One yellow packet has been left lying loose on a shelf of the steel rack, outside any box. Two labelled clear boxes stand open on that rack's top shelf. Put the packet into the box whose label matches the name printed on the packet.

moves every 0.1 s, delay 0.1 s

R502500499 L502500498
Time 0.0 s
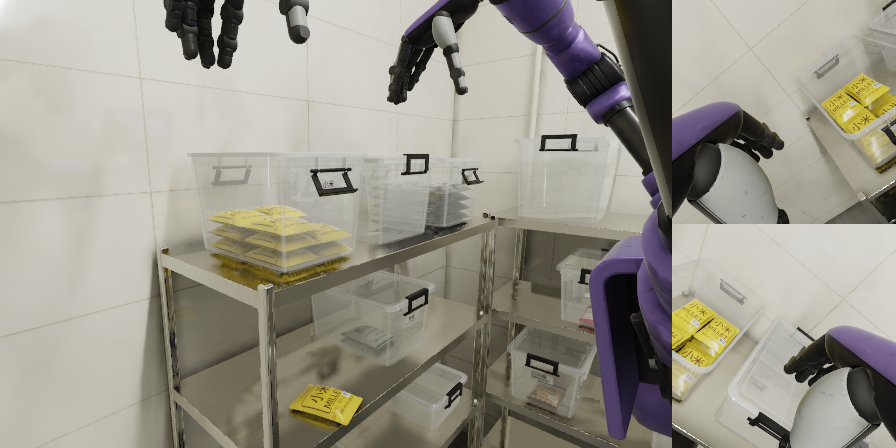C510 R557457512500600500428500569168t526481716i537682718m507683719r478684713l451681680e682448519 L466457400500600500573500431168t526519716i537318718m507317719r478316713l451319680e519452276

R502499498t512507502i500506498m500502500
Rt564546501i503526488m500516498r499507498l500501499
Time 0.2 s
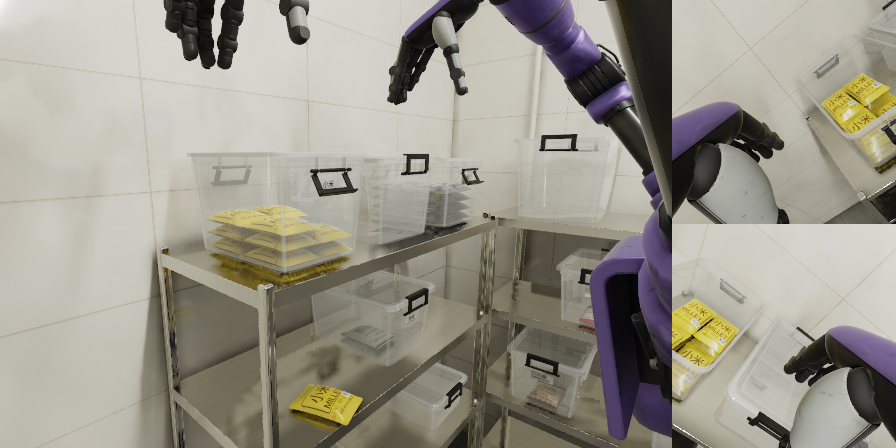C510 R557457512500600500428500569168t529483717i537684718m507683719r478684713l451681680e682448519 L466457400500600500573500431168t526519716i537318718m507317719r478316713l451319680e519452276

Rt600598476i506549471m500540492r498521493l495508495
Rt585640441i509558458m501559479r494551474l489518488
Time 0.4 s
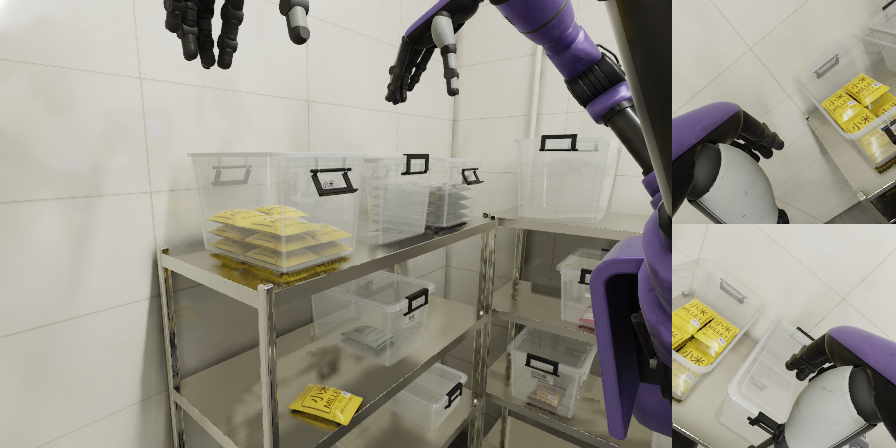C510 R557457512500600500428500569151t595528716i540706708m507703717r477693710l451680681e682448519 L466457400500600500573500431168t526519716i537318718m507317719r478316713l451319680e519452276

Rt514646419i507541467m501562465r493550471l482532473
Rt467603438i504520481m501534477r494540470l484527474
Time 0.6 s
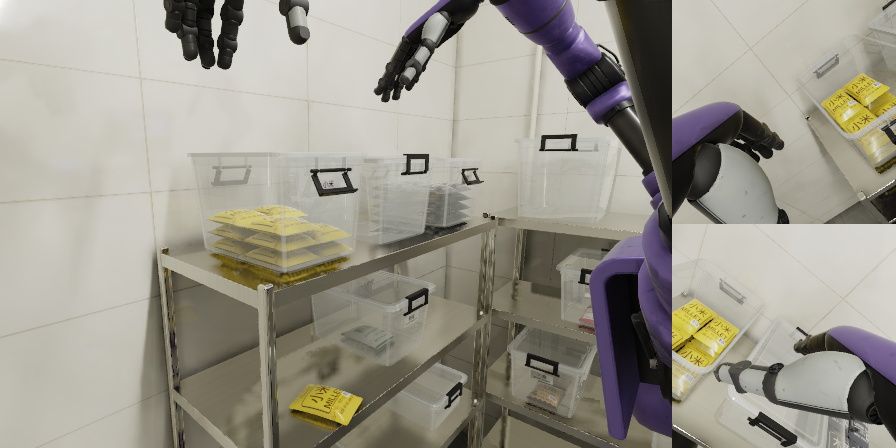C510 R557457512500600500428500569087t636631661i545740683m508748697r472733690l440697669e683448519 L466457400500600500573500431168t526519716i537318718m507317719r478316713l451319680e519452276

Rt468546472i501508491m500518483r497516486l491515484
Rt485510496i500500498m500505495l496507492
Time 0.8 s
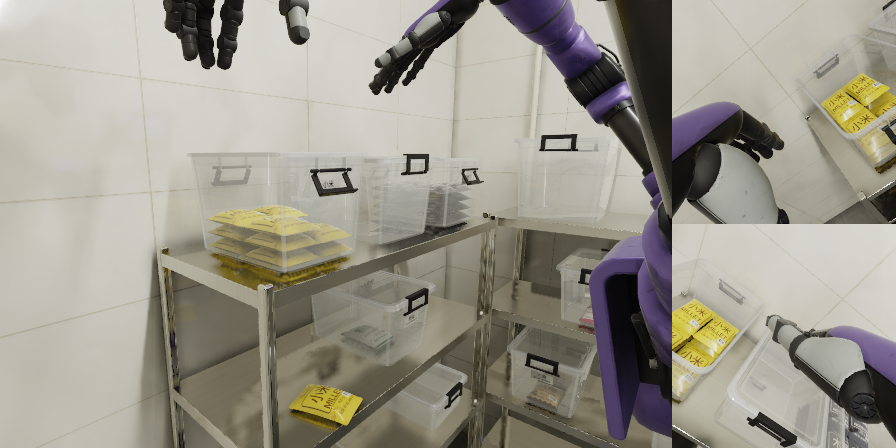C510 R557457512500600500428500569049t605678632i546743680m508762685r470749676l433709657e683448519 L466457400500600500573500431168t526519716i537318718m507317719r478316713l451319680e519452276

Rt500499502i498472514m500484511r501491507l498505494
Rt506495503i496430517m500437528r503459523l502486508
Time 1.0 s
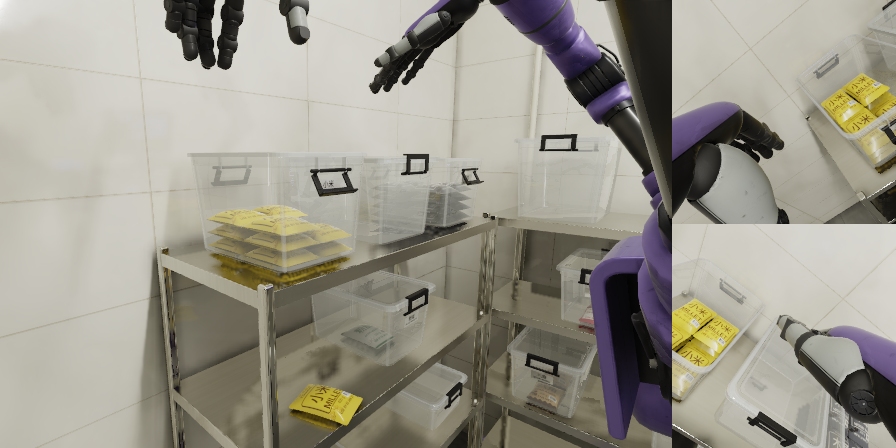C510 R557457512500600500428500569045t603677634i545736687m508761686r470747678l431712654e682448519 L466457400500600500573500431168t526519716i537318718m507317719r478316713l451319680e519452276

Rt506493504i495411501m501409516r506419521l508448520
Rt508492504i497435487m501417495r505419504l511421509
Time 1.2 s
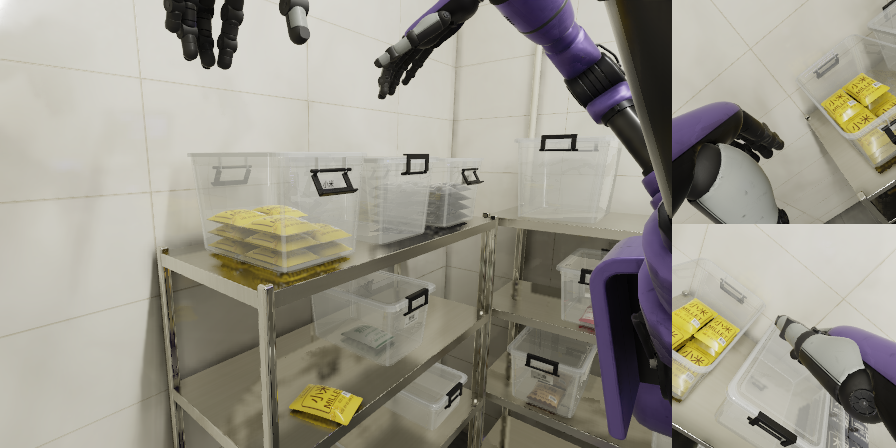C510 R557457512501600500428500569000t608673637i541671697m508699709r473701699l435688669e682448519 L466457400500600500573500431168t526519716i537318718m507317719r478316713l451319680e519452276

Rt506494503m500451489r503442489l508438494
Rt503497502i500492495r501473491l504468490
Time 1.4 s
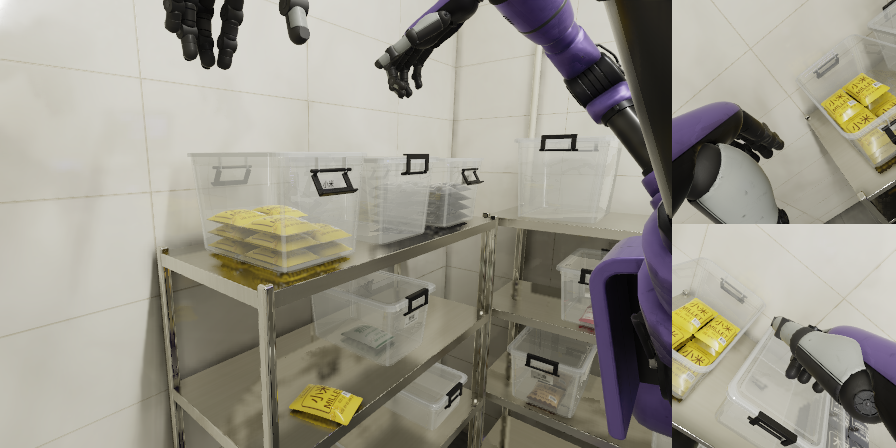C510 R557457512501600500428500569000t612669639i540643686m509656698r476652692l443633667e682448519 L466457400500600500573500431168t526519716i537318718m507317719r478316713l451319680e519452276

Rt501499501i500498498m500491497r501487495l502490496
Rr501493496l502493496
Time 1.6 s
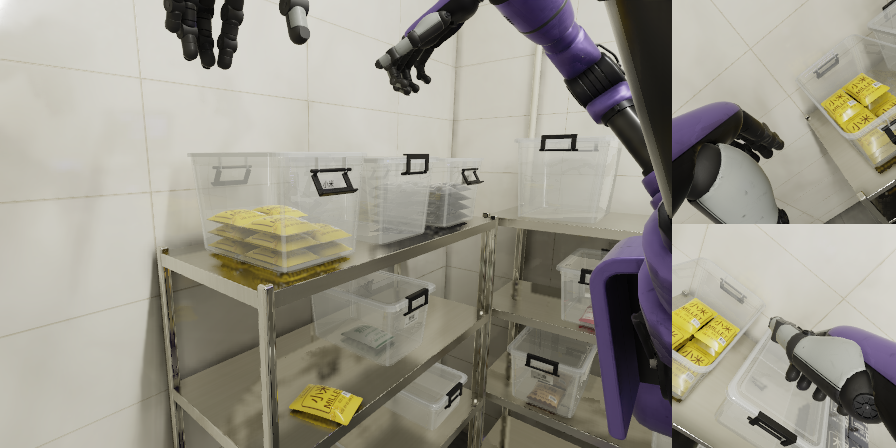C510 R557457512500600500428500569000t613667640i540641684m508650697r477641688l443625663e682448519 L466457400500600500573500431168t526519716i537318718m507317719r478316713l451319680e519452276

R500502494501498501500r500496497
R497506487503495503500
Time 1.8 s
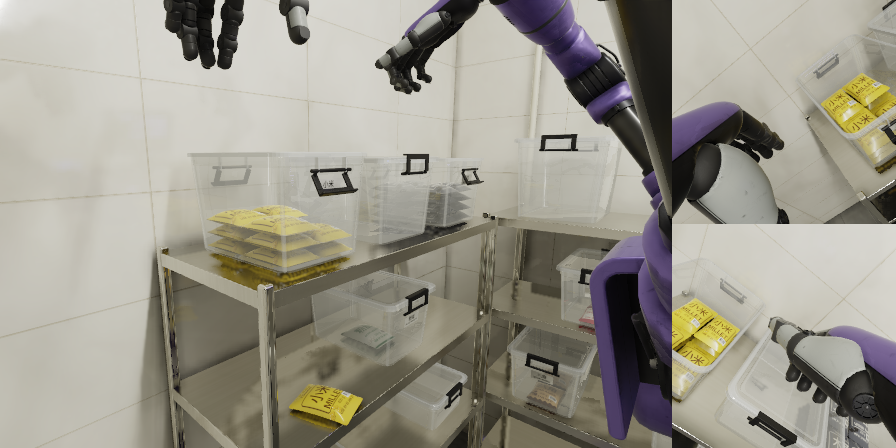C510 R557457511500600501427499568000t613668640i540641684m508648695r477638685l445621660e683448519 L466457400500600500573500431168t526519716i537318718m507317719r478316713l451319680e519452276

R495510480505493505500
R494512475506491506500
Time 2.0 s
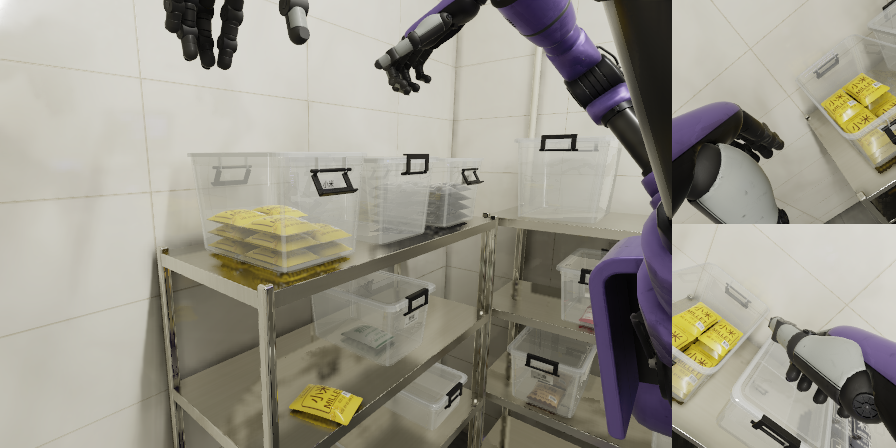C510 R555459508496600505424494564000t613668640i540641684m509648695r477637685l445620660e684449521 L466457400500600500573500431168t526519716i537318718m507317719r478316713l451319680e519452276

R492516470507488507500
R490519467507487508500e499515518
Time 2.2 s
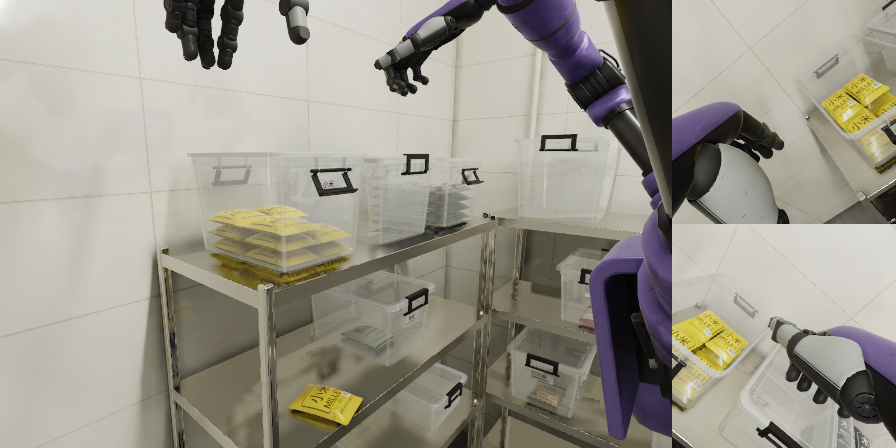C510 R553463503491599511419486557000t613668640i540641684m509648695r477637685l445620660e686451524 L466457400500600500573500431168t526519716i537318718m507317719r478316713l451319680e519452276

R489522465506486509500e499517520
R490523465505485510500e498521523
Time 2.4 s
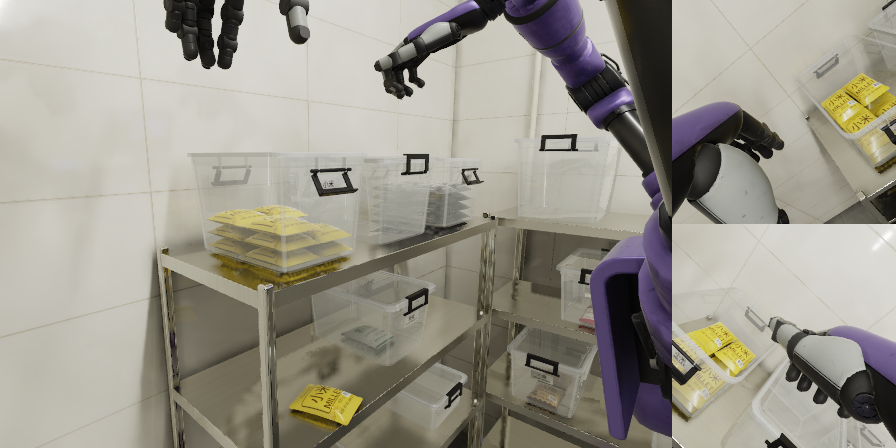C510 R549468496483597516415477547000t613668640i540641684m509648695r477637685l445620660e688452527 L466457400500600500573500431168t526519716i537318718m507317719r478316713l451319680e519451276

R490525466504485510500e496525525 L502499499
R490527466503485510500e494527526
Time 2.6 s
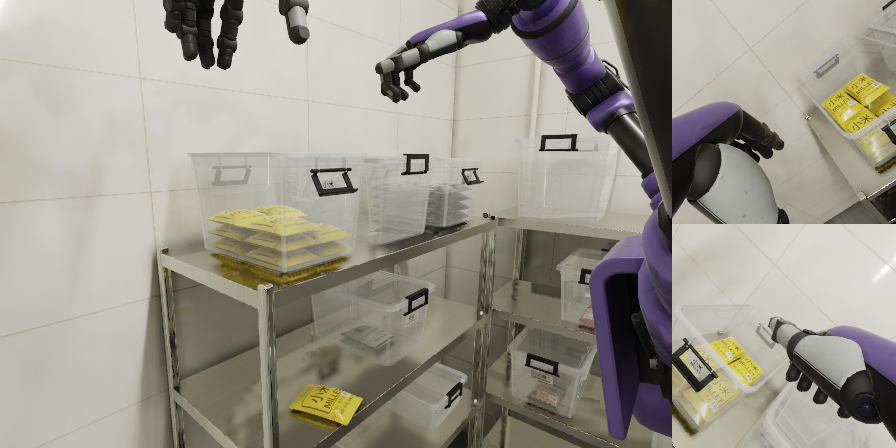C510 R546473489474595519412468536000t613668640i540641684m509648695r477637685l445620660e690455530 L466457400500600500573500431168t526519716i537318718m507317719r478316713l451319680e519452276

R489530466502485510500e492530527
R488532466501484510500e490533528
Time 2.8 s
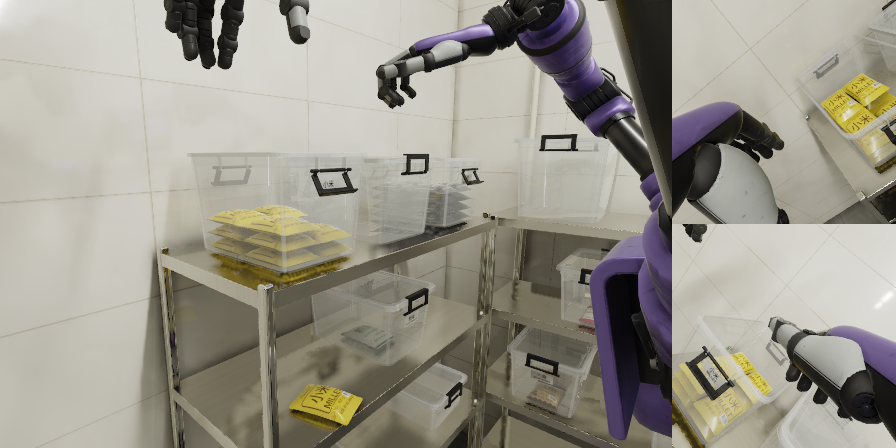C510 R543479482464591519412460525000t613668640i540641684m509648695r477637685l445620660e690459534 L466457400500600500573500431168t526519716i537318718m507317719r478316713l451319680e519452276

R487536467501484509500e488536529
R488539467501484509500e486539530
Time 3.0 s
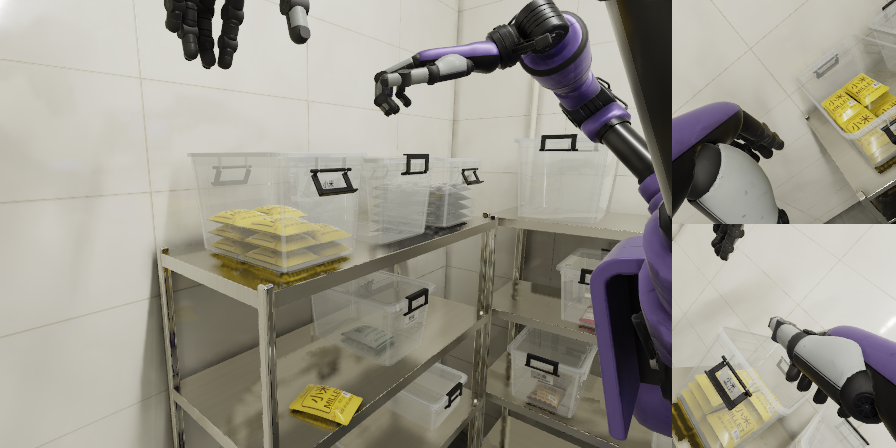C510 R539486475455588518413453513000t613668640i540641684m509648695r477637685l445620660e690464539 L466457400500600500573500431168t526519716i537318718m507317719r478316713l451319680e519452276

R488543469500485509500e483543530
R489545471499486508500e481546528
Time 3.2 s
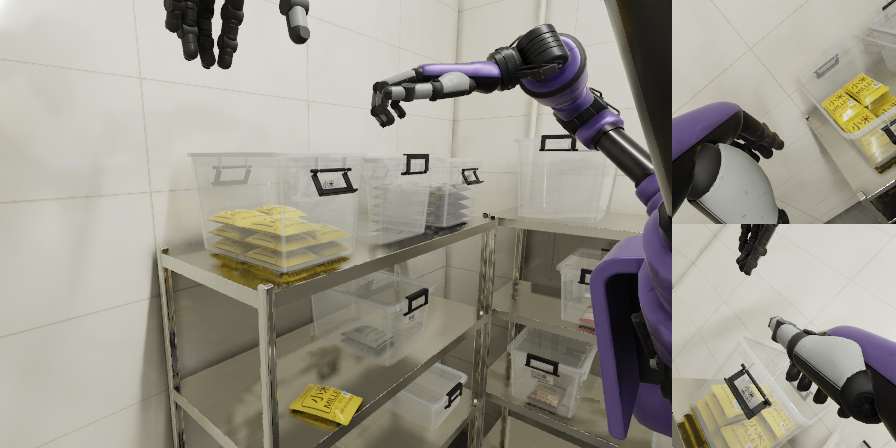C510 R535495468447584514416446503000t613668640i540641684m509648695r477637685l445620660e688470543 L466457400500600500573500431168t526519716i537318718m507317719r478316713l451319680e519451276

R490548474498487505500e479547526
R490550477498489504500e478548524
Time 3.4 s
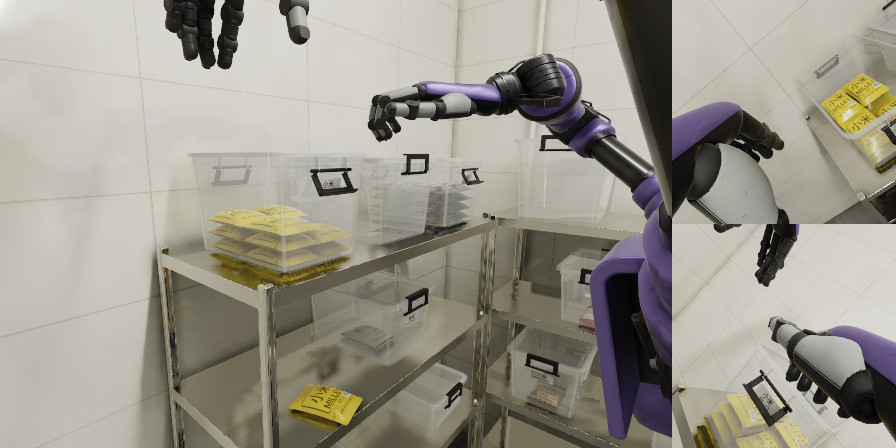C510 R533505462442581510418442495000t613668640i540641684m509648695r477637685l445620660e684477548 L466457400500600500573500431168t526519716i537318718m507317719r478316713l451319680e519452276

R491552480498491502500e477547521
R493554482498492500500e477547518
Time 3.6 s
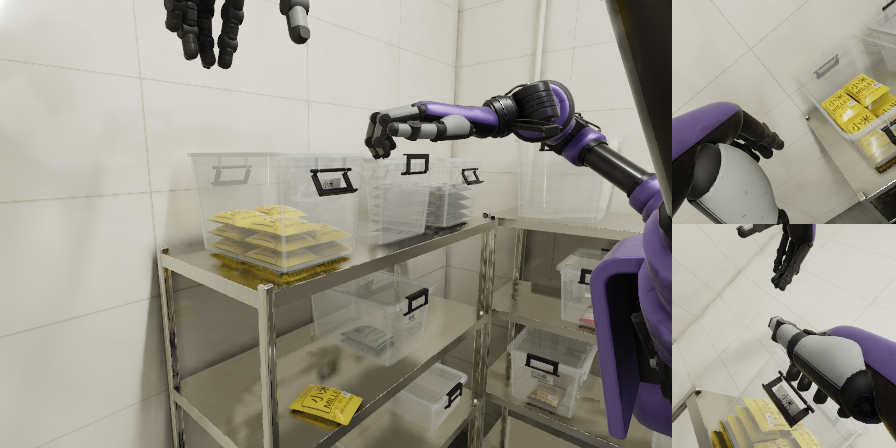C510 R530516458439579505421440490000t613668640i540641684m509648695r477637685l445620660e680485551 L466457400500600500573500431168t526519716i537318718m507317719r478316713l451319680e519452276

R495553485498494500500e478546515
R496554487499496499500e479543512
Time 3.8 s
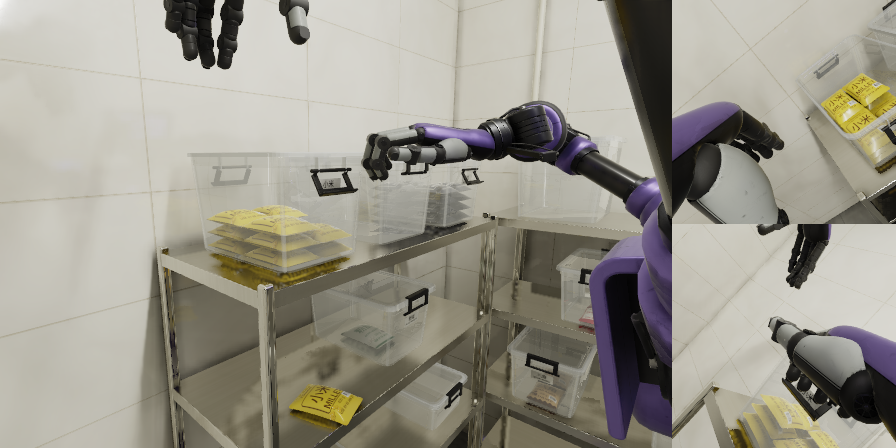C510 R529528455439579502421440487000t613668640i540641684m509648695r477637685l445620660e676493554 L466457400500600500573500431168t526519716i537318718m507317719r478316713l451319680e519452276

R498555487499498498500e478542510
R499555487499498497500e479541508
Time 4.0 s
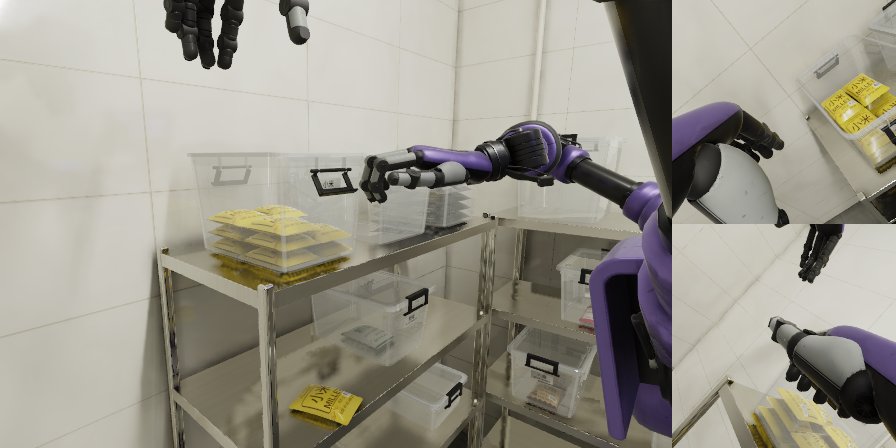C510 R528540452439580501421440486000t613668640i540641684m509648695r477637685l445620660e671500555 L466457400500600500573500431168t526519716i537318718m507317719r478316713l451319680e520452276

R499554487e480541507
R500554487e480542505
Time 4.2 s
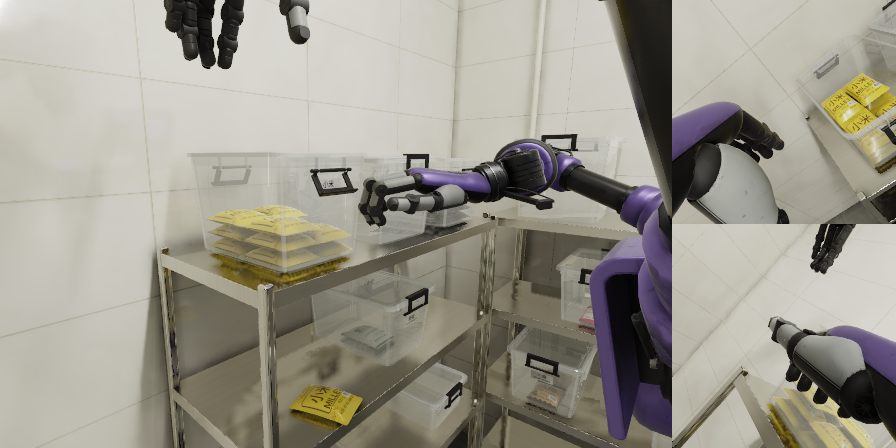C510 R527551450440580500421441485000t613668640i540641684m509648695r477637685l445620660e666508556 L466457400500600500573500431168t526519716i537318718m507317719r478316713l451319680e519451276

R501554487e481542503
R502554488500500498500
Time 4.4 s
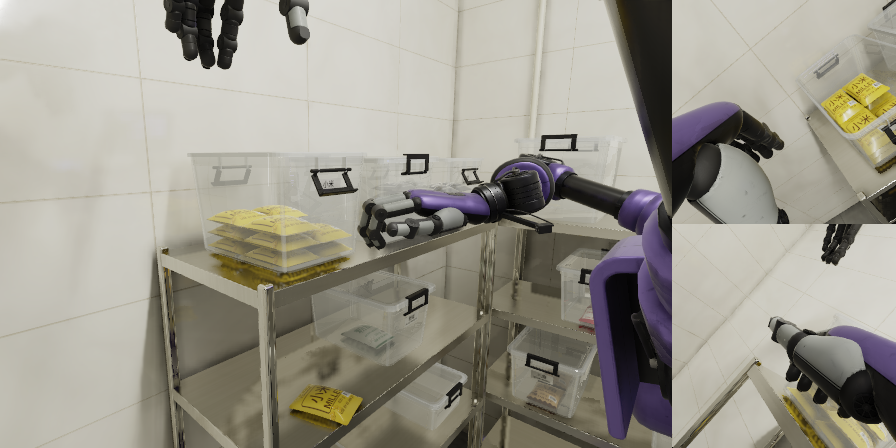C510 R527563447440580499421441485000t613668640i540641684m509647695r477637685l445620660e661516556 L466457400500600500573500431168t526519716i537318718m507317719r478316713l451319680e519452276

R501554488
R501554489501501498500e484545499
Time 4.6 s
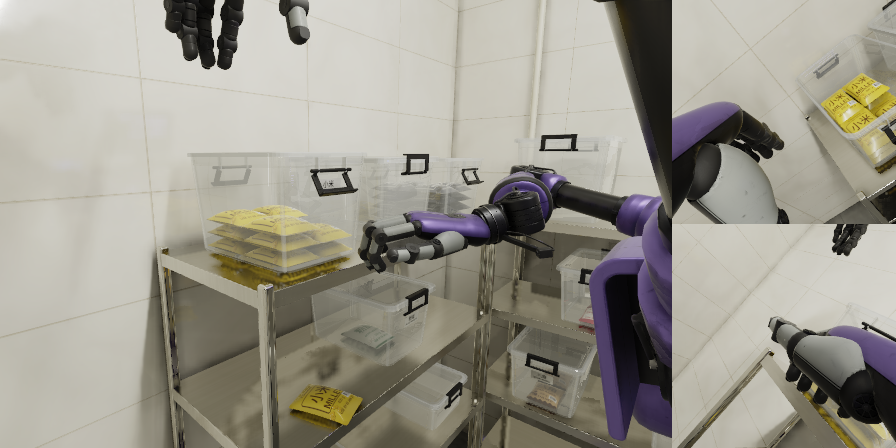C510 R527575445440580499421441486000t613668640i540641684m509648695r477637685l445620660e657527557 L466457400500600500573500431168t526519716i537318718m507317719r478316713l451319680e520452276

R500555489e487543499
R499554489500501499500e489546497
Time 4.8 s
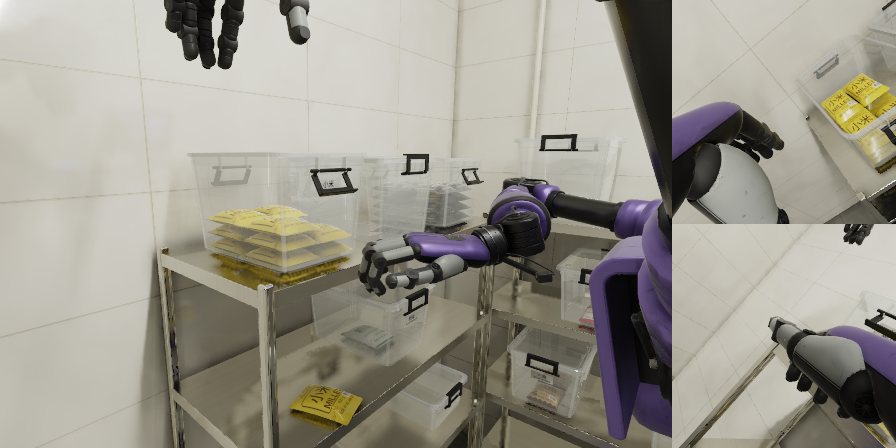C510 R527587443441581500420442486000t613668640i540641684m509647695r477637685l445620660e652536555 L466457400500600500573500431168t526519716i537318718m507317719r478316713l451319680e519451276

R497555492500502499500e492547497
R495555496e496545497
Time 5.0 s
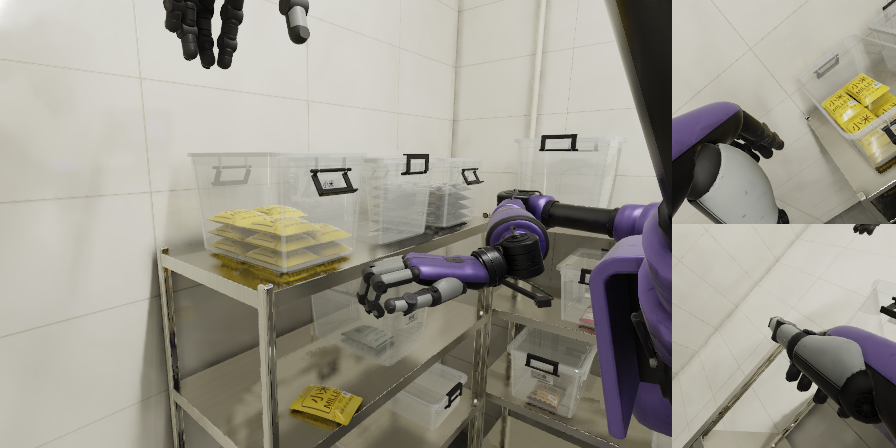C510 R526599441441581501420442488000t613668640i540641684m509648695r477637685l445620660e649546554 L466457400500600500573500431168t526519716i537318718m507317719r478316713l451319680e520452276

R491553501500502500500e500544497
R487551506500503501500e503543497
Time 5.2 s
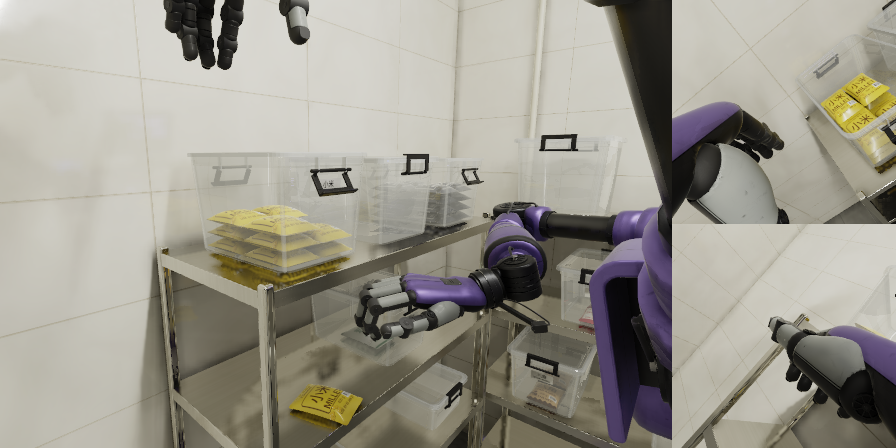C510 R524611442441581502420441489000t613668640i540641684m509647695r477637685l445620660e648556552 L466457400500600500573500431168t526519716i537318718m507317719r478316713l451319680e520452276

R483549512500504501500e506541498
R480546518499505502500e509540498
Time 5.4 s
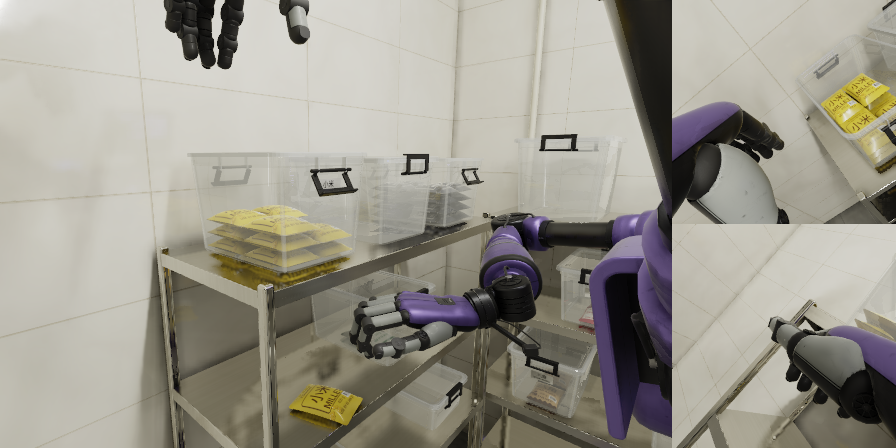C510 R520621444440580504420441491000t613668640i540641684m509648695r477637685l445620660e648565551 L466457400500600500573500431168t526519716i537318718m507317719r478316713l451319680e519452276

R479543523498507503500e510540497
R479541527498509504500e510542494
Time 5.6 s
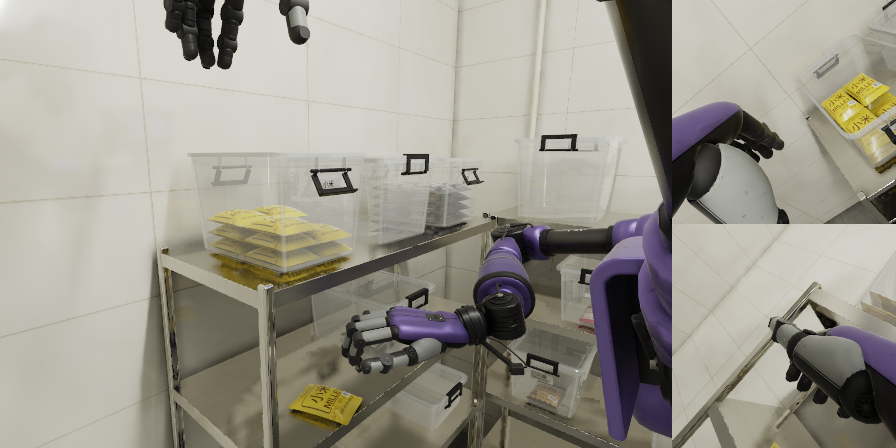C510 R515631449439579506421439496000t613668640i540641684m509648695r477637685l445620660e649573550 L466457400500600500573500431168t526519716i537318718m507317719r478316713l451319680e520452276

R479540528498511505500e508542491
R479538529498512506500e506542488
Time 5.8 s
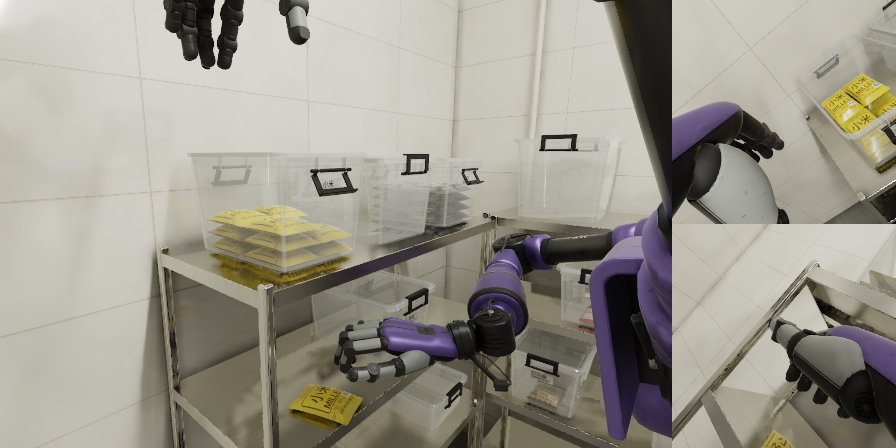C510 R511640456437578509422437503000t613668640i540641684m509648695r477637685l445620660e650582548 L466457400500600500573500431168t526519716i537318718m507317719r478316713l451319680e519451276

R481535527499511506500e505539487
R484531524499511506500e503535486
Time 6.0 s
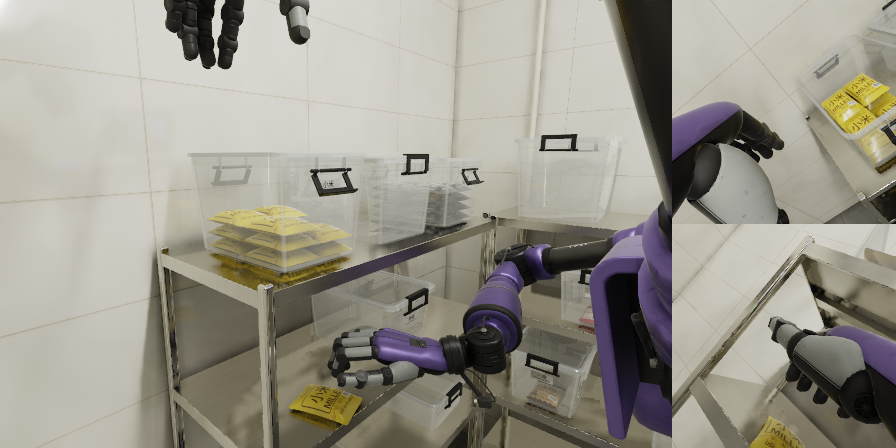C510 R506648462436575513425434510000t613668640i540641684m509647695r477637685l445620660e651591545 L466457400500600500573500431168t526519716i537318718m507317719r478316713l451319680e520452276

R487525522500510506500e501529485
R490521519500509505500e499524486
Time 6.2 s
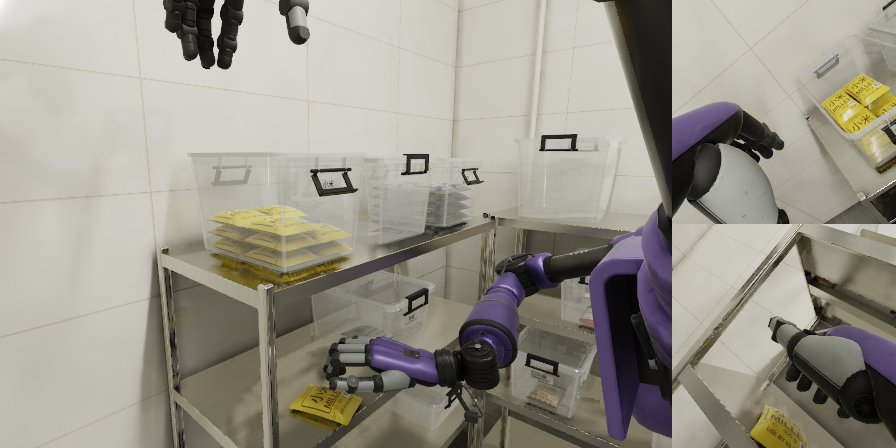C510 R503654467434573517429432516000t613668640i540641684m509647695r477637685l445620660e652598542 L466457400500600500573500431168t526519716i537318718m507317719r478316713l451319680e520452276

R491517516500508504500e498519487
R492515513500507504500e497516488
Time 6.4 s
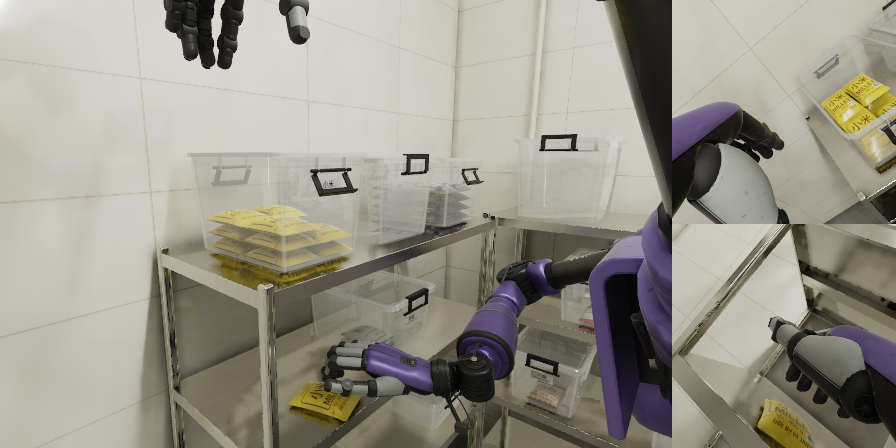C510 R501659471433571520432430520000t613668640i540641684m509647695r477637685l445620660e652602539 L466457400500600500573500431168t526519716i537318718m507317719r478316713l451319680e520452276

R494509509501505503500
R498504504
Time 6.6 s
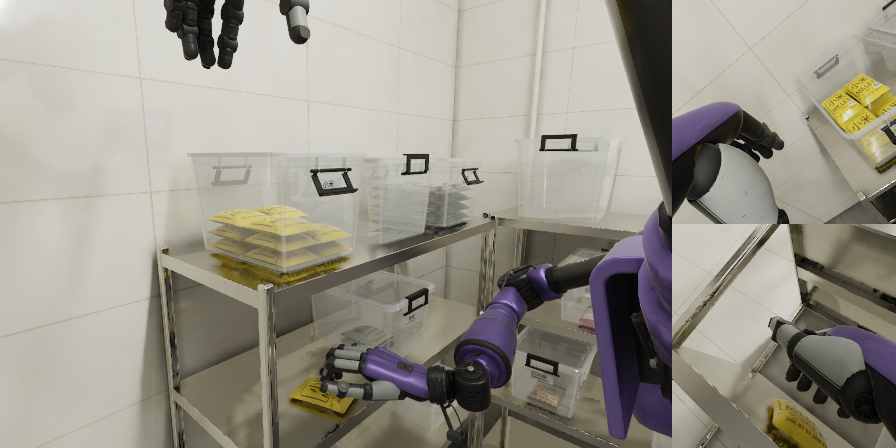C510 R500661473432570523434428523000t613668640i540641684m509647695r477637685l445620660e651605537 L466457400500600500573500431168t526519716i537318718m507317719r478316713l451319680e520452276

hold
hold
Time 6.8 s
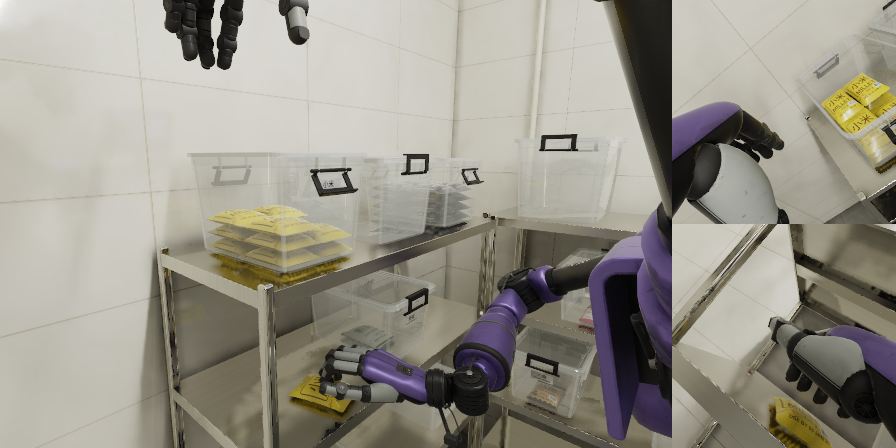C510 R499661474432569524435428523000t613668640i540641684m509647695r477637685l445620660e651605537 L466457400500600500573500431168t526519716i537318718m507317719r478316713l451319680e519452276

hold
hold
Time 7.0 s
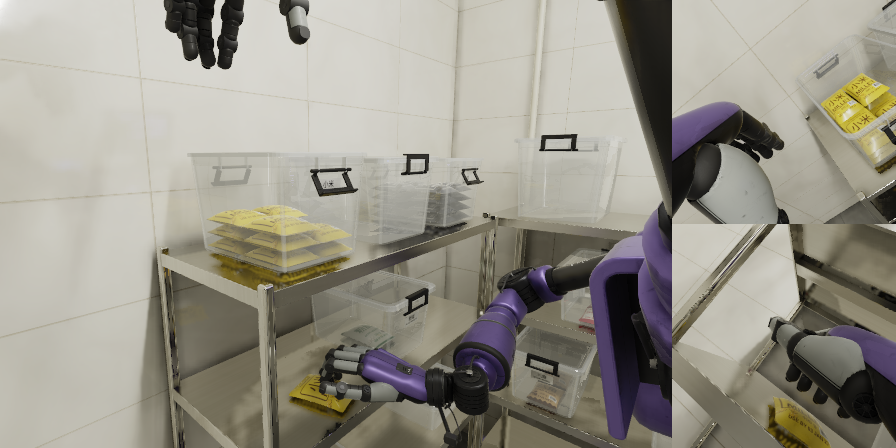C510 R499661474432569524434428523000t613668640i540641684m509647695r477637685l445620660e651605537 L466457400500600500573500431168t526519716i537318718m507317719r478316713l451319680e519452276

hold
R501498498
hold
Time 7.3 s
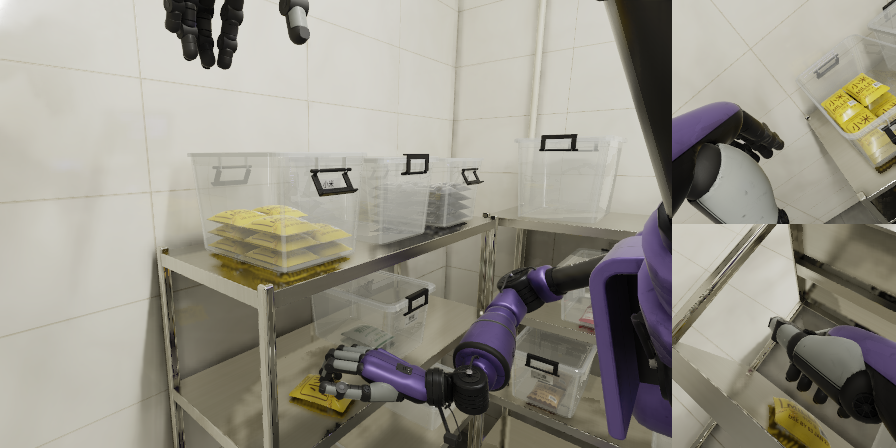C510 R499661473432569524434428523000t613668640i540641684m509647695r477637685l445620660e651605537 L466457400500600500573500431168t526519716i537318718m507317719r478316713l451319680e519452276

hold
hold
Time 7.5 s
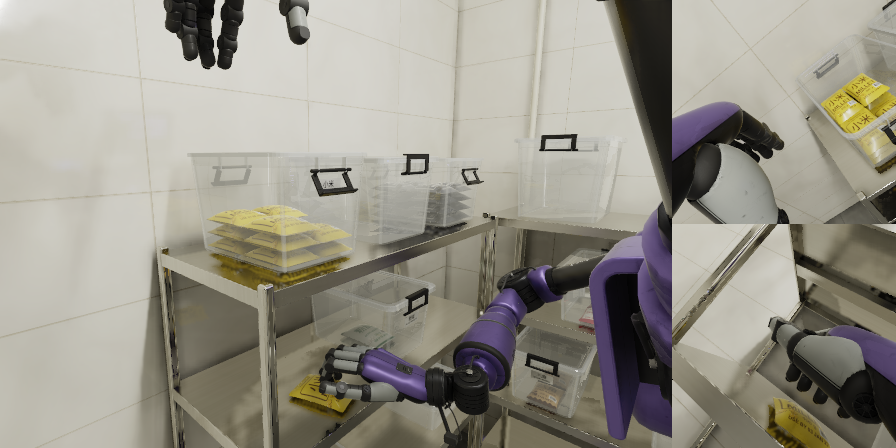C510 R499661473432569524434428523000t613668640i540641684m509647695r477637685l445620660e651605537 L466457400500600500573500431168t526519716i537318718m507317719r478316713l451319680e519452276

hold
R494499506
R486499512499500499500
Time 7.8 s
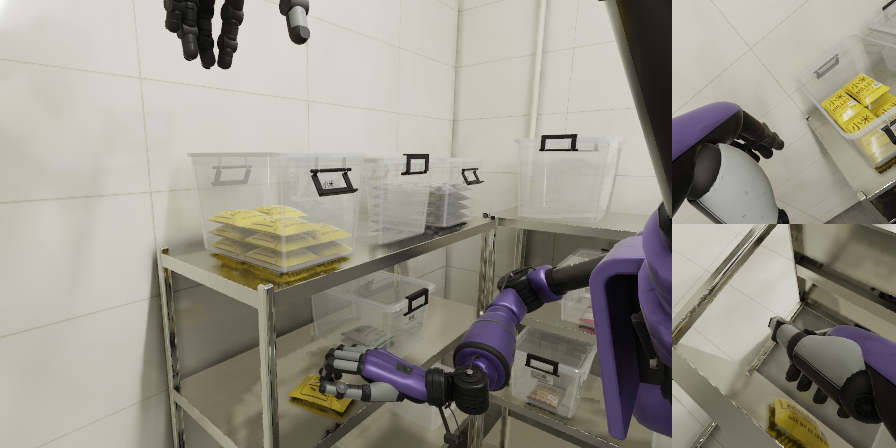C510 R499661473432569524434428523000t613668640i540641684m509647695r477637685l445620660e651605537 L466457400500600500573500431168t526519716i537318718m507317719r478316713l451319680e519452276

R480500518499500498500e493489502
R477500521499500498500e490487501
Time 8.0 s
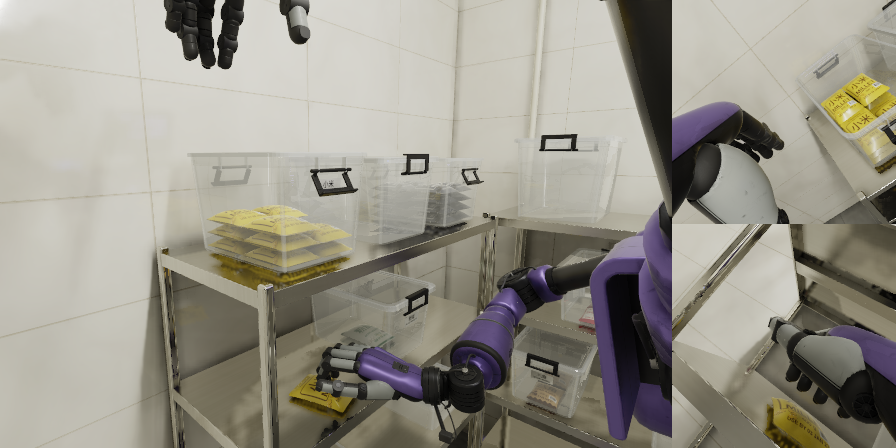C510 R495661477433570524434429523000t613668640i540641684m509647695r477637685l445620660e649603537 L466457400500600500573500431168t526519716i537318718m507317719r478316713l451319680e519452276

R473499525499500499500e490488500
R470500528499500498500e489488499
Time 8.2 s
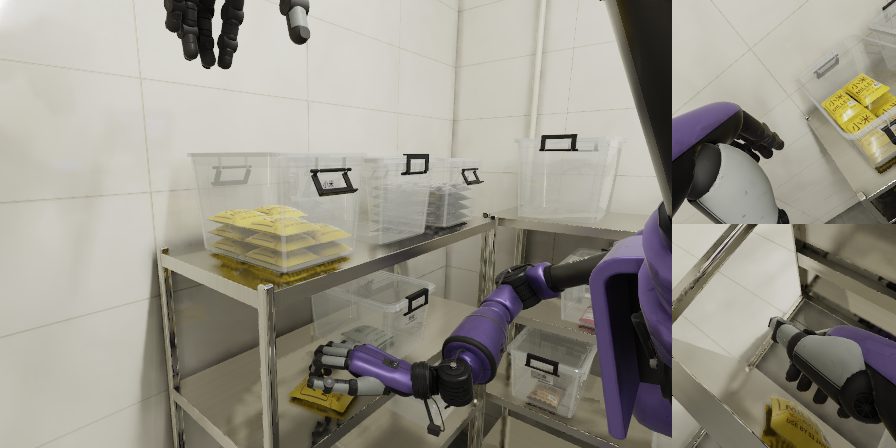C510 R489662482434572523432430524000t613668640i540641684m509647695r477637685l445620660e647600537 L466457400500600500573500431168t526519716i537318718m507317719r478316713l451319680e519452276

R468499531499500498500e487488497
R468499531499500499500e486490495
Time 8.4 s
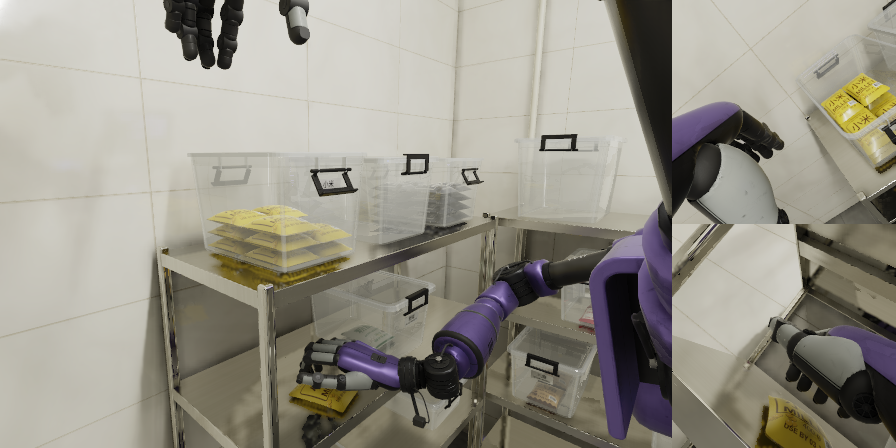C510 R482662488436573523431432524000t613668640i540641684m509647695r477637685l445620660e645597537 L466457400500600500573500431168t526519716i537318718m507317719r478316713l451319680e519452276

R471501528499501499500e486494493
R476505523e487499490
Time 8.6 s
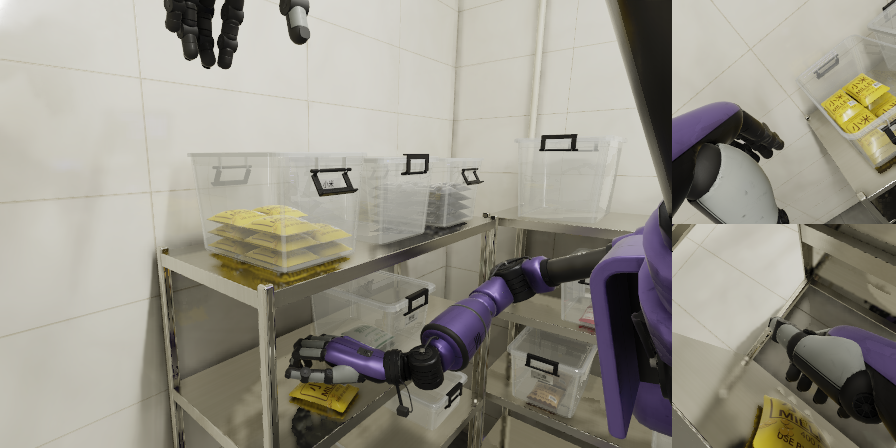C510 R475663495438575523429434525000t613668640i540641684m509647695r477637685l445620660e642594537 L466457400500600500573500431168t526519716i537318718m507317719r478316713l451319680e520452276

R484512516500500501500
R492516509500500502500
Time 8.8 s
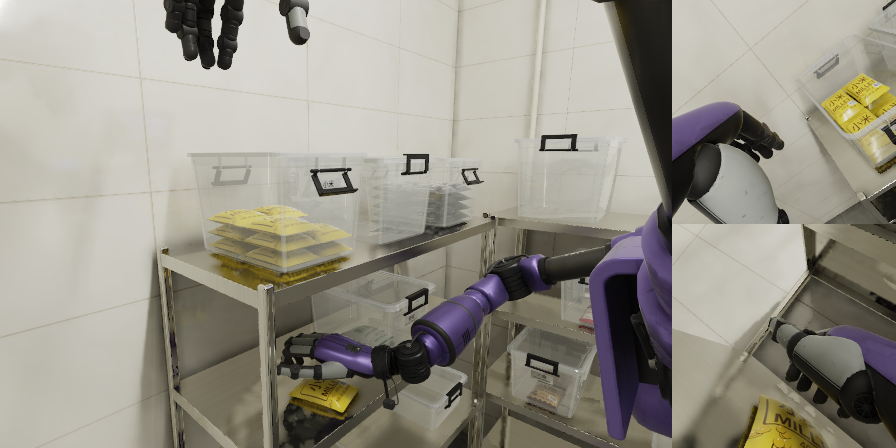C510 R470665500439576522428435525000t613668640i540641684m509648695r477637685l445620660e640594535 L466457400500600500573500431168t526519716i537318718m507317719r478316713l451319680e520451276

R499518503
R503516500e497515488
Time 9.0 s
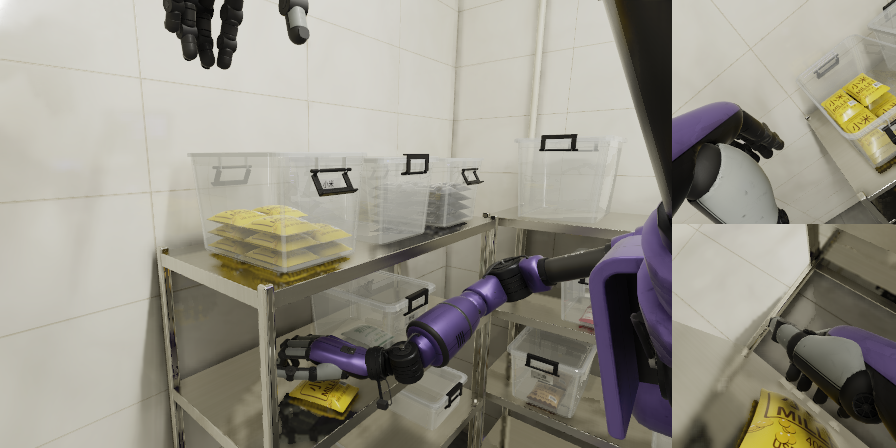C510 R468670502439576522428436525000t613668640i540641684m509647695r477637685l445620660e641597534 L466457400500600500573500431168t526519716i537318718m507317719r478316713l451319680e519452276

R508512496
R512506494
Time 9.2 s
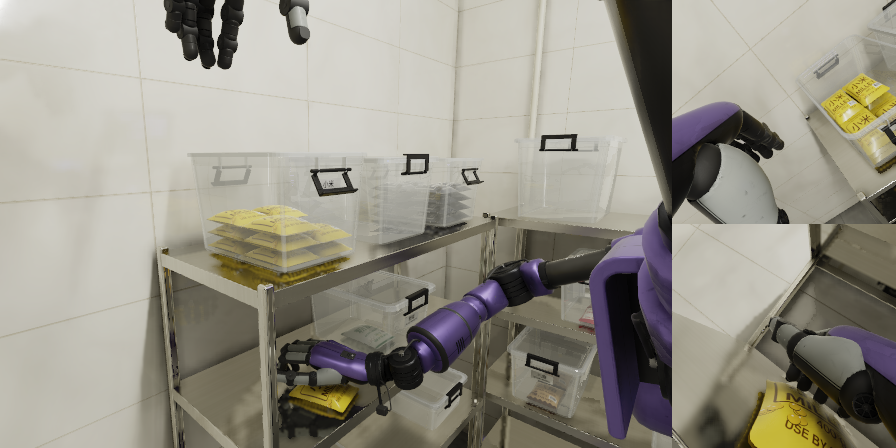C510 R469673502438576522429435525000t613668640i540641684m509647695r477637685l445620660e641599533 L466457400500600500573500431168t526519716i537318718m507317719r478316713l451319680e520451276

R517503492
R520501490e504504501
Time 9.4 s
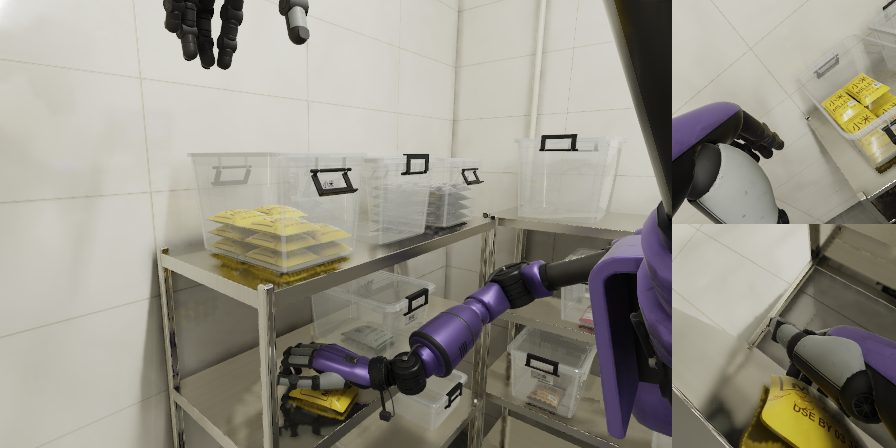C510 R472674500438575522429434526000t613668640i540641684m509647695r477637685l445620660e644601534 L466457400500600500573500431168t526519716i537318718m507317719r478316713l451319680e519451276

R524499487e505502503
R527499487e507503504
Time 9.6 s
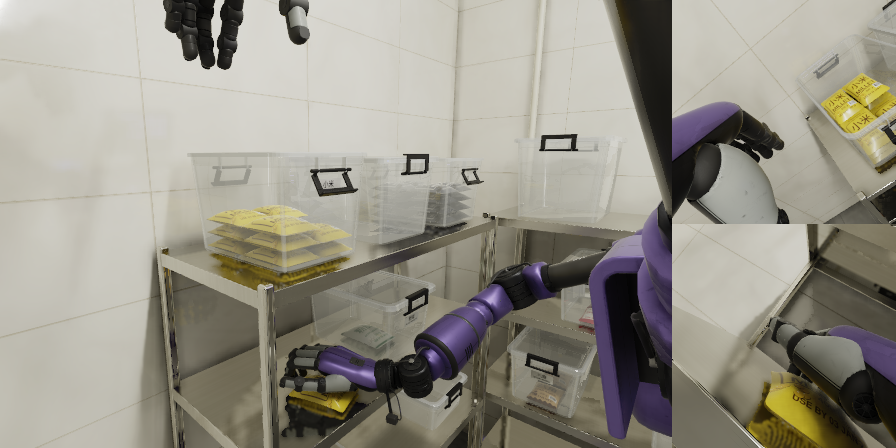C510 R476674498437575522430433526000t613668640i540642684m509647695r477637685l445620660e646601536 L466457400500600500573500431168t526519716i537318718m507317719r478316713l451319680e519451276

R528501486e509504504
R528501486i500499500e508504504
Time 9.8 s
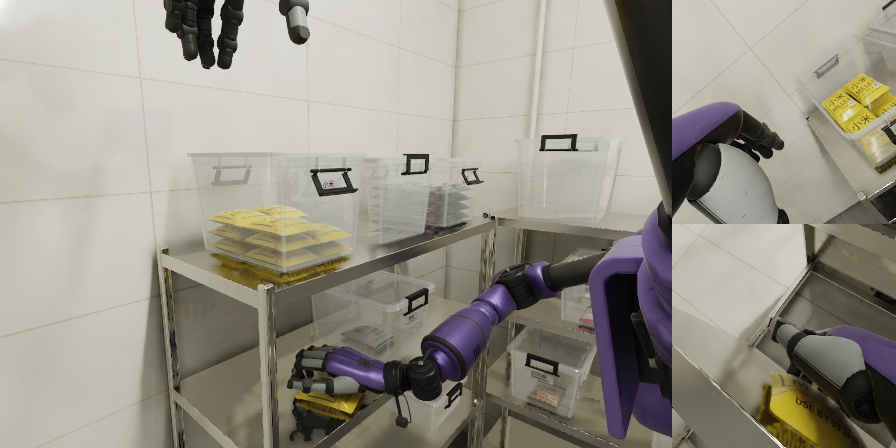C510 R482674495437575522430433526000t613668640i540641684m509647695r477637685l445620660e649602537 L466457400500600500573500431168t526519716i537318718m507317719r478316713l451319680e519451276

R528501486e508504504
R527501486e508504503
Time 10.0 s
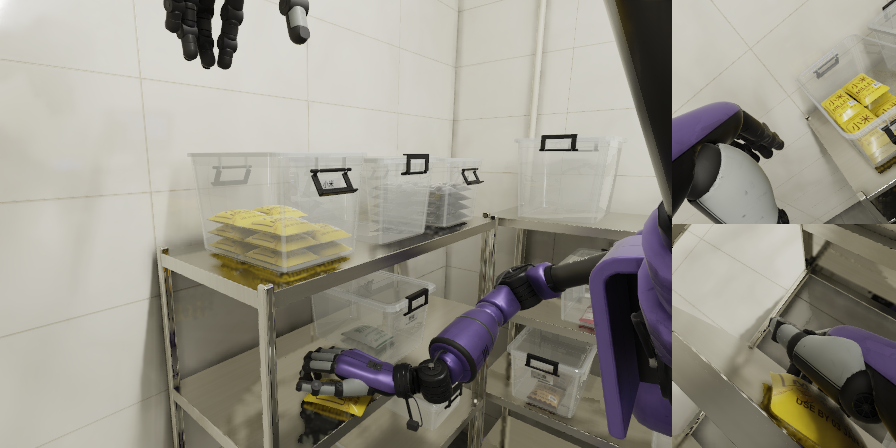C510 R488674492437574522430433526000t613668640i540641684m509647695r477638685l445620660e652603539 L466457400500600500573500431168t526519716i537318718m507317719r478316713l451319680e520452276

R524501488i500498499e506503502
R520501489r501499499e504501502
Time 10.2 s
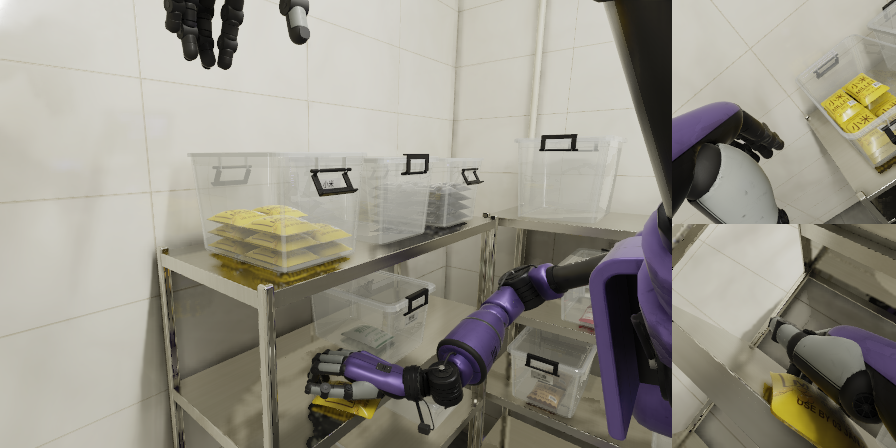C510 R494674490437574522430433526000t613668640i540641684m509647695r477638685l445620660e655604540 L466457400500600500573500431168t526519716i537318718m507317719r478316713l451319680e519451276

R516501491
R511500494
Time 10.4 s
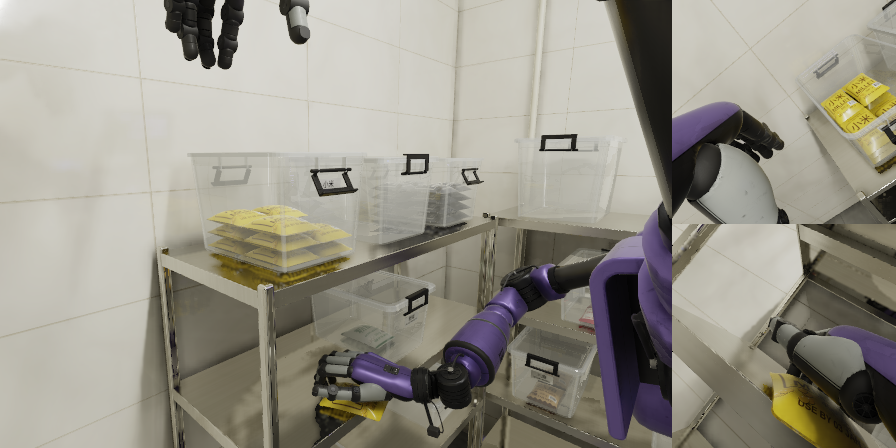C510 R498674488437574522430433526000t613668640i540640683m509647695r477637685l445620660e656605540 L466457400500600500573500431168t526519716i537318718m507317719r478316713l451319680e520452276

R506495497
R503488498i500500501
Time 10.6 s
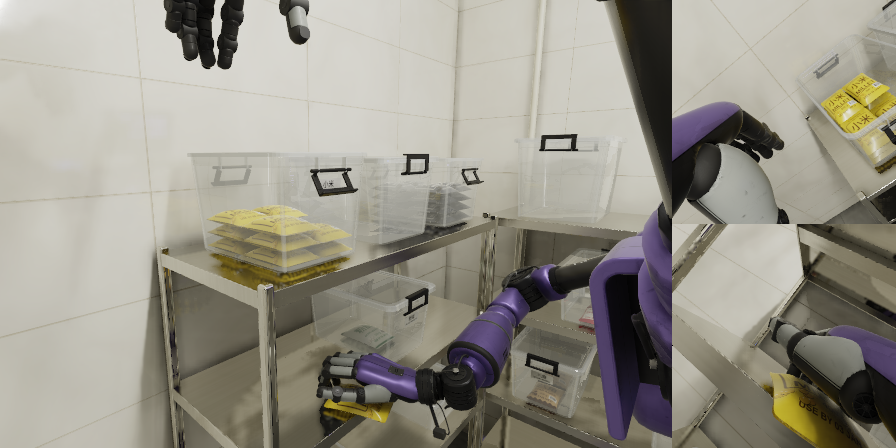C510 R500674487438575522430434526000t613668640i540640683m509647695r477637685l445620660e657605541 L466457400500600500573500431168t526519716i537318718m507317719r478316713l451319680e520452276

R503480498r499500501e496489504
R505476497501500501500e497489505
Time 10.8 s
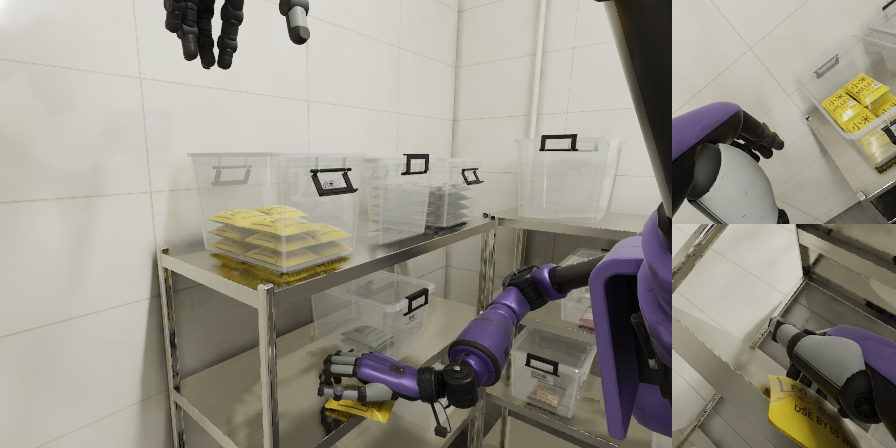C510 R500671487438575522430434526000t613668640i540640683m509647695r477637684l445620660e657603542 L466457400500600500573500431168t526519716i537318718m507317719r478316713l451319680e520452276

R515478492502501506500i500501500e504500502
R526485488504502510500e511514498
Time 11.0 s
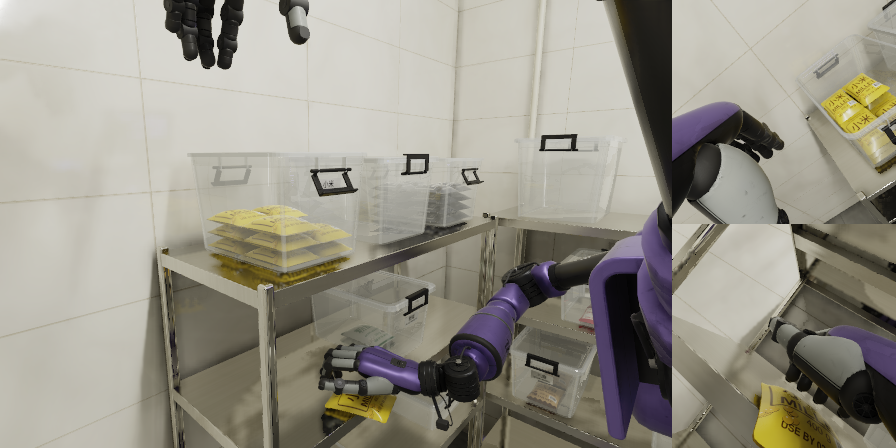C510 R501665486436574523431432525000t613668640i540640684m509648695r477637685l445620660e658602543 L466457400500600500573500431168t526519716i537318718m507317719r478316713l451319680e520451276

R534494484506502513500e515526492
R537499483506503515500e515530488
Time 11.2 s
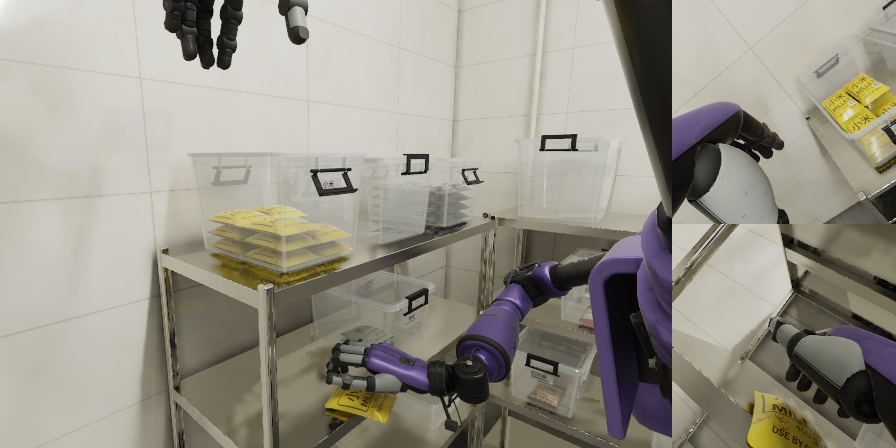C510 R507661483431567526437426524000t613668640i540641684m509648695r476637685l445620660e662608542 L466457400500600500573500431168t526519716i537318718m507317719r478316713l451319680e519452276

R538501482507503517500e514531486
R538502481507503516500e512529484
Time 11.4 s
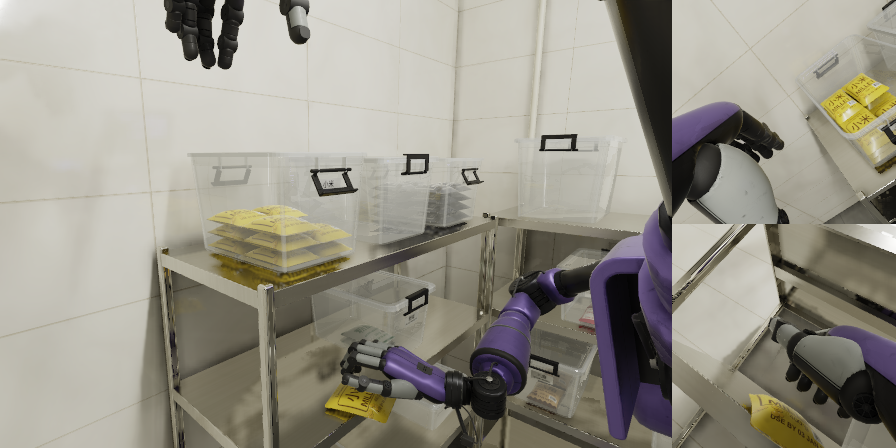C510 R515660480424557530447418522000t613668640i540641684m509647695r476637685l445620660e666614539 L466457400500600500573500431168t526519716i537318718m507317719r478316713l451319680e519451276

R537503481507503515500e509527483
R536502481507503515500e507525482
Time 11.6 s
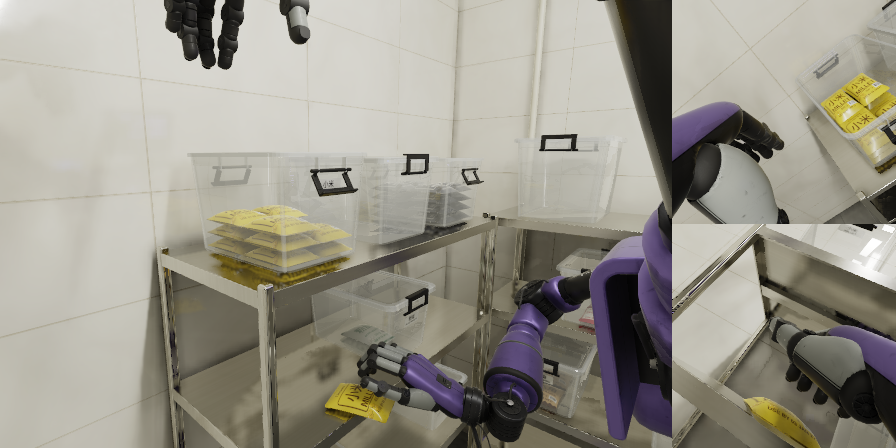C510 R523660477418545534458411518000t613668640i540641684m509647695r476637685l445620660e669621536 L466457400500600500573500431168t526519716i537318718m507317719r478316713l451319680e519451276

R535502482507503514500e505522483
R533501483506503513500e503519483
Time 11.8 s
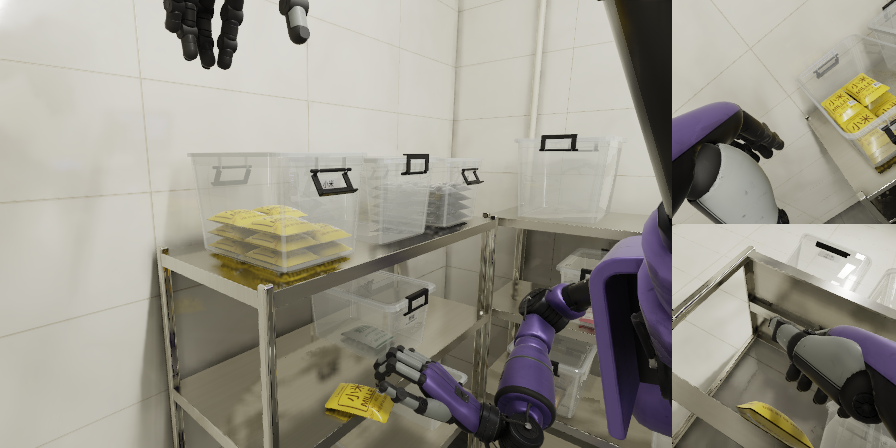C510 R531659473414533538470406514000t613668640i540641684m509647695r476637685l445620660e671626532 L466457400500600500573500431168t526519716i537318718m507317719r478316713l451319680e519451276

R528501486506503511500e503517485
R524501488505502509500e510519486
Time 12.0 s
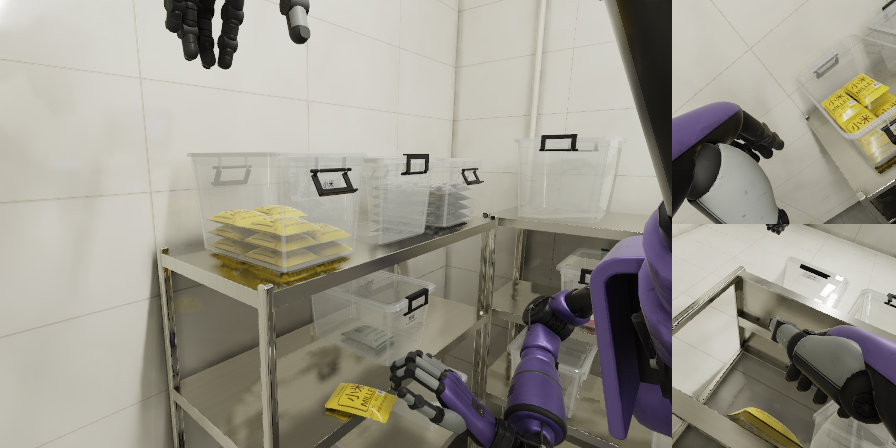C510 R538658470411522540480403510000t613668640i540641684m509647695r476637685l445620660e672630528 L466457400500600500573500431168t526519716i537318718m507317719r478316713l451319680e519451276

R519500490504502507500e515519487
R515501492503501506500e511514490
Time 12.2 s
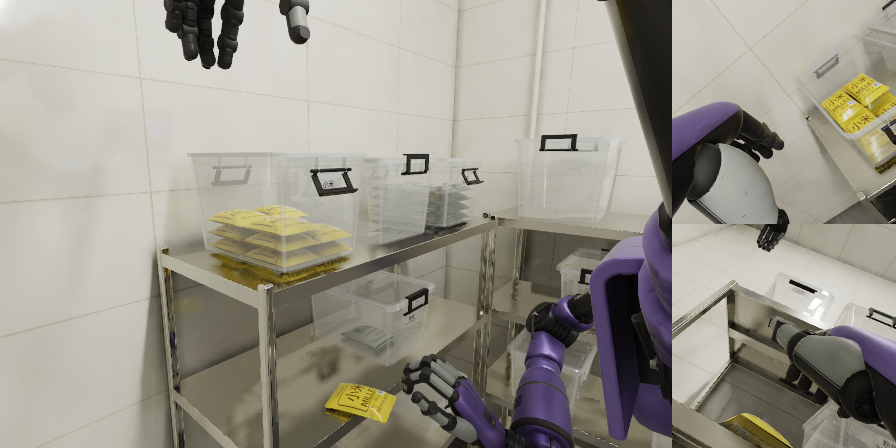C510 R542658468411515542487401506000t613668640i540641684m509647695r476637685l445620660e675635525 L466457400500600500573500431168t526519716i537318718m507317719r478316713l451319680e520452276

R509500495
hold
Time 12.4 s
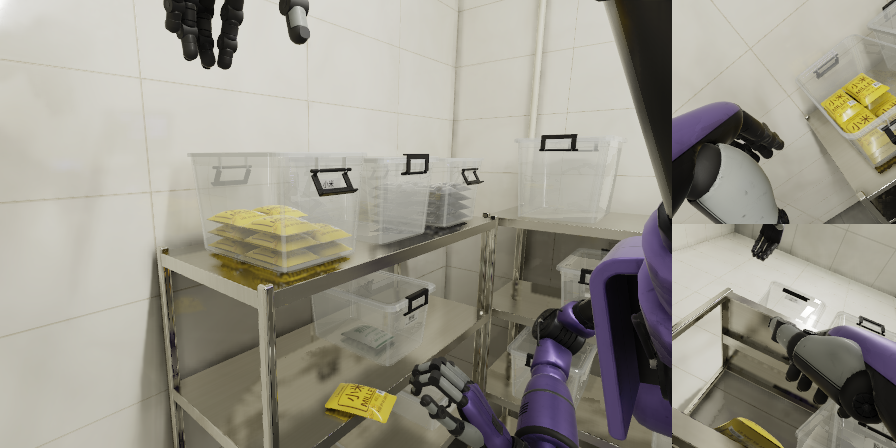C510 R545658466410510543491401504000t613668640i540641684m509647695r476637685l445620660e677637524 L466457400500600500573500431168t526519716i537318718m507317719r478316713l451319680e520452276

hold
hold
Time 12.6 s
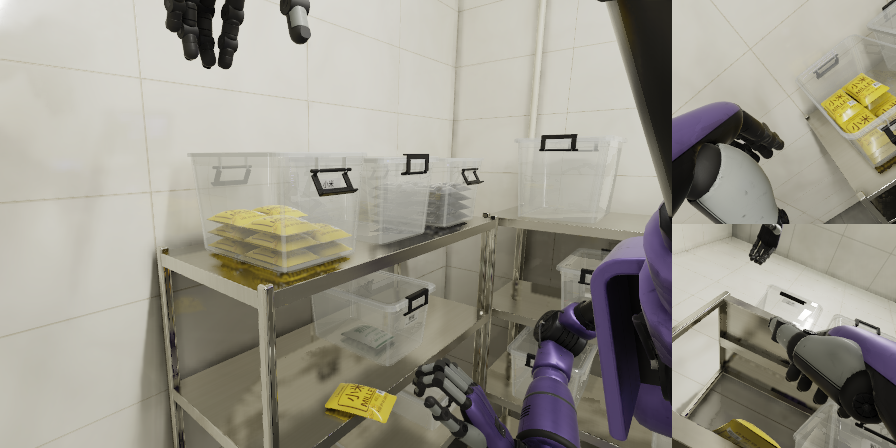C510 R545658466410510543491401504000t613668640i540641684m509647695r476637685l445620660e677636524 L466457400500600500573500431168t526519716i537318718m507317719r478316713l451319680e520452276

hold
hold
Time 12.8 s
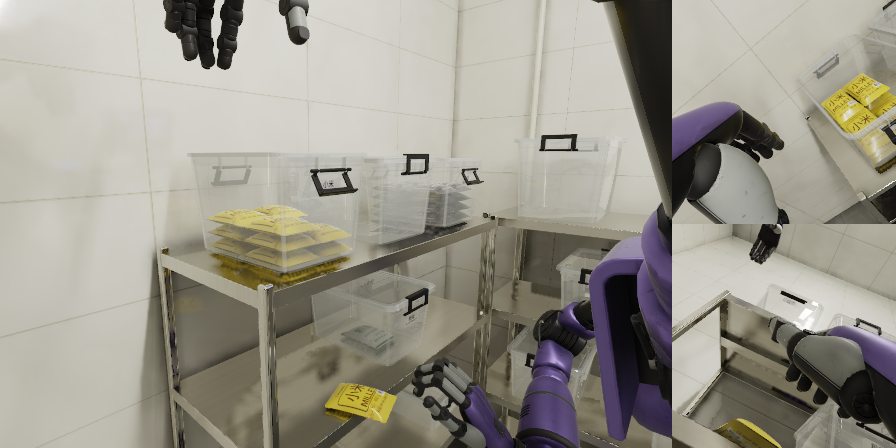C510 R545658466410510543491401504000t613668640i540641684m509647695r476637685l445620660e677636524 L466457400500600500573500431168t526519716i537318718m507317719r478316713l451319680e520452276

R502500499
hold
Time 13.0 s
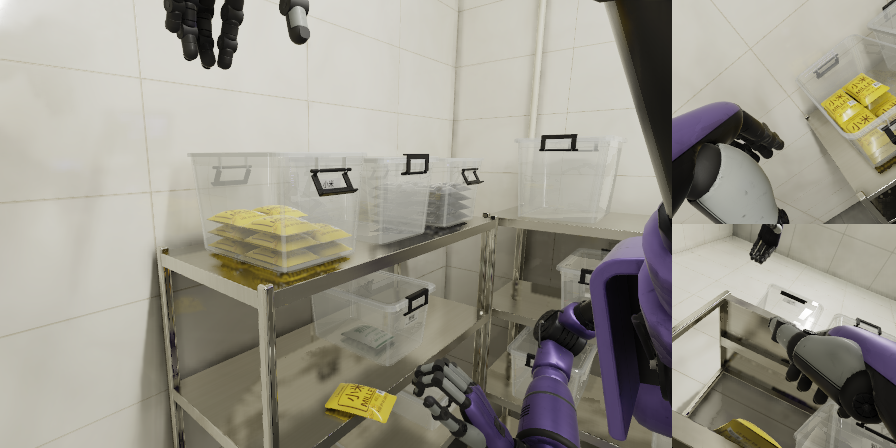C510 R545658466410510543491401504000t613668640i540641684m509647695r476637685l445620660e677636524 L466457400500600500573500431168t526519716i537318718m507317719r478316713l451319680e520452276

hold
hold
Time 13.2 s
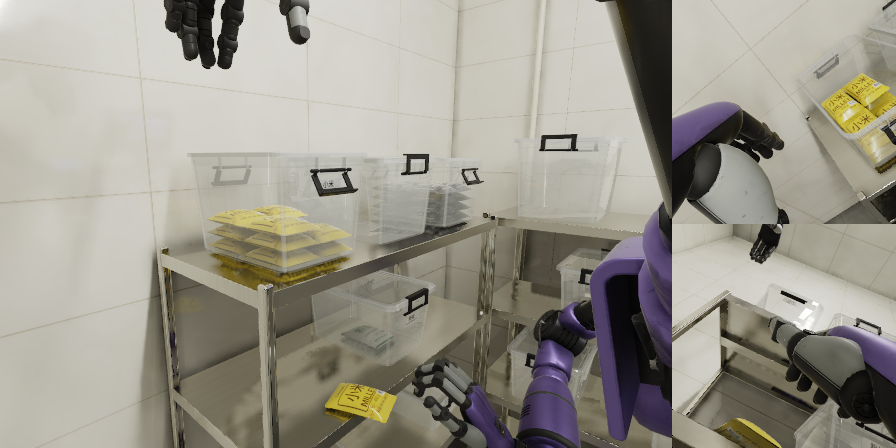C510 R545658466410510543491401504000t613668640i540641684m509647695r476637685l445620660e677636524 L466457400500600500573500431168t526519716i537318718m507317719r478316713l451319680e520452276

hold
Rt504496503i500501504
Rt519464524i499509520m500504505r500503503l500501501
Rt511410557i498527531m499515515r501510511l502509511
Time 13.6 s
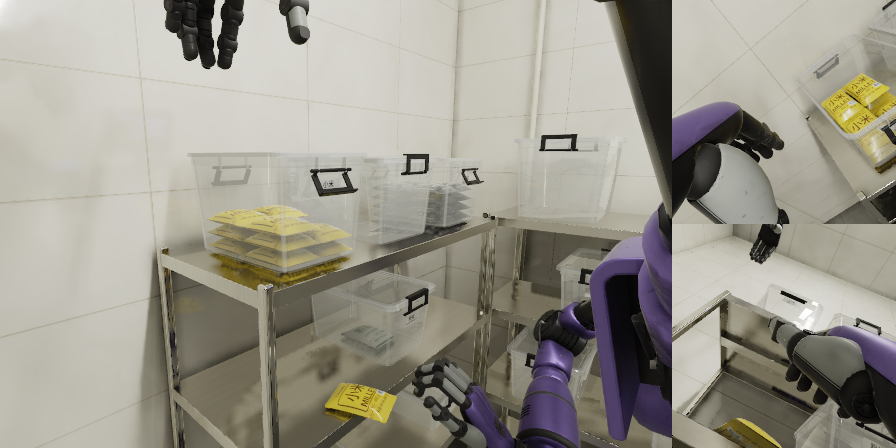C510 R545658466410510543491401504000t615665642i540642687m509648695r476637686l445620660e677636524 L466457400500600500573500431168t526519716i537318718m507317719r478316713l451319680e520452276

Rt463364572i497535527m499527521r501529523l504531523
Rt402356551i498530511m499527517r501537522l504554517
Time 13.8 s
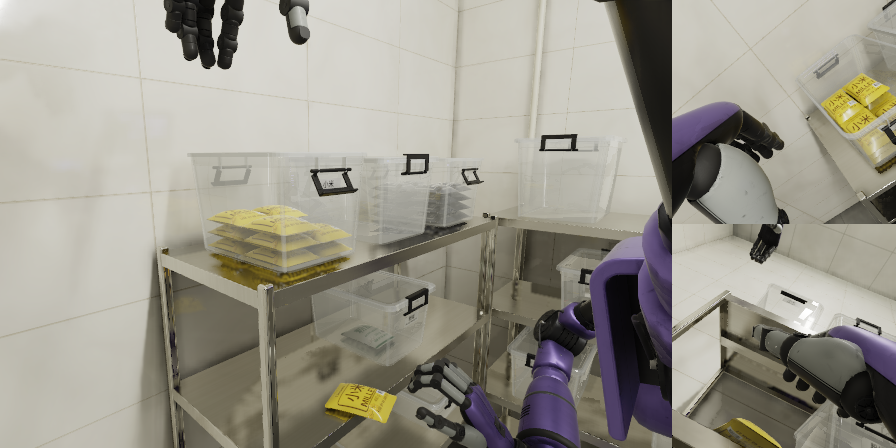C510 R545658466411511543490401504030t631606682i539664713m508659707r477645694l446627668e677636524 L466457400500600500573500431168t526519716i537318718m507317719r478316713l451319680e520452276

Rt413412522i498510502m499513507r501532513l505545507
Rt446455498i499501500m499508503l502527496
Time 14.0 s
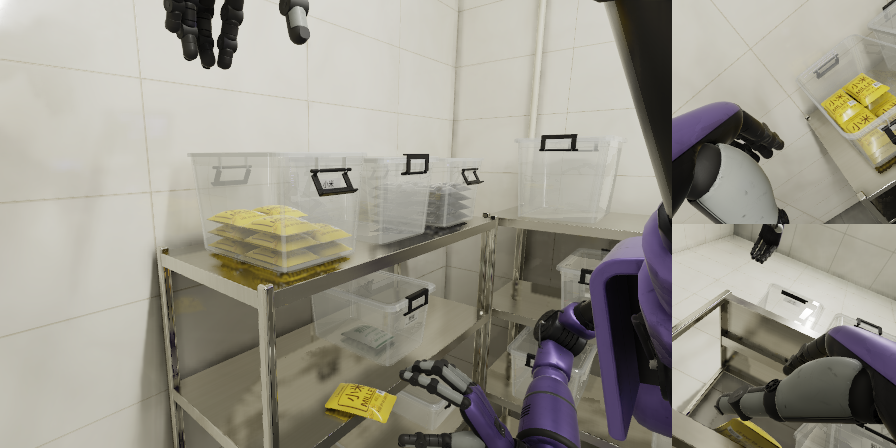C510 R545658466411511544490401504147t560508721i537684718m508679718r477674711l448668683e677636524 L466457400500600500573500431168t526519716i537318718m507317719r478316713l451319680e520452276

Rt481484496m500504501l502505499
Rr500501500l501501500
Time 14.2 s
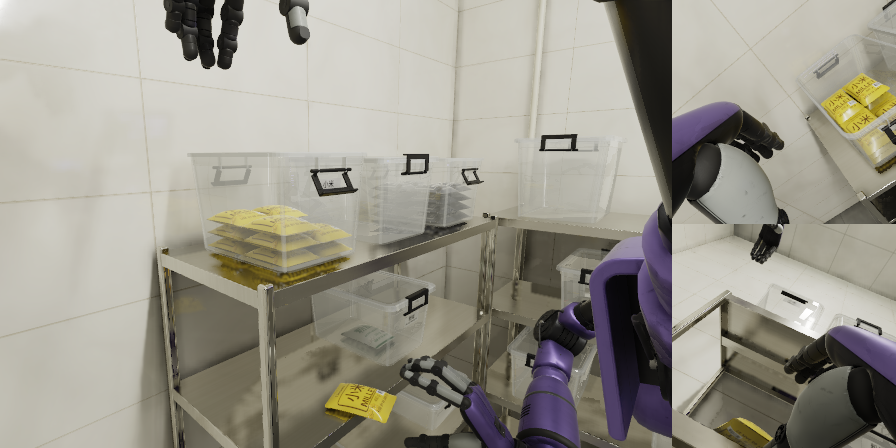C510 R545658466410511543490401504168t533487718i537683718m507682719r478683713l449681680e677636524 L466457400500600500573500431168t526519716i537318718m507317719r478316713l451319680e520452276

hold
R497500501t499510501i500495501m500495500r500495500l501497502
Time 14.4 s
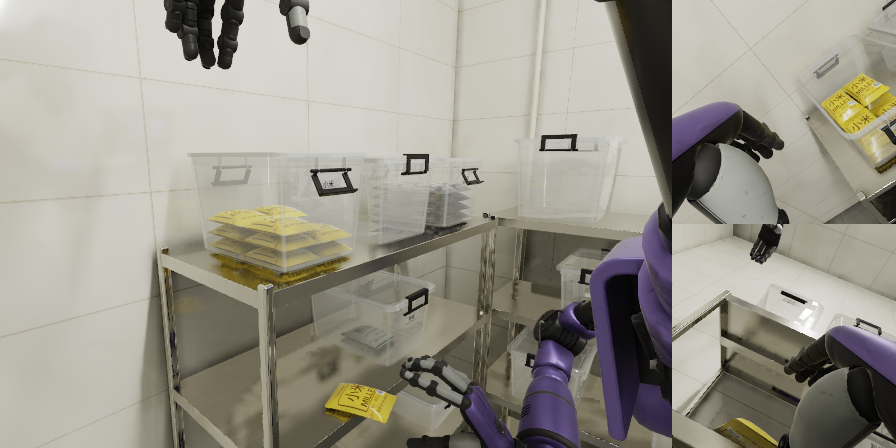C510 R545658466410510543490401504168t527482716i536681719m507683719r478684713l450681680e677636524 L466457400500600500573500431168t526519716i537318718m507317719r478316713l451319680e520452276

R489501505
R482502508t500509501m500495500r500495500l500497502
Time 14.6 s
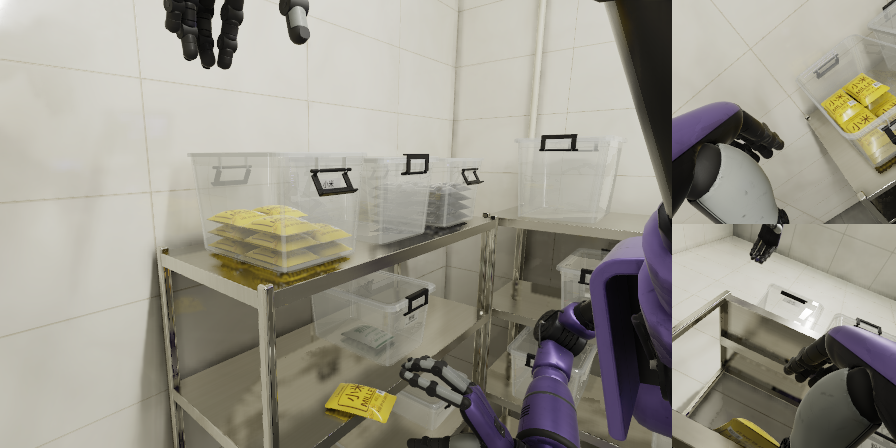C510 R544658467410510543491401504163t527488717i536674721m507680719r478681713l451679681e676636524 L466457400500600500573500431168t526519716i537318718m507317719r478316713l451319680e520452276

R478502510500499500500t500506500m500495500r500495500e487493501
R478502511t500505500m500495500r500495500l500498501e486492502
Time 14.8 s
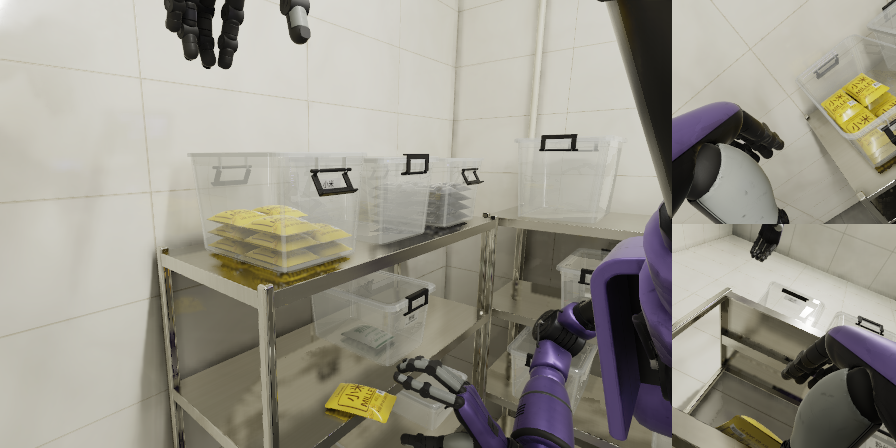C510 R539659469410510543491400504154t527493718i536668722m507678719r478678713l451677682e674636523 L466457400500600500573500431168t526519716i537318718m507317719r478316713l451319680e520452276

R478502511t499505500m500495500r500495500l500496502e487492501
R479502511500499499500t499506500i501512497m500495500r500495500l500495502e488494500
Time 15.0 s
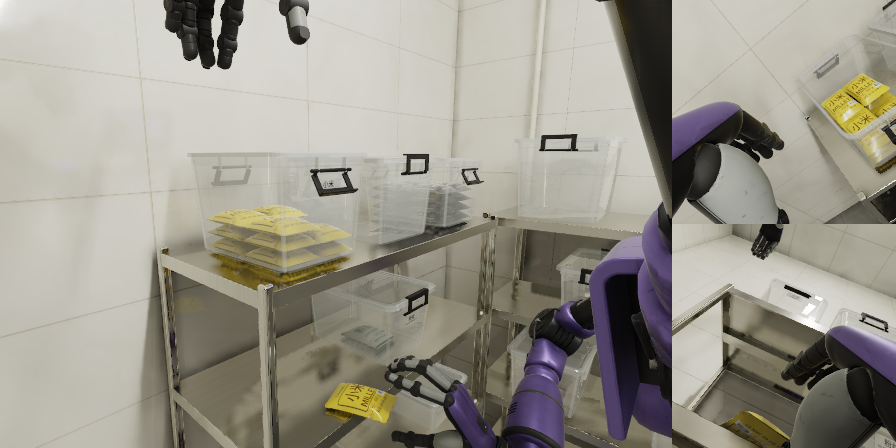C510 R534660472410509543492400504148t527497718i536668722m507674719r478674713l452674684e671634523 L466457400500600500573500431168t526519716i537318718m507317719r478316713l451319680e519452276

R480502510t500506500m500495500r500495500l500495502e488494500
R483502508t500505500m500495500r500495500l500494503
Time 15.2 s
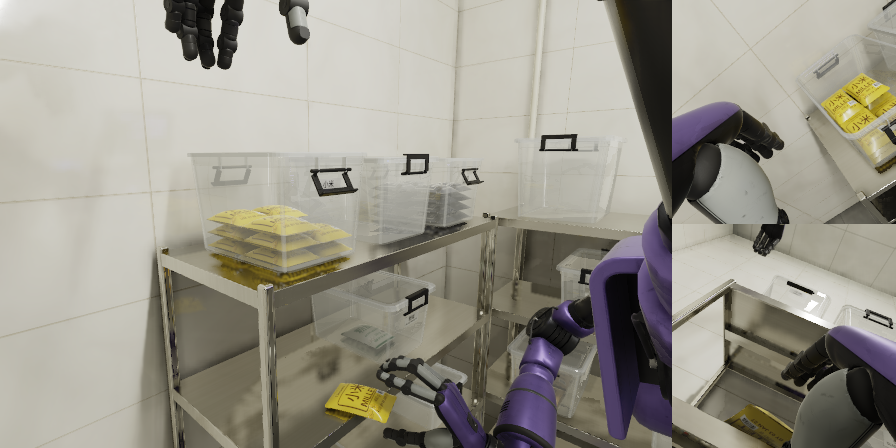C510 R529660475410509542492400504146t526501718i537673721m507671719r478671713l452667687e669633523 L466457400500600500573500431168t526519716i537318718m507317719r478316713l451319680e520452276

R487501506t500505500m500495500r500495500l499493503
R492500504t500505500m500495500r500495500
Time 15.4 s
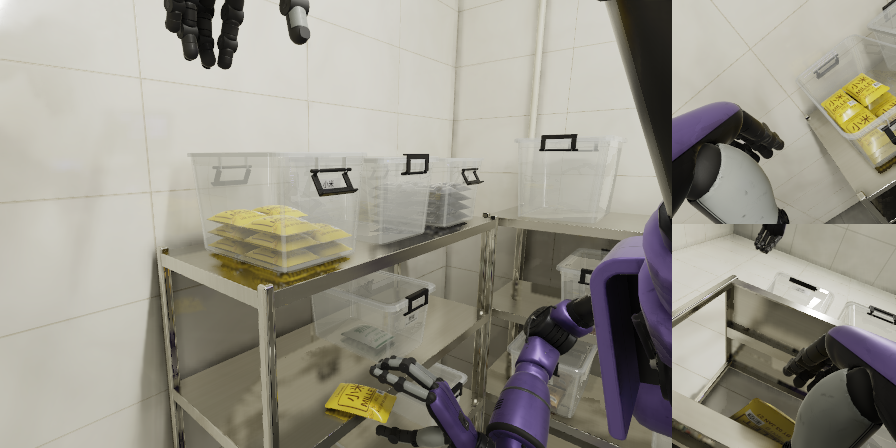C510 R525661476410509542492400504143t526504718i537678720m507668719r478668713l452663689e668633523 L466457400500600500573500431168t526519716i537318718m507317719r478316713l451319680e520452276

Rt500505500m500495500r500495500l500497501
Rt500505500m500495500r500495500l500496501
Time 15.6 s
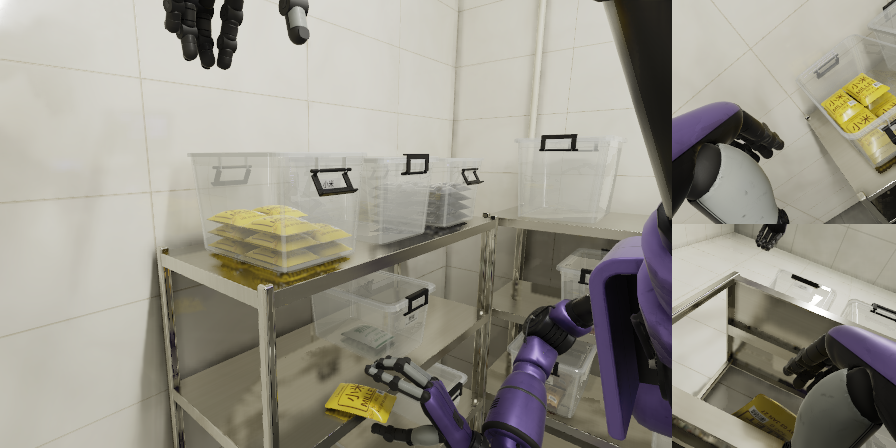C510 R524661477410510542491400504138t526507718i537678720m507665719r478664713l451659690e667633523 L466457400500600500573500431168t526519716i537318718m507317719r478316713l451319680e520452276

Rt500505500m500495500r500495500l500495501
Rt500504500m500495500r500495500l500497500
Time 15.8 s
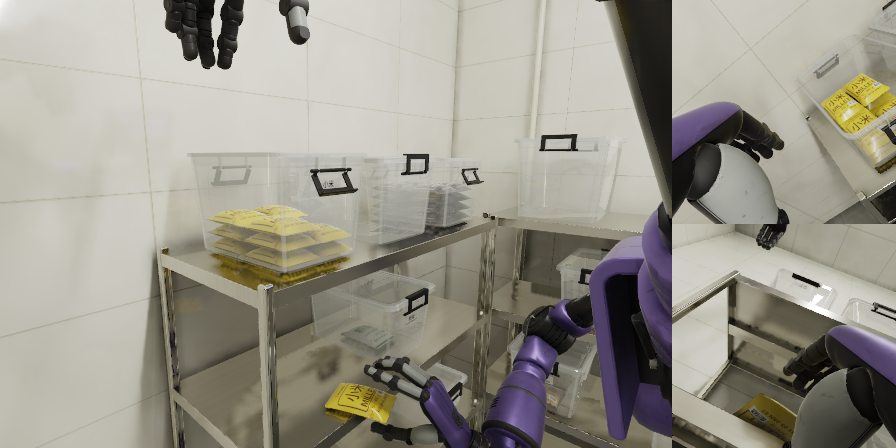C510 R524661477410510542491401504134t526510717i537678720m507661719r478661713l452653692e668633523 L466457400500600500573500431168t526519716i537318718m507317719r478316713l451319680e519452276

Rt500504500m500495500r500495500l499502498
Rt500515500i501506498m499489500r499487500l495504500
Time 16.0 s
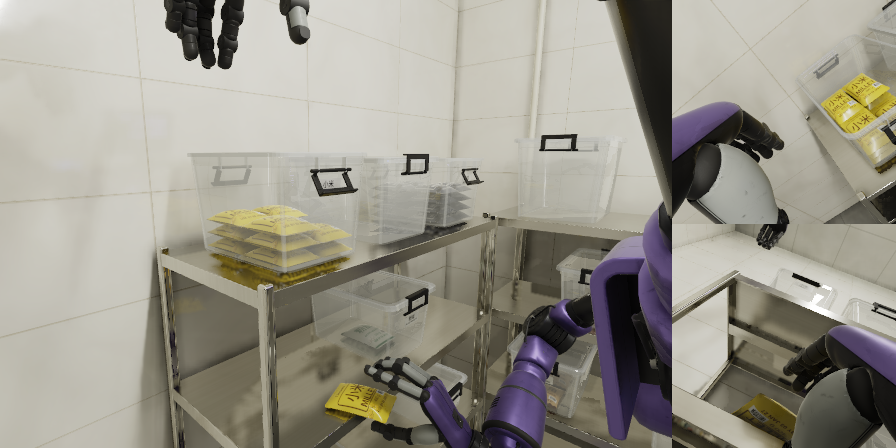C510 R524661477410510542490401504130t526512717i537678720m507658719r478658713l453647694e668633523 L466457400500600500573500431168t526519716i537318718m507317719r478316713l451319680e520452276

Rt499524501i502497501m499491501r497488500l494503500
Rt499524500i502487504m499491501r498489500l495503499
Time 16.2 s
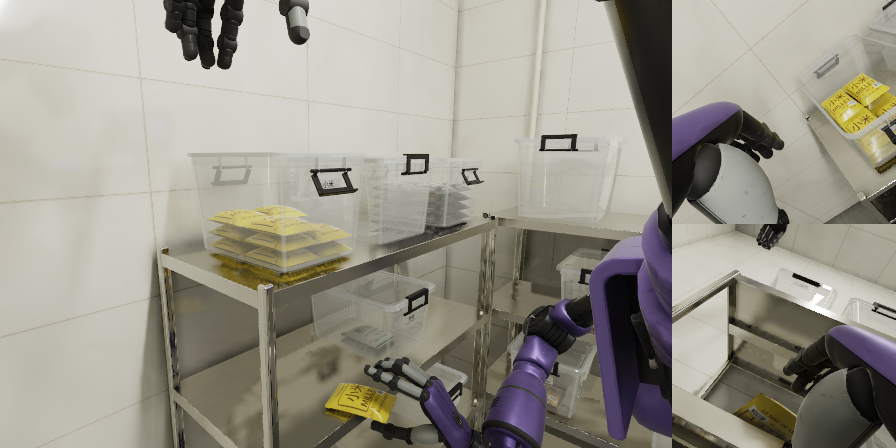C510 R524661477410510542491401504119t526521718i537680719m507652719r478650713l450649693e668633523 L466457400500600500573500431168t526519716i537318718m507317719r478316713l451319680e519452276

Rt500519500i501487504m500491501r499491501l498504499
Ri500487503m500491500r501491501
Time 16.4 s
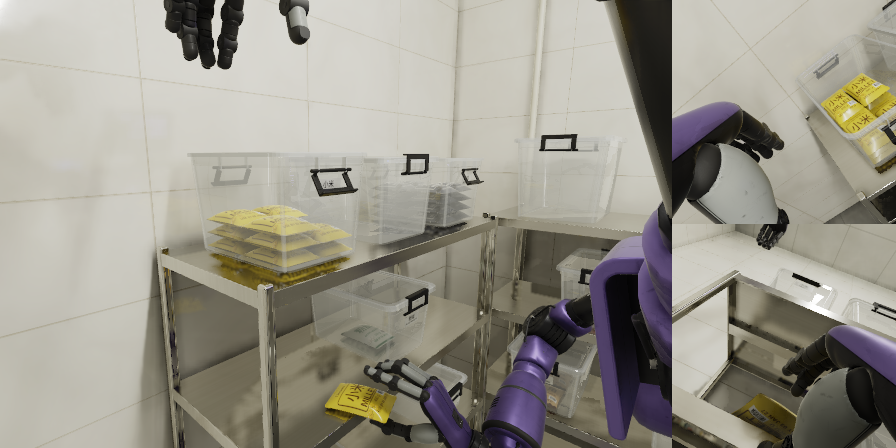C510 R524661477410510542491401504095t525537718i539670722m506647720r476644713l447650693e668633523 L466457400500600500573500431168t526519716i537318718m507317719r478316713l451319680e520452276

Ri499490502m500491500r501491500l499504498
Ri500496501m500491500r501491500l499504499
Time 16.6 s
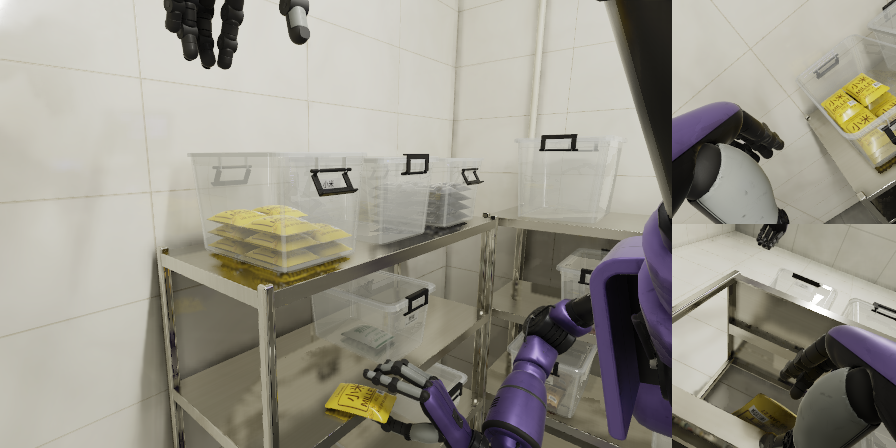C510 R524661477410510542490401504081t526544718i539662724m507640720r477638714l447654692e668633523 L466457400500600500573500431168t526519716i537318718m507317719r478316713l451319680e520452276

Rm500491500r501491500l499503499
Rm500491500r501491500l500499500
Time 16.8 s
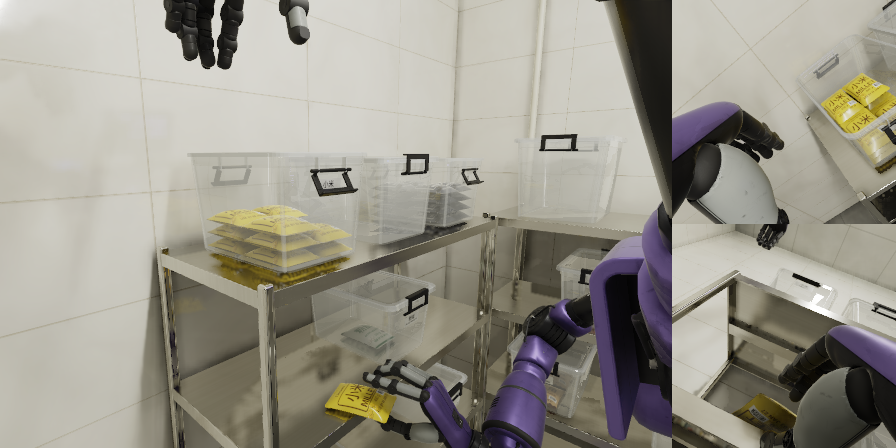C510 R524661477410510542491401504076t526545718i538659724m507634720r477632713l446657691e668633523 L466457400500600500573500431168t526519716i537318718m507317719r478316713l451319680e520452276

Ri500499500m500491499r501491500l499504499
Ri500498500m500492499r500491499l499504499
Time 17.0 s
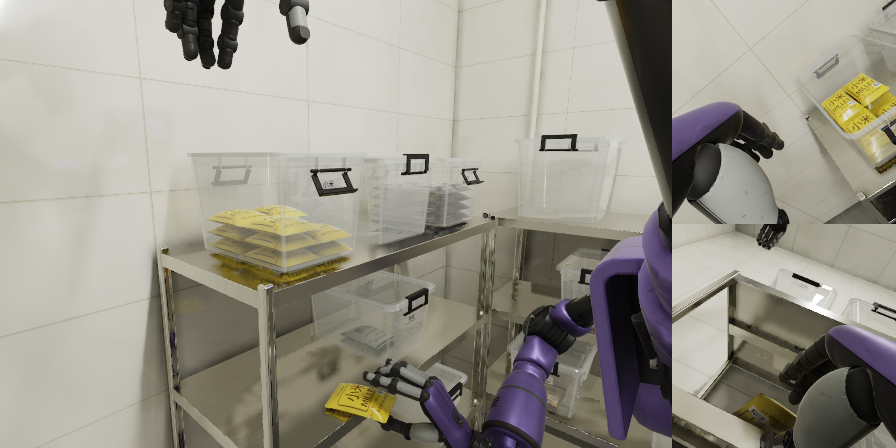C510 R524661477410510542491401504074t526545718i539661724m507628720r478626713l447651693e668633523 L466457400500600500573500431168t526519716i537318718m507317719r478316713l451319680e520452276

Ri500497500l499504499
Ri500495501l499504499
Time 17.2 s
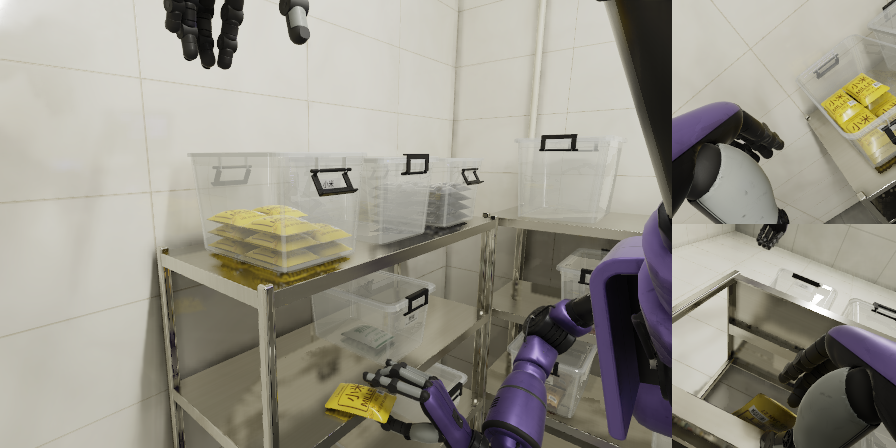C510 R524661477410510542491401504070t526545718i539659724m507623719r478620713l446656691e668633523 L466457400500600500573500431168t526519716i537318718m507317719r478316713l451319680e520452276

Ri499506499
Ri499492501l499504499
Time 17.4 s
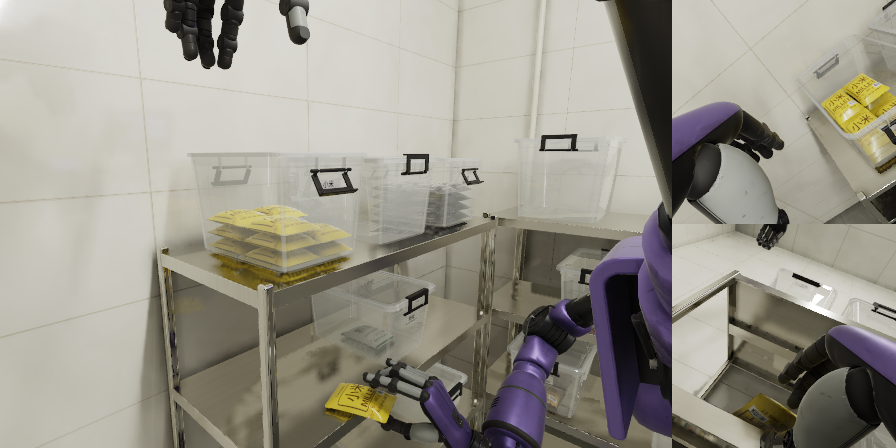C510 R524661477410510542491401504068t526545718i539657725m507622719r478619712l446657691e668633523 L466457400500600500573500431168t526519716i537318718m507317719r478316713l451319680e520452276

Ri500494501l499504499
Ri501499500l499504498
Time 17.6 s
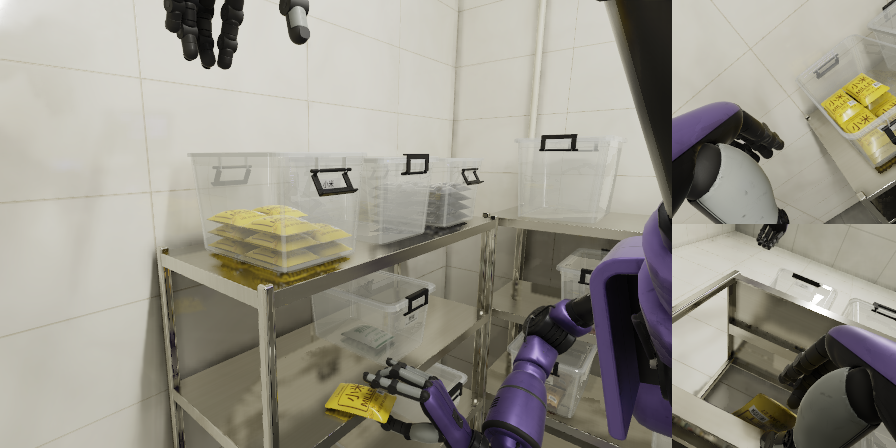C510 R524661477410510542491401504065t526545718i537650726m507622719r478619712l445659690e668633523 L466457400500600500573500431168t526519716i537318718m507317719r478316713l451319680e520452276

Rl500501499
Ri500503500l499504498
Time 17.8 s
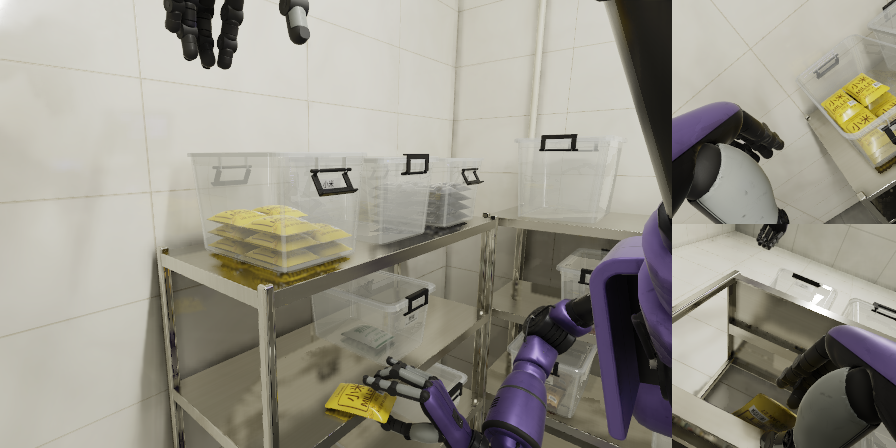C510 R524661477410510542491401504065t526545718i538650726m507622719r478619712l445658691e668633523 L466457400500600500573500431168t526519716i537318718m507317719r478316713l451319680e520452276

Ri500505500l499504499
Ri500503500
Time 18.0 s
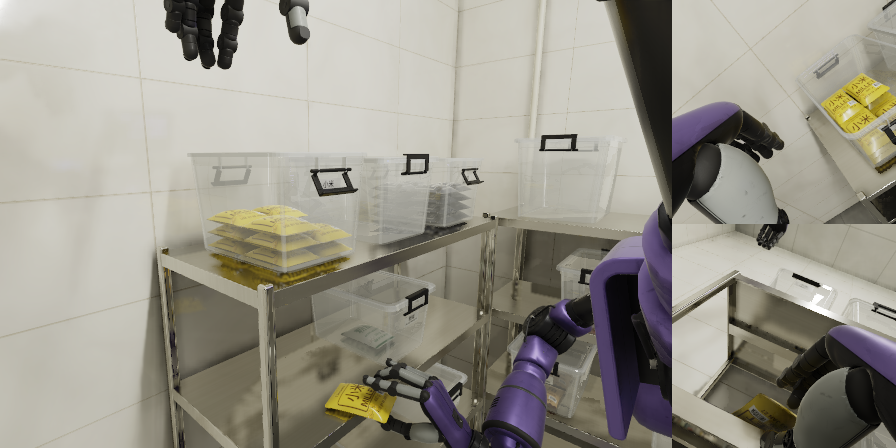C510 R524661477410510542491401504066t526545718i538652725m507622719r478619712l446656691e668633523 L466457400500600500573500431168t526519716i537318718m507317719r478316713l451319680e520452276

Ri500498500l499504499
hold
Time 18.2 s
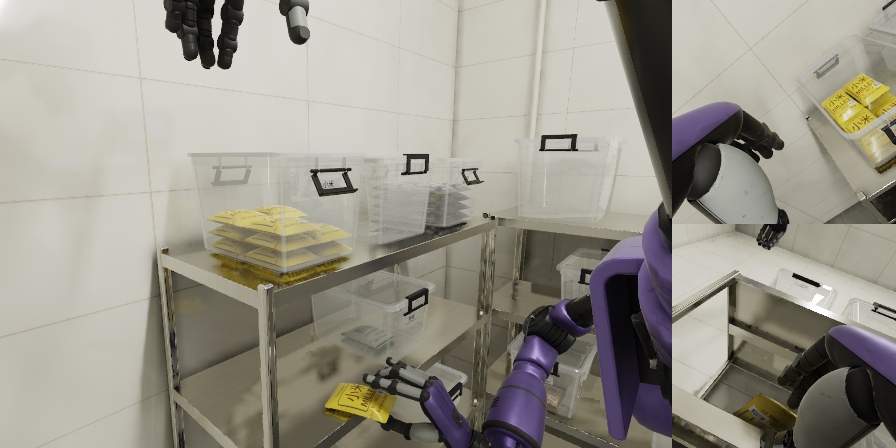C510 R524661477410510542491401504067t526545718i538653725m507622719r478619712l445660690e668633523 L466457400500600500573500431168t526519716i537318718m507317719r478316713l451319680e520452276

Ri500494501
Ri500493500l499504499
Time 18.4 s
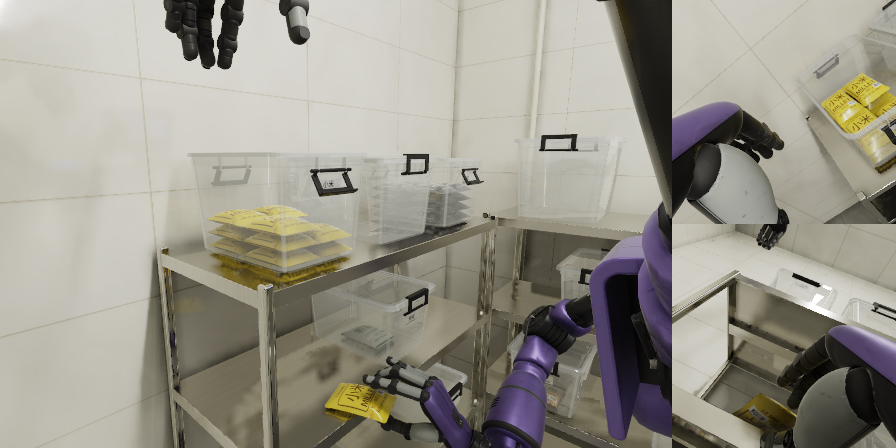C510 R524661477410510542491401504065t526545718i538651725m507622719r478619712l445659690e668633523 L466457400500600500573500431168t526519716i537318718m507317719r478316713l451319680e520452276

Ri500495500
Ri499506499l499502499
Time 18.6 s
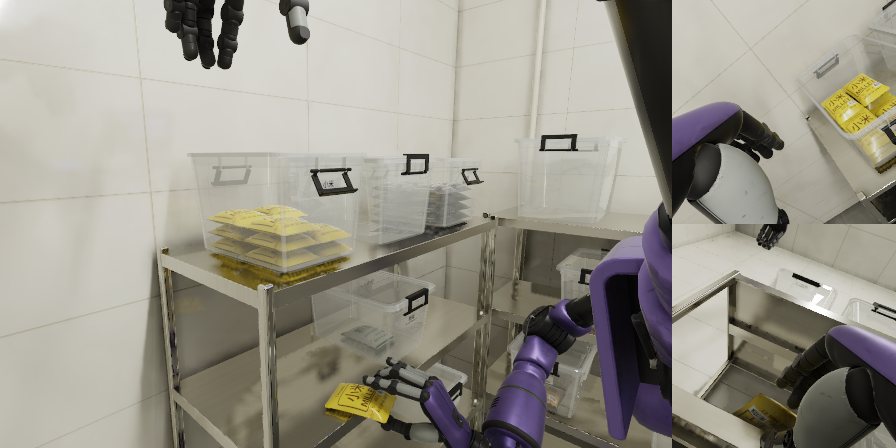C510 R524661477410510542491401504062t526545718i538645726m507622719r478619712l444662690e668633523 L466457400500600500573500431168t526519716i537318718m507317719r478316713l451319680e520452276

Ri500495500l501495502
Ri500493500l502493502
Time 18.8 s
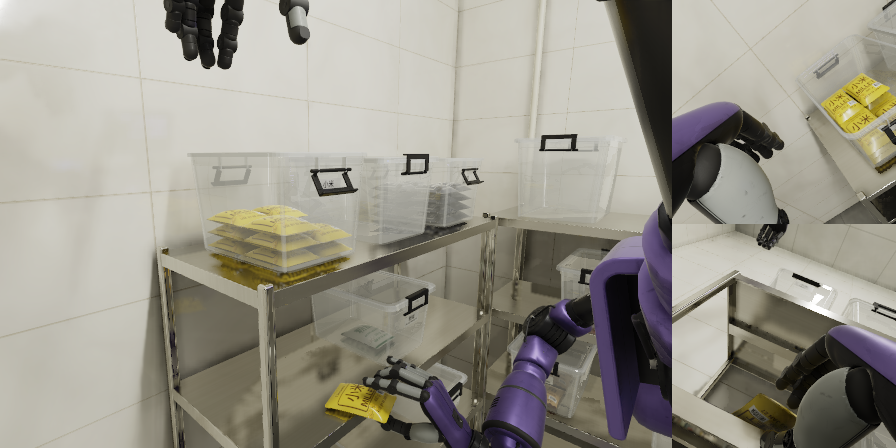C510 R524661477410510542491401504064t526545718i538649725m507622719r478619712l444663689e668633523 L466457400500600500573500431168t526519716i537318718m507317719r478316713l451319680e520452276

Rl501496501
Ri500495500
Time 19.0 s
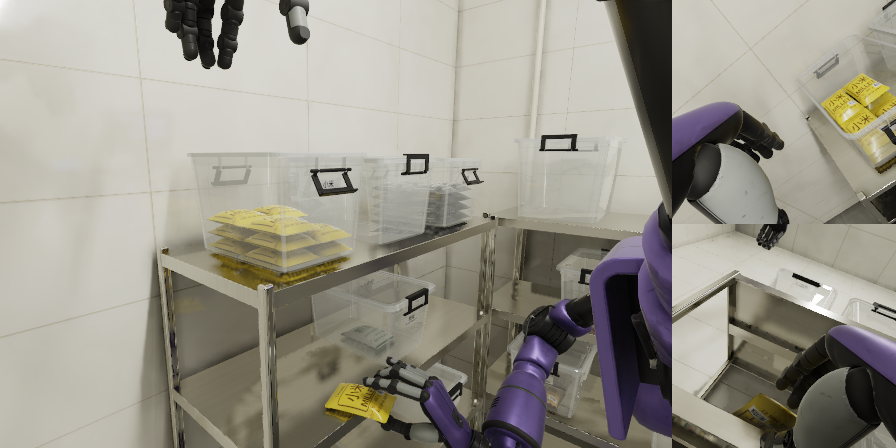C510 R524661477410510542491401504060t526545718i538640725m507622719r478619712l446656691e668633523 L466457400500600500573500431168t526519716i537318718m507317719r478316713l451319680e520452276

Ri500496500l501496501
hold
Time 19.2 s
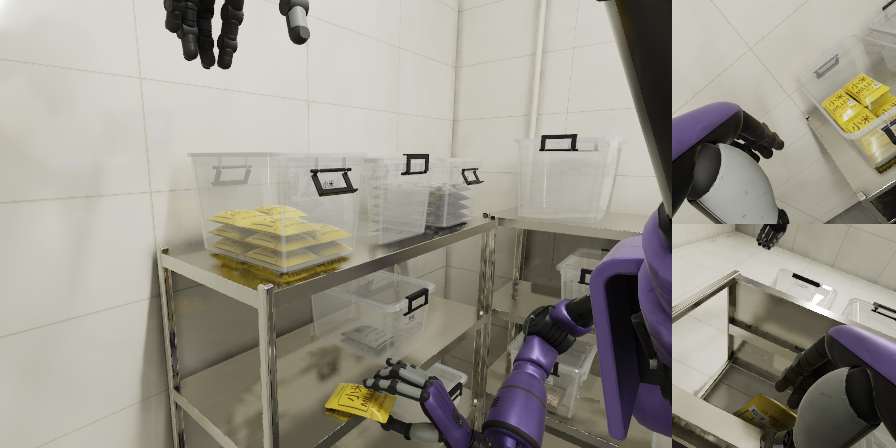C510 R524661477410510542491401504059t526545718i538638725m507622719r478619712l445657691e668633523 L466457400500600500573500431168t526519716i537318718m507317719r478316713l451319680e520452276

hold
Ri500499500l501498500
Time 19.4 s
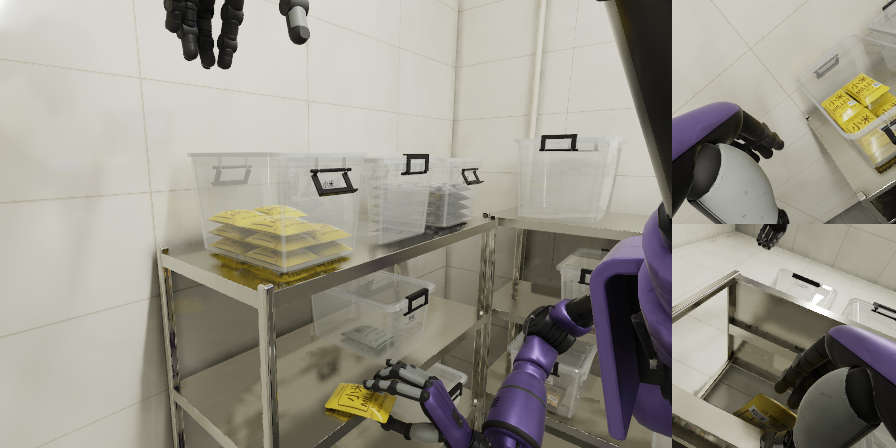C510 R524661477410510542491401504058t526545718i538636725m507622719r478619712l446653692e668633523 L466457400500600500573500431168t526519716i537318718m507317719r478316713l451319680e520452276

Rl501498500
Rl501498500
Rl501496500
hold
Rt500504500i499459494m500495500r500496500l504497499
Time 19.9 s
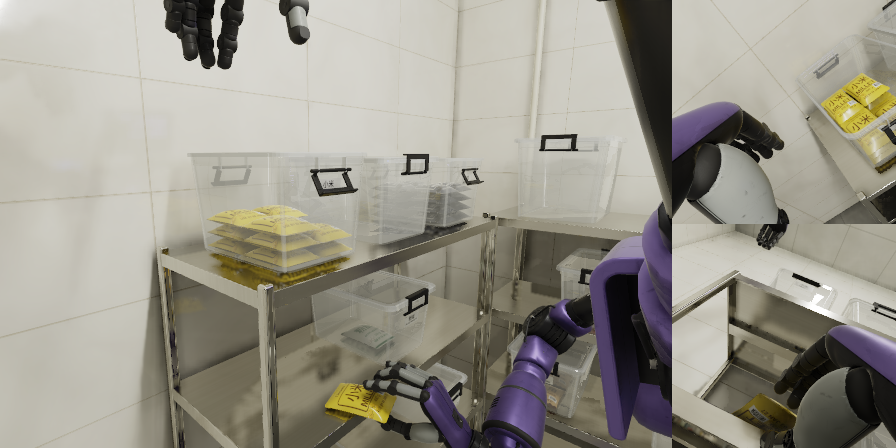C510 R524661477410510542491401504058t526545718i538636725m507622719r478619712l448648692e668633523 L466457400500600500573500431168t526519716i537318718m507317719r478316713l451319680e520452276

Rl504497499
Ri499467494m500495500r500496500l503496499
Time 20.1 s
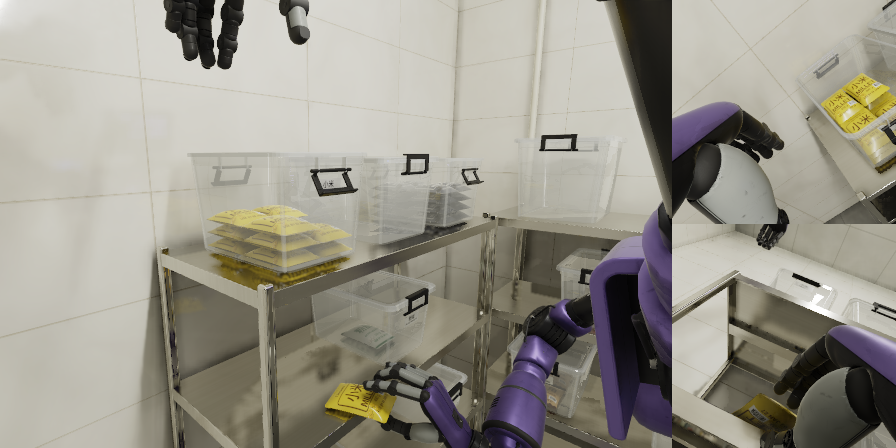C510 R524661477410510542491401504043t526547718i538612723m507619719r478616712l450646691e668633523 L466457400500600500573500431168t526519716i537318718m507317719r478316713l451319680e520452276

Rt500499500i499488497m500495500r500496500l501495500
Ri499490497m500495500r500496500l500494500
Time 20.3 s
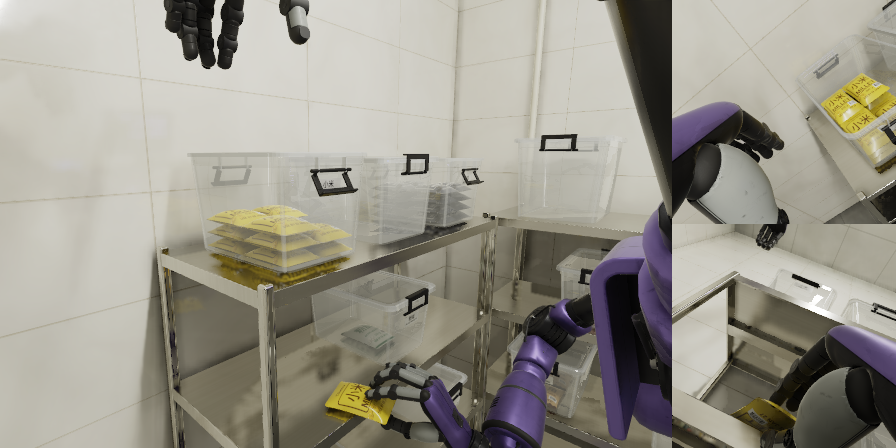C510 R524660477410510542491401504039t526545718i538605722m507617719r478614712l452643691e668633523 L466457400500600500573500431168t526519716i537318718m507317719r478316713l451319680e520452276

Rm500495500r500496500l500494500
Rm500495500r500496500l500495500
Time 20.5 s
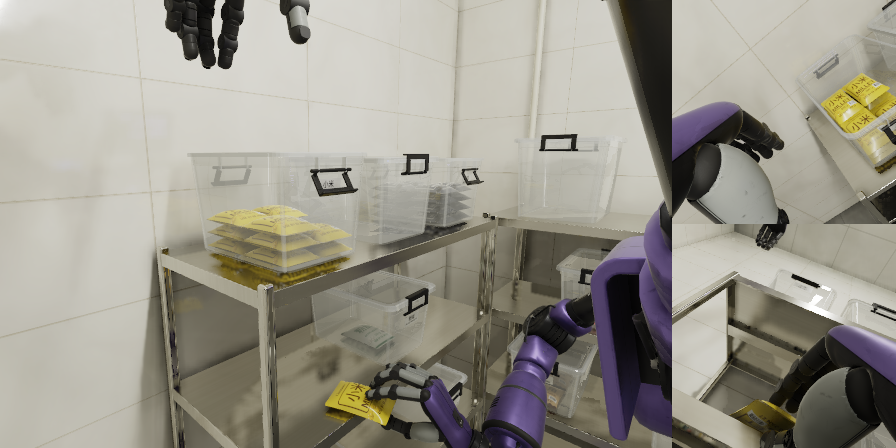C510 R524660477410510542491400504039t526544718i538605722m507613719r478611712l452639691e667633523 L466457400500600500573500431168t526519716i537318718m507317719r478316713l451319680e520452276

Rm500495500r500496500l500494500
Rm500495500r500496500l500494500
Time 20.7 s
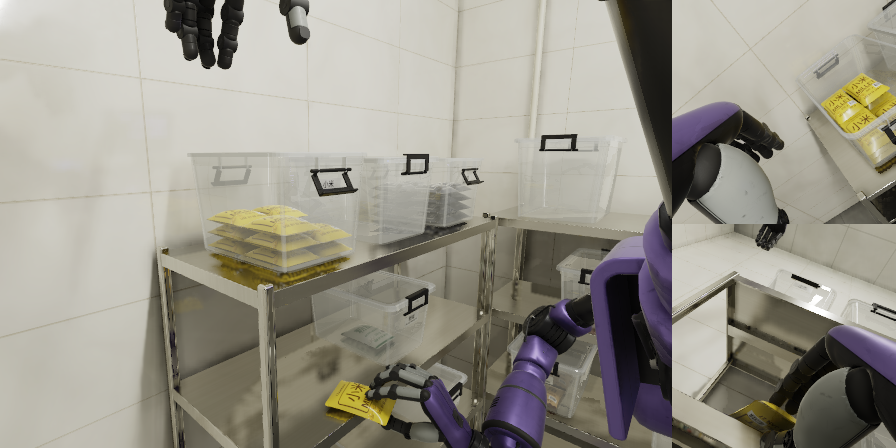C510 R524660477410510542491400504037t526544718i538605722m507610719r478608712l452636691e667633523 L466457400500600500573500431168t526519716i537318718m507317719r478316713l451319680e519452276

Rm500495500r500496500l500495500
Rm500495500r500496500l500494500
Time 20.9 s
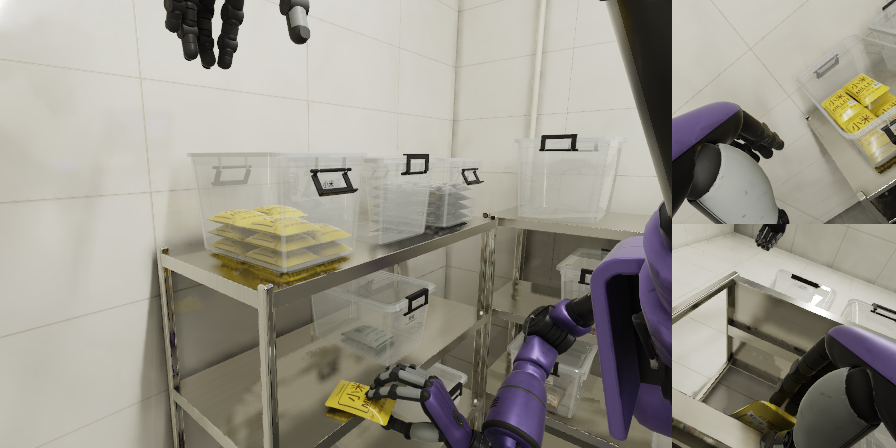C510 R524660477410510542491400504036t526544718i538605722m507607719r478606712l451632691e667633523 L466457400500600500573500431168t526519716i537318718m507317719r478316713l451319680e519452276

Rt501511498i499487496m500498499r500491500l500489500
Rt502522495i499482494m501496498l501483500
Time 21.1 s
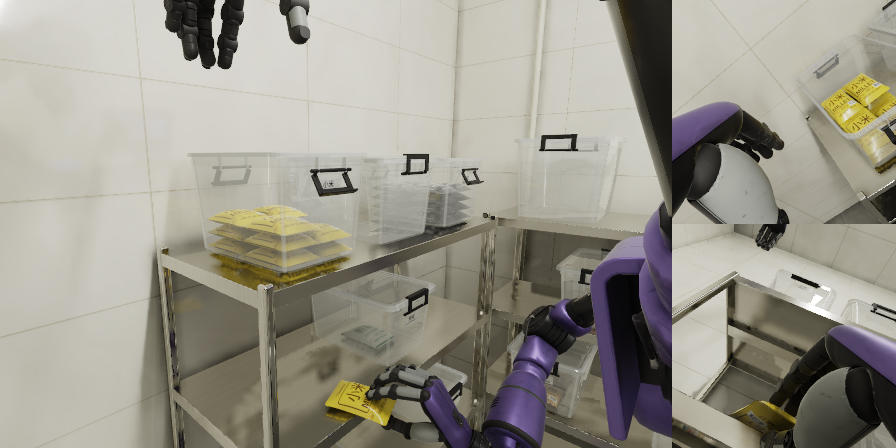C510 R524660477410510542491400504035t526544718i538604722m507606720r478603712l451628691e667633523 L466457400500600500573500431168t526519716i537318718m507317719r478316713l451319680e519452276

Rt503532492i498476492m501494497l501478500
Rt503532491i498475491m501493496r501495498l501479500
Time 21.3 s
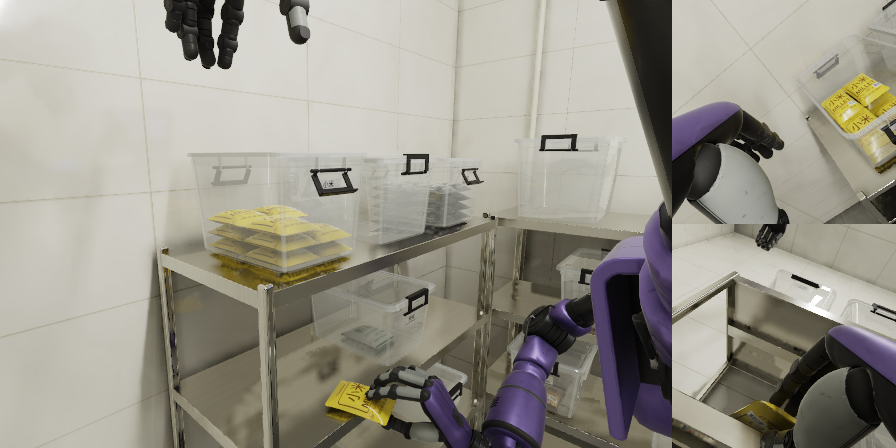C510 R524660477410510542491400504033t526546718i538604722m507606720r477600713l452616691e667633523 L466457400500600500573500431168t526519716i537318718m507317719r478316713l451319680e519452276

hold
Rr501494498
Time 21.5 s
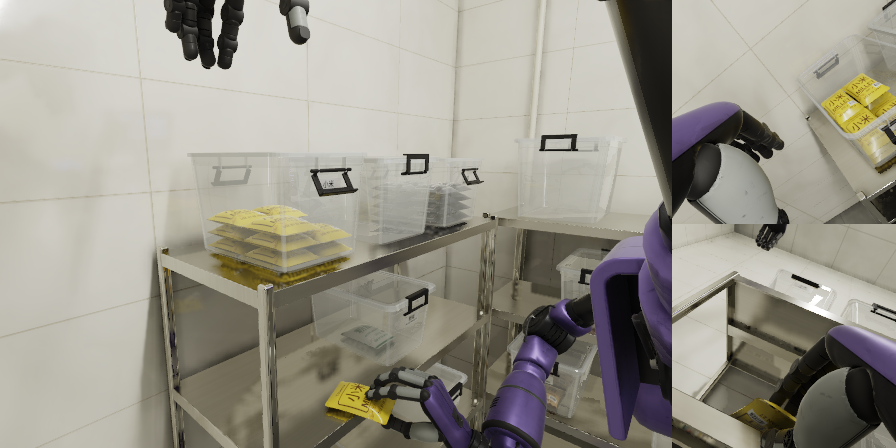C510 R524660477410510542491400504032t526547718i538605722m507606719r478600713l452602691e667633523 L466457400500600500573500431168t526519716i537318718m507317719r478316713l451319680e520452276

Rr501495498
hold
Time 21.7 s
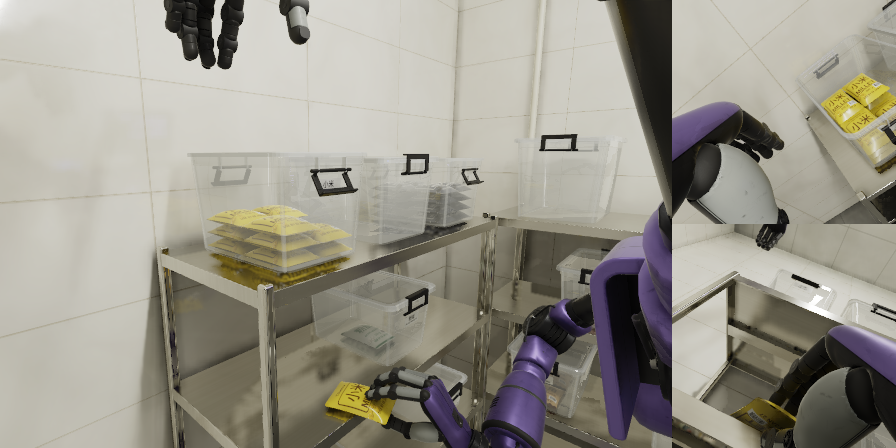C510 R524660477410510542491400504032t526547718i538605722m508606719r478600713l452599691e667633523 L466457400500600500573500431168t526519716i537318718m507317719r478316713l451319680e520452276

hold
R504495498500500501500
R506487497501500502500
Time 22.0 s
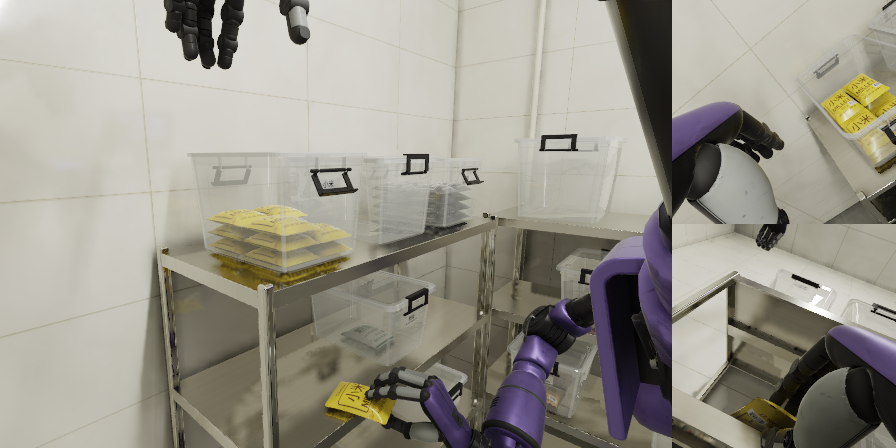C510 R524660477410509542491400504032t526547718i538604722m508605718r478600713l452599691e668633523 L466457400500600500573500431168t526519716i537318718m507317719r478316713l451319680e520452276

R508481496501500503500
R507480496501499503500e495493505
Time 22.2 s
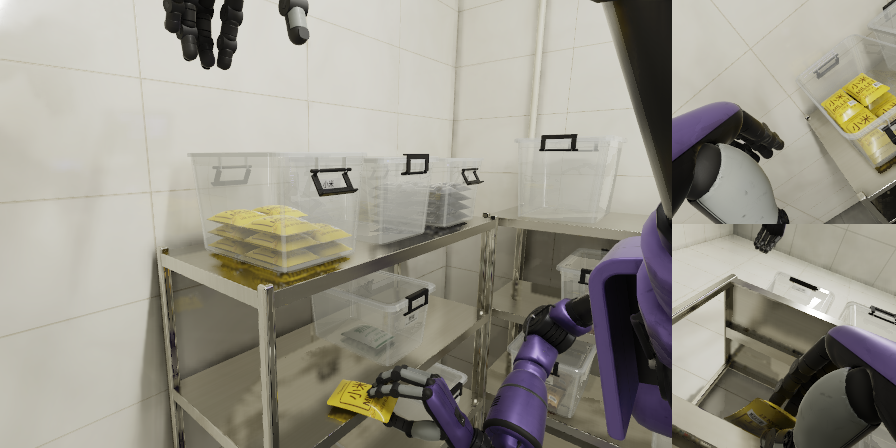C510 R526656477410508542493400504032t526546718i538604722m508605718r478600713l452599691e668632524 L466457400500600500573500431168t526519716i537318718m507317719r478316713l451319680e520452276

R505487497501499503500
hold
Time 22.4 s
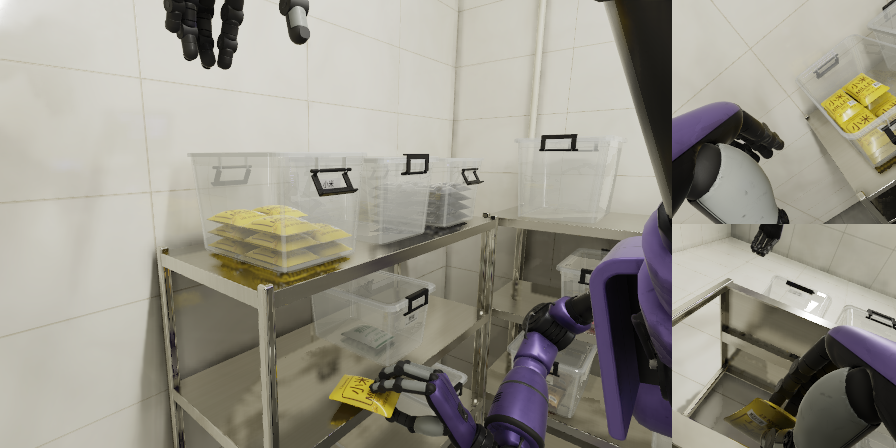C510 R527653476409507541494400503032t526546718i538604722m508605718r478600713l452599691e668631526 L466457400500600500573500431168t526519716i537318718m507317719r478316713l451319680e520452276

hold
hold
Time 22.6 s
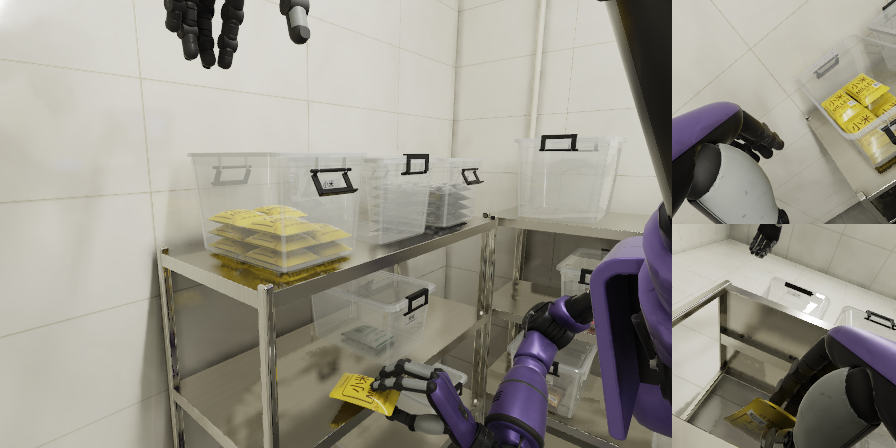C510 R527653476409506541495400503032t526546718i538604722m508605718r478600713l452599691e668631526 L466457400500600500573500431168t526519716i537318718m507317719r478316713l451319680e520452276

R501498498501500501500m500494498r501495498
R500493494
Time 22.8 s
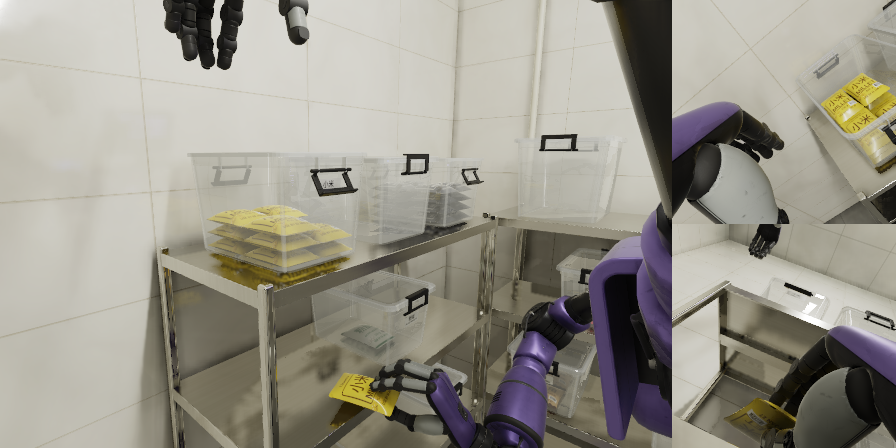C510 R527653476409506541495400503032t526546718i538604722m508605718r478600713l452599691e668631526 L466457400500600500573500431168t526519716i537318718m507317719r478316713l451319680e520452276

R497483488500499500500
R495473481499497498500
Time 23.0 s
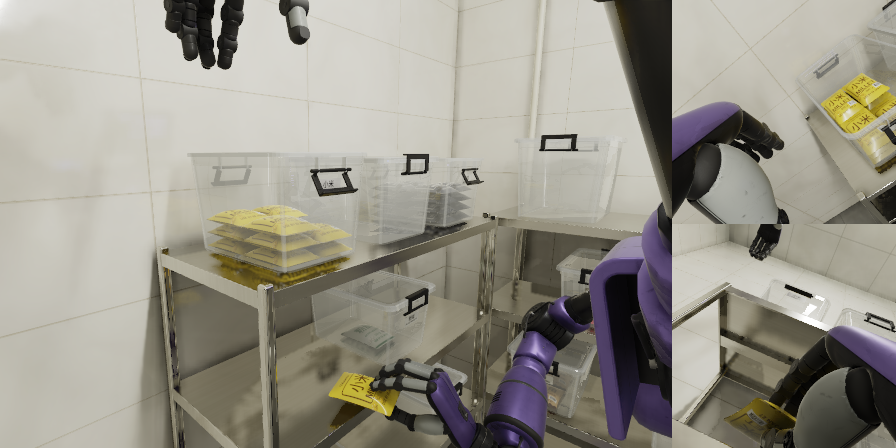C510 R526650474409506541495400503032t526546718i538604722m507605718r478599713l452599691e667630526 L466457400500600500573500431168t526519716i537318718m507317719r478316713l451319680e520452276

R494466477499496497500e489485508
R495461474499495498500e487482510
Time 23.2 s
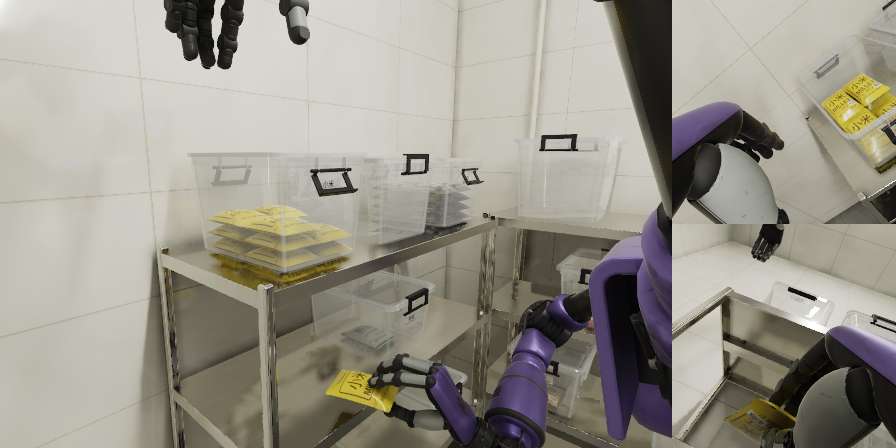C510 R524644469408510538491400504032t526546718i538604722m507605718r478599713l452599691e666628527 L466457400500600500573500431168t526519716i537318718m507317719r478316713l451319680e520452276

R495456471499493498500e487480511
R496454469500491498500e488478514
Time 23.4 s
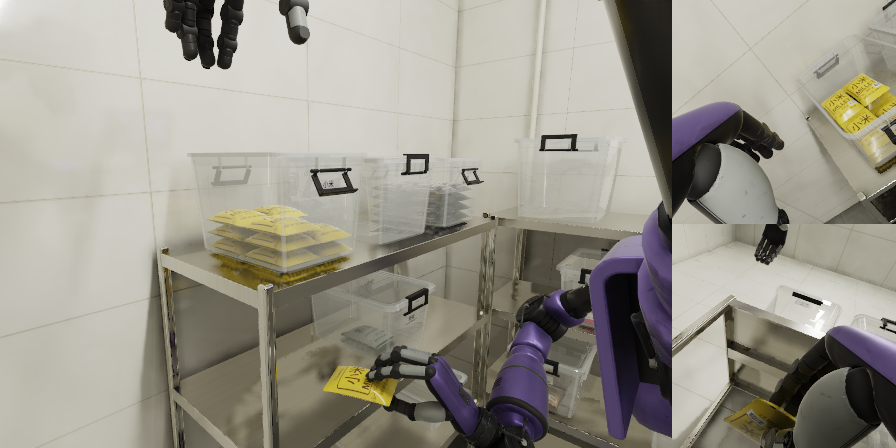C510 R522635463407513534488401505032t526546718i538604722m507605718r478599713l452599691e663624529 L466457400500600500573500431168t526519716i537318718m507317719r478316713l451319680e519452276

R497452469500489499500e488474517
R499452470499488498500e490470520
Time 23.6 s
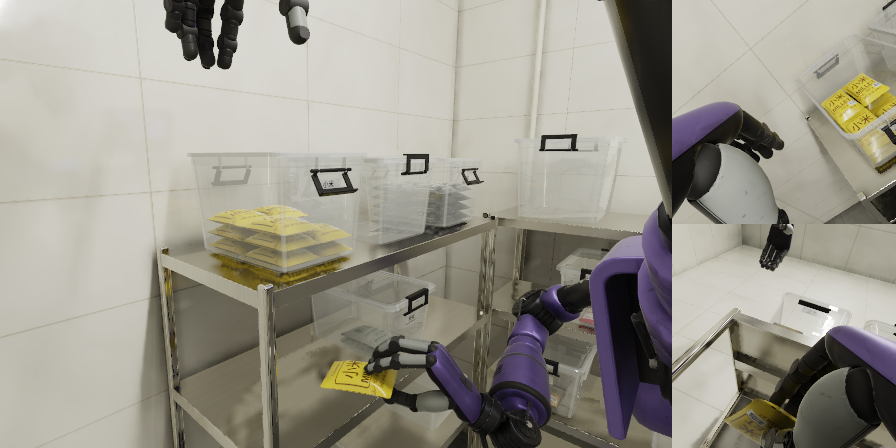C510 R521626456405516528484401504032t526546718i538604722m507605718r478599713l452599691e661619533 L466457400500600500573500431168t526519716i537318718m507317719r478316713l451319680e520452276

R501451472499487498500e492466522
R504450474500485499500t502531492m500495499r501494498e495461525
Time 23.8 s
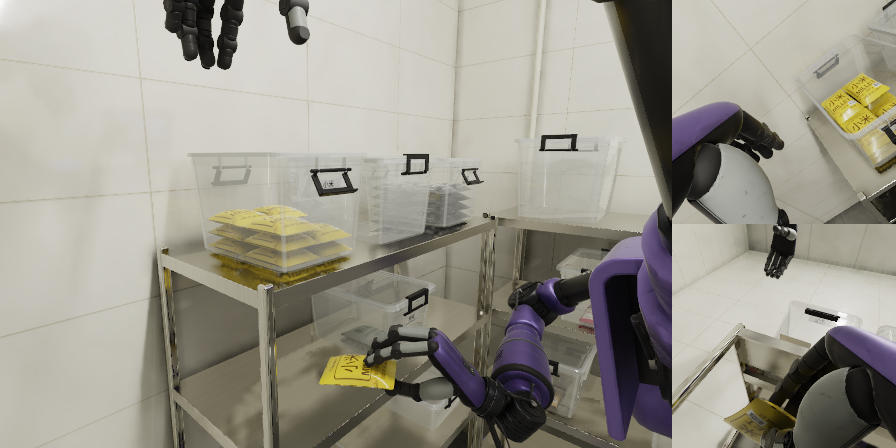C510 R521616450404520519480402504032t526546718i538604722m507605718r478599713l452599691e659613536 L466457400500600500573500431168t526519716i537318718m507317719r478316713l451319680e520452276

R506449476500484499500e498457528
R507448478500484499500e500453529
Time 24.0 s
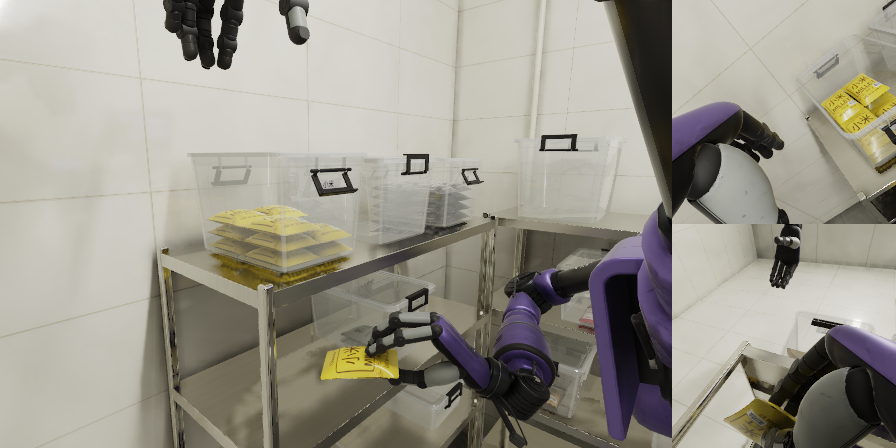C510 R521605444403523508477403501032t526546718i538603722m507605719r478599713l452599691e658605542 L466457400500600500573500431168t526519716i537318718m507317719r478316713l451319680e520452276

R508447480500484499500e502449529
R509446484500485499500e506447528
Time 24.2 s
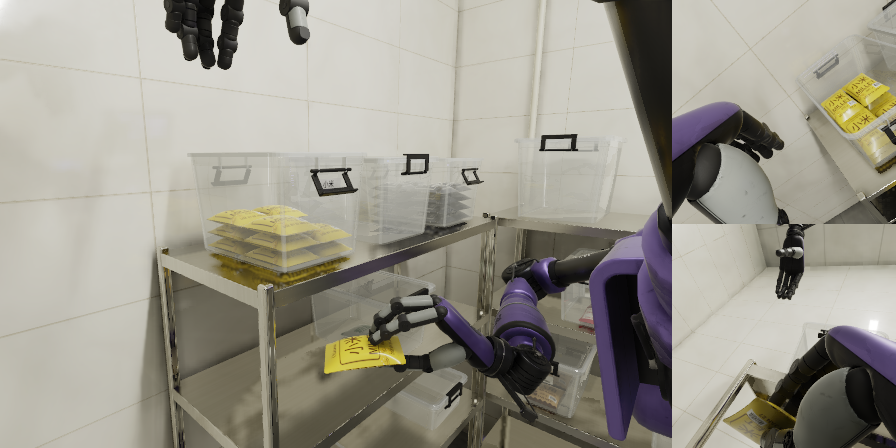C510 R523595439403526497474403499032t526546718i538603722m507605719r478599713l452599691e658594547 L466457400500600500573500431168t526519716i537318718m507317719r478316713l451319680e520452276

R509444487500486499500e508447526
R508443490500488500500e509448523
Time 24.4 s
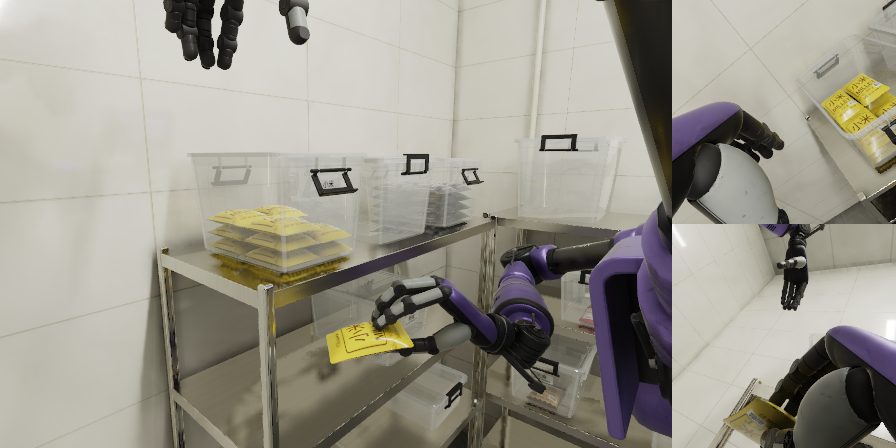C510 R524584435405528488472404496032t526546718i538603722m507605719r478599713l452599691e658582552 L466457400500600500573500431168t526519716i537318718m507317719r478316713l451319680e520452276

R506442493499490501500e509452519
R505441495499492502500e510454517
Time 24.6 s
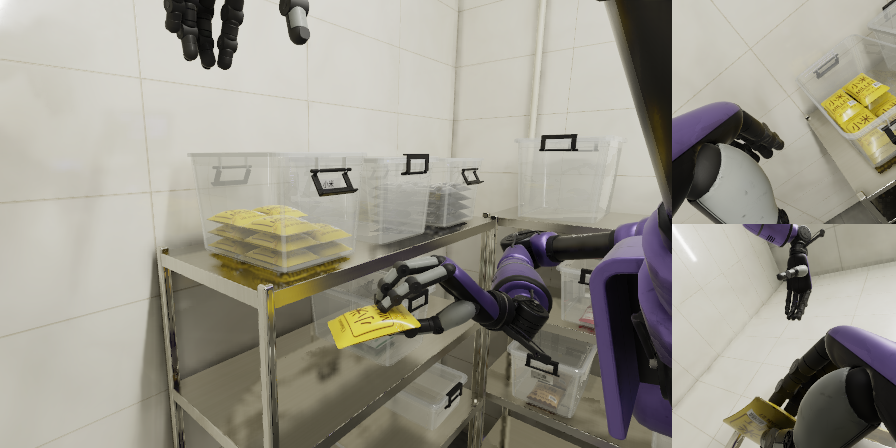C510 R525572433407529480471404494032t527546718i538603722m507605719r478599713l452599691e659571556 L466457400500600500573500431168t526519716i537318718m507317719r478316713l451319680e519451276

R504441497500494502500e510458513
R503440499500495502500e510460509
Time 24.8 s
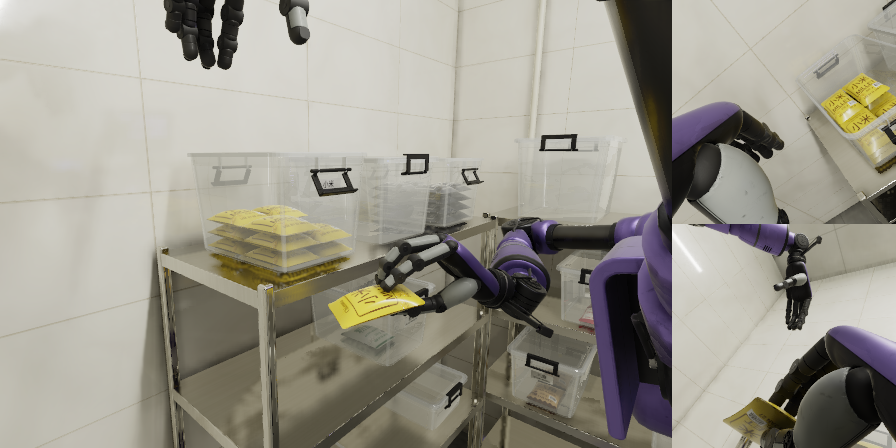C510 R526560432408530476471405492032t527546718i538603722m507605719r478599713l452599691e660560559 L466457400500600500573500431168t526519716i537318718m507317719r478316713l451319680e519452276

R502441500499496502500e511460509
R502441501e509464506
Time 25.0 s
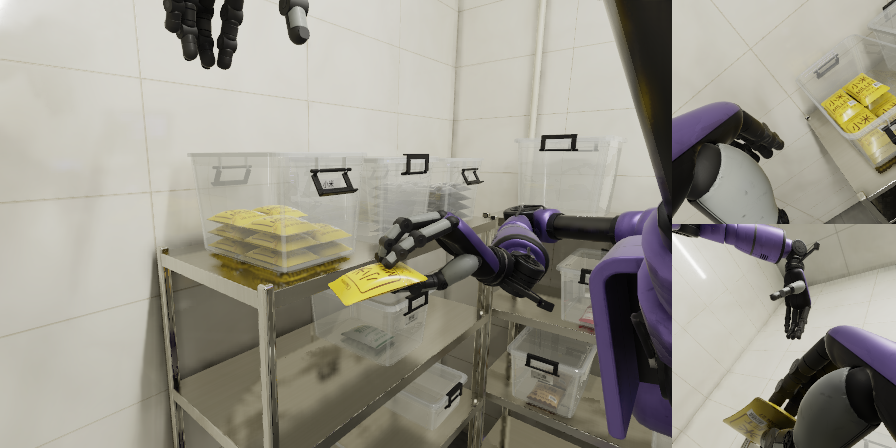C510 R526548432409531472471405491032t527546718i538603722m507605719r478599713l452599691e661549560 L466457400500600500573500431168t526519716i537318718m507317719r478316713l451319680e519451276

R501440503499499503500e511467505
R500440503e512468505
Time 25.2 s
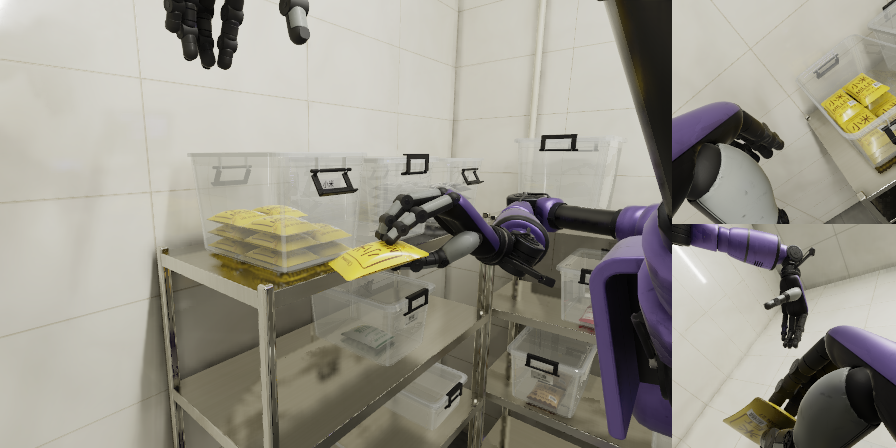C510 R526536432409530471471405491032t527546718i538603722m507605719r478599713l452599691e663539561 L466457400500600500573500431168t526519716i537318718m507317719r478316713l451319680e520452276

R499440505e512469503
R499441505499500503500t501531492r501494497e512471501
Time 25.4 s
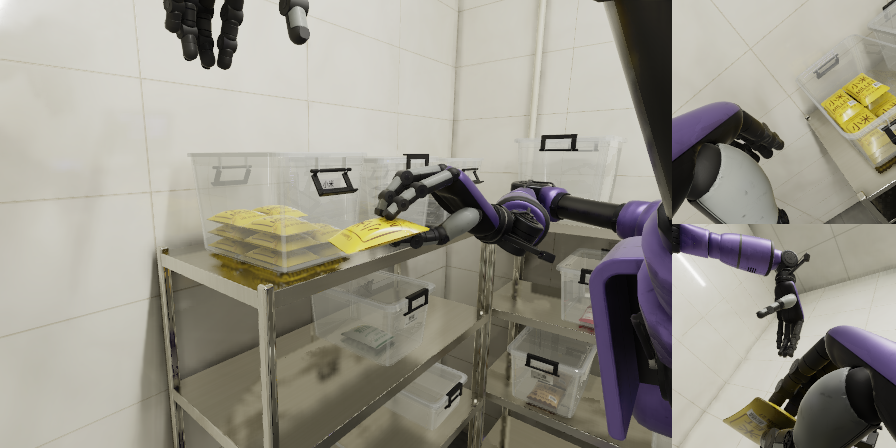C510 R526524433409531470471405490032t527546718i538603722m507605719r478599713l452599691e665528561 L466457400500600500573500431168t526519716i537318718m507317719r478316713l451319680e520452276

R499441506e513472500
R498441507e513475500
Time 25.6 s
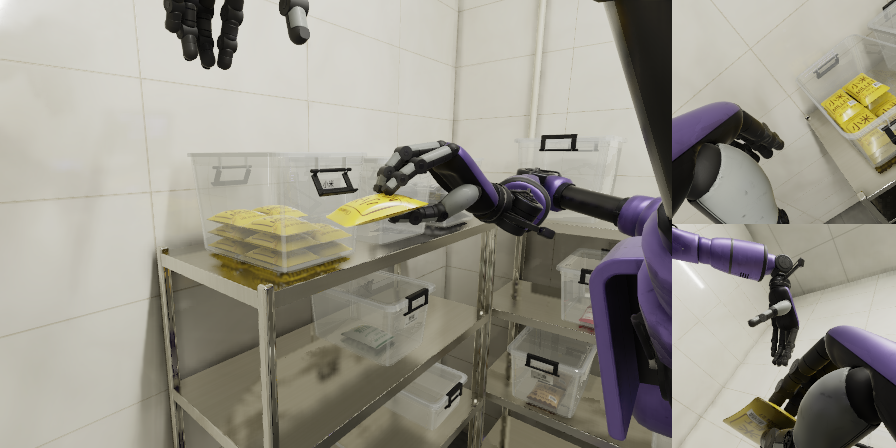C510 R525513434410530469471405490032t526546718i538603722m507605719r478599713l452599691e668519560 L466457400500600500573500431168t526519716i537318718m507317719r478316713l451319680e520452276

R497440508e513475499
R496441509e512477498
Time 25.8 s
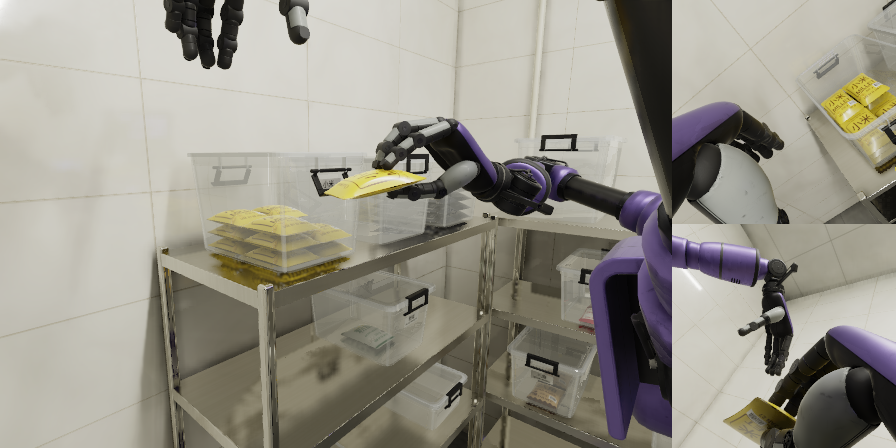C510 R524501435410530469471405490032t526546718i538603722m507605719r478599713l452599691e671510559 L466457400500600500573500431168t526519716i537318718m507317719r478316713l451319680e520452276

R495441511500502502500e512478497
R491444515500503501500e511478495
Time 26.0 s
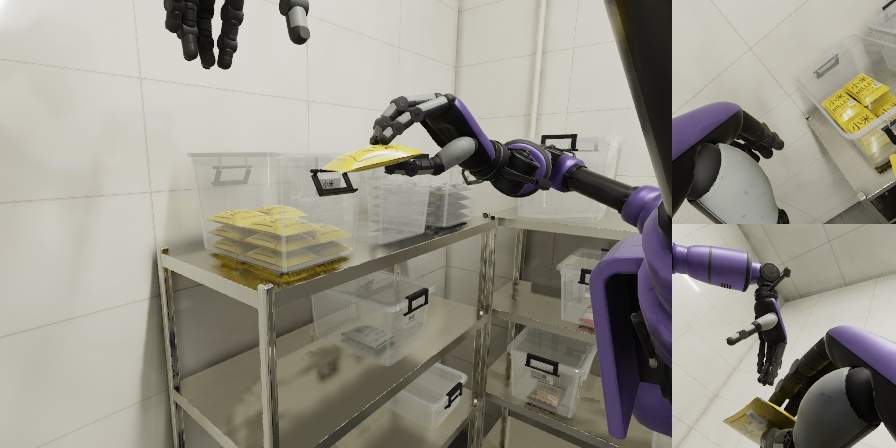C510 R523489438410531470471405490032t526546718i538603722m507605719r478599713l452599691e674501557 L466457400500600500573500431168t526519716i537318718m507317719r478316713l451319680e520451276

R486448521500505500500e510476493
R479456528500508499500e506476491
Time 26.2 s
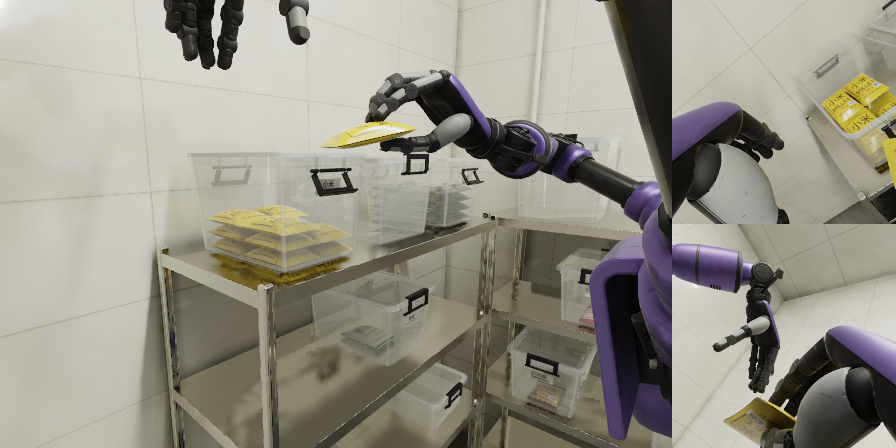C510 R519479442410533472469406490032t526546718i538603722m507605719r478599713l452599691e678492554 L466457400500600500573500431168t526519716i537318718m507317719r478316713l451319680e520452276

R473466534500512499500e501476488
R469477537500515498500e494478485
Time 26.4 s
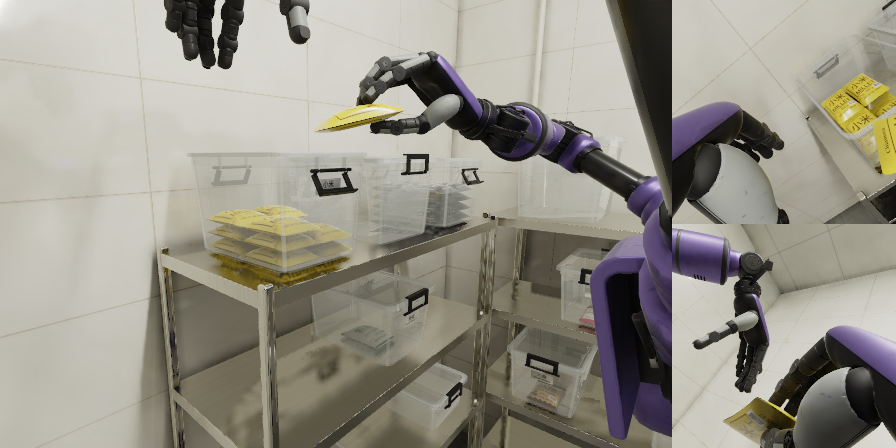C510 R513472449409536479466407491032t526546718i538603722m507605719r478599713l452599691e681483550 L466457400500600500573500431168t526519716i537318718m507317719r478316713l451319680e519451276

R467485538500517498500e488481483
R466491538501518497500e482481481
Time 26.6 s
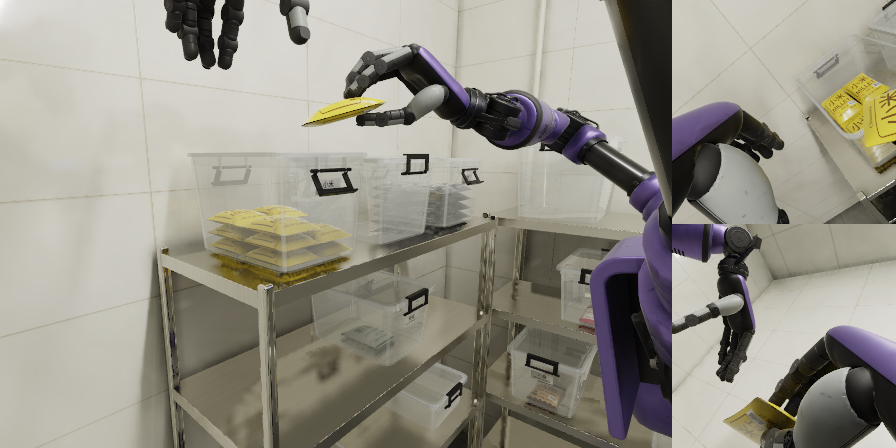C510 R506470458408539488462408495032t526546718i538603722m507605719r478599713l452599691e680476545 L466457400500600500573500431168t526519716i537318718m507317719r478316713l451319680e520452276

R465495538501518497500e477483479
R464499537500518496500e473484476
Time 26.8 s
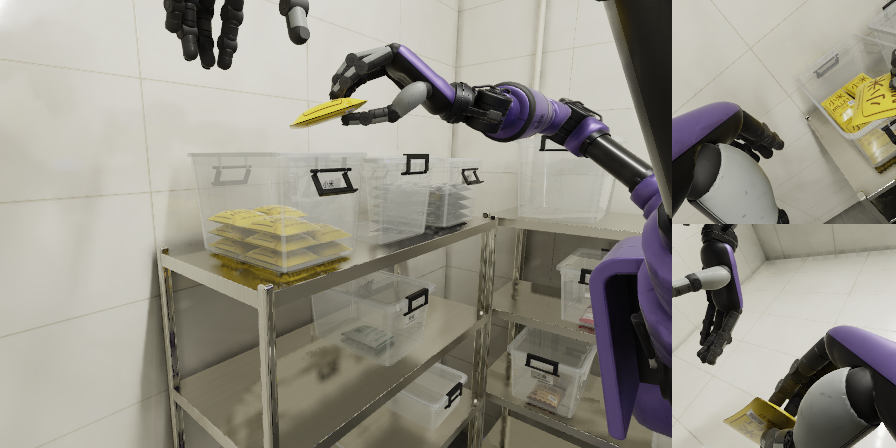C510 R498469467409542500458409500032t526546718i538603722m507605719r478599713l452599691e678470540 L466457400500600500573500431168t526519716i537318718m507317719r478316713l451319680e519451276

R463503536500518495500e468486473
R463506535500518495500e463489472
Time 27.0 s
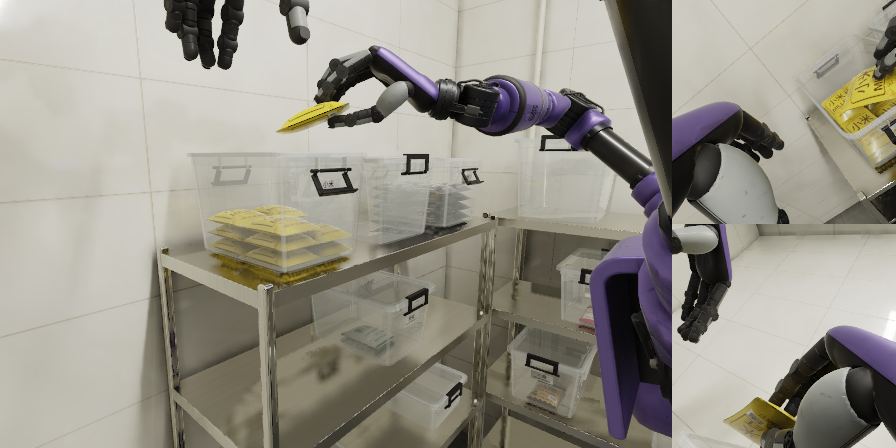C510 R490471475412547510453412505032t526546718i538603722m507605719r478599713l452599691e673465534 L466457400500600500573500431168t526519716i537318718m507317719r478316713l451319680e520452276

R463510533499518494500e459493470
R462515531499517493500e455498470
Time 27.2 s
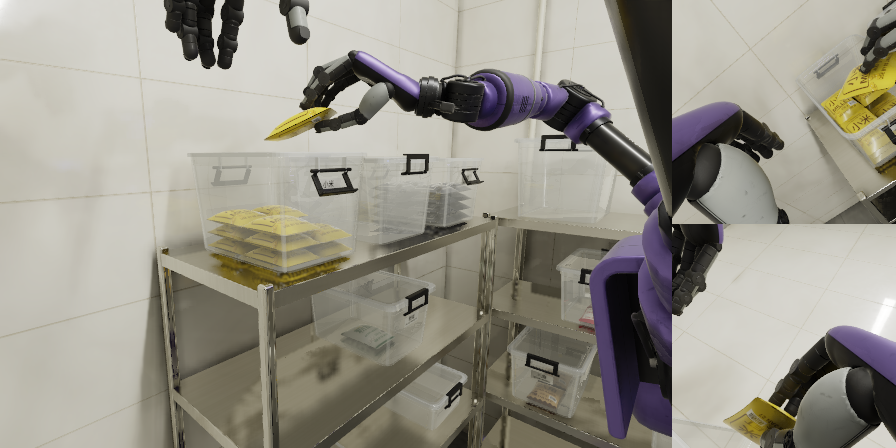C510 R481475483417553519449415513032t526546718i538603722m507605719r478599713l452599691e667461527 L466457400500600500573500431168t526519716i537318718m507317719r478316713l451319680e520451276

R462518529498516492500e452503469
R463520527498515492500e451509471
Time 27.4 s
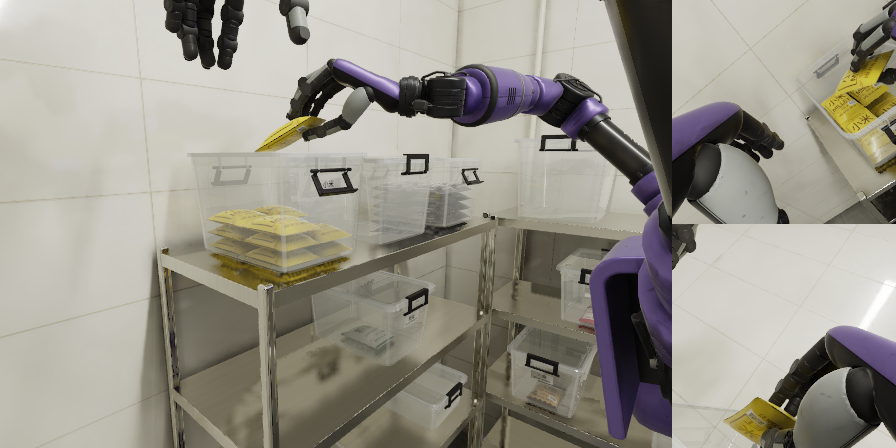C510 R473480490424560527444420520032t526546718i538603722m507605719r478599713l452599691e659459519 L466457400500600500573500431168t526519716i537318718m507317719r478316713l451319680e520451276

R465523524497513493500e449515473
R469523520497511494500e451520477
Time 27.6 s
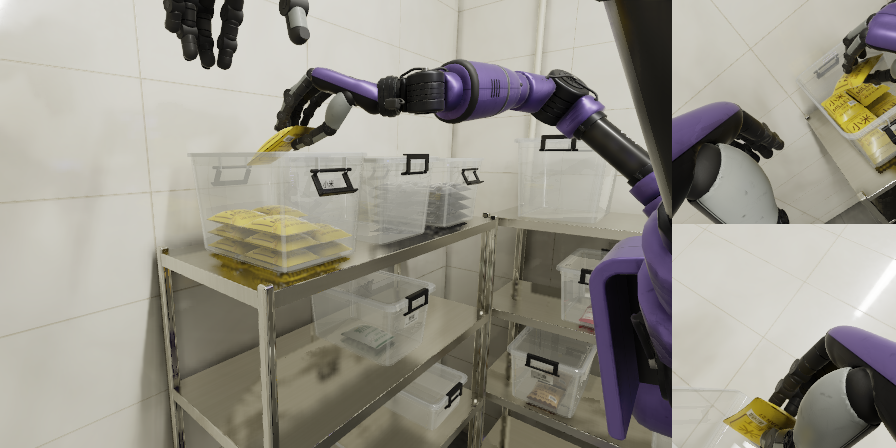C510 R465486496433567531439426528032t526546718i538603722m507605719r478599713l452599691e651459513 L466457400500600500573500431168t526519716i537318718m507317719r478316713l451319680e520452276

R473521516497509495500e454523480
R477519514498508496500e457526483
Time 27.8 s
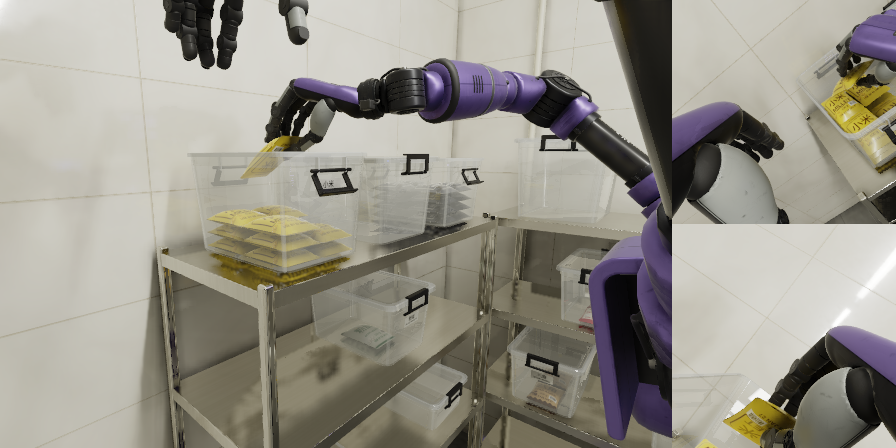C510 R459492500440573533436431535032t526546718i538603722m507605719r478599713l452599691e643461508 L466457400500600500573500431168t526519716i537318718m507317719r478316713l451319680e520452276

R479518512498507496500e456536492
R482517509498506497500e457544500
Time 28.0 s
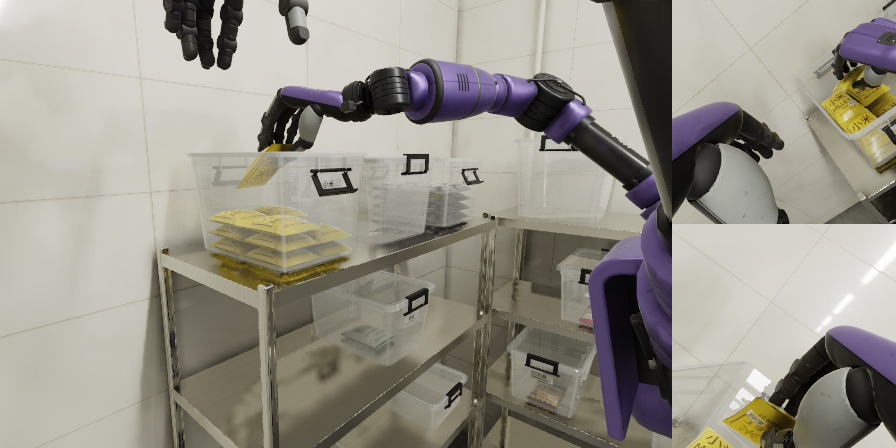C510 R454497502446577534434436540032t526546718i538603722m507605719r478599713l452599691e636466505 L466457400500600500573500431168t526519716i537318718m507317719r478316713l451319680e520452276

R485516508498504498500e462544502
R487514507498503499500e467542502
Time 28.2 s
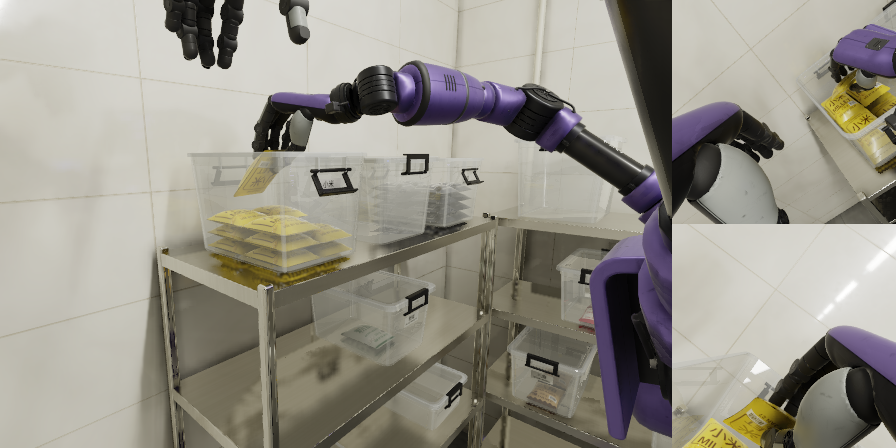C510 R451501504450580534433440543032t526546718i538603722m507605719r478599713l452599691e630473505 L466457400500600500573500431168t526519716i537318718m507317719r478316713l451319680e520452276

R490511506498502499500e470540501
R493509504499502500500e473536499
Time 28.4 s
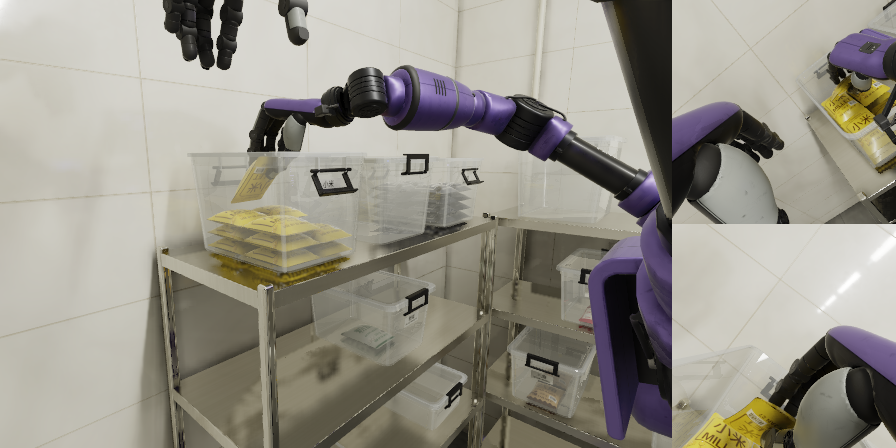C510 R448504505453582532432443546032t526546718i538603722m507605719r478599713l452599691e625478505 L466457400500600500573500431168t526519716i537318718m507317719r478316713l451319680e520452276

R495508502499501500500e477530497
R497505500500501500500e481525496
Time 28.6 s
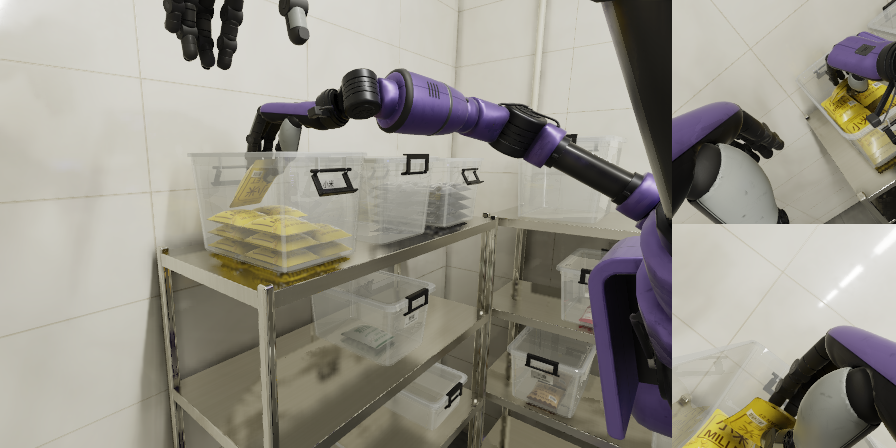C510 R447507506454583532432444548032t526546718i538603722m507605719r478599713l452599691e622482505 L466457400500600500573500431168t526519716i537318718m507317719r478316713l451319680e520452276

R500501500t500531492i498477492e485519496
Re489514497
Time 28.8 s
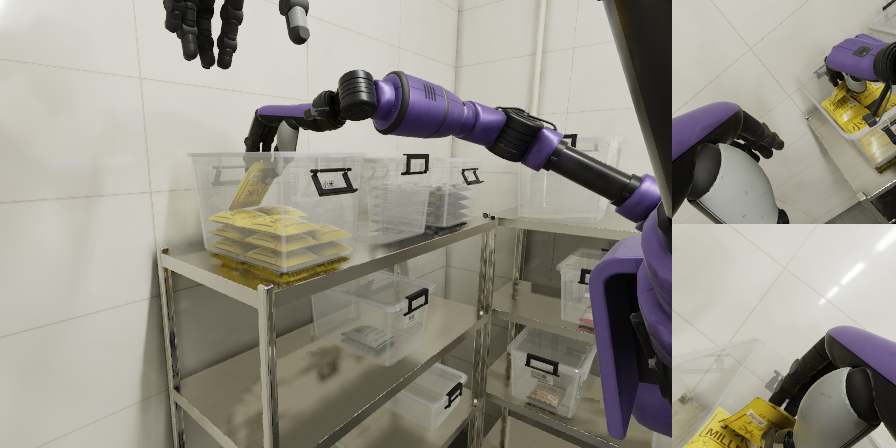C510 R446508506455583532432445548032t526546718i538603722m507605719r478599713l452599691e621484505 L466457400500600500573500431168t526519716i537318718m507317719r478316713l451319680e520451276

hold
hold
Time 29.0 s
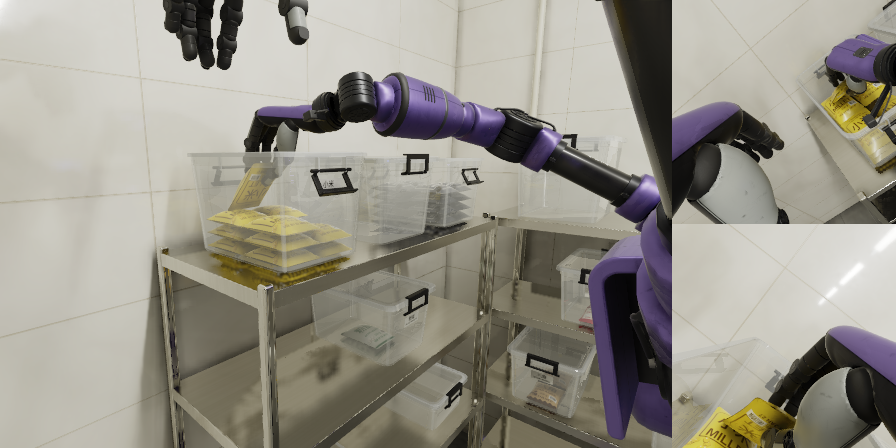C510 R446508506454583533432444548032t526546718i538603722m507605719r478599713l452599691e621484505 L466457400500600500573500431168t526519716i537318718m507317719r478316713l451319680e519451276

hold
hold
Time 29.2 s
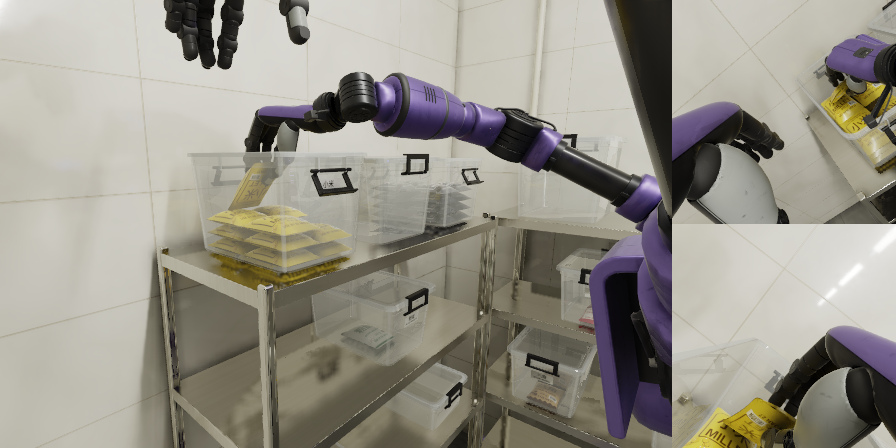C510 R446508506454583533432444548032t526546718i538603722m507605719r478599713l452599691e621484505 L466457400500600500573500431168t526519716i537318718m507317719r478316713l451319680e519451276

R502497498
R502497498
hold
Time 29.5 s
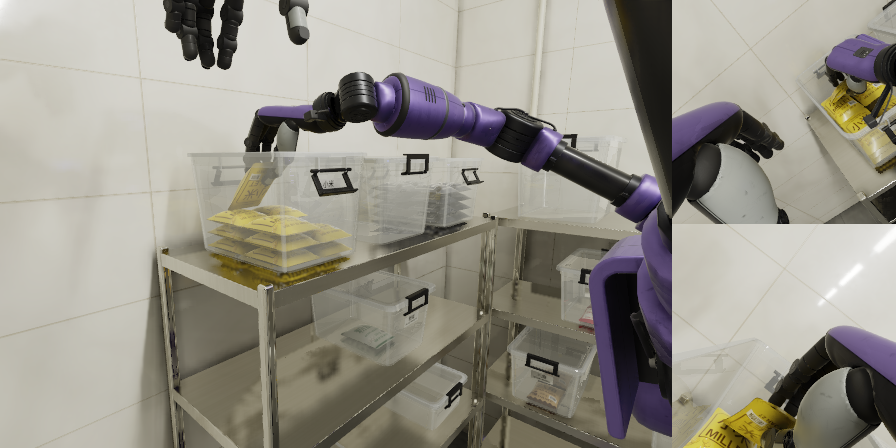C510 R446508506454583533432444548032t526546718i538603722m507605719r478599713l452599691e621484505 L466457400500600500573500431168t526519716i537318718m507317719r478316713l451319680e519451276

hold
R503500497498500498500t500516497i499488497m500498499r500497498
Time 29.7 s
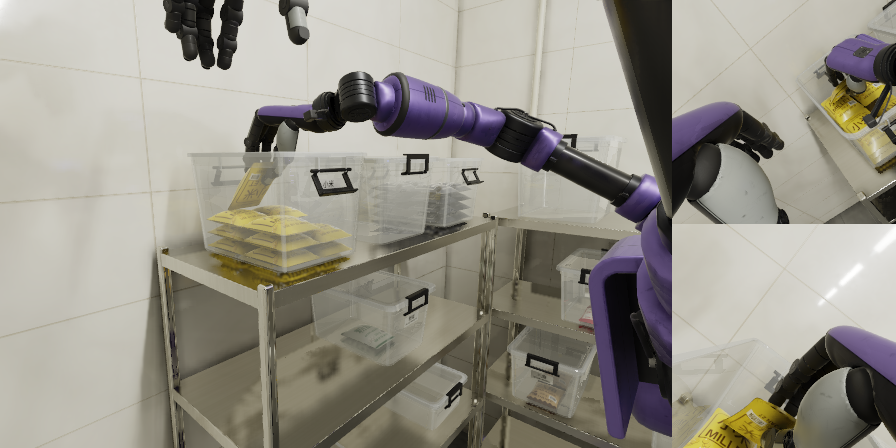C510 R446507506454583533432444548032t526546718i538603722m507605719r478599713l452599691e621484505 L466457400500600500573500431168t526519716i537318718m507317719r478316713l451319680e519451276

R504502496497500497500t501500500i500499500m500499500r500499500
R505502496497500496500t500499500i500502500m500502500r500502500l500502500
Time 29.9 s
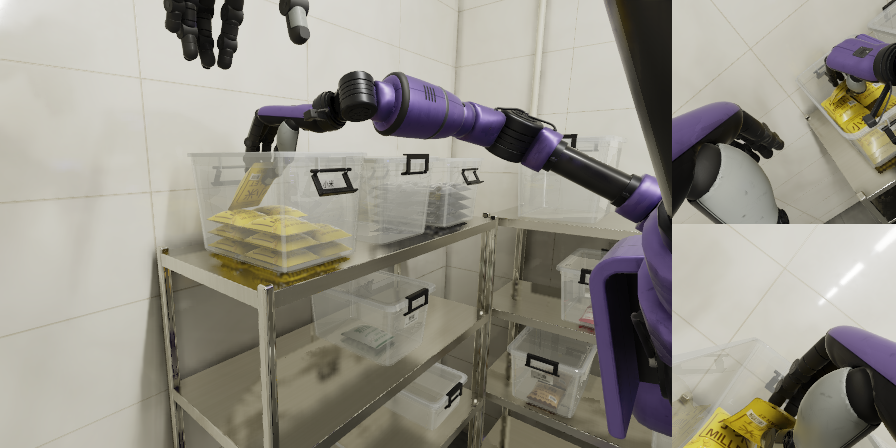C510 R446508506456584531431446549033t526545718i538603722m507605719r478599712l452599691e620484504 L466457400500600500573500431168t526519716i537318718m507317719r478316713l451319680e520451276

R505502496497500496500t500498499i500503499m500503500r500504501l500503500
R505502497497500495500t500499499i500504499m500505500r500505500l500505500
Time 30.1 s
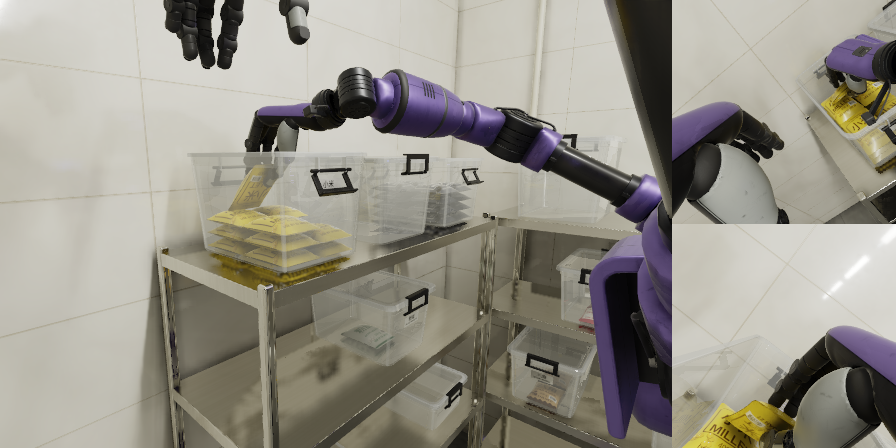C510 R447509505459586529430449550037t527542719i538605722m507605719r478600713l452600691e620484504 L466457400500600500573500431168t526519716i537318718m507317719r478316713l451319680e519451276

R505503497497500495500t500496499i500512500m500510500r500512500l500511500
R505505497498500497500t500489499i499522499m500517500r501516499l497524500
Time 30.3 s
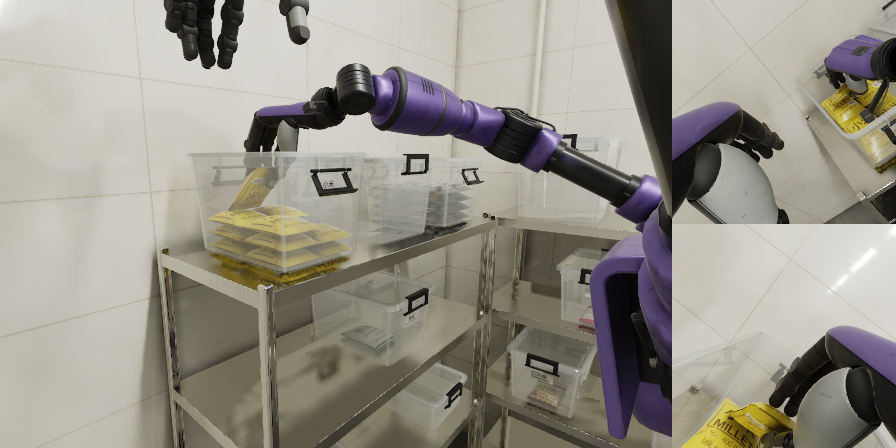C510 R448510505462589527428454551042t526540718i538607721m507609719r478603713l452603691e619485503 L466457400500600500573500431168t526519716i537318718m507317719r478316713l451319680e520451276

R505507496499500498500t500480499i499522498m500522500r500521500l500523501
R506509496498500497500t500472499i499524498m500524500r500527500l498531500
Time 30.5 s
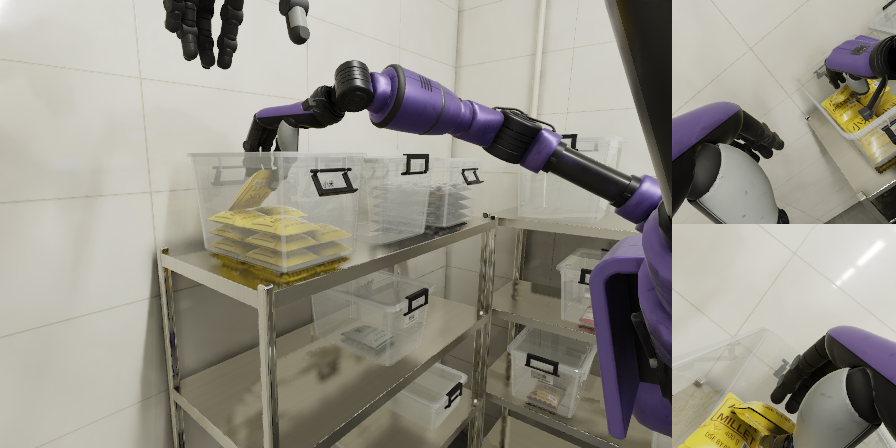C510 R449511504464590526427455552063t526532717i538622721m507620719r479615712l451619691e619485503 L466457400500600500573500431168t526519716i537318718m507317719r478316713l451319680e519451276

R506509496498500497500t501472498i499524499m500525500r499532501l500530500
R505509496498500497500t500468497i500524500m500522500r500524501l501527498e488513492
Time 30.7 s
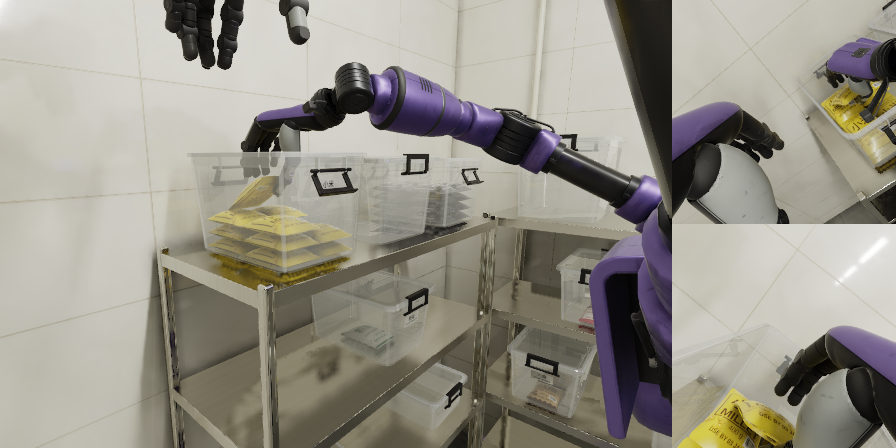C510 R450514504465591524426458552098t527513717i537637719m507637719r478633713l450638692e619486504 L466457400500600500573500431168t526519716i537318718m507317719r478316713l451319680e519451276

R505508496498500497500t501476497m500516500r500519500
R506506495498500497500t503486499i500507500l501506498
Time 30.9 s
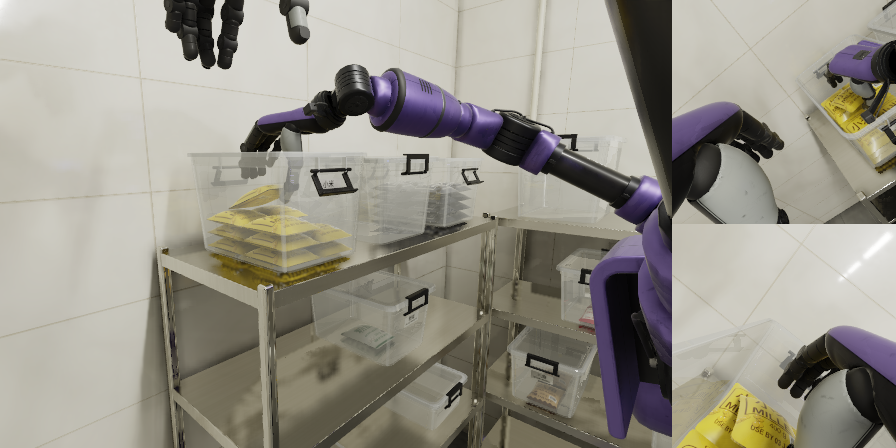C510 R451516503467591523425460553134t527492715i537653719m507651719r478650714l451657691e619486503 L466457400500600500573500431168t526519716i537318718m507317719r478316713l451319680e520451276

R509506494498500497500t500505502
R511505493t498516503
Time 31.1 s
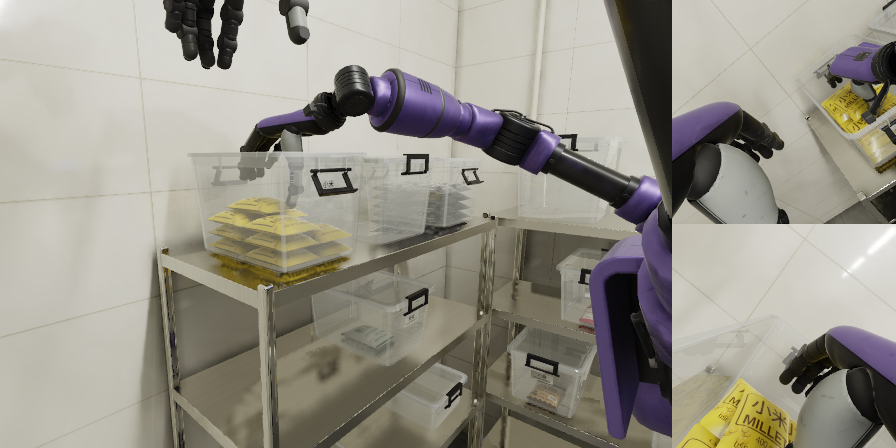C510 R452518502469592522425462553146t529484714i537656719m507656719r478657713l452659690e619486504 L466457400500600500573500431168t526519716i537318718m507317719r478316713l451319680e519451276

R512503492499500498500t497519503l501500500
R513502491499500497500t499514501l500501500
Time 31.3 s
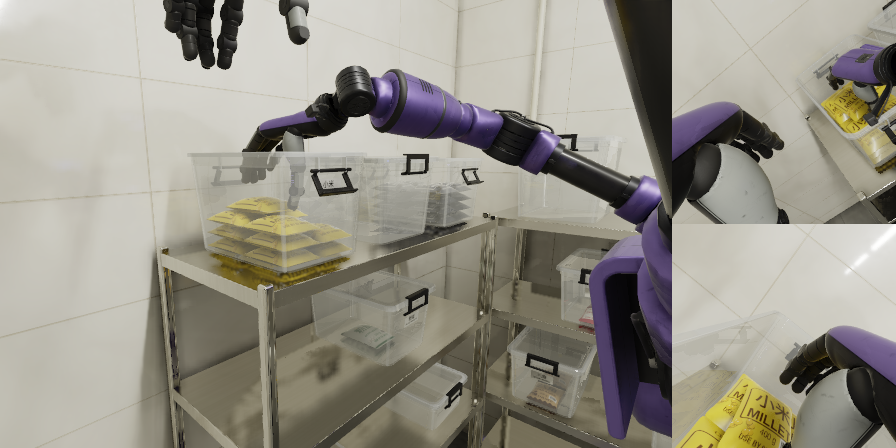C510 R454519501469593521424462554134t527497717i537656719m507656719r478658713l451660689e620486506 L466457400500600500573500431168t526519716i537318718m507317719r478316713l451319680e519451276

R512501491499500497500l501499501
R507492493l500500501
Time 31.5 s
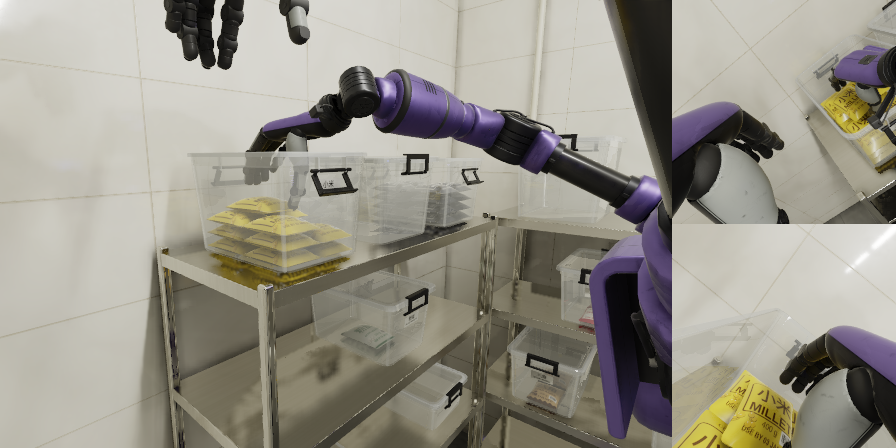C510 R456520499470593521424464554125t526505718i537656719m507656719r478658713l452661689e621485506 L466457400500600500573500431168t526519716i537318718m507317719r478316713l451319680e519451276

R503480497499500498500e489503483
R502469498
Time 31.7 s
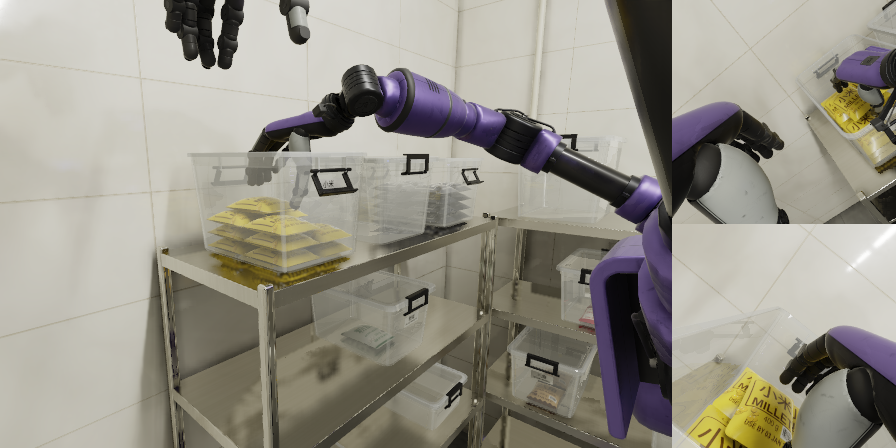C510 R457518498471593520424464554123t526507717i537656719m507656719r478658713l452658690e621484505 L466457400500600500573500431168t526519716i537318718m507317719r478316713l451319680e520451276

R503462497
R505457496501500501500
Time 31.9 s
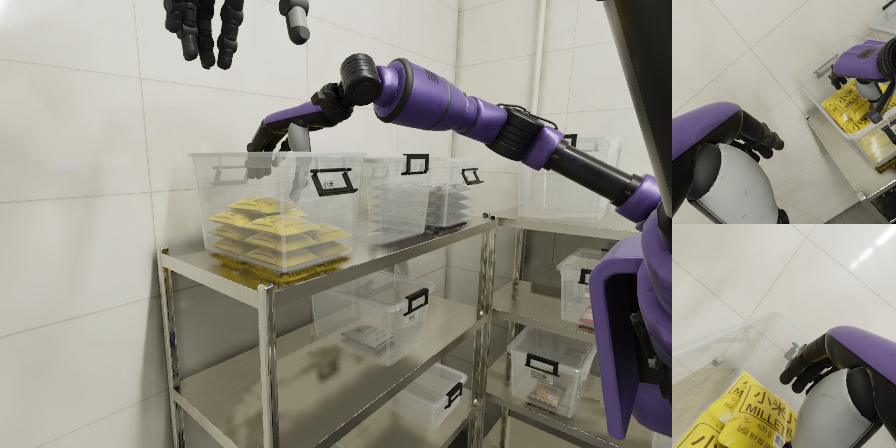C510 R457511498473594519423467554123t526507717i537656719m507657719r478658713l452659690e620481501 L466457400500600500573500431168t526519716i537318718m507317719r478316713l451319680e520452276

R506453495
R508451493502500503500e492492474
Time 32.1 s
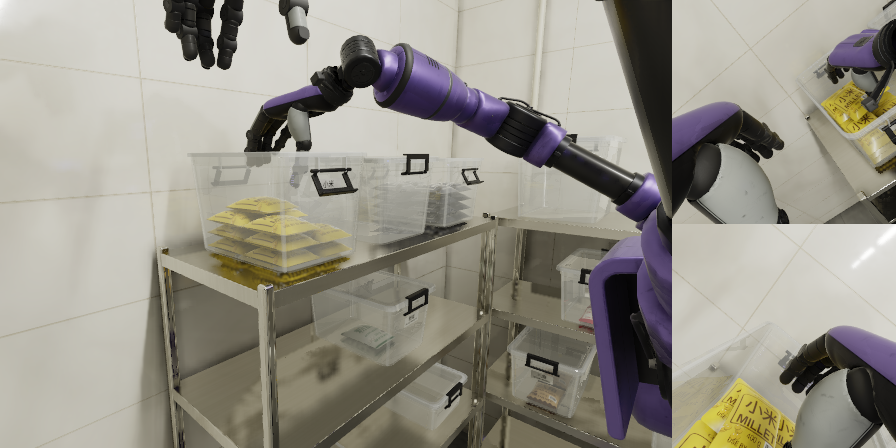C510 R458501498473594519423467554123t526507717i537656719m507657719r478658713l452659690e620478496 L466457400500600500573500431168t526519716i537318718m507317719r478316713l451319680e520452276

R510451492e494491474
R512452489502500504500e495492477
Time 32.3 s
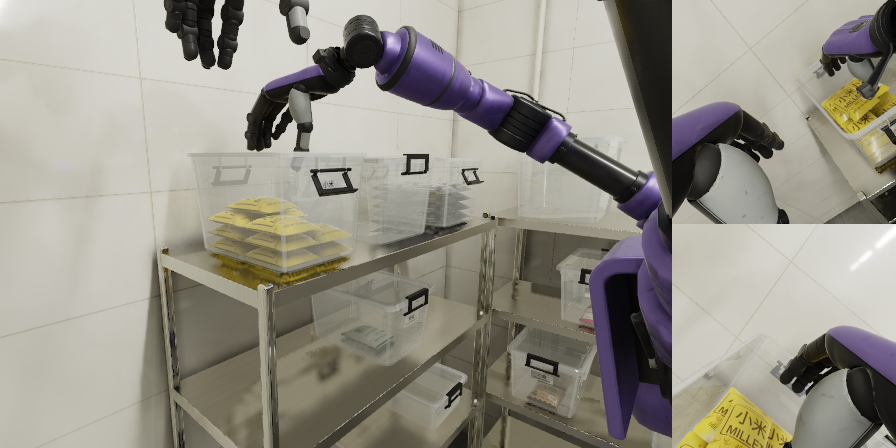C510 R459491496472594520423466554123t526507717i537656719m507657719r478658713l452659690e621474492 L466457400500600500573500431168t526519716i537318718m507317719r478316713l451319680e520451276

R513455488502500504500
R513462489503500503500
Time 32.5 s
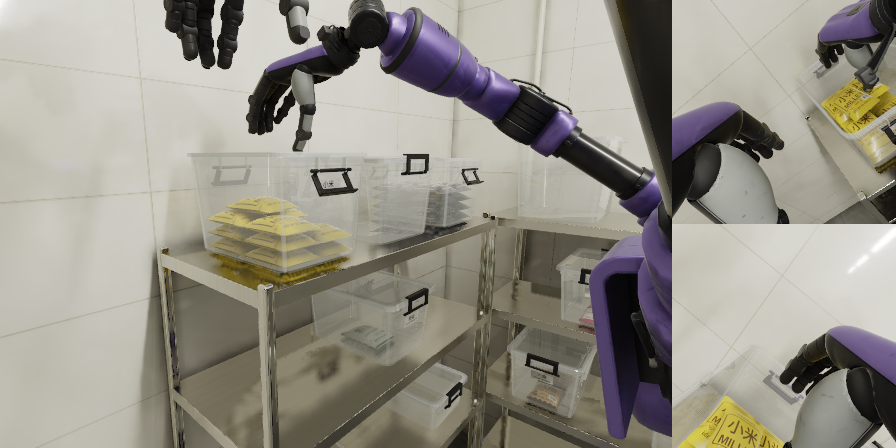C510 R461480494470593521424464553123t526507717i537656719m507657719r478658713l452659690e623470488 L466457400500600500573500431168t526519716i537318718m507317719r478316713l451319680e520452276

R512467490502501503500
R510474491
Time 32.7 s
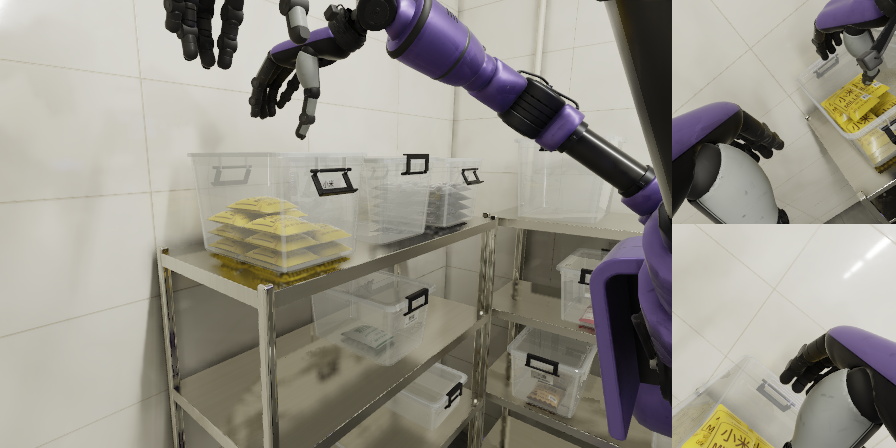C510 R464472492469592522424462553123t526507717i537656719m507657719r478658713l452659690e624467486 L466457400500600500573500431168t526519716i537318718m507317719r478316713l451319680e520452276

R508480493501500502500
R505490496
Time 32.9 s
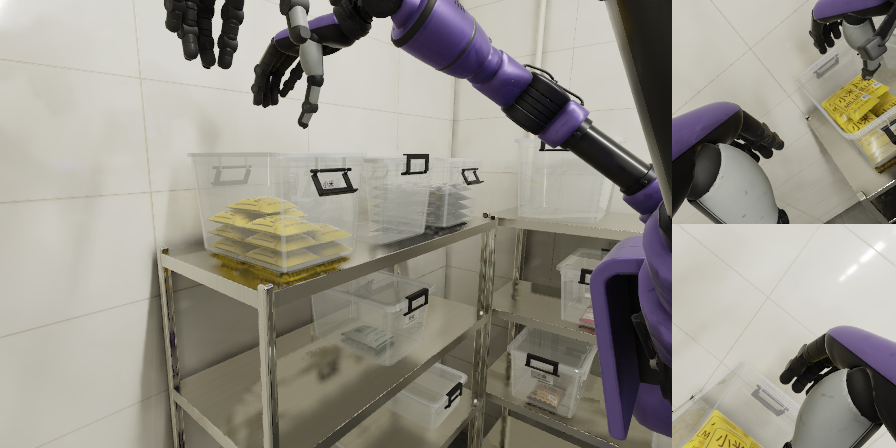C510 R465467491468592523425460553123t526507717i537656719m507657719r478658713l452659690e625465484 L466457400500600500573500431168t526519716i537318718m507317719r478316713l451319680e520452276

hold
R502500499
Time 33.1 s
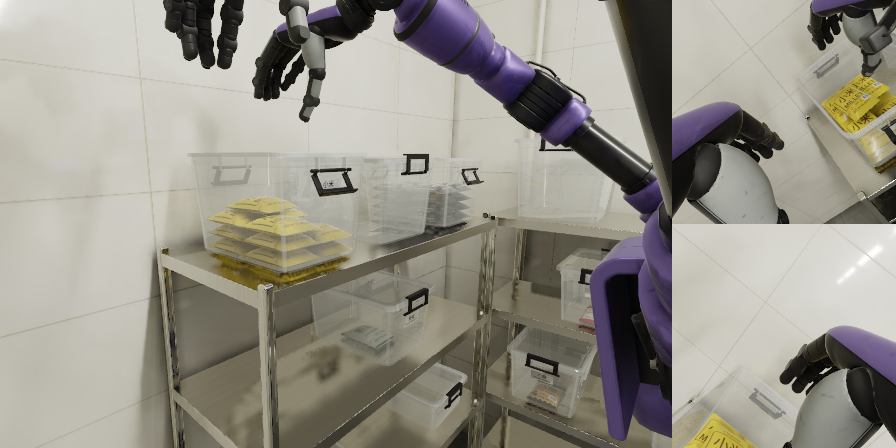C510 R466465490467591523425459553123t526507717i537656719m507657719r478658713l452659690e625465484 L466457400500600500573500431168t526519716i537318718m507317719r478316713l451319680e520452276

hold
hold
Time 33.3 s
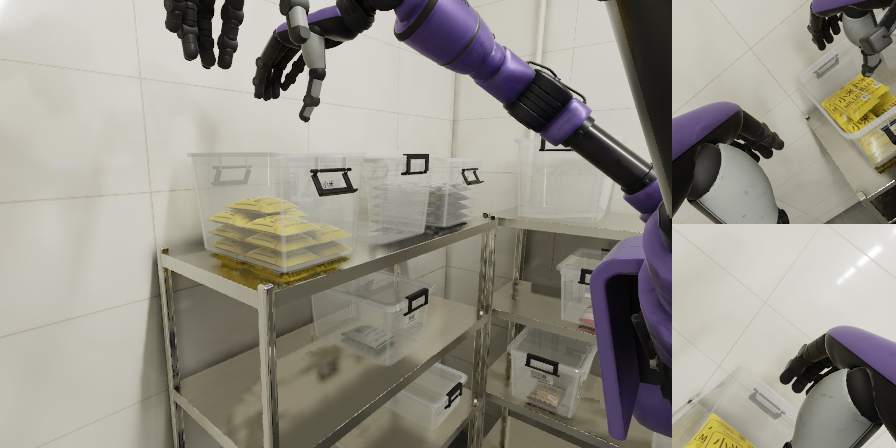C510 R465465490467591523425459553123t526507717i537656719m507657719r478658713l452659690e625465484 L466457400500600500573500431168t526519716i537318718m507317719r478316713l451319680e520452276

hold
hold
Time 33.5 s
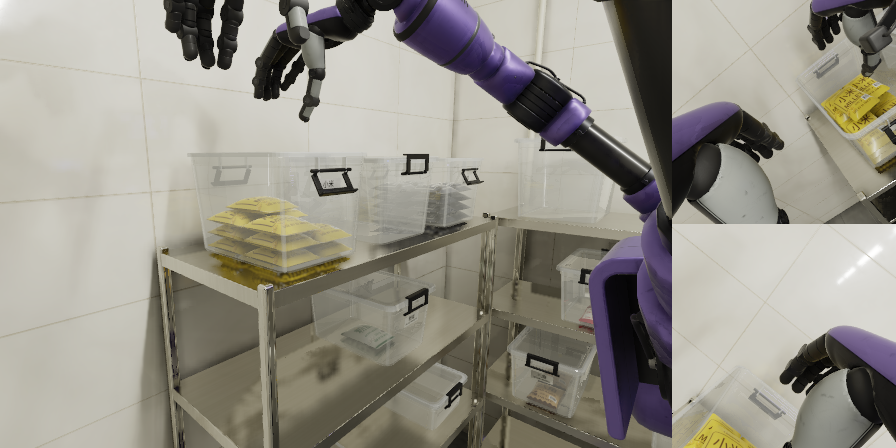C510 R465465490467591523425459553123t526507717i537656719m507657719r478658713l452659690e625465484 L466457400500600500573500431168t526519716i537318718m507317719r478316713l451319680e520452276

hold
hold
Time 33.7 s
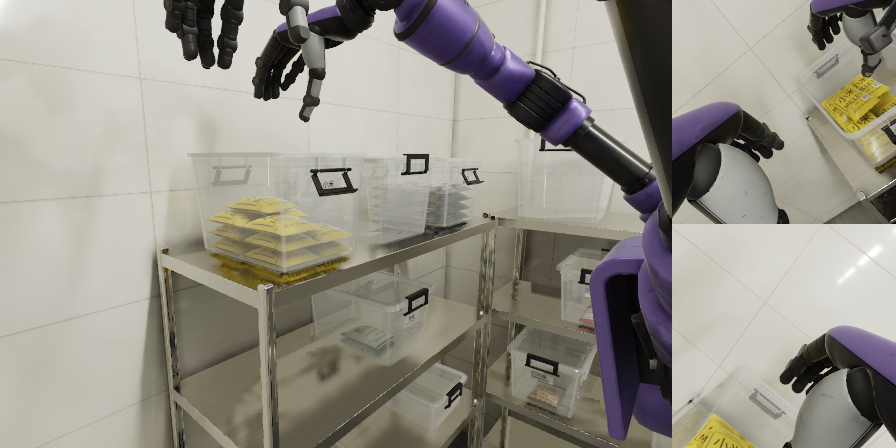C510 R466465490467591523425459553123t526507717i537656719m507657719r478658713l452659690e625465484 L466457400500600500573500431168t526519716i537318718m507317719r478316713l451319680e520452276

hold
hold
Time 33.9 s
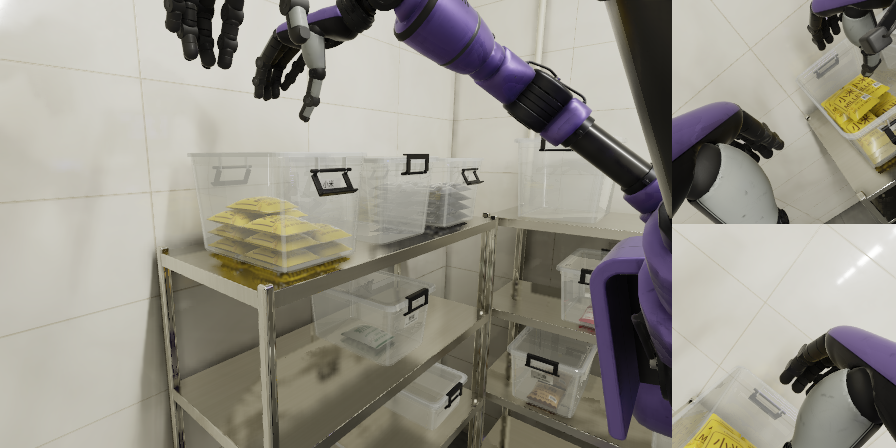C510 R465465490467591523425459553123t526507717i537656719m507657719r478658713l452659690e625465484 L466457400500600500573500431168t526519716i537318718m507317719r478316713l451319680e520452276

hold
hold
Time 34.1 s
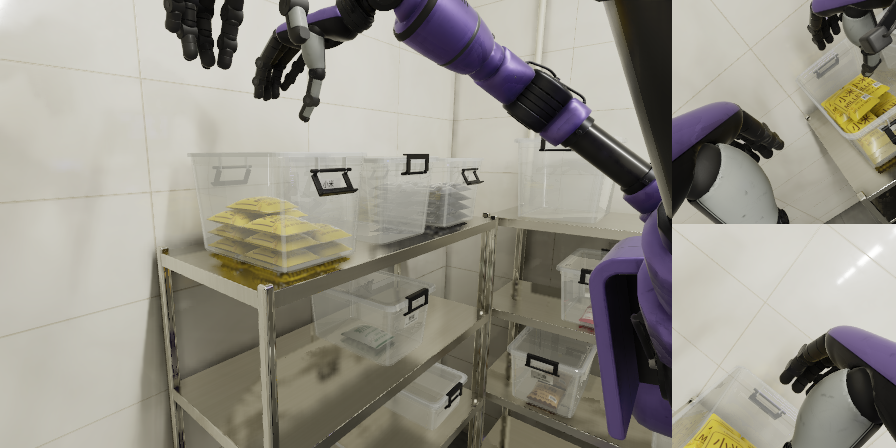C510 R465465490467591523425459553123t526507717i537656719m507657719r478658713l452659690e625465484 L466457400500600500573500431168t526519716i537318718m507317719r478316713l451319680e520452276

hold
hold
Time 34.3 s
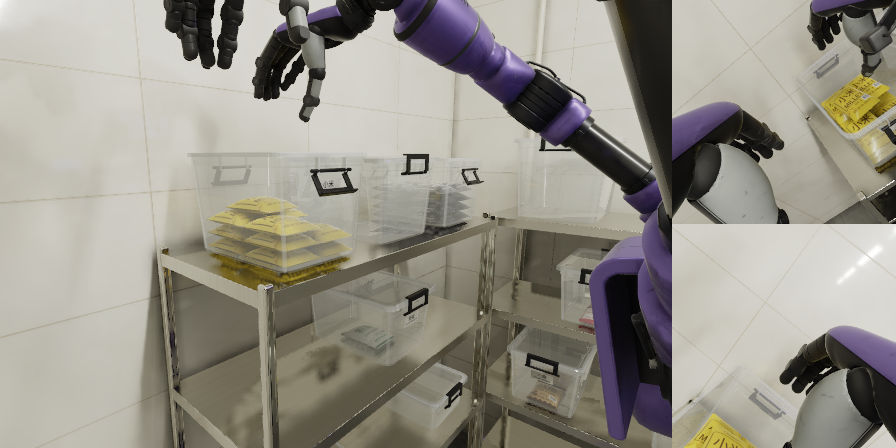C510 R465465490467591523425459553123t526507717i537656719m507657719r478658713l452659690e625465484 L466457400500600500573500431168t526519716i537318718m507317719r478316713l451319680e520452276

hold
hold
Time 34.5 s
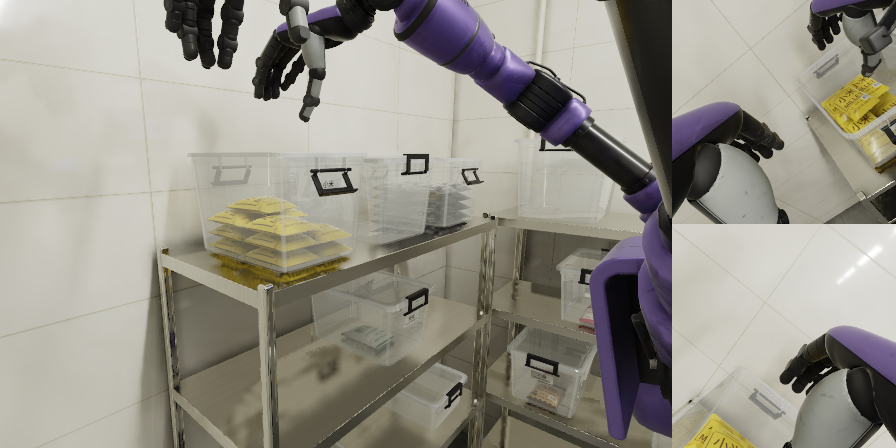C510 R465465490467591523425459553123t526507717i537656719m507657719r478658713l452659690e625465484 L466457400500600500573500431168t526519716i537318718m507317719r478316713l451319680e520452276

done
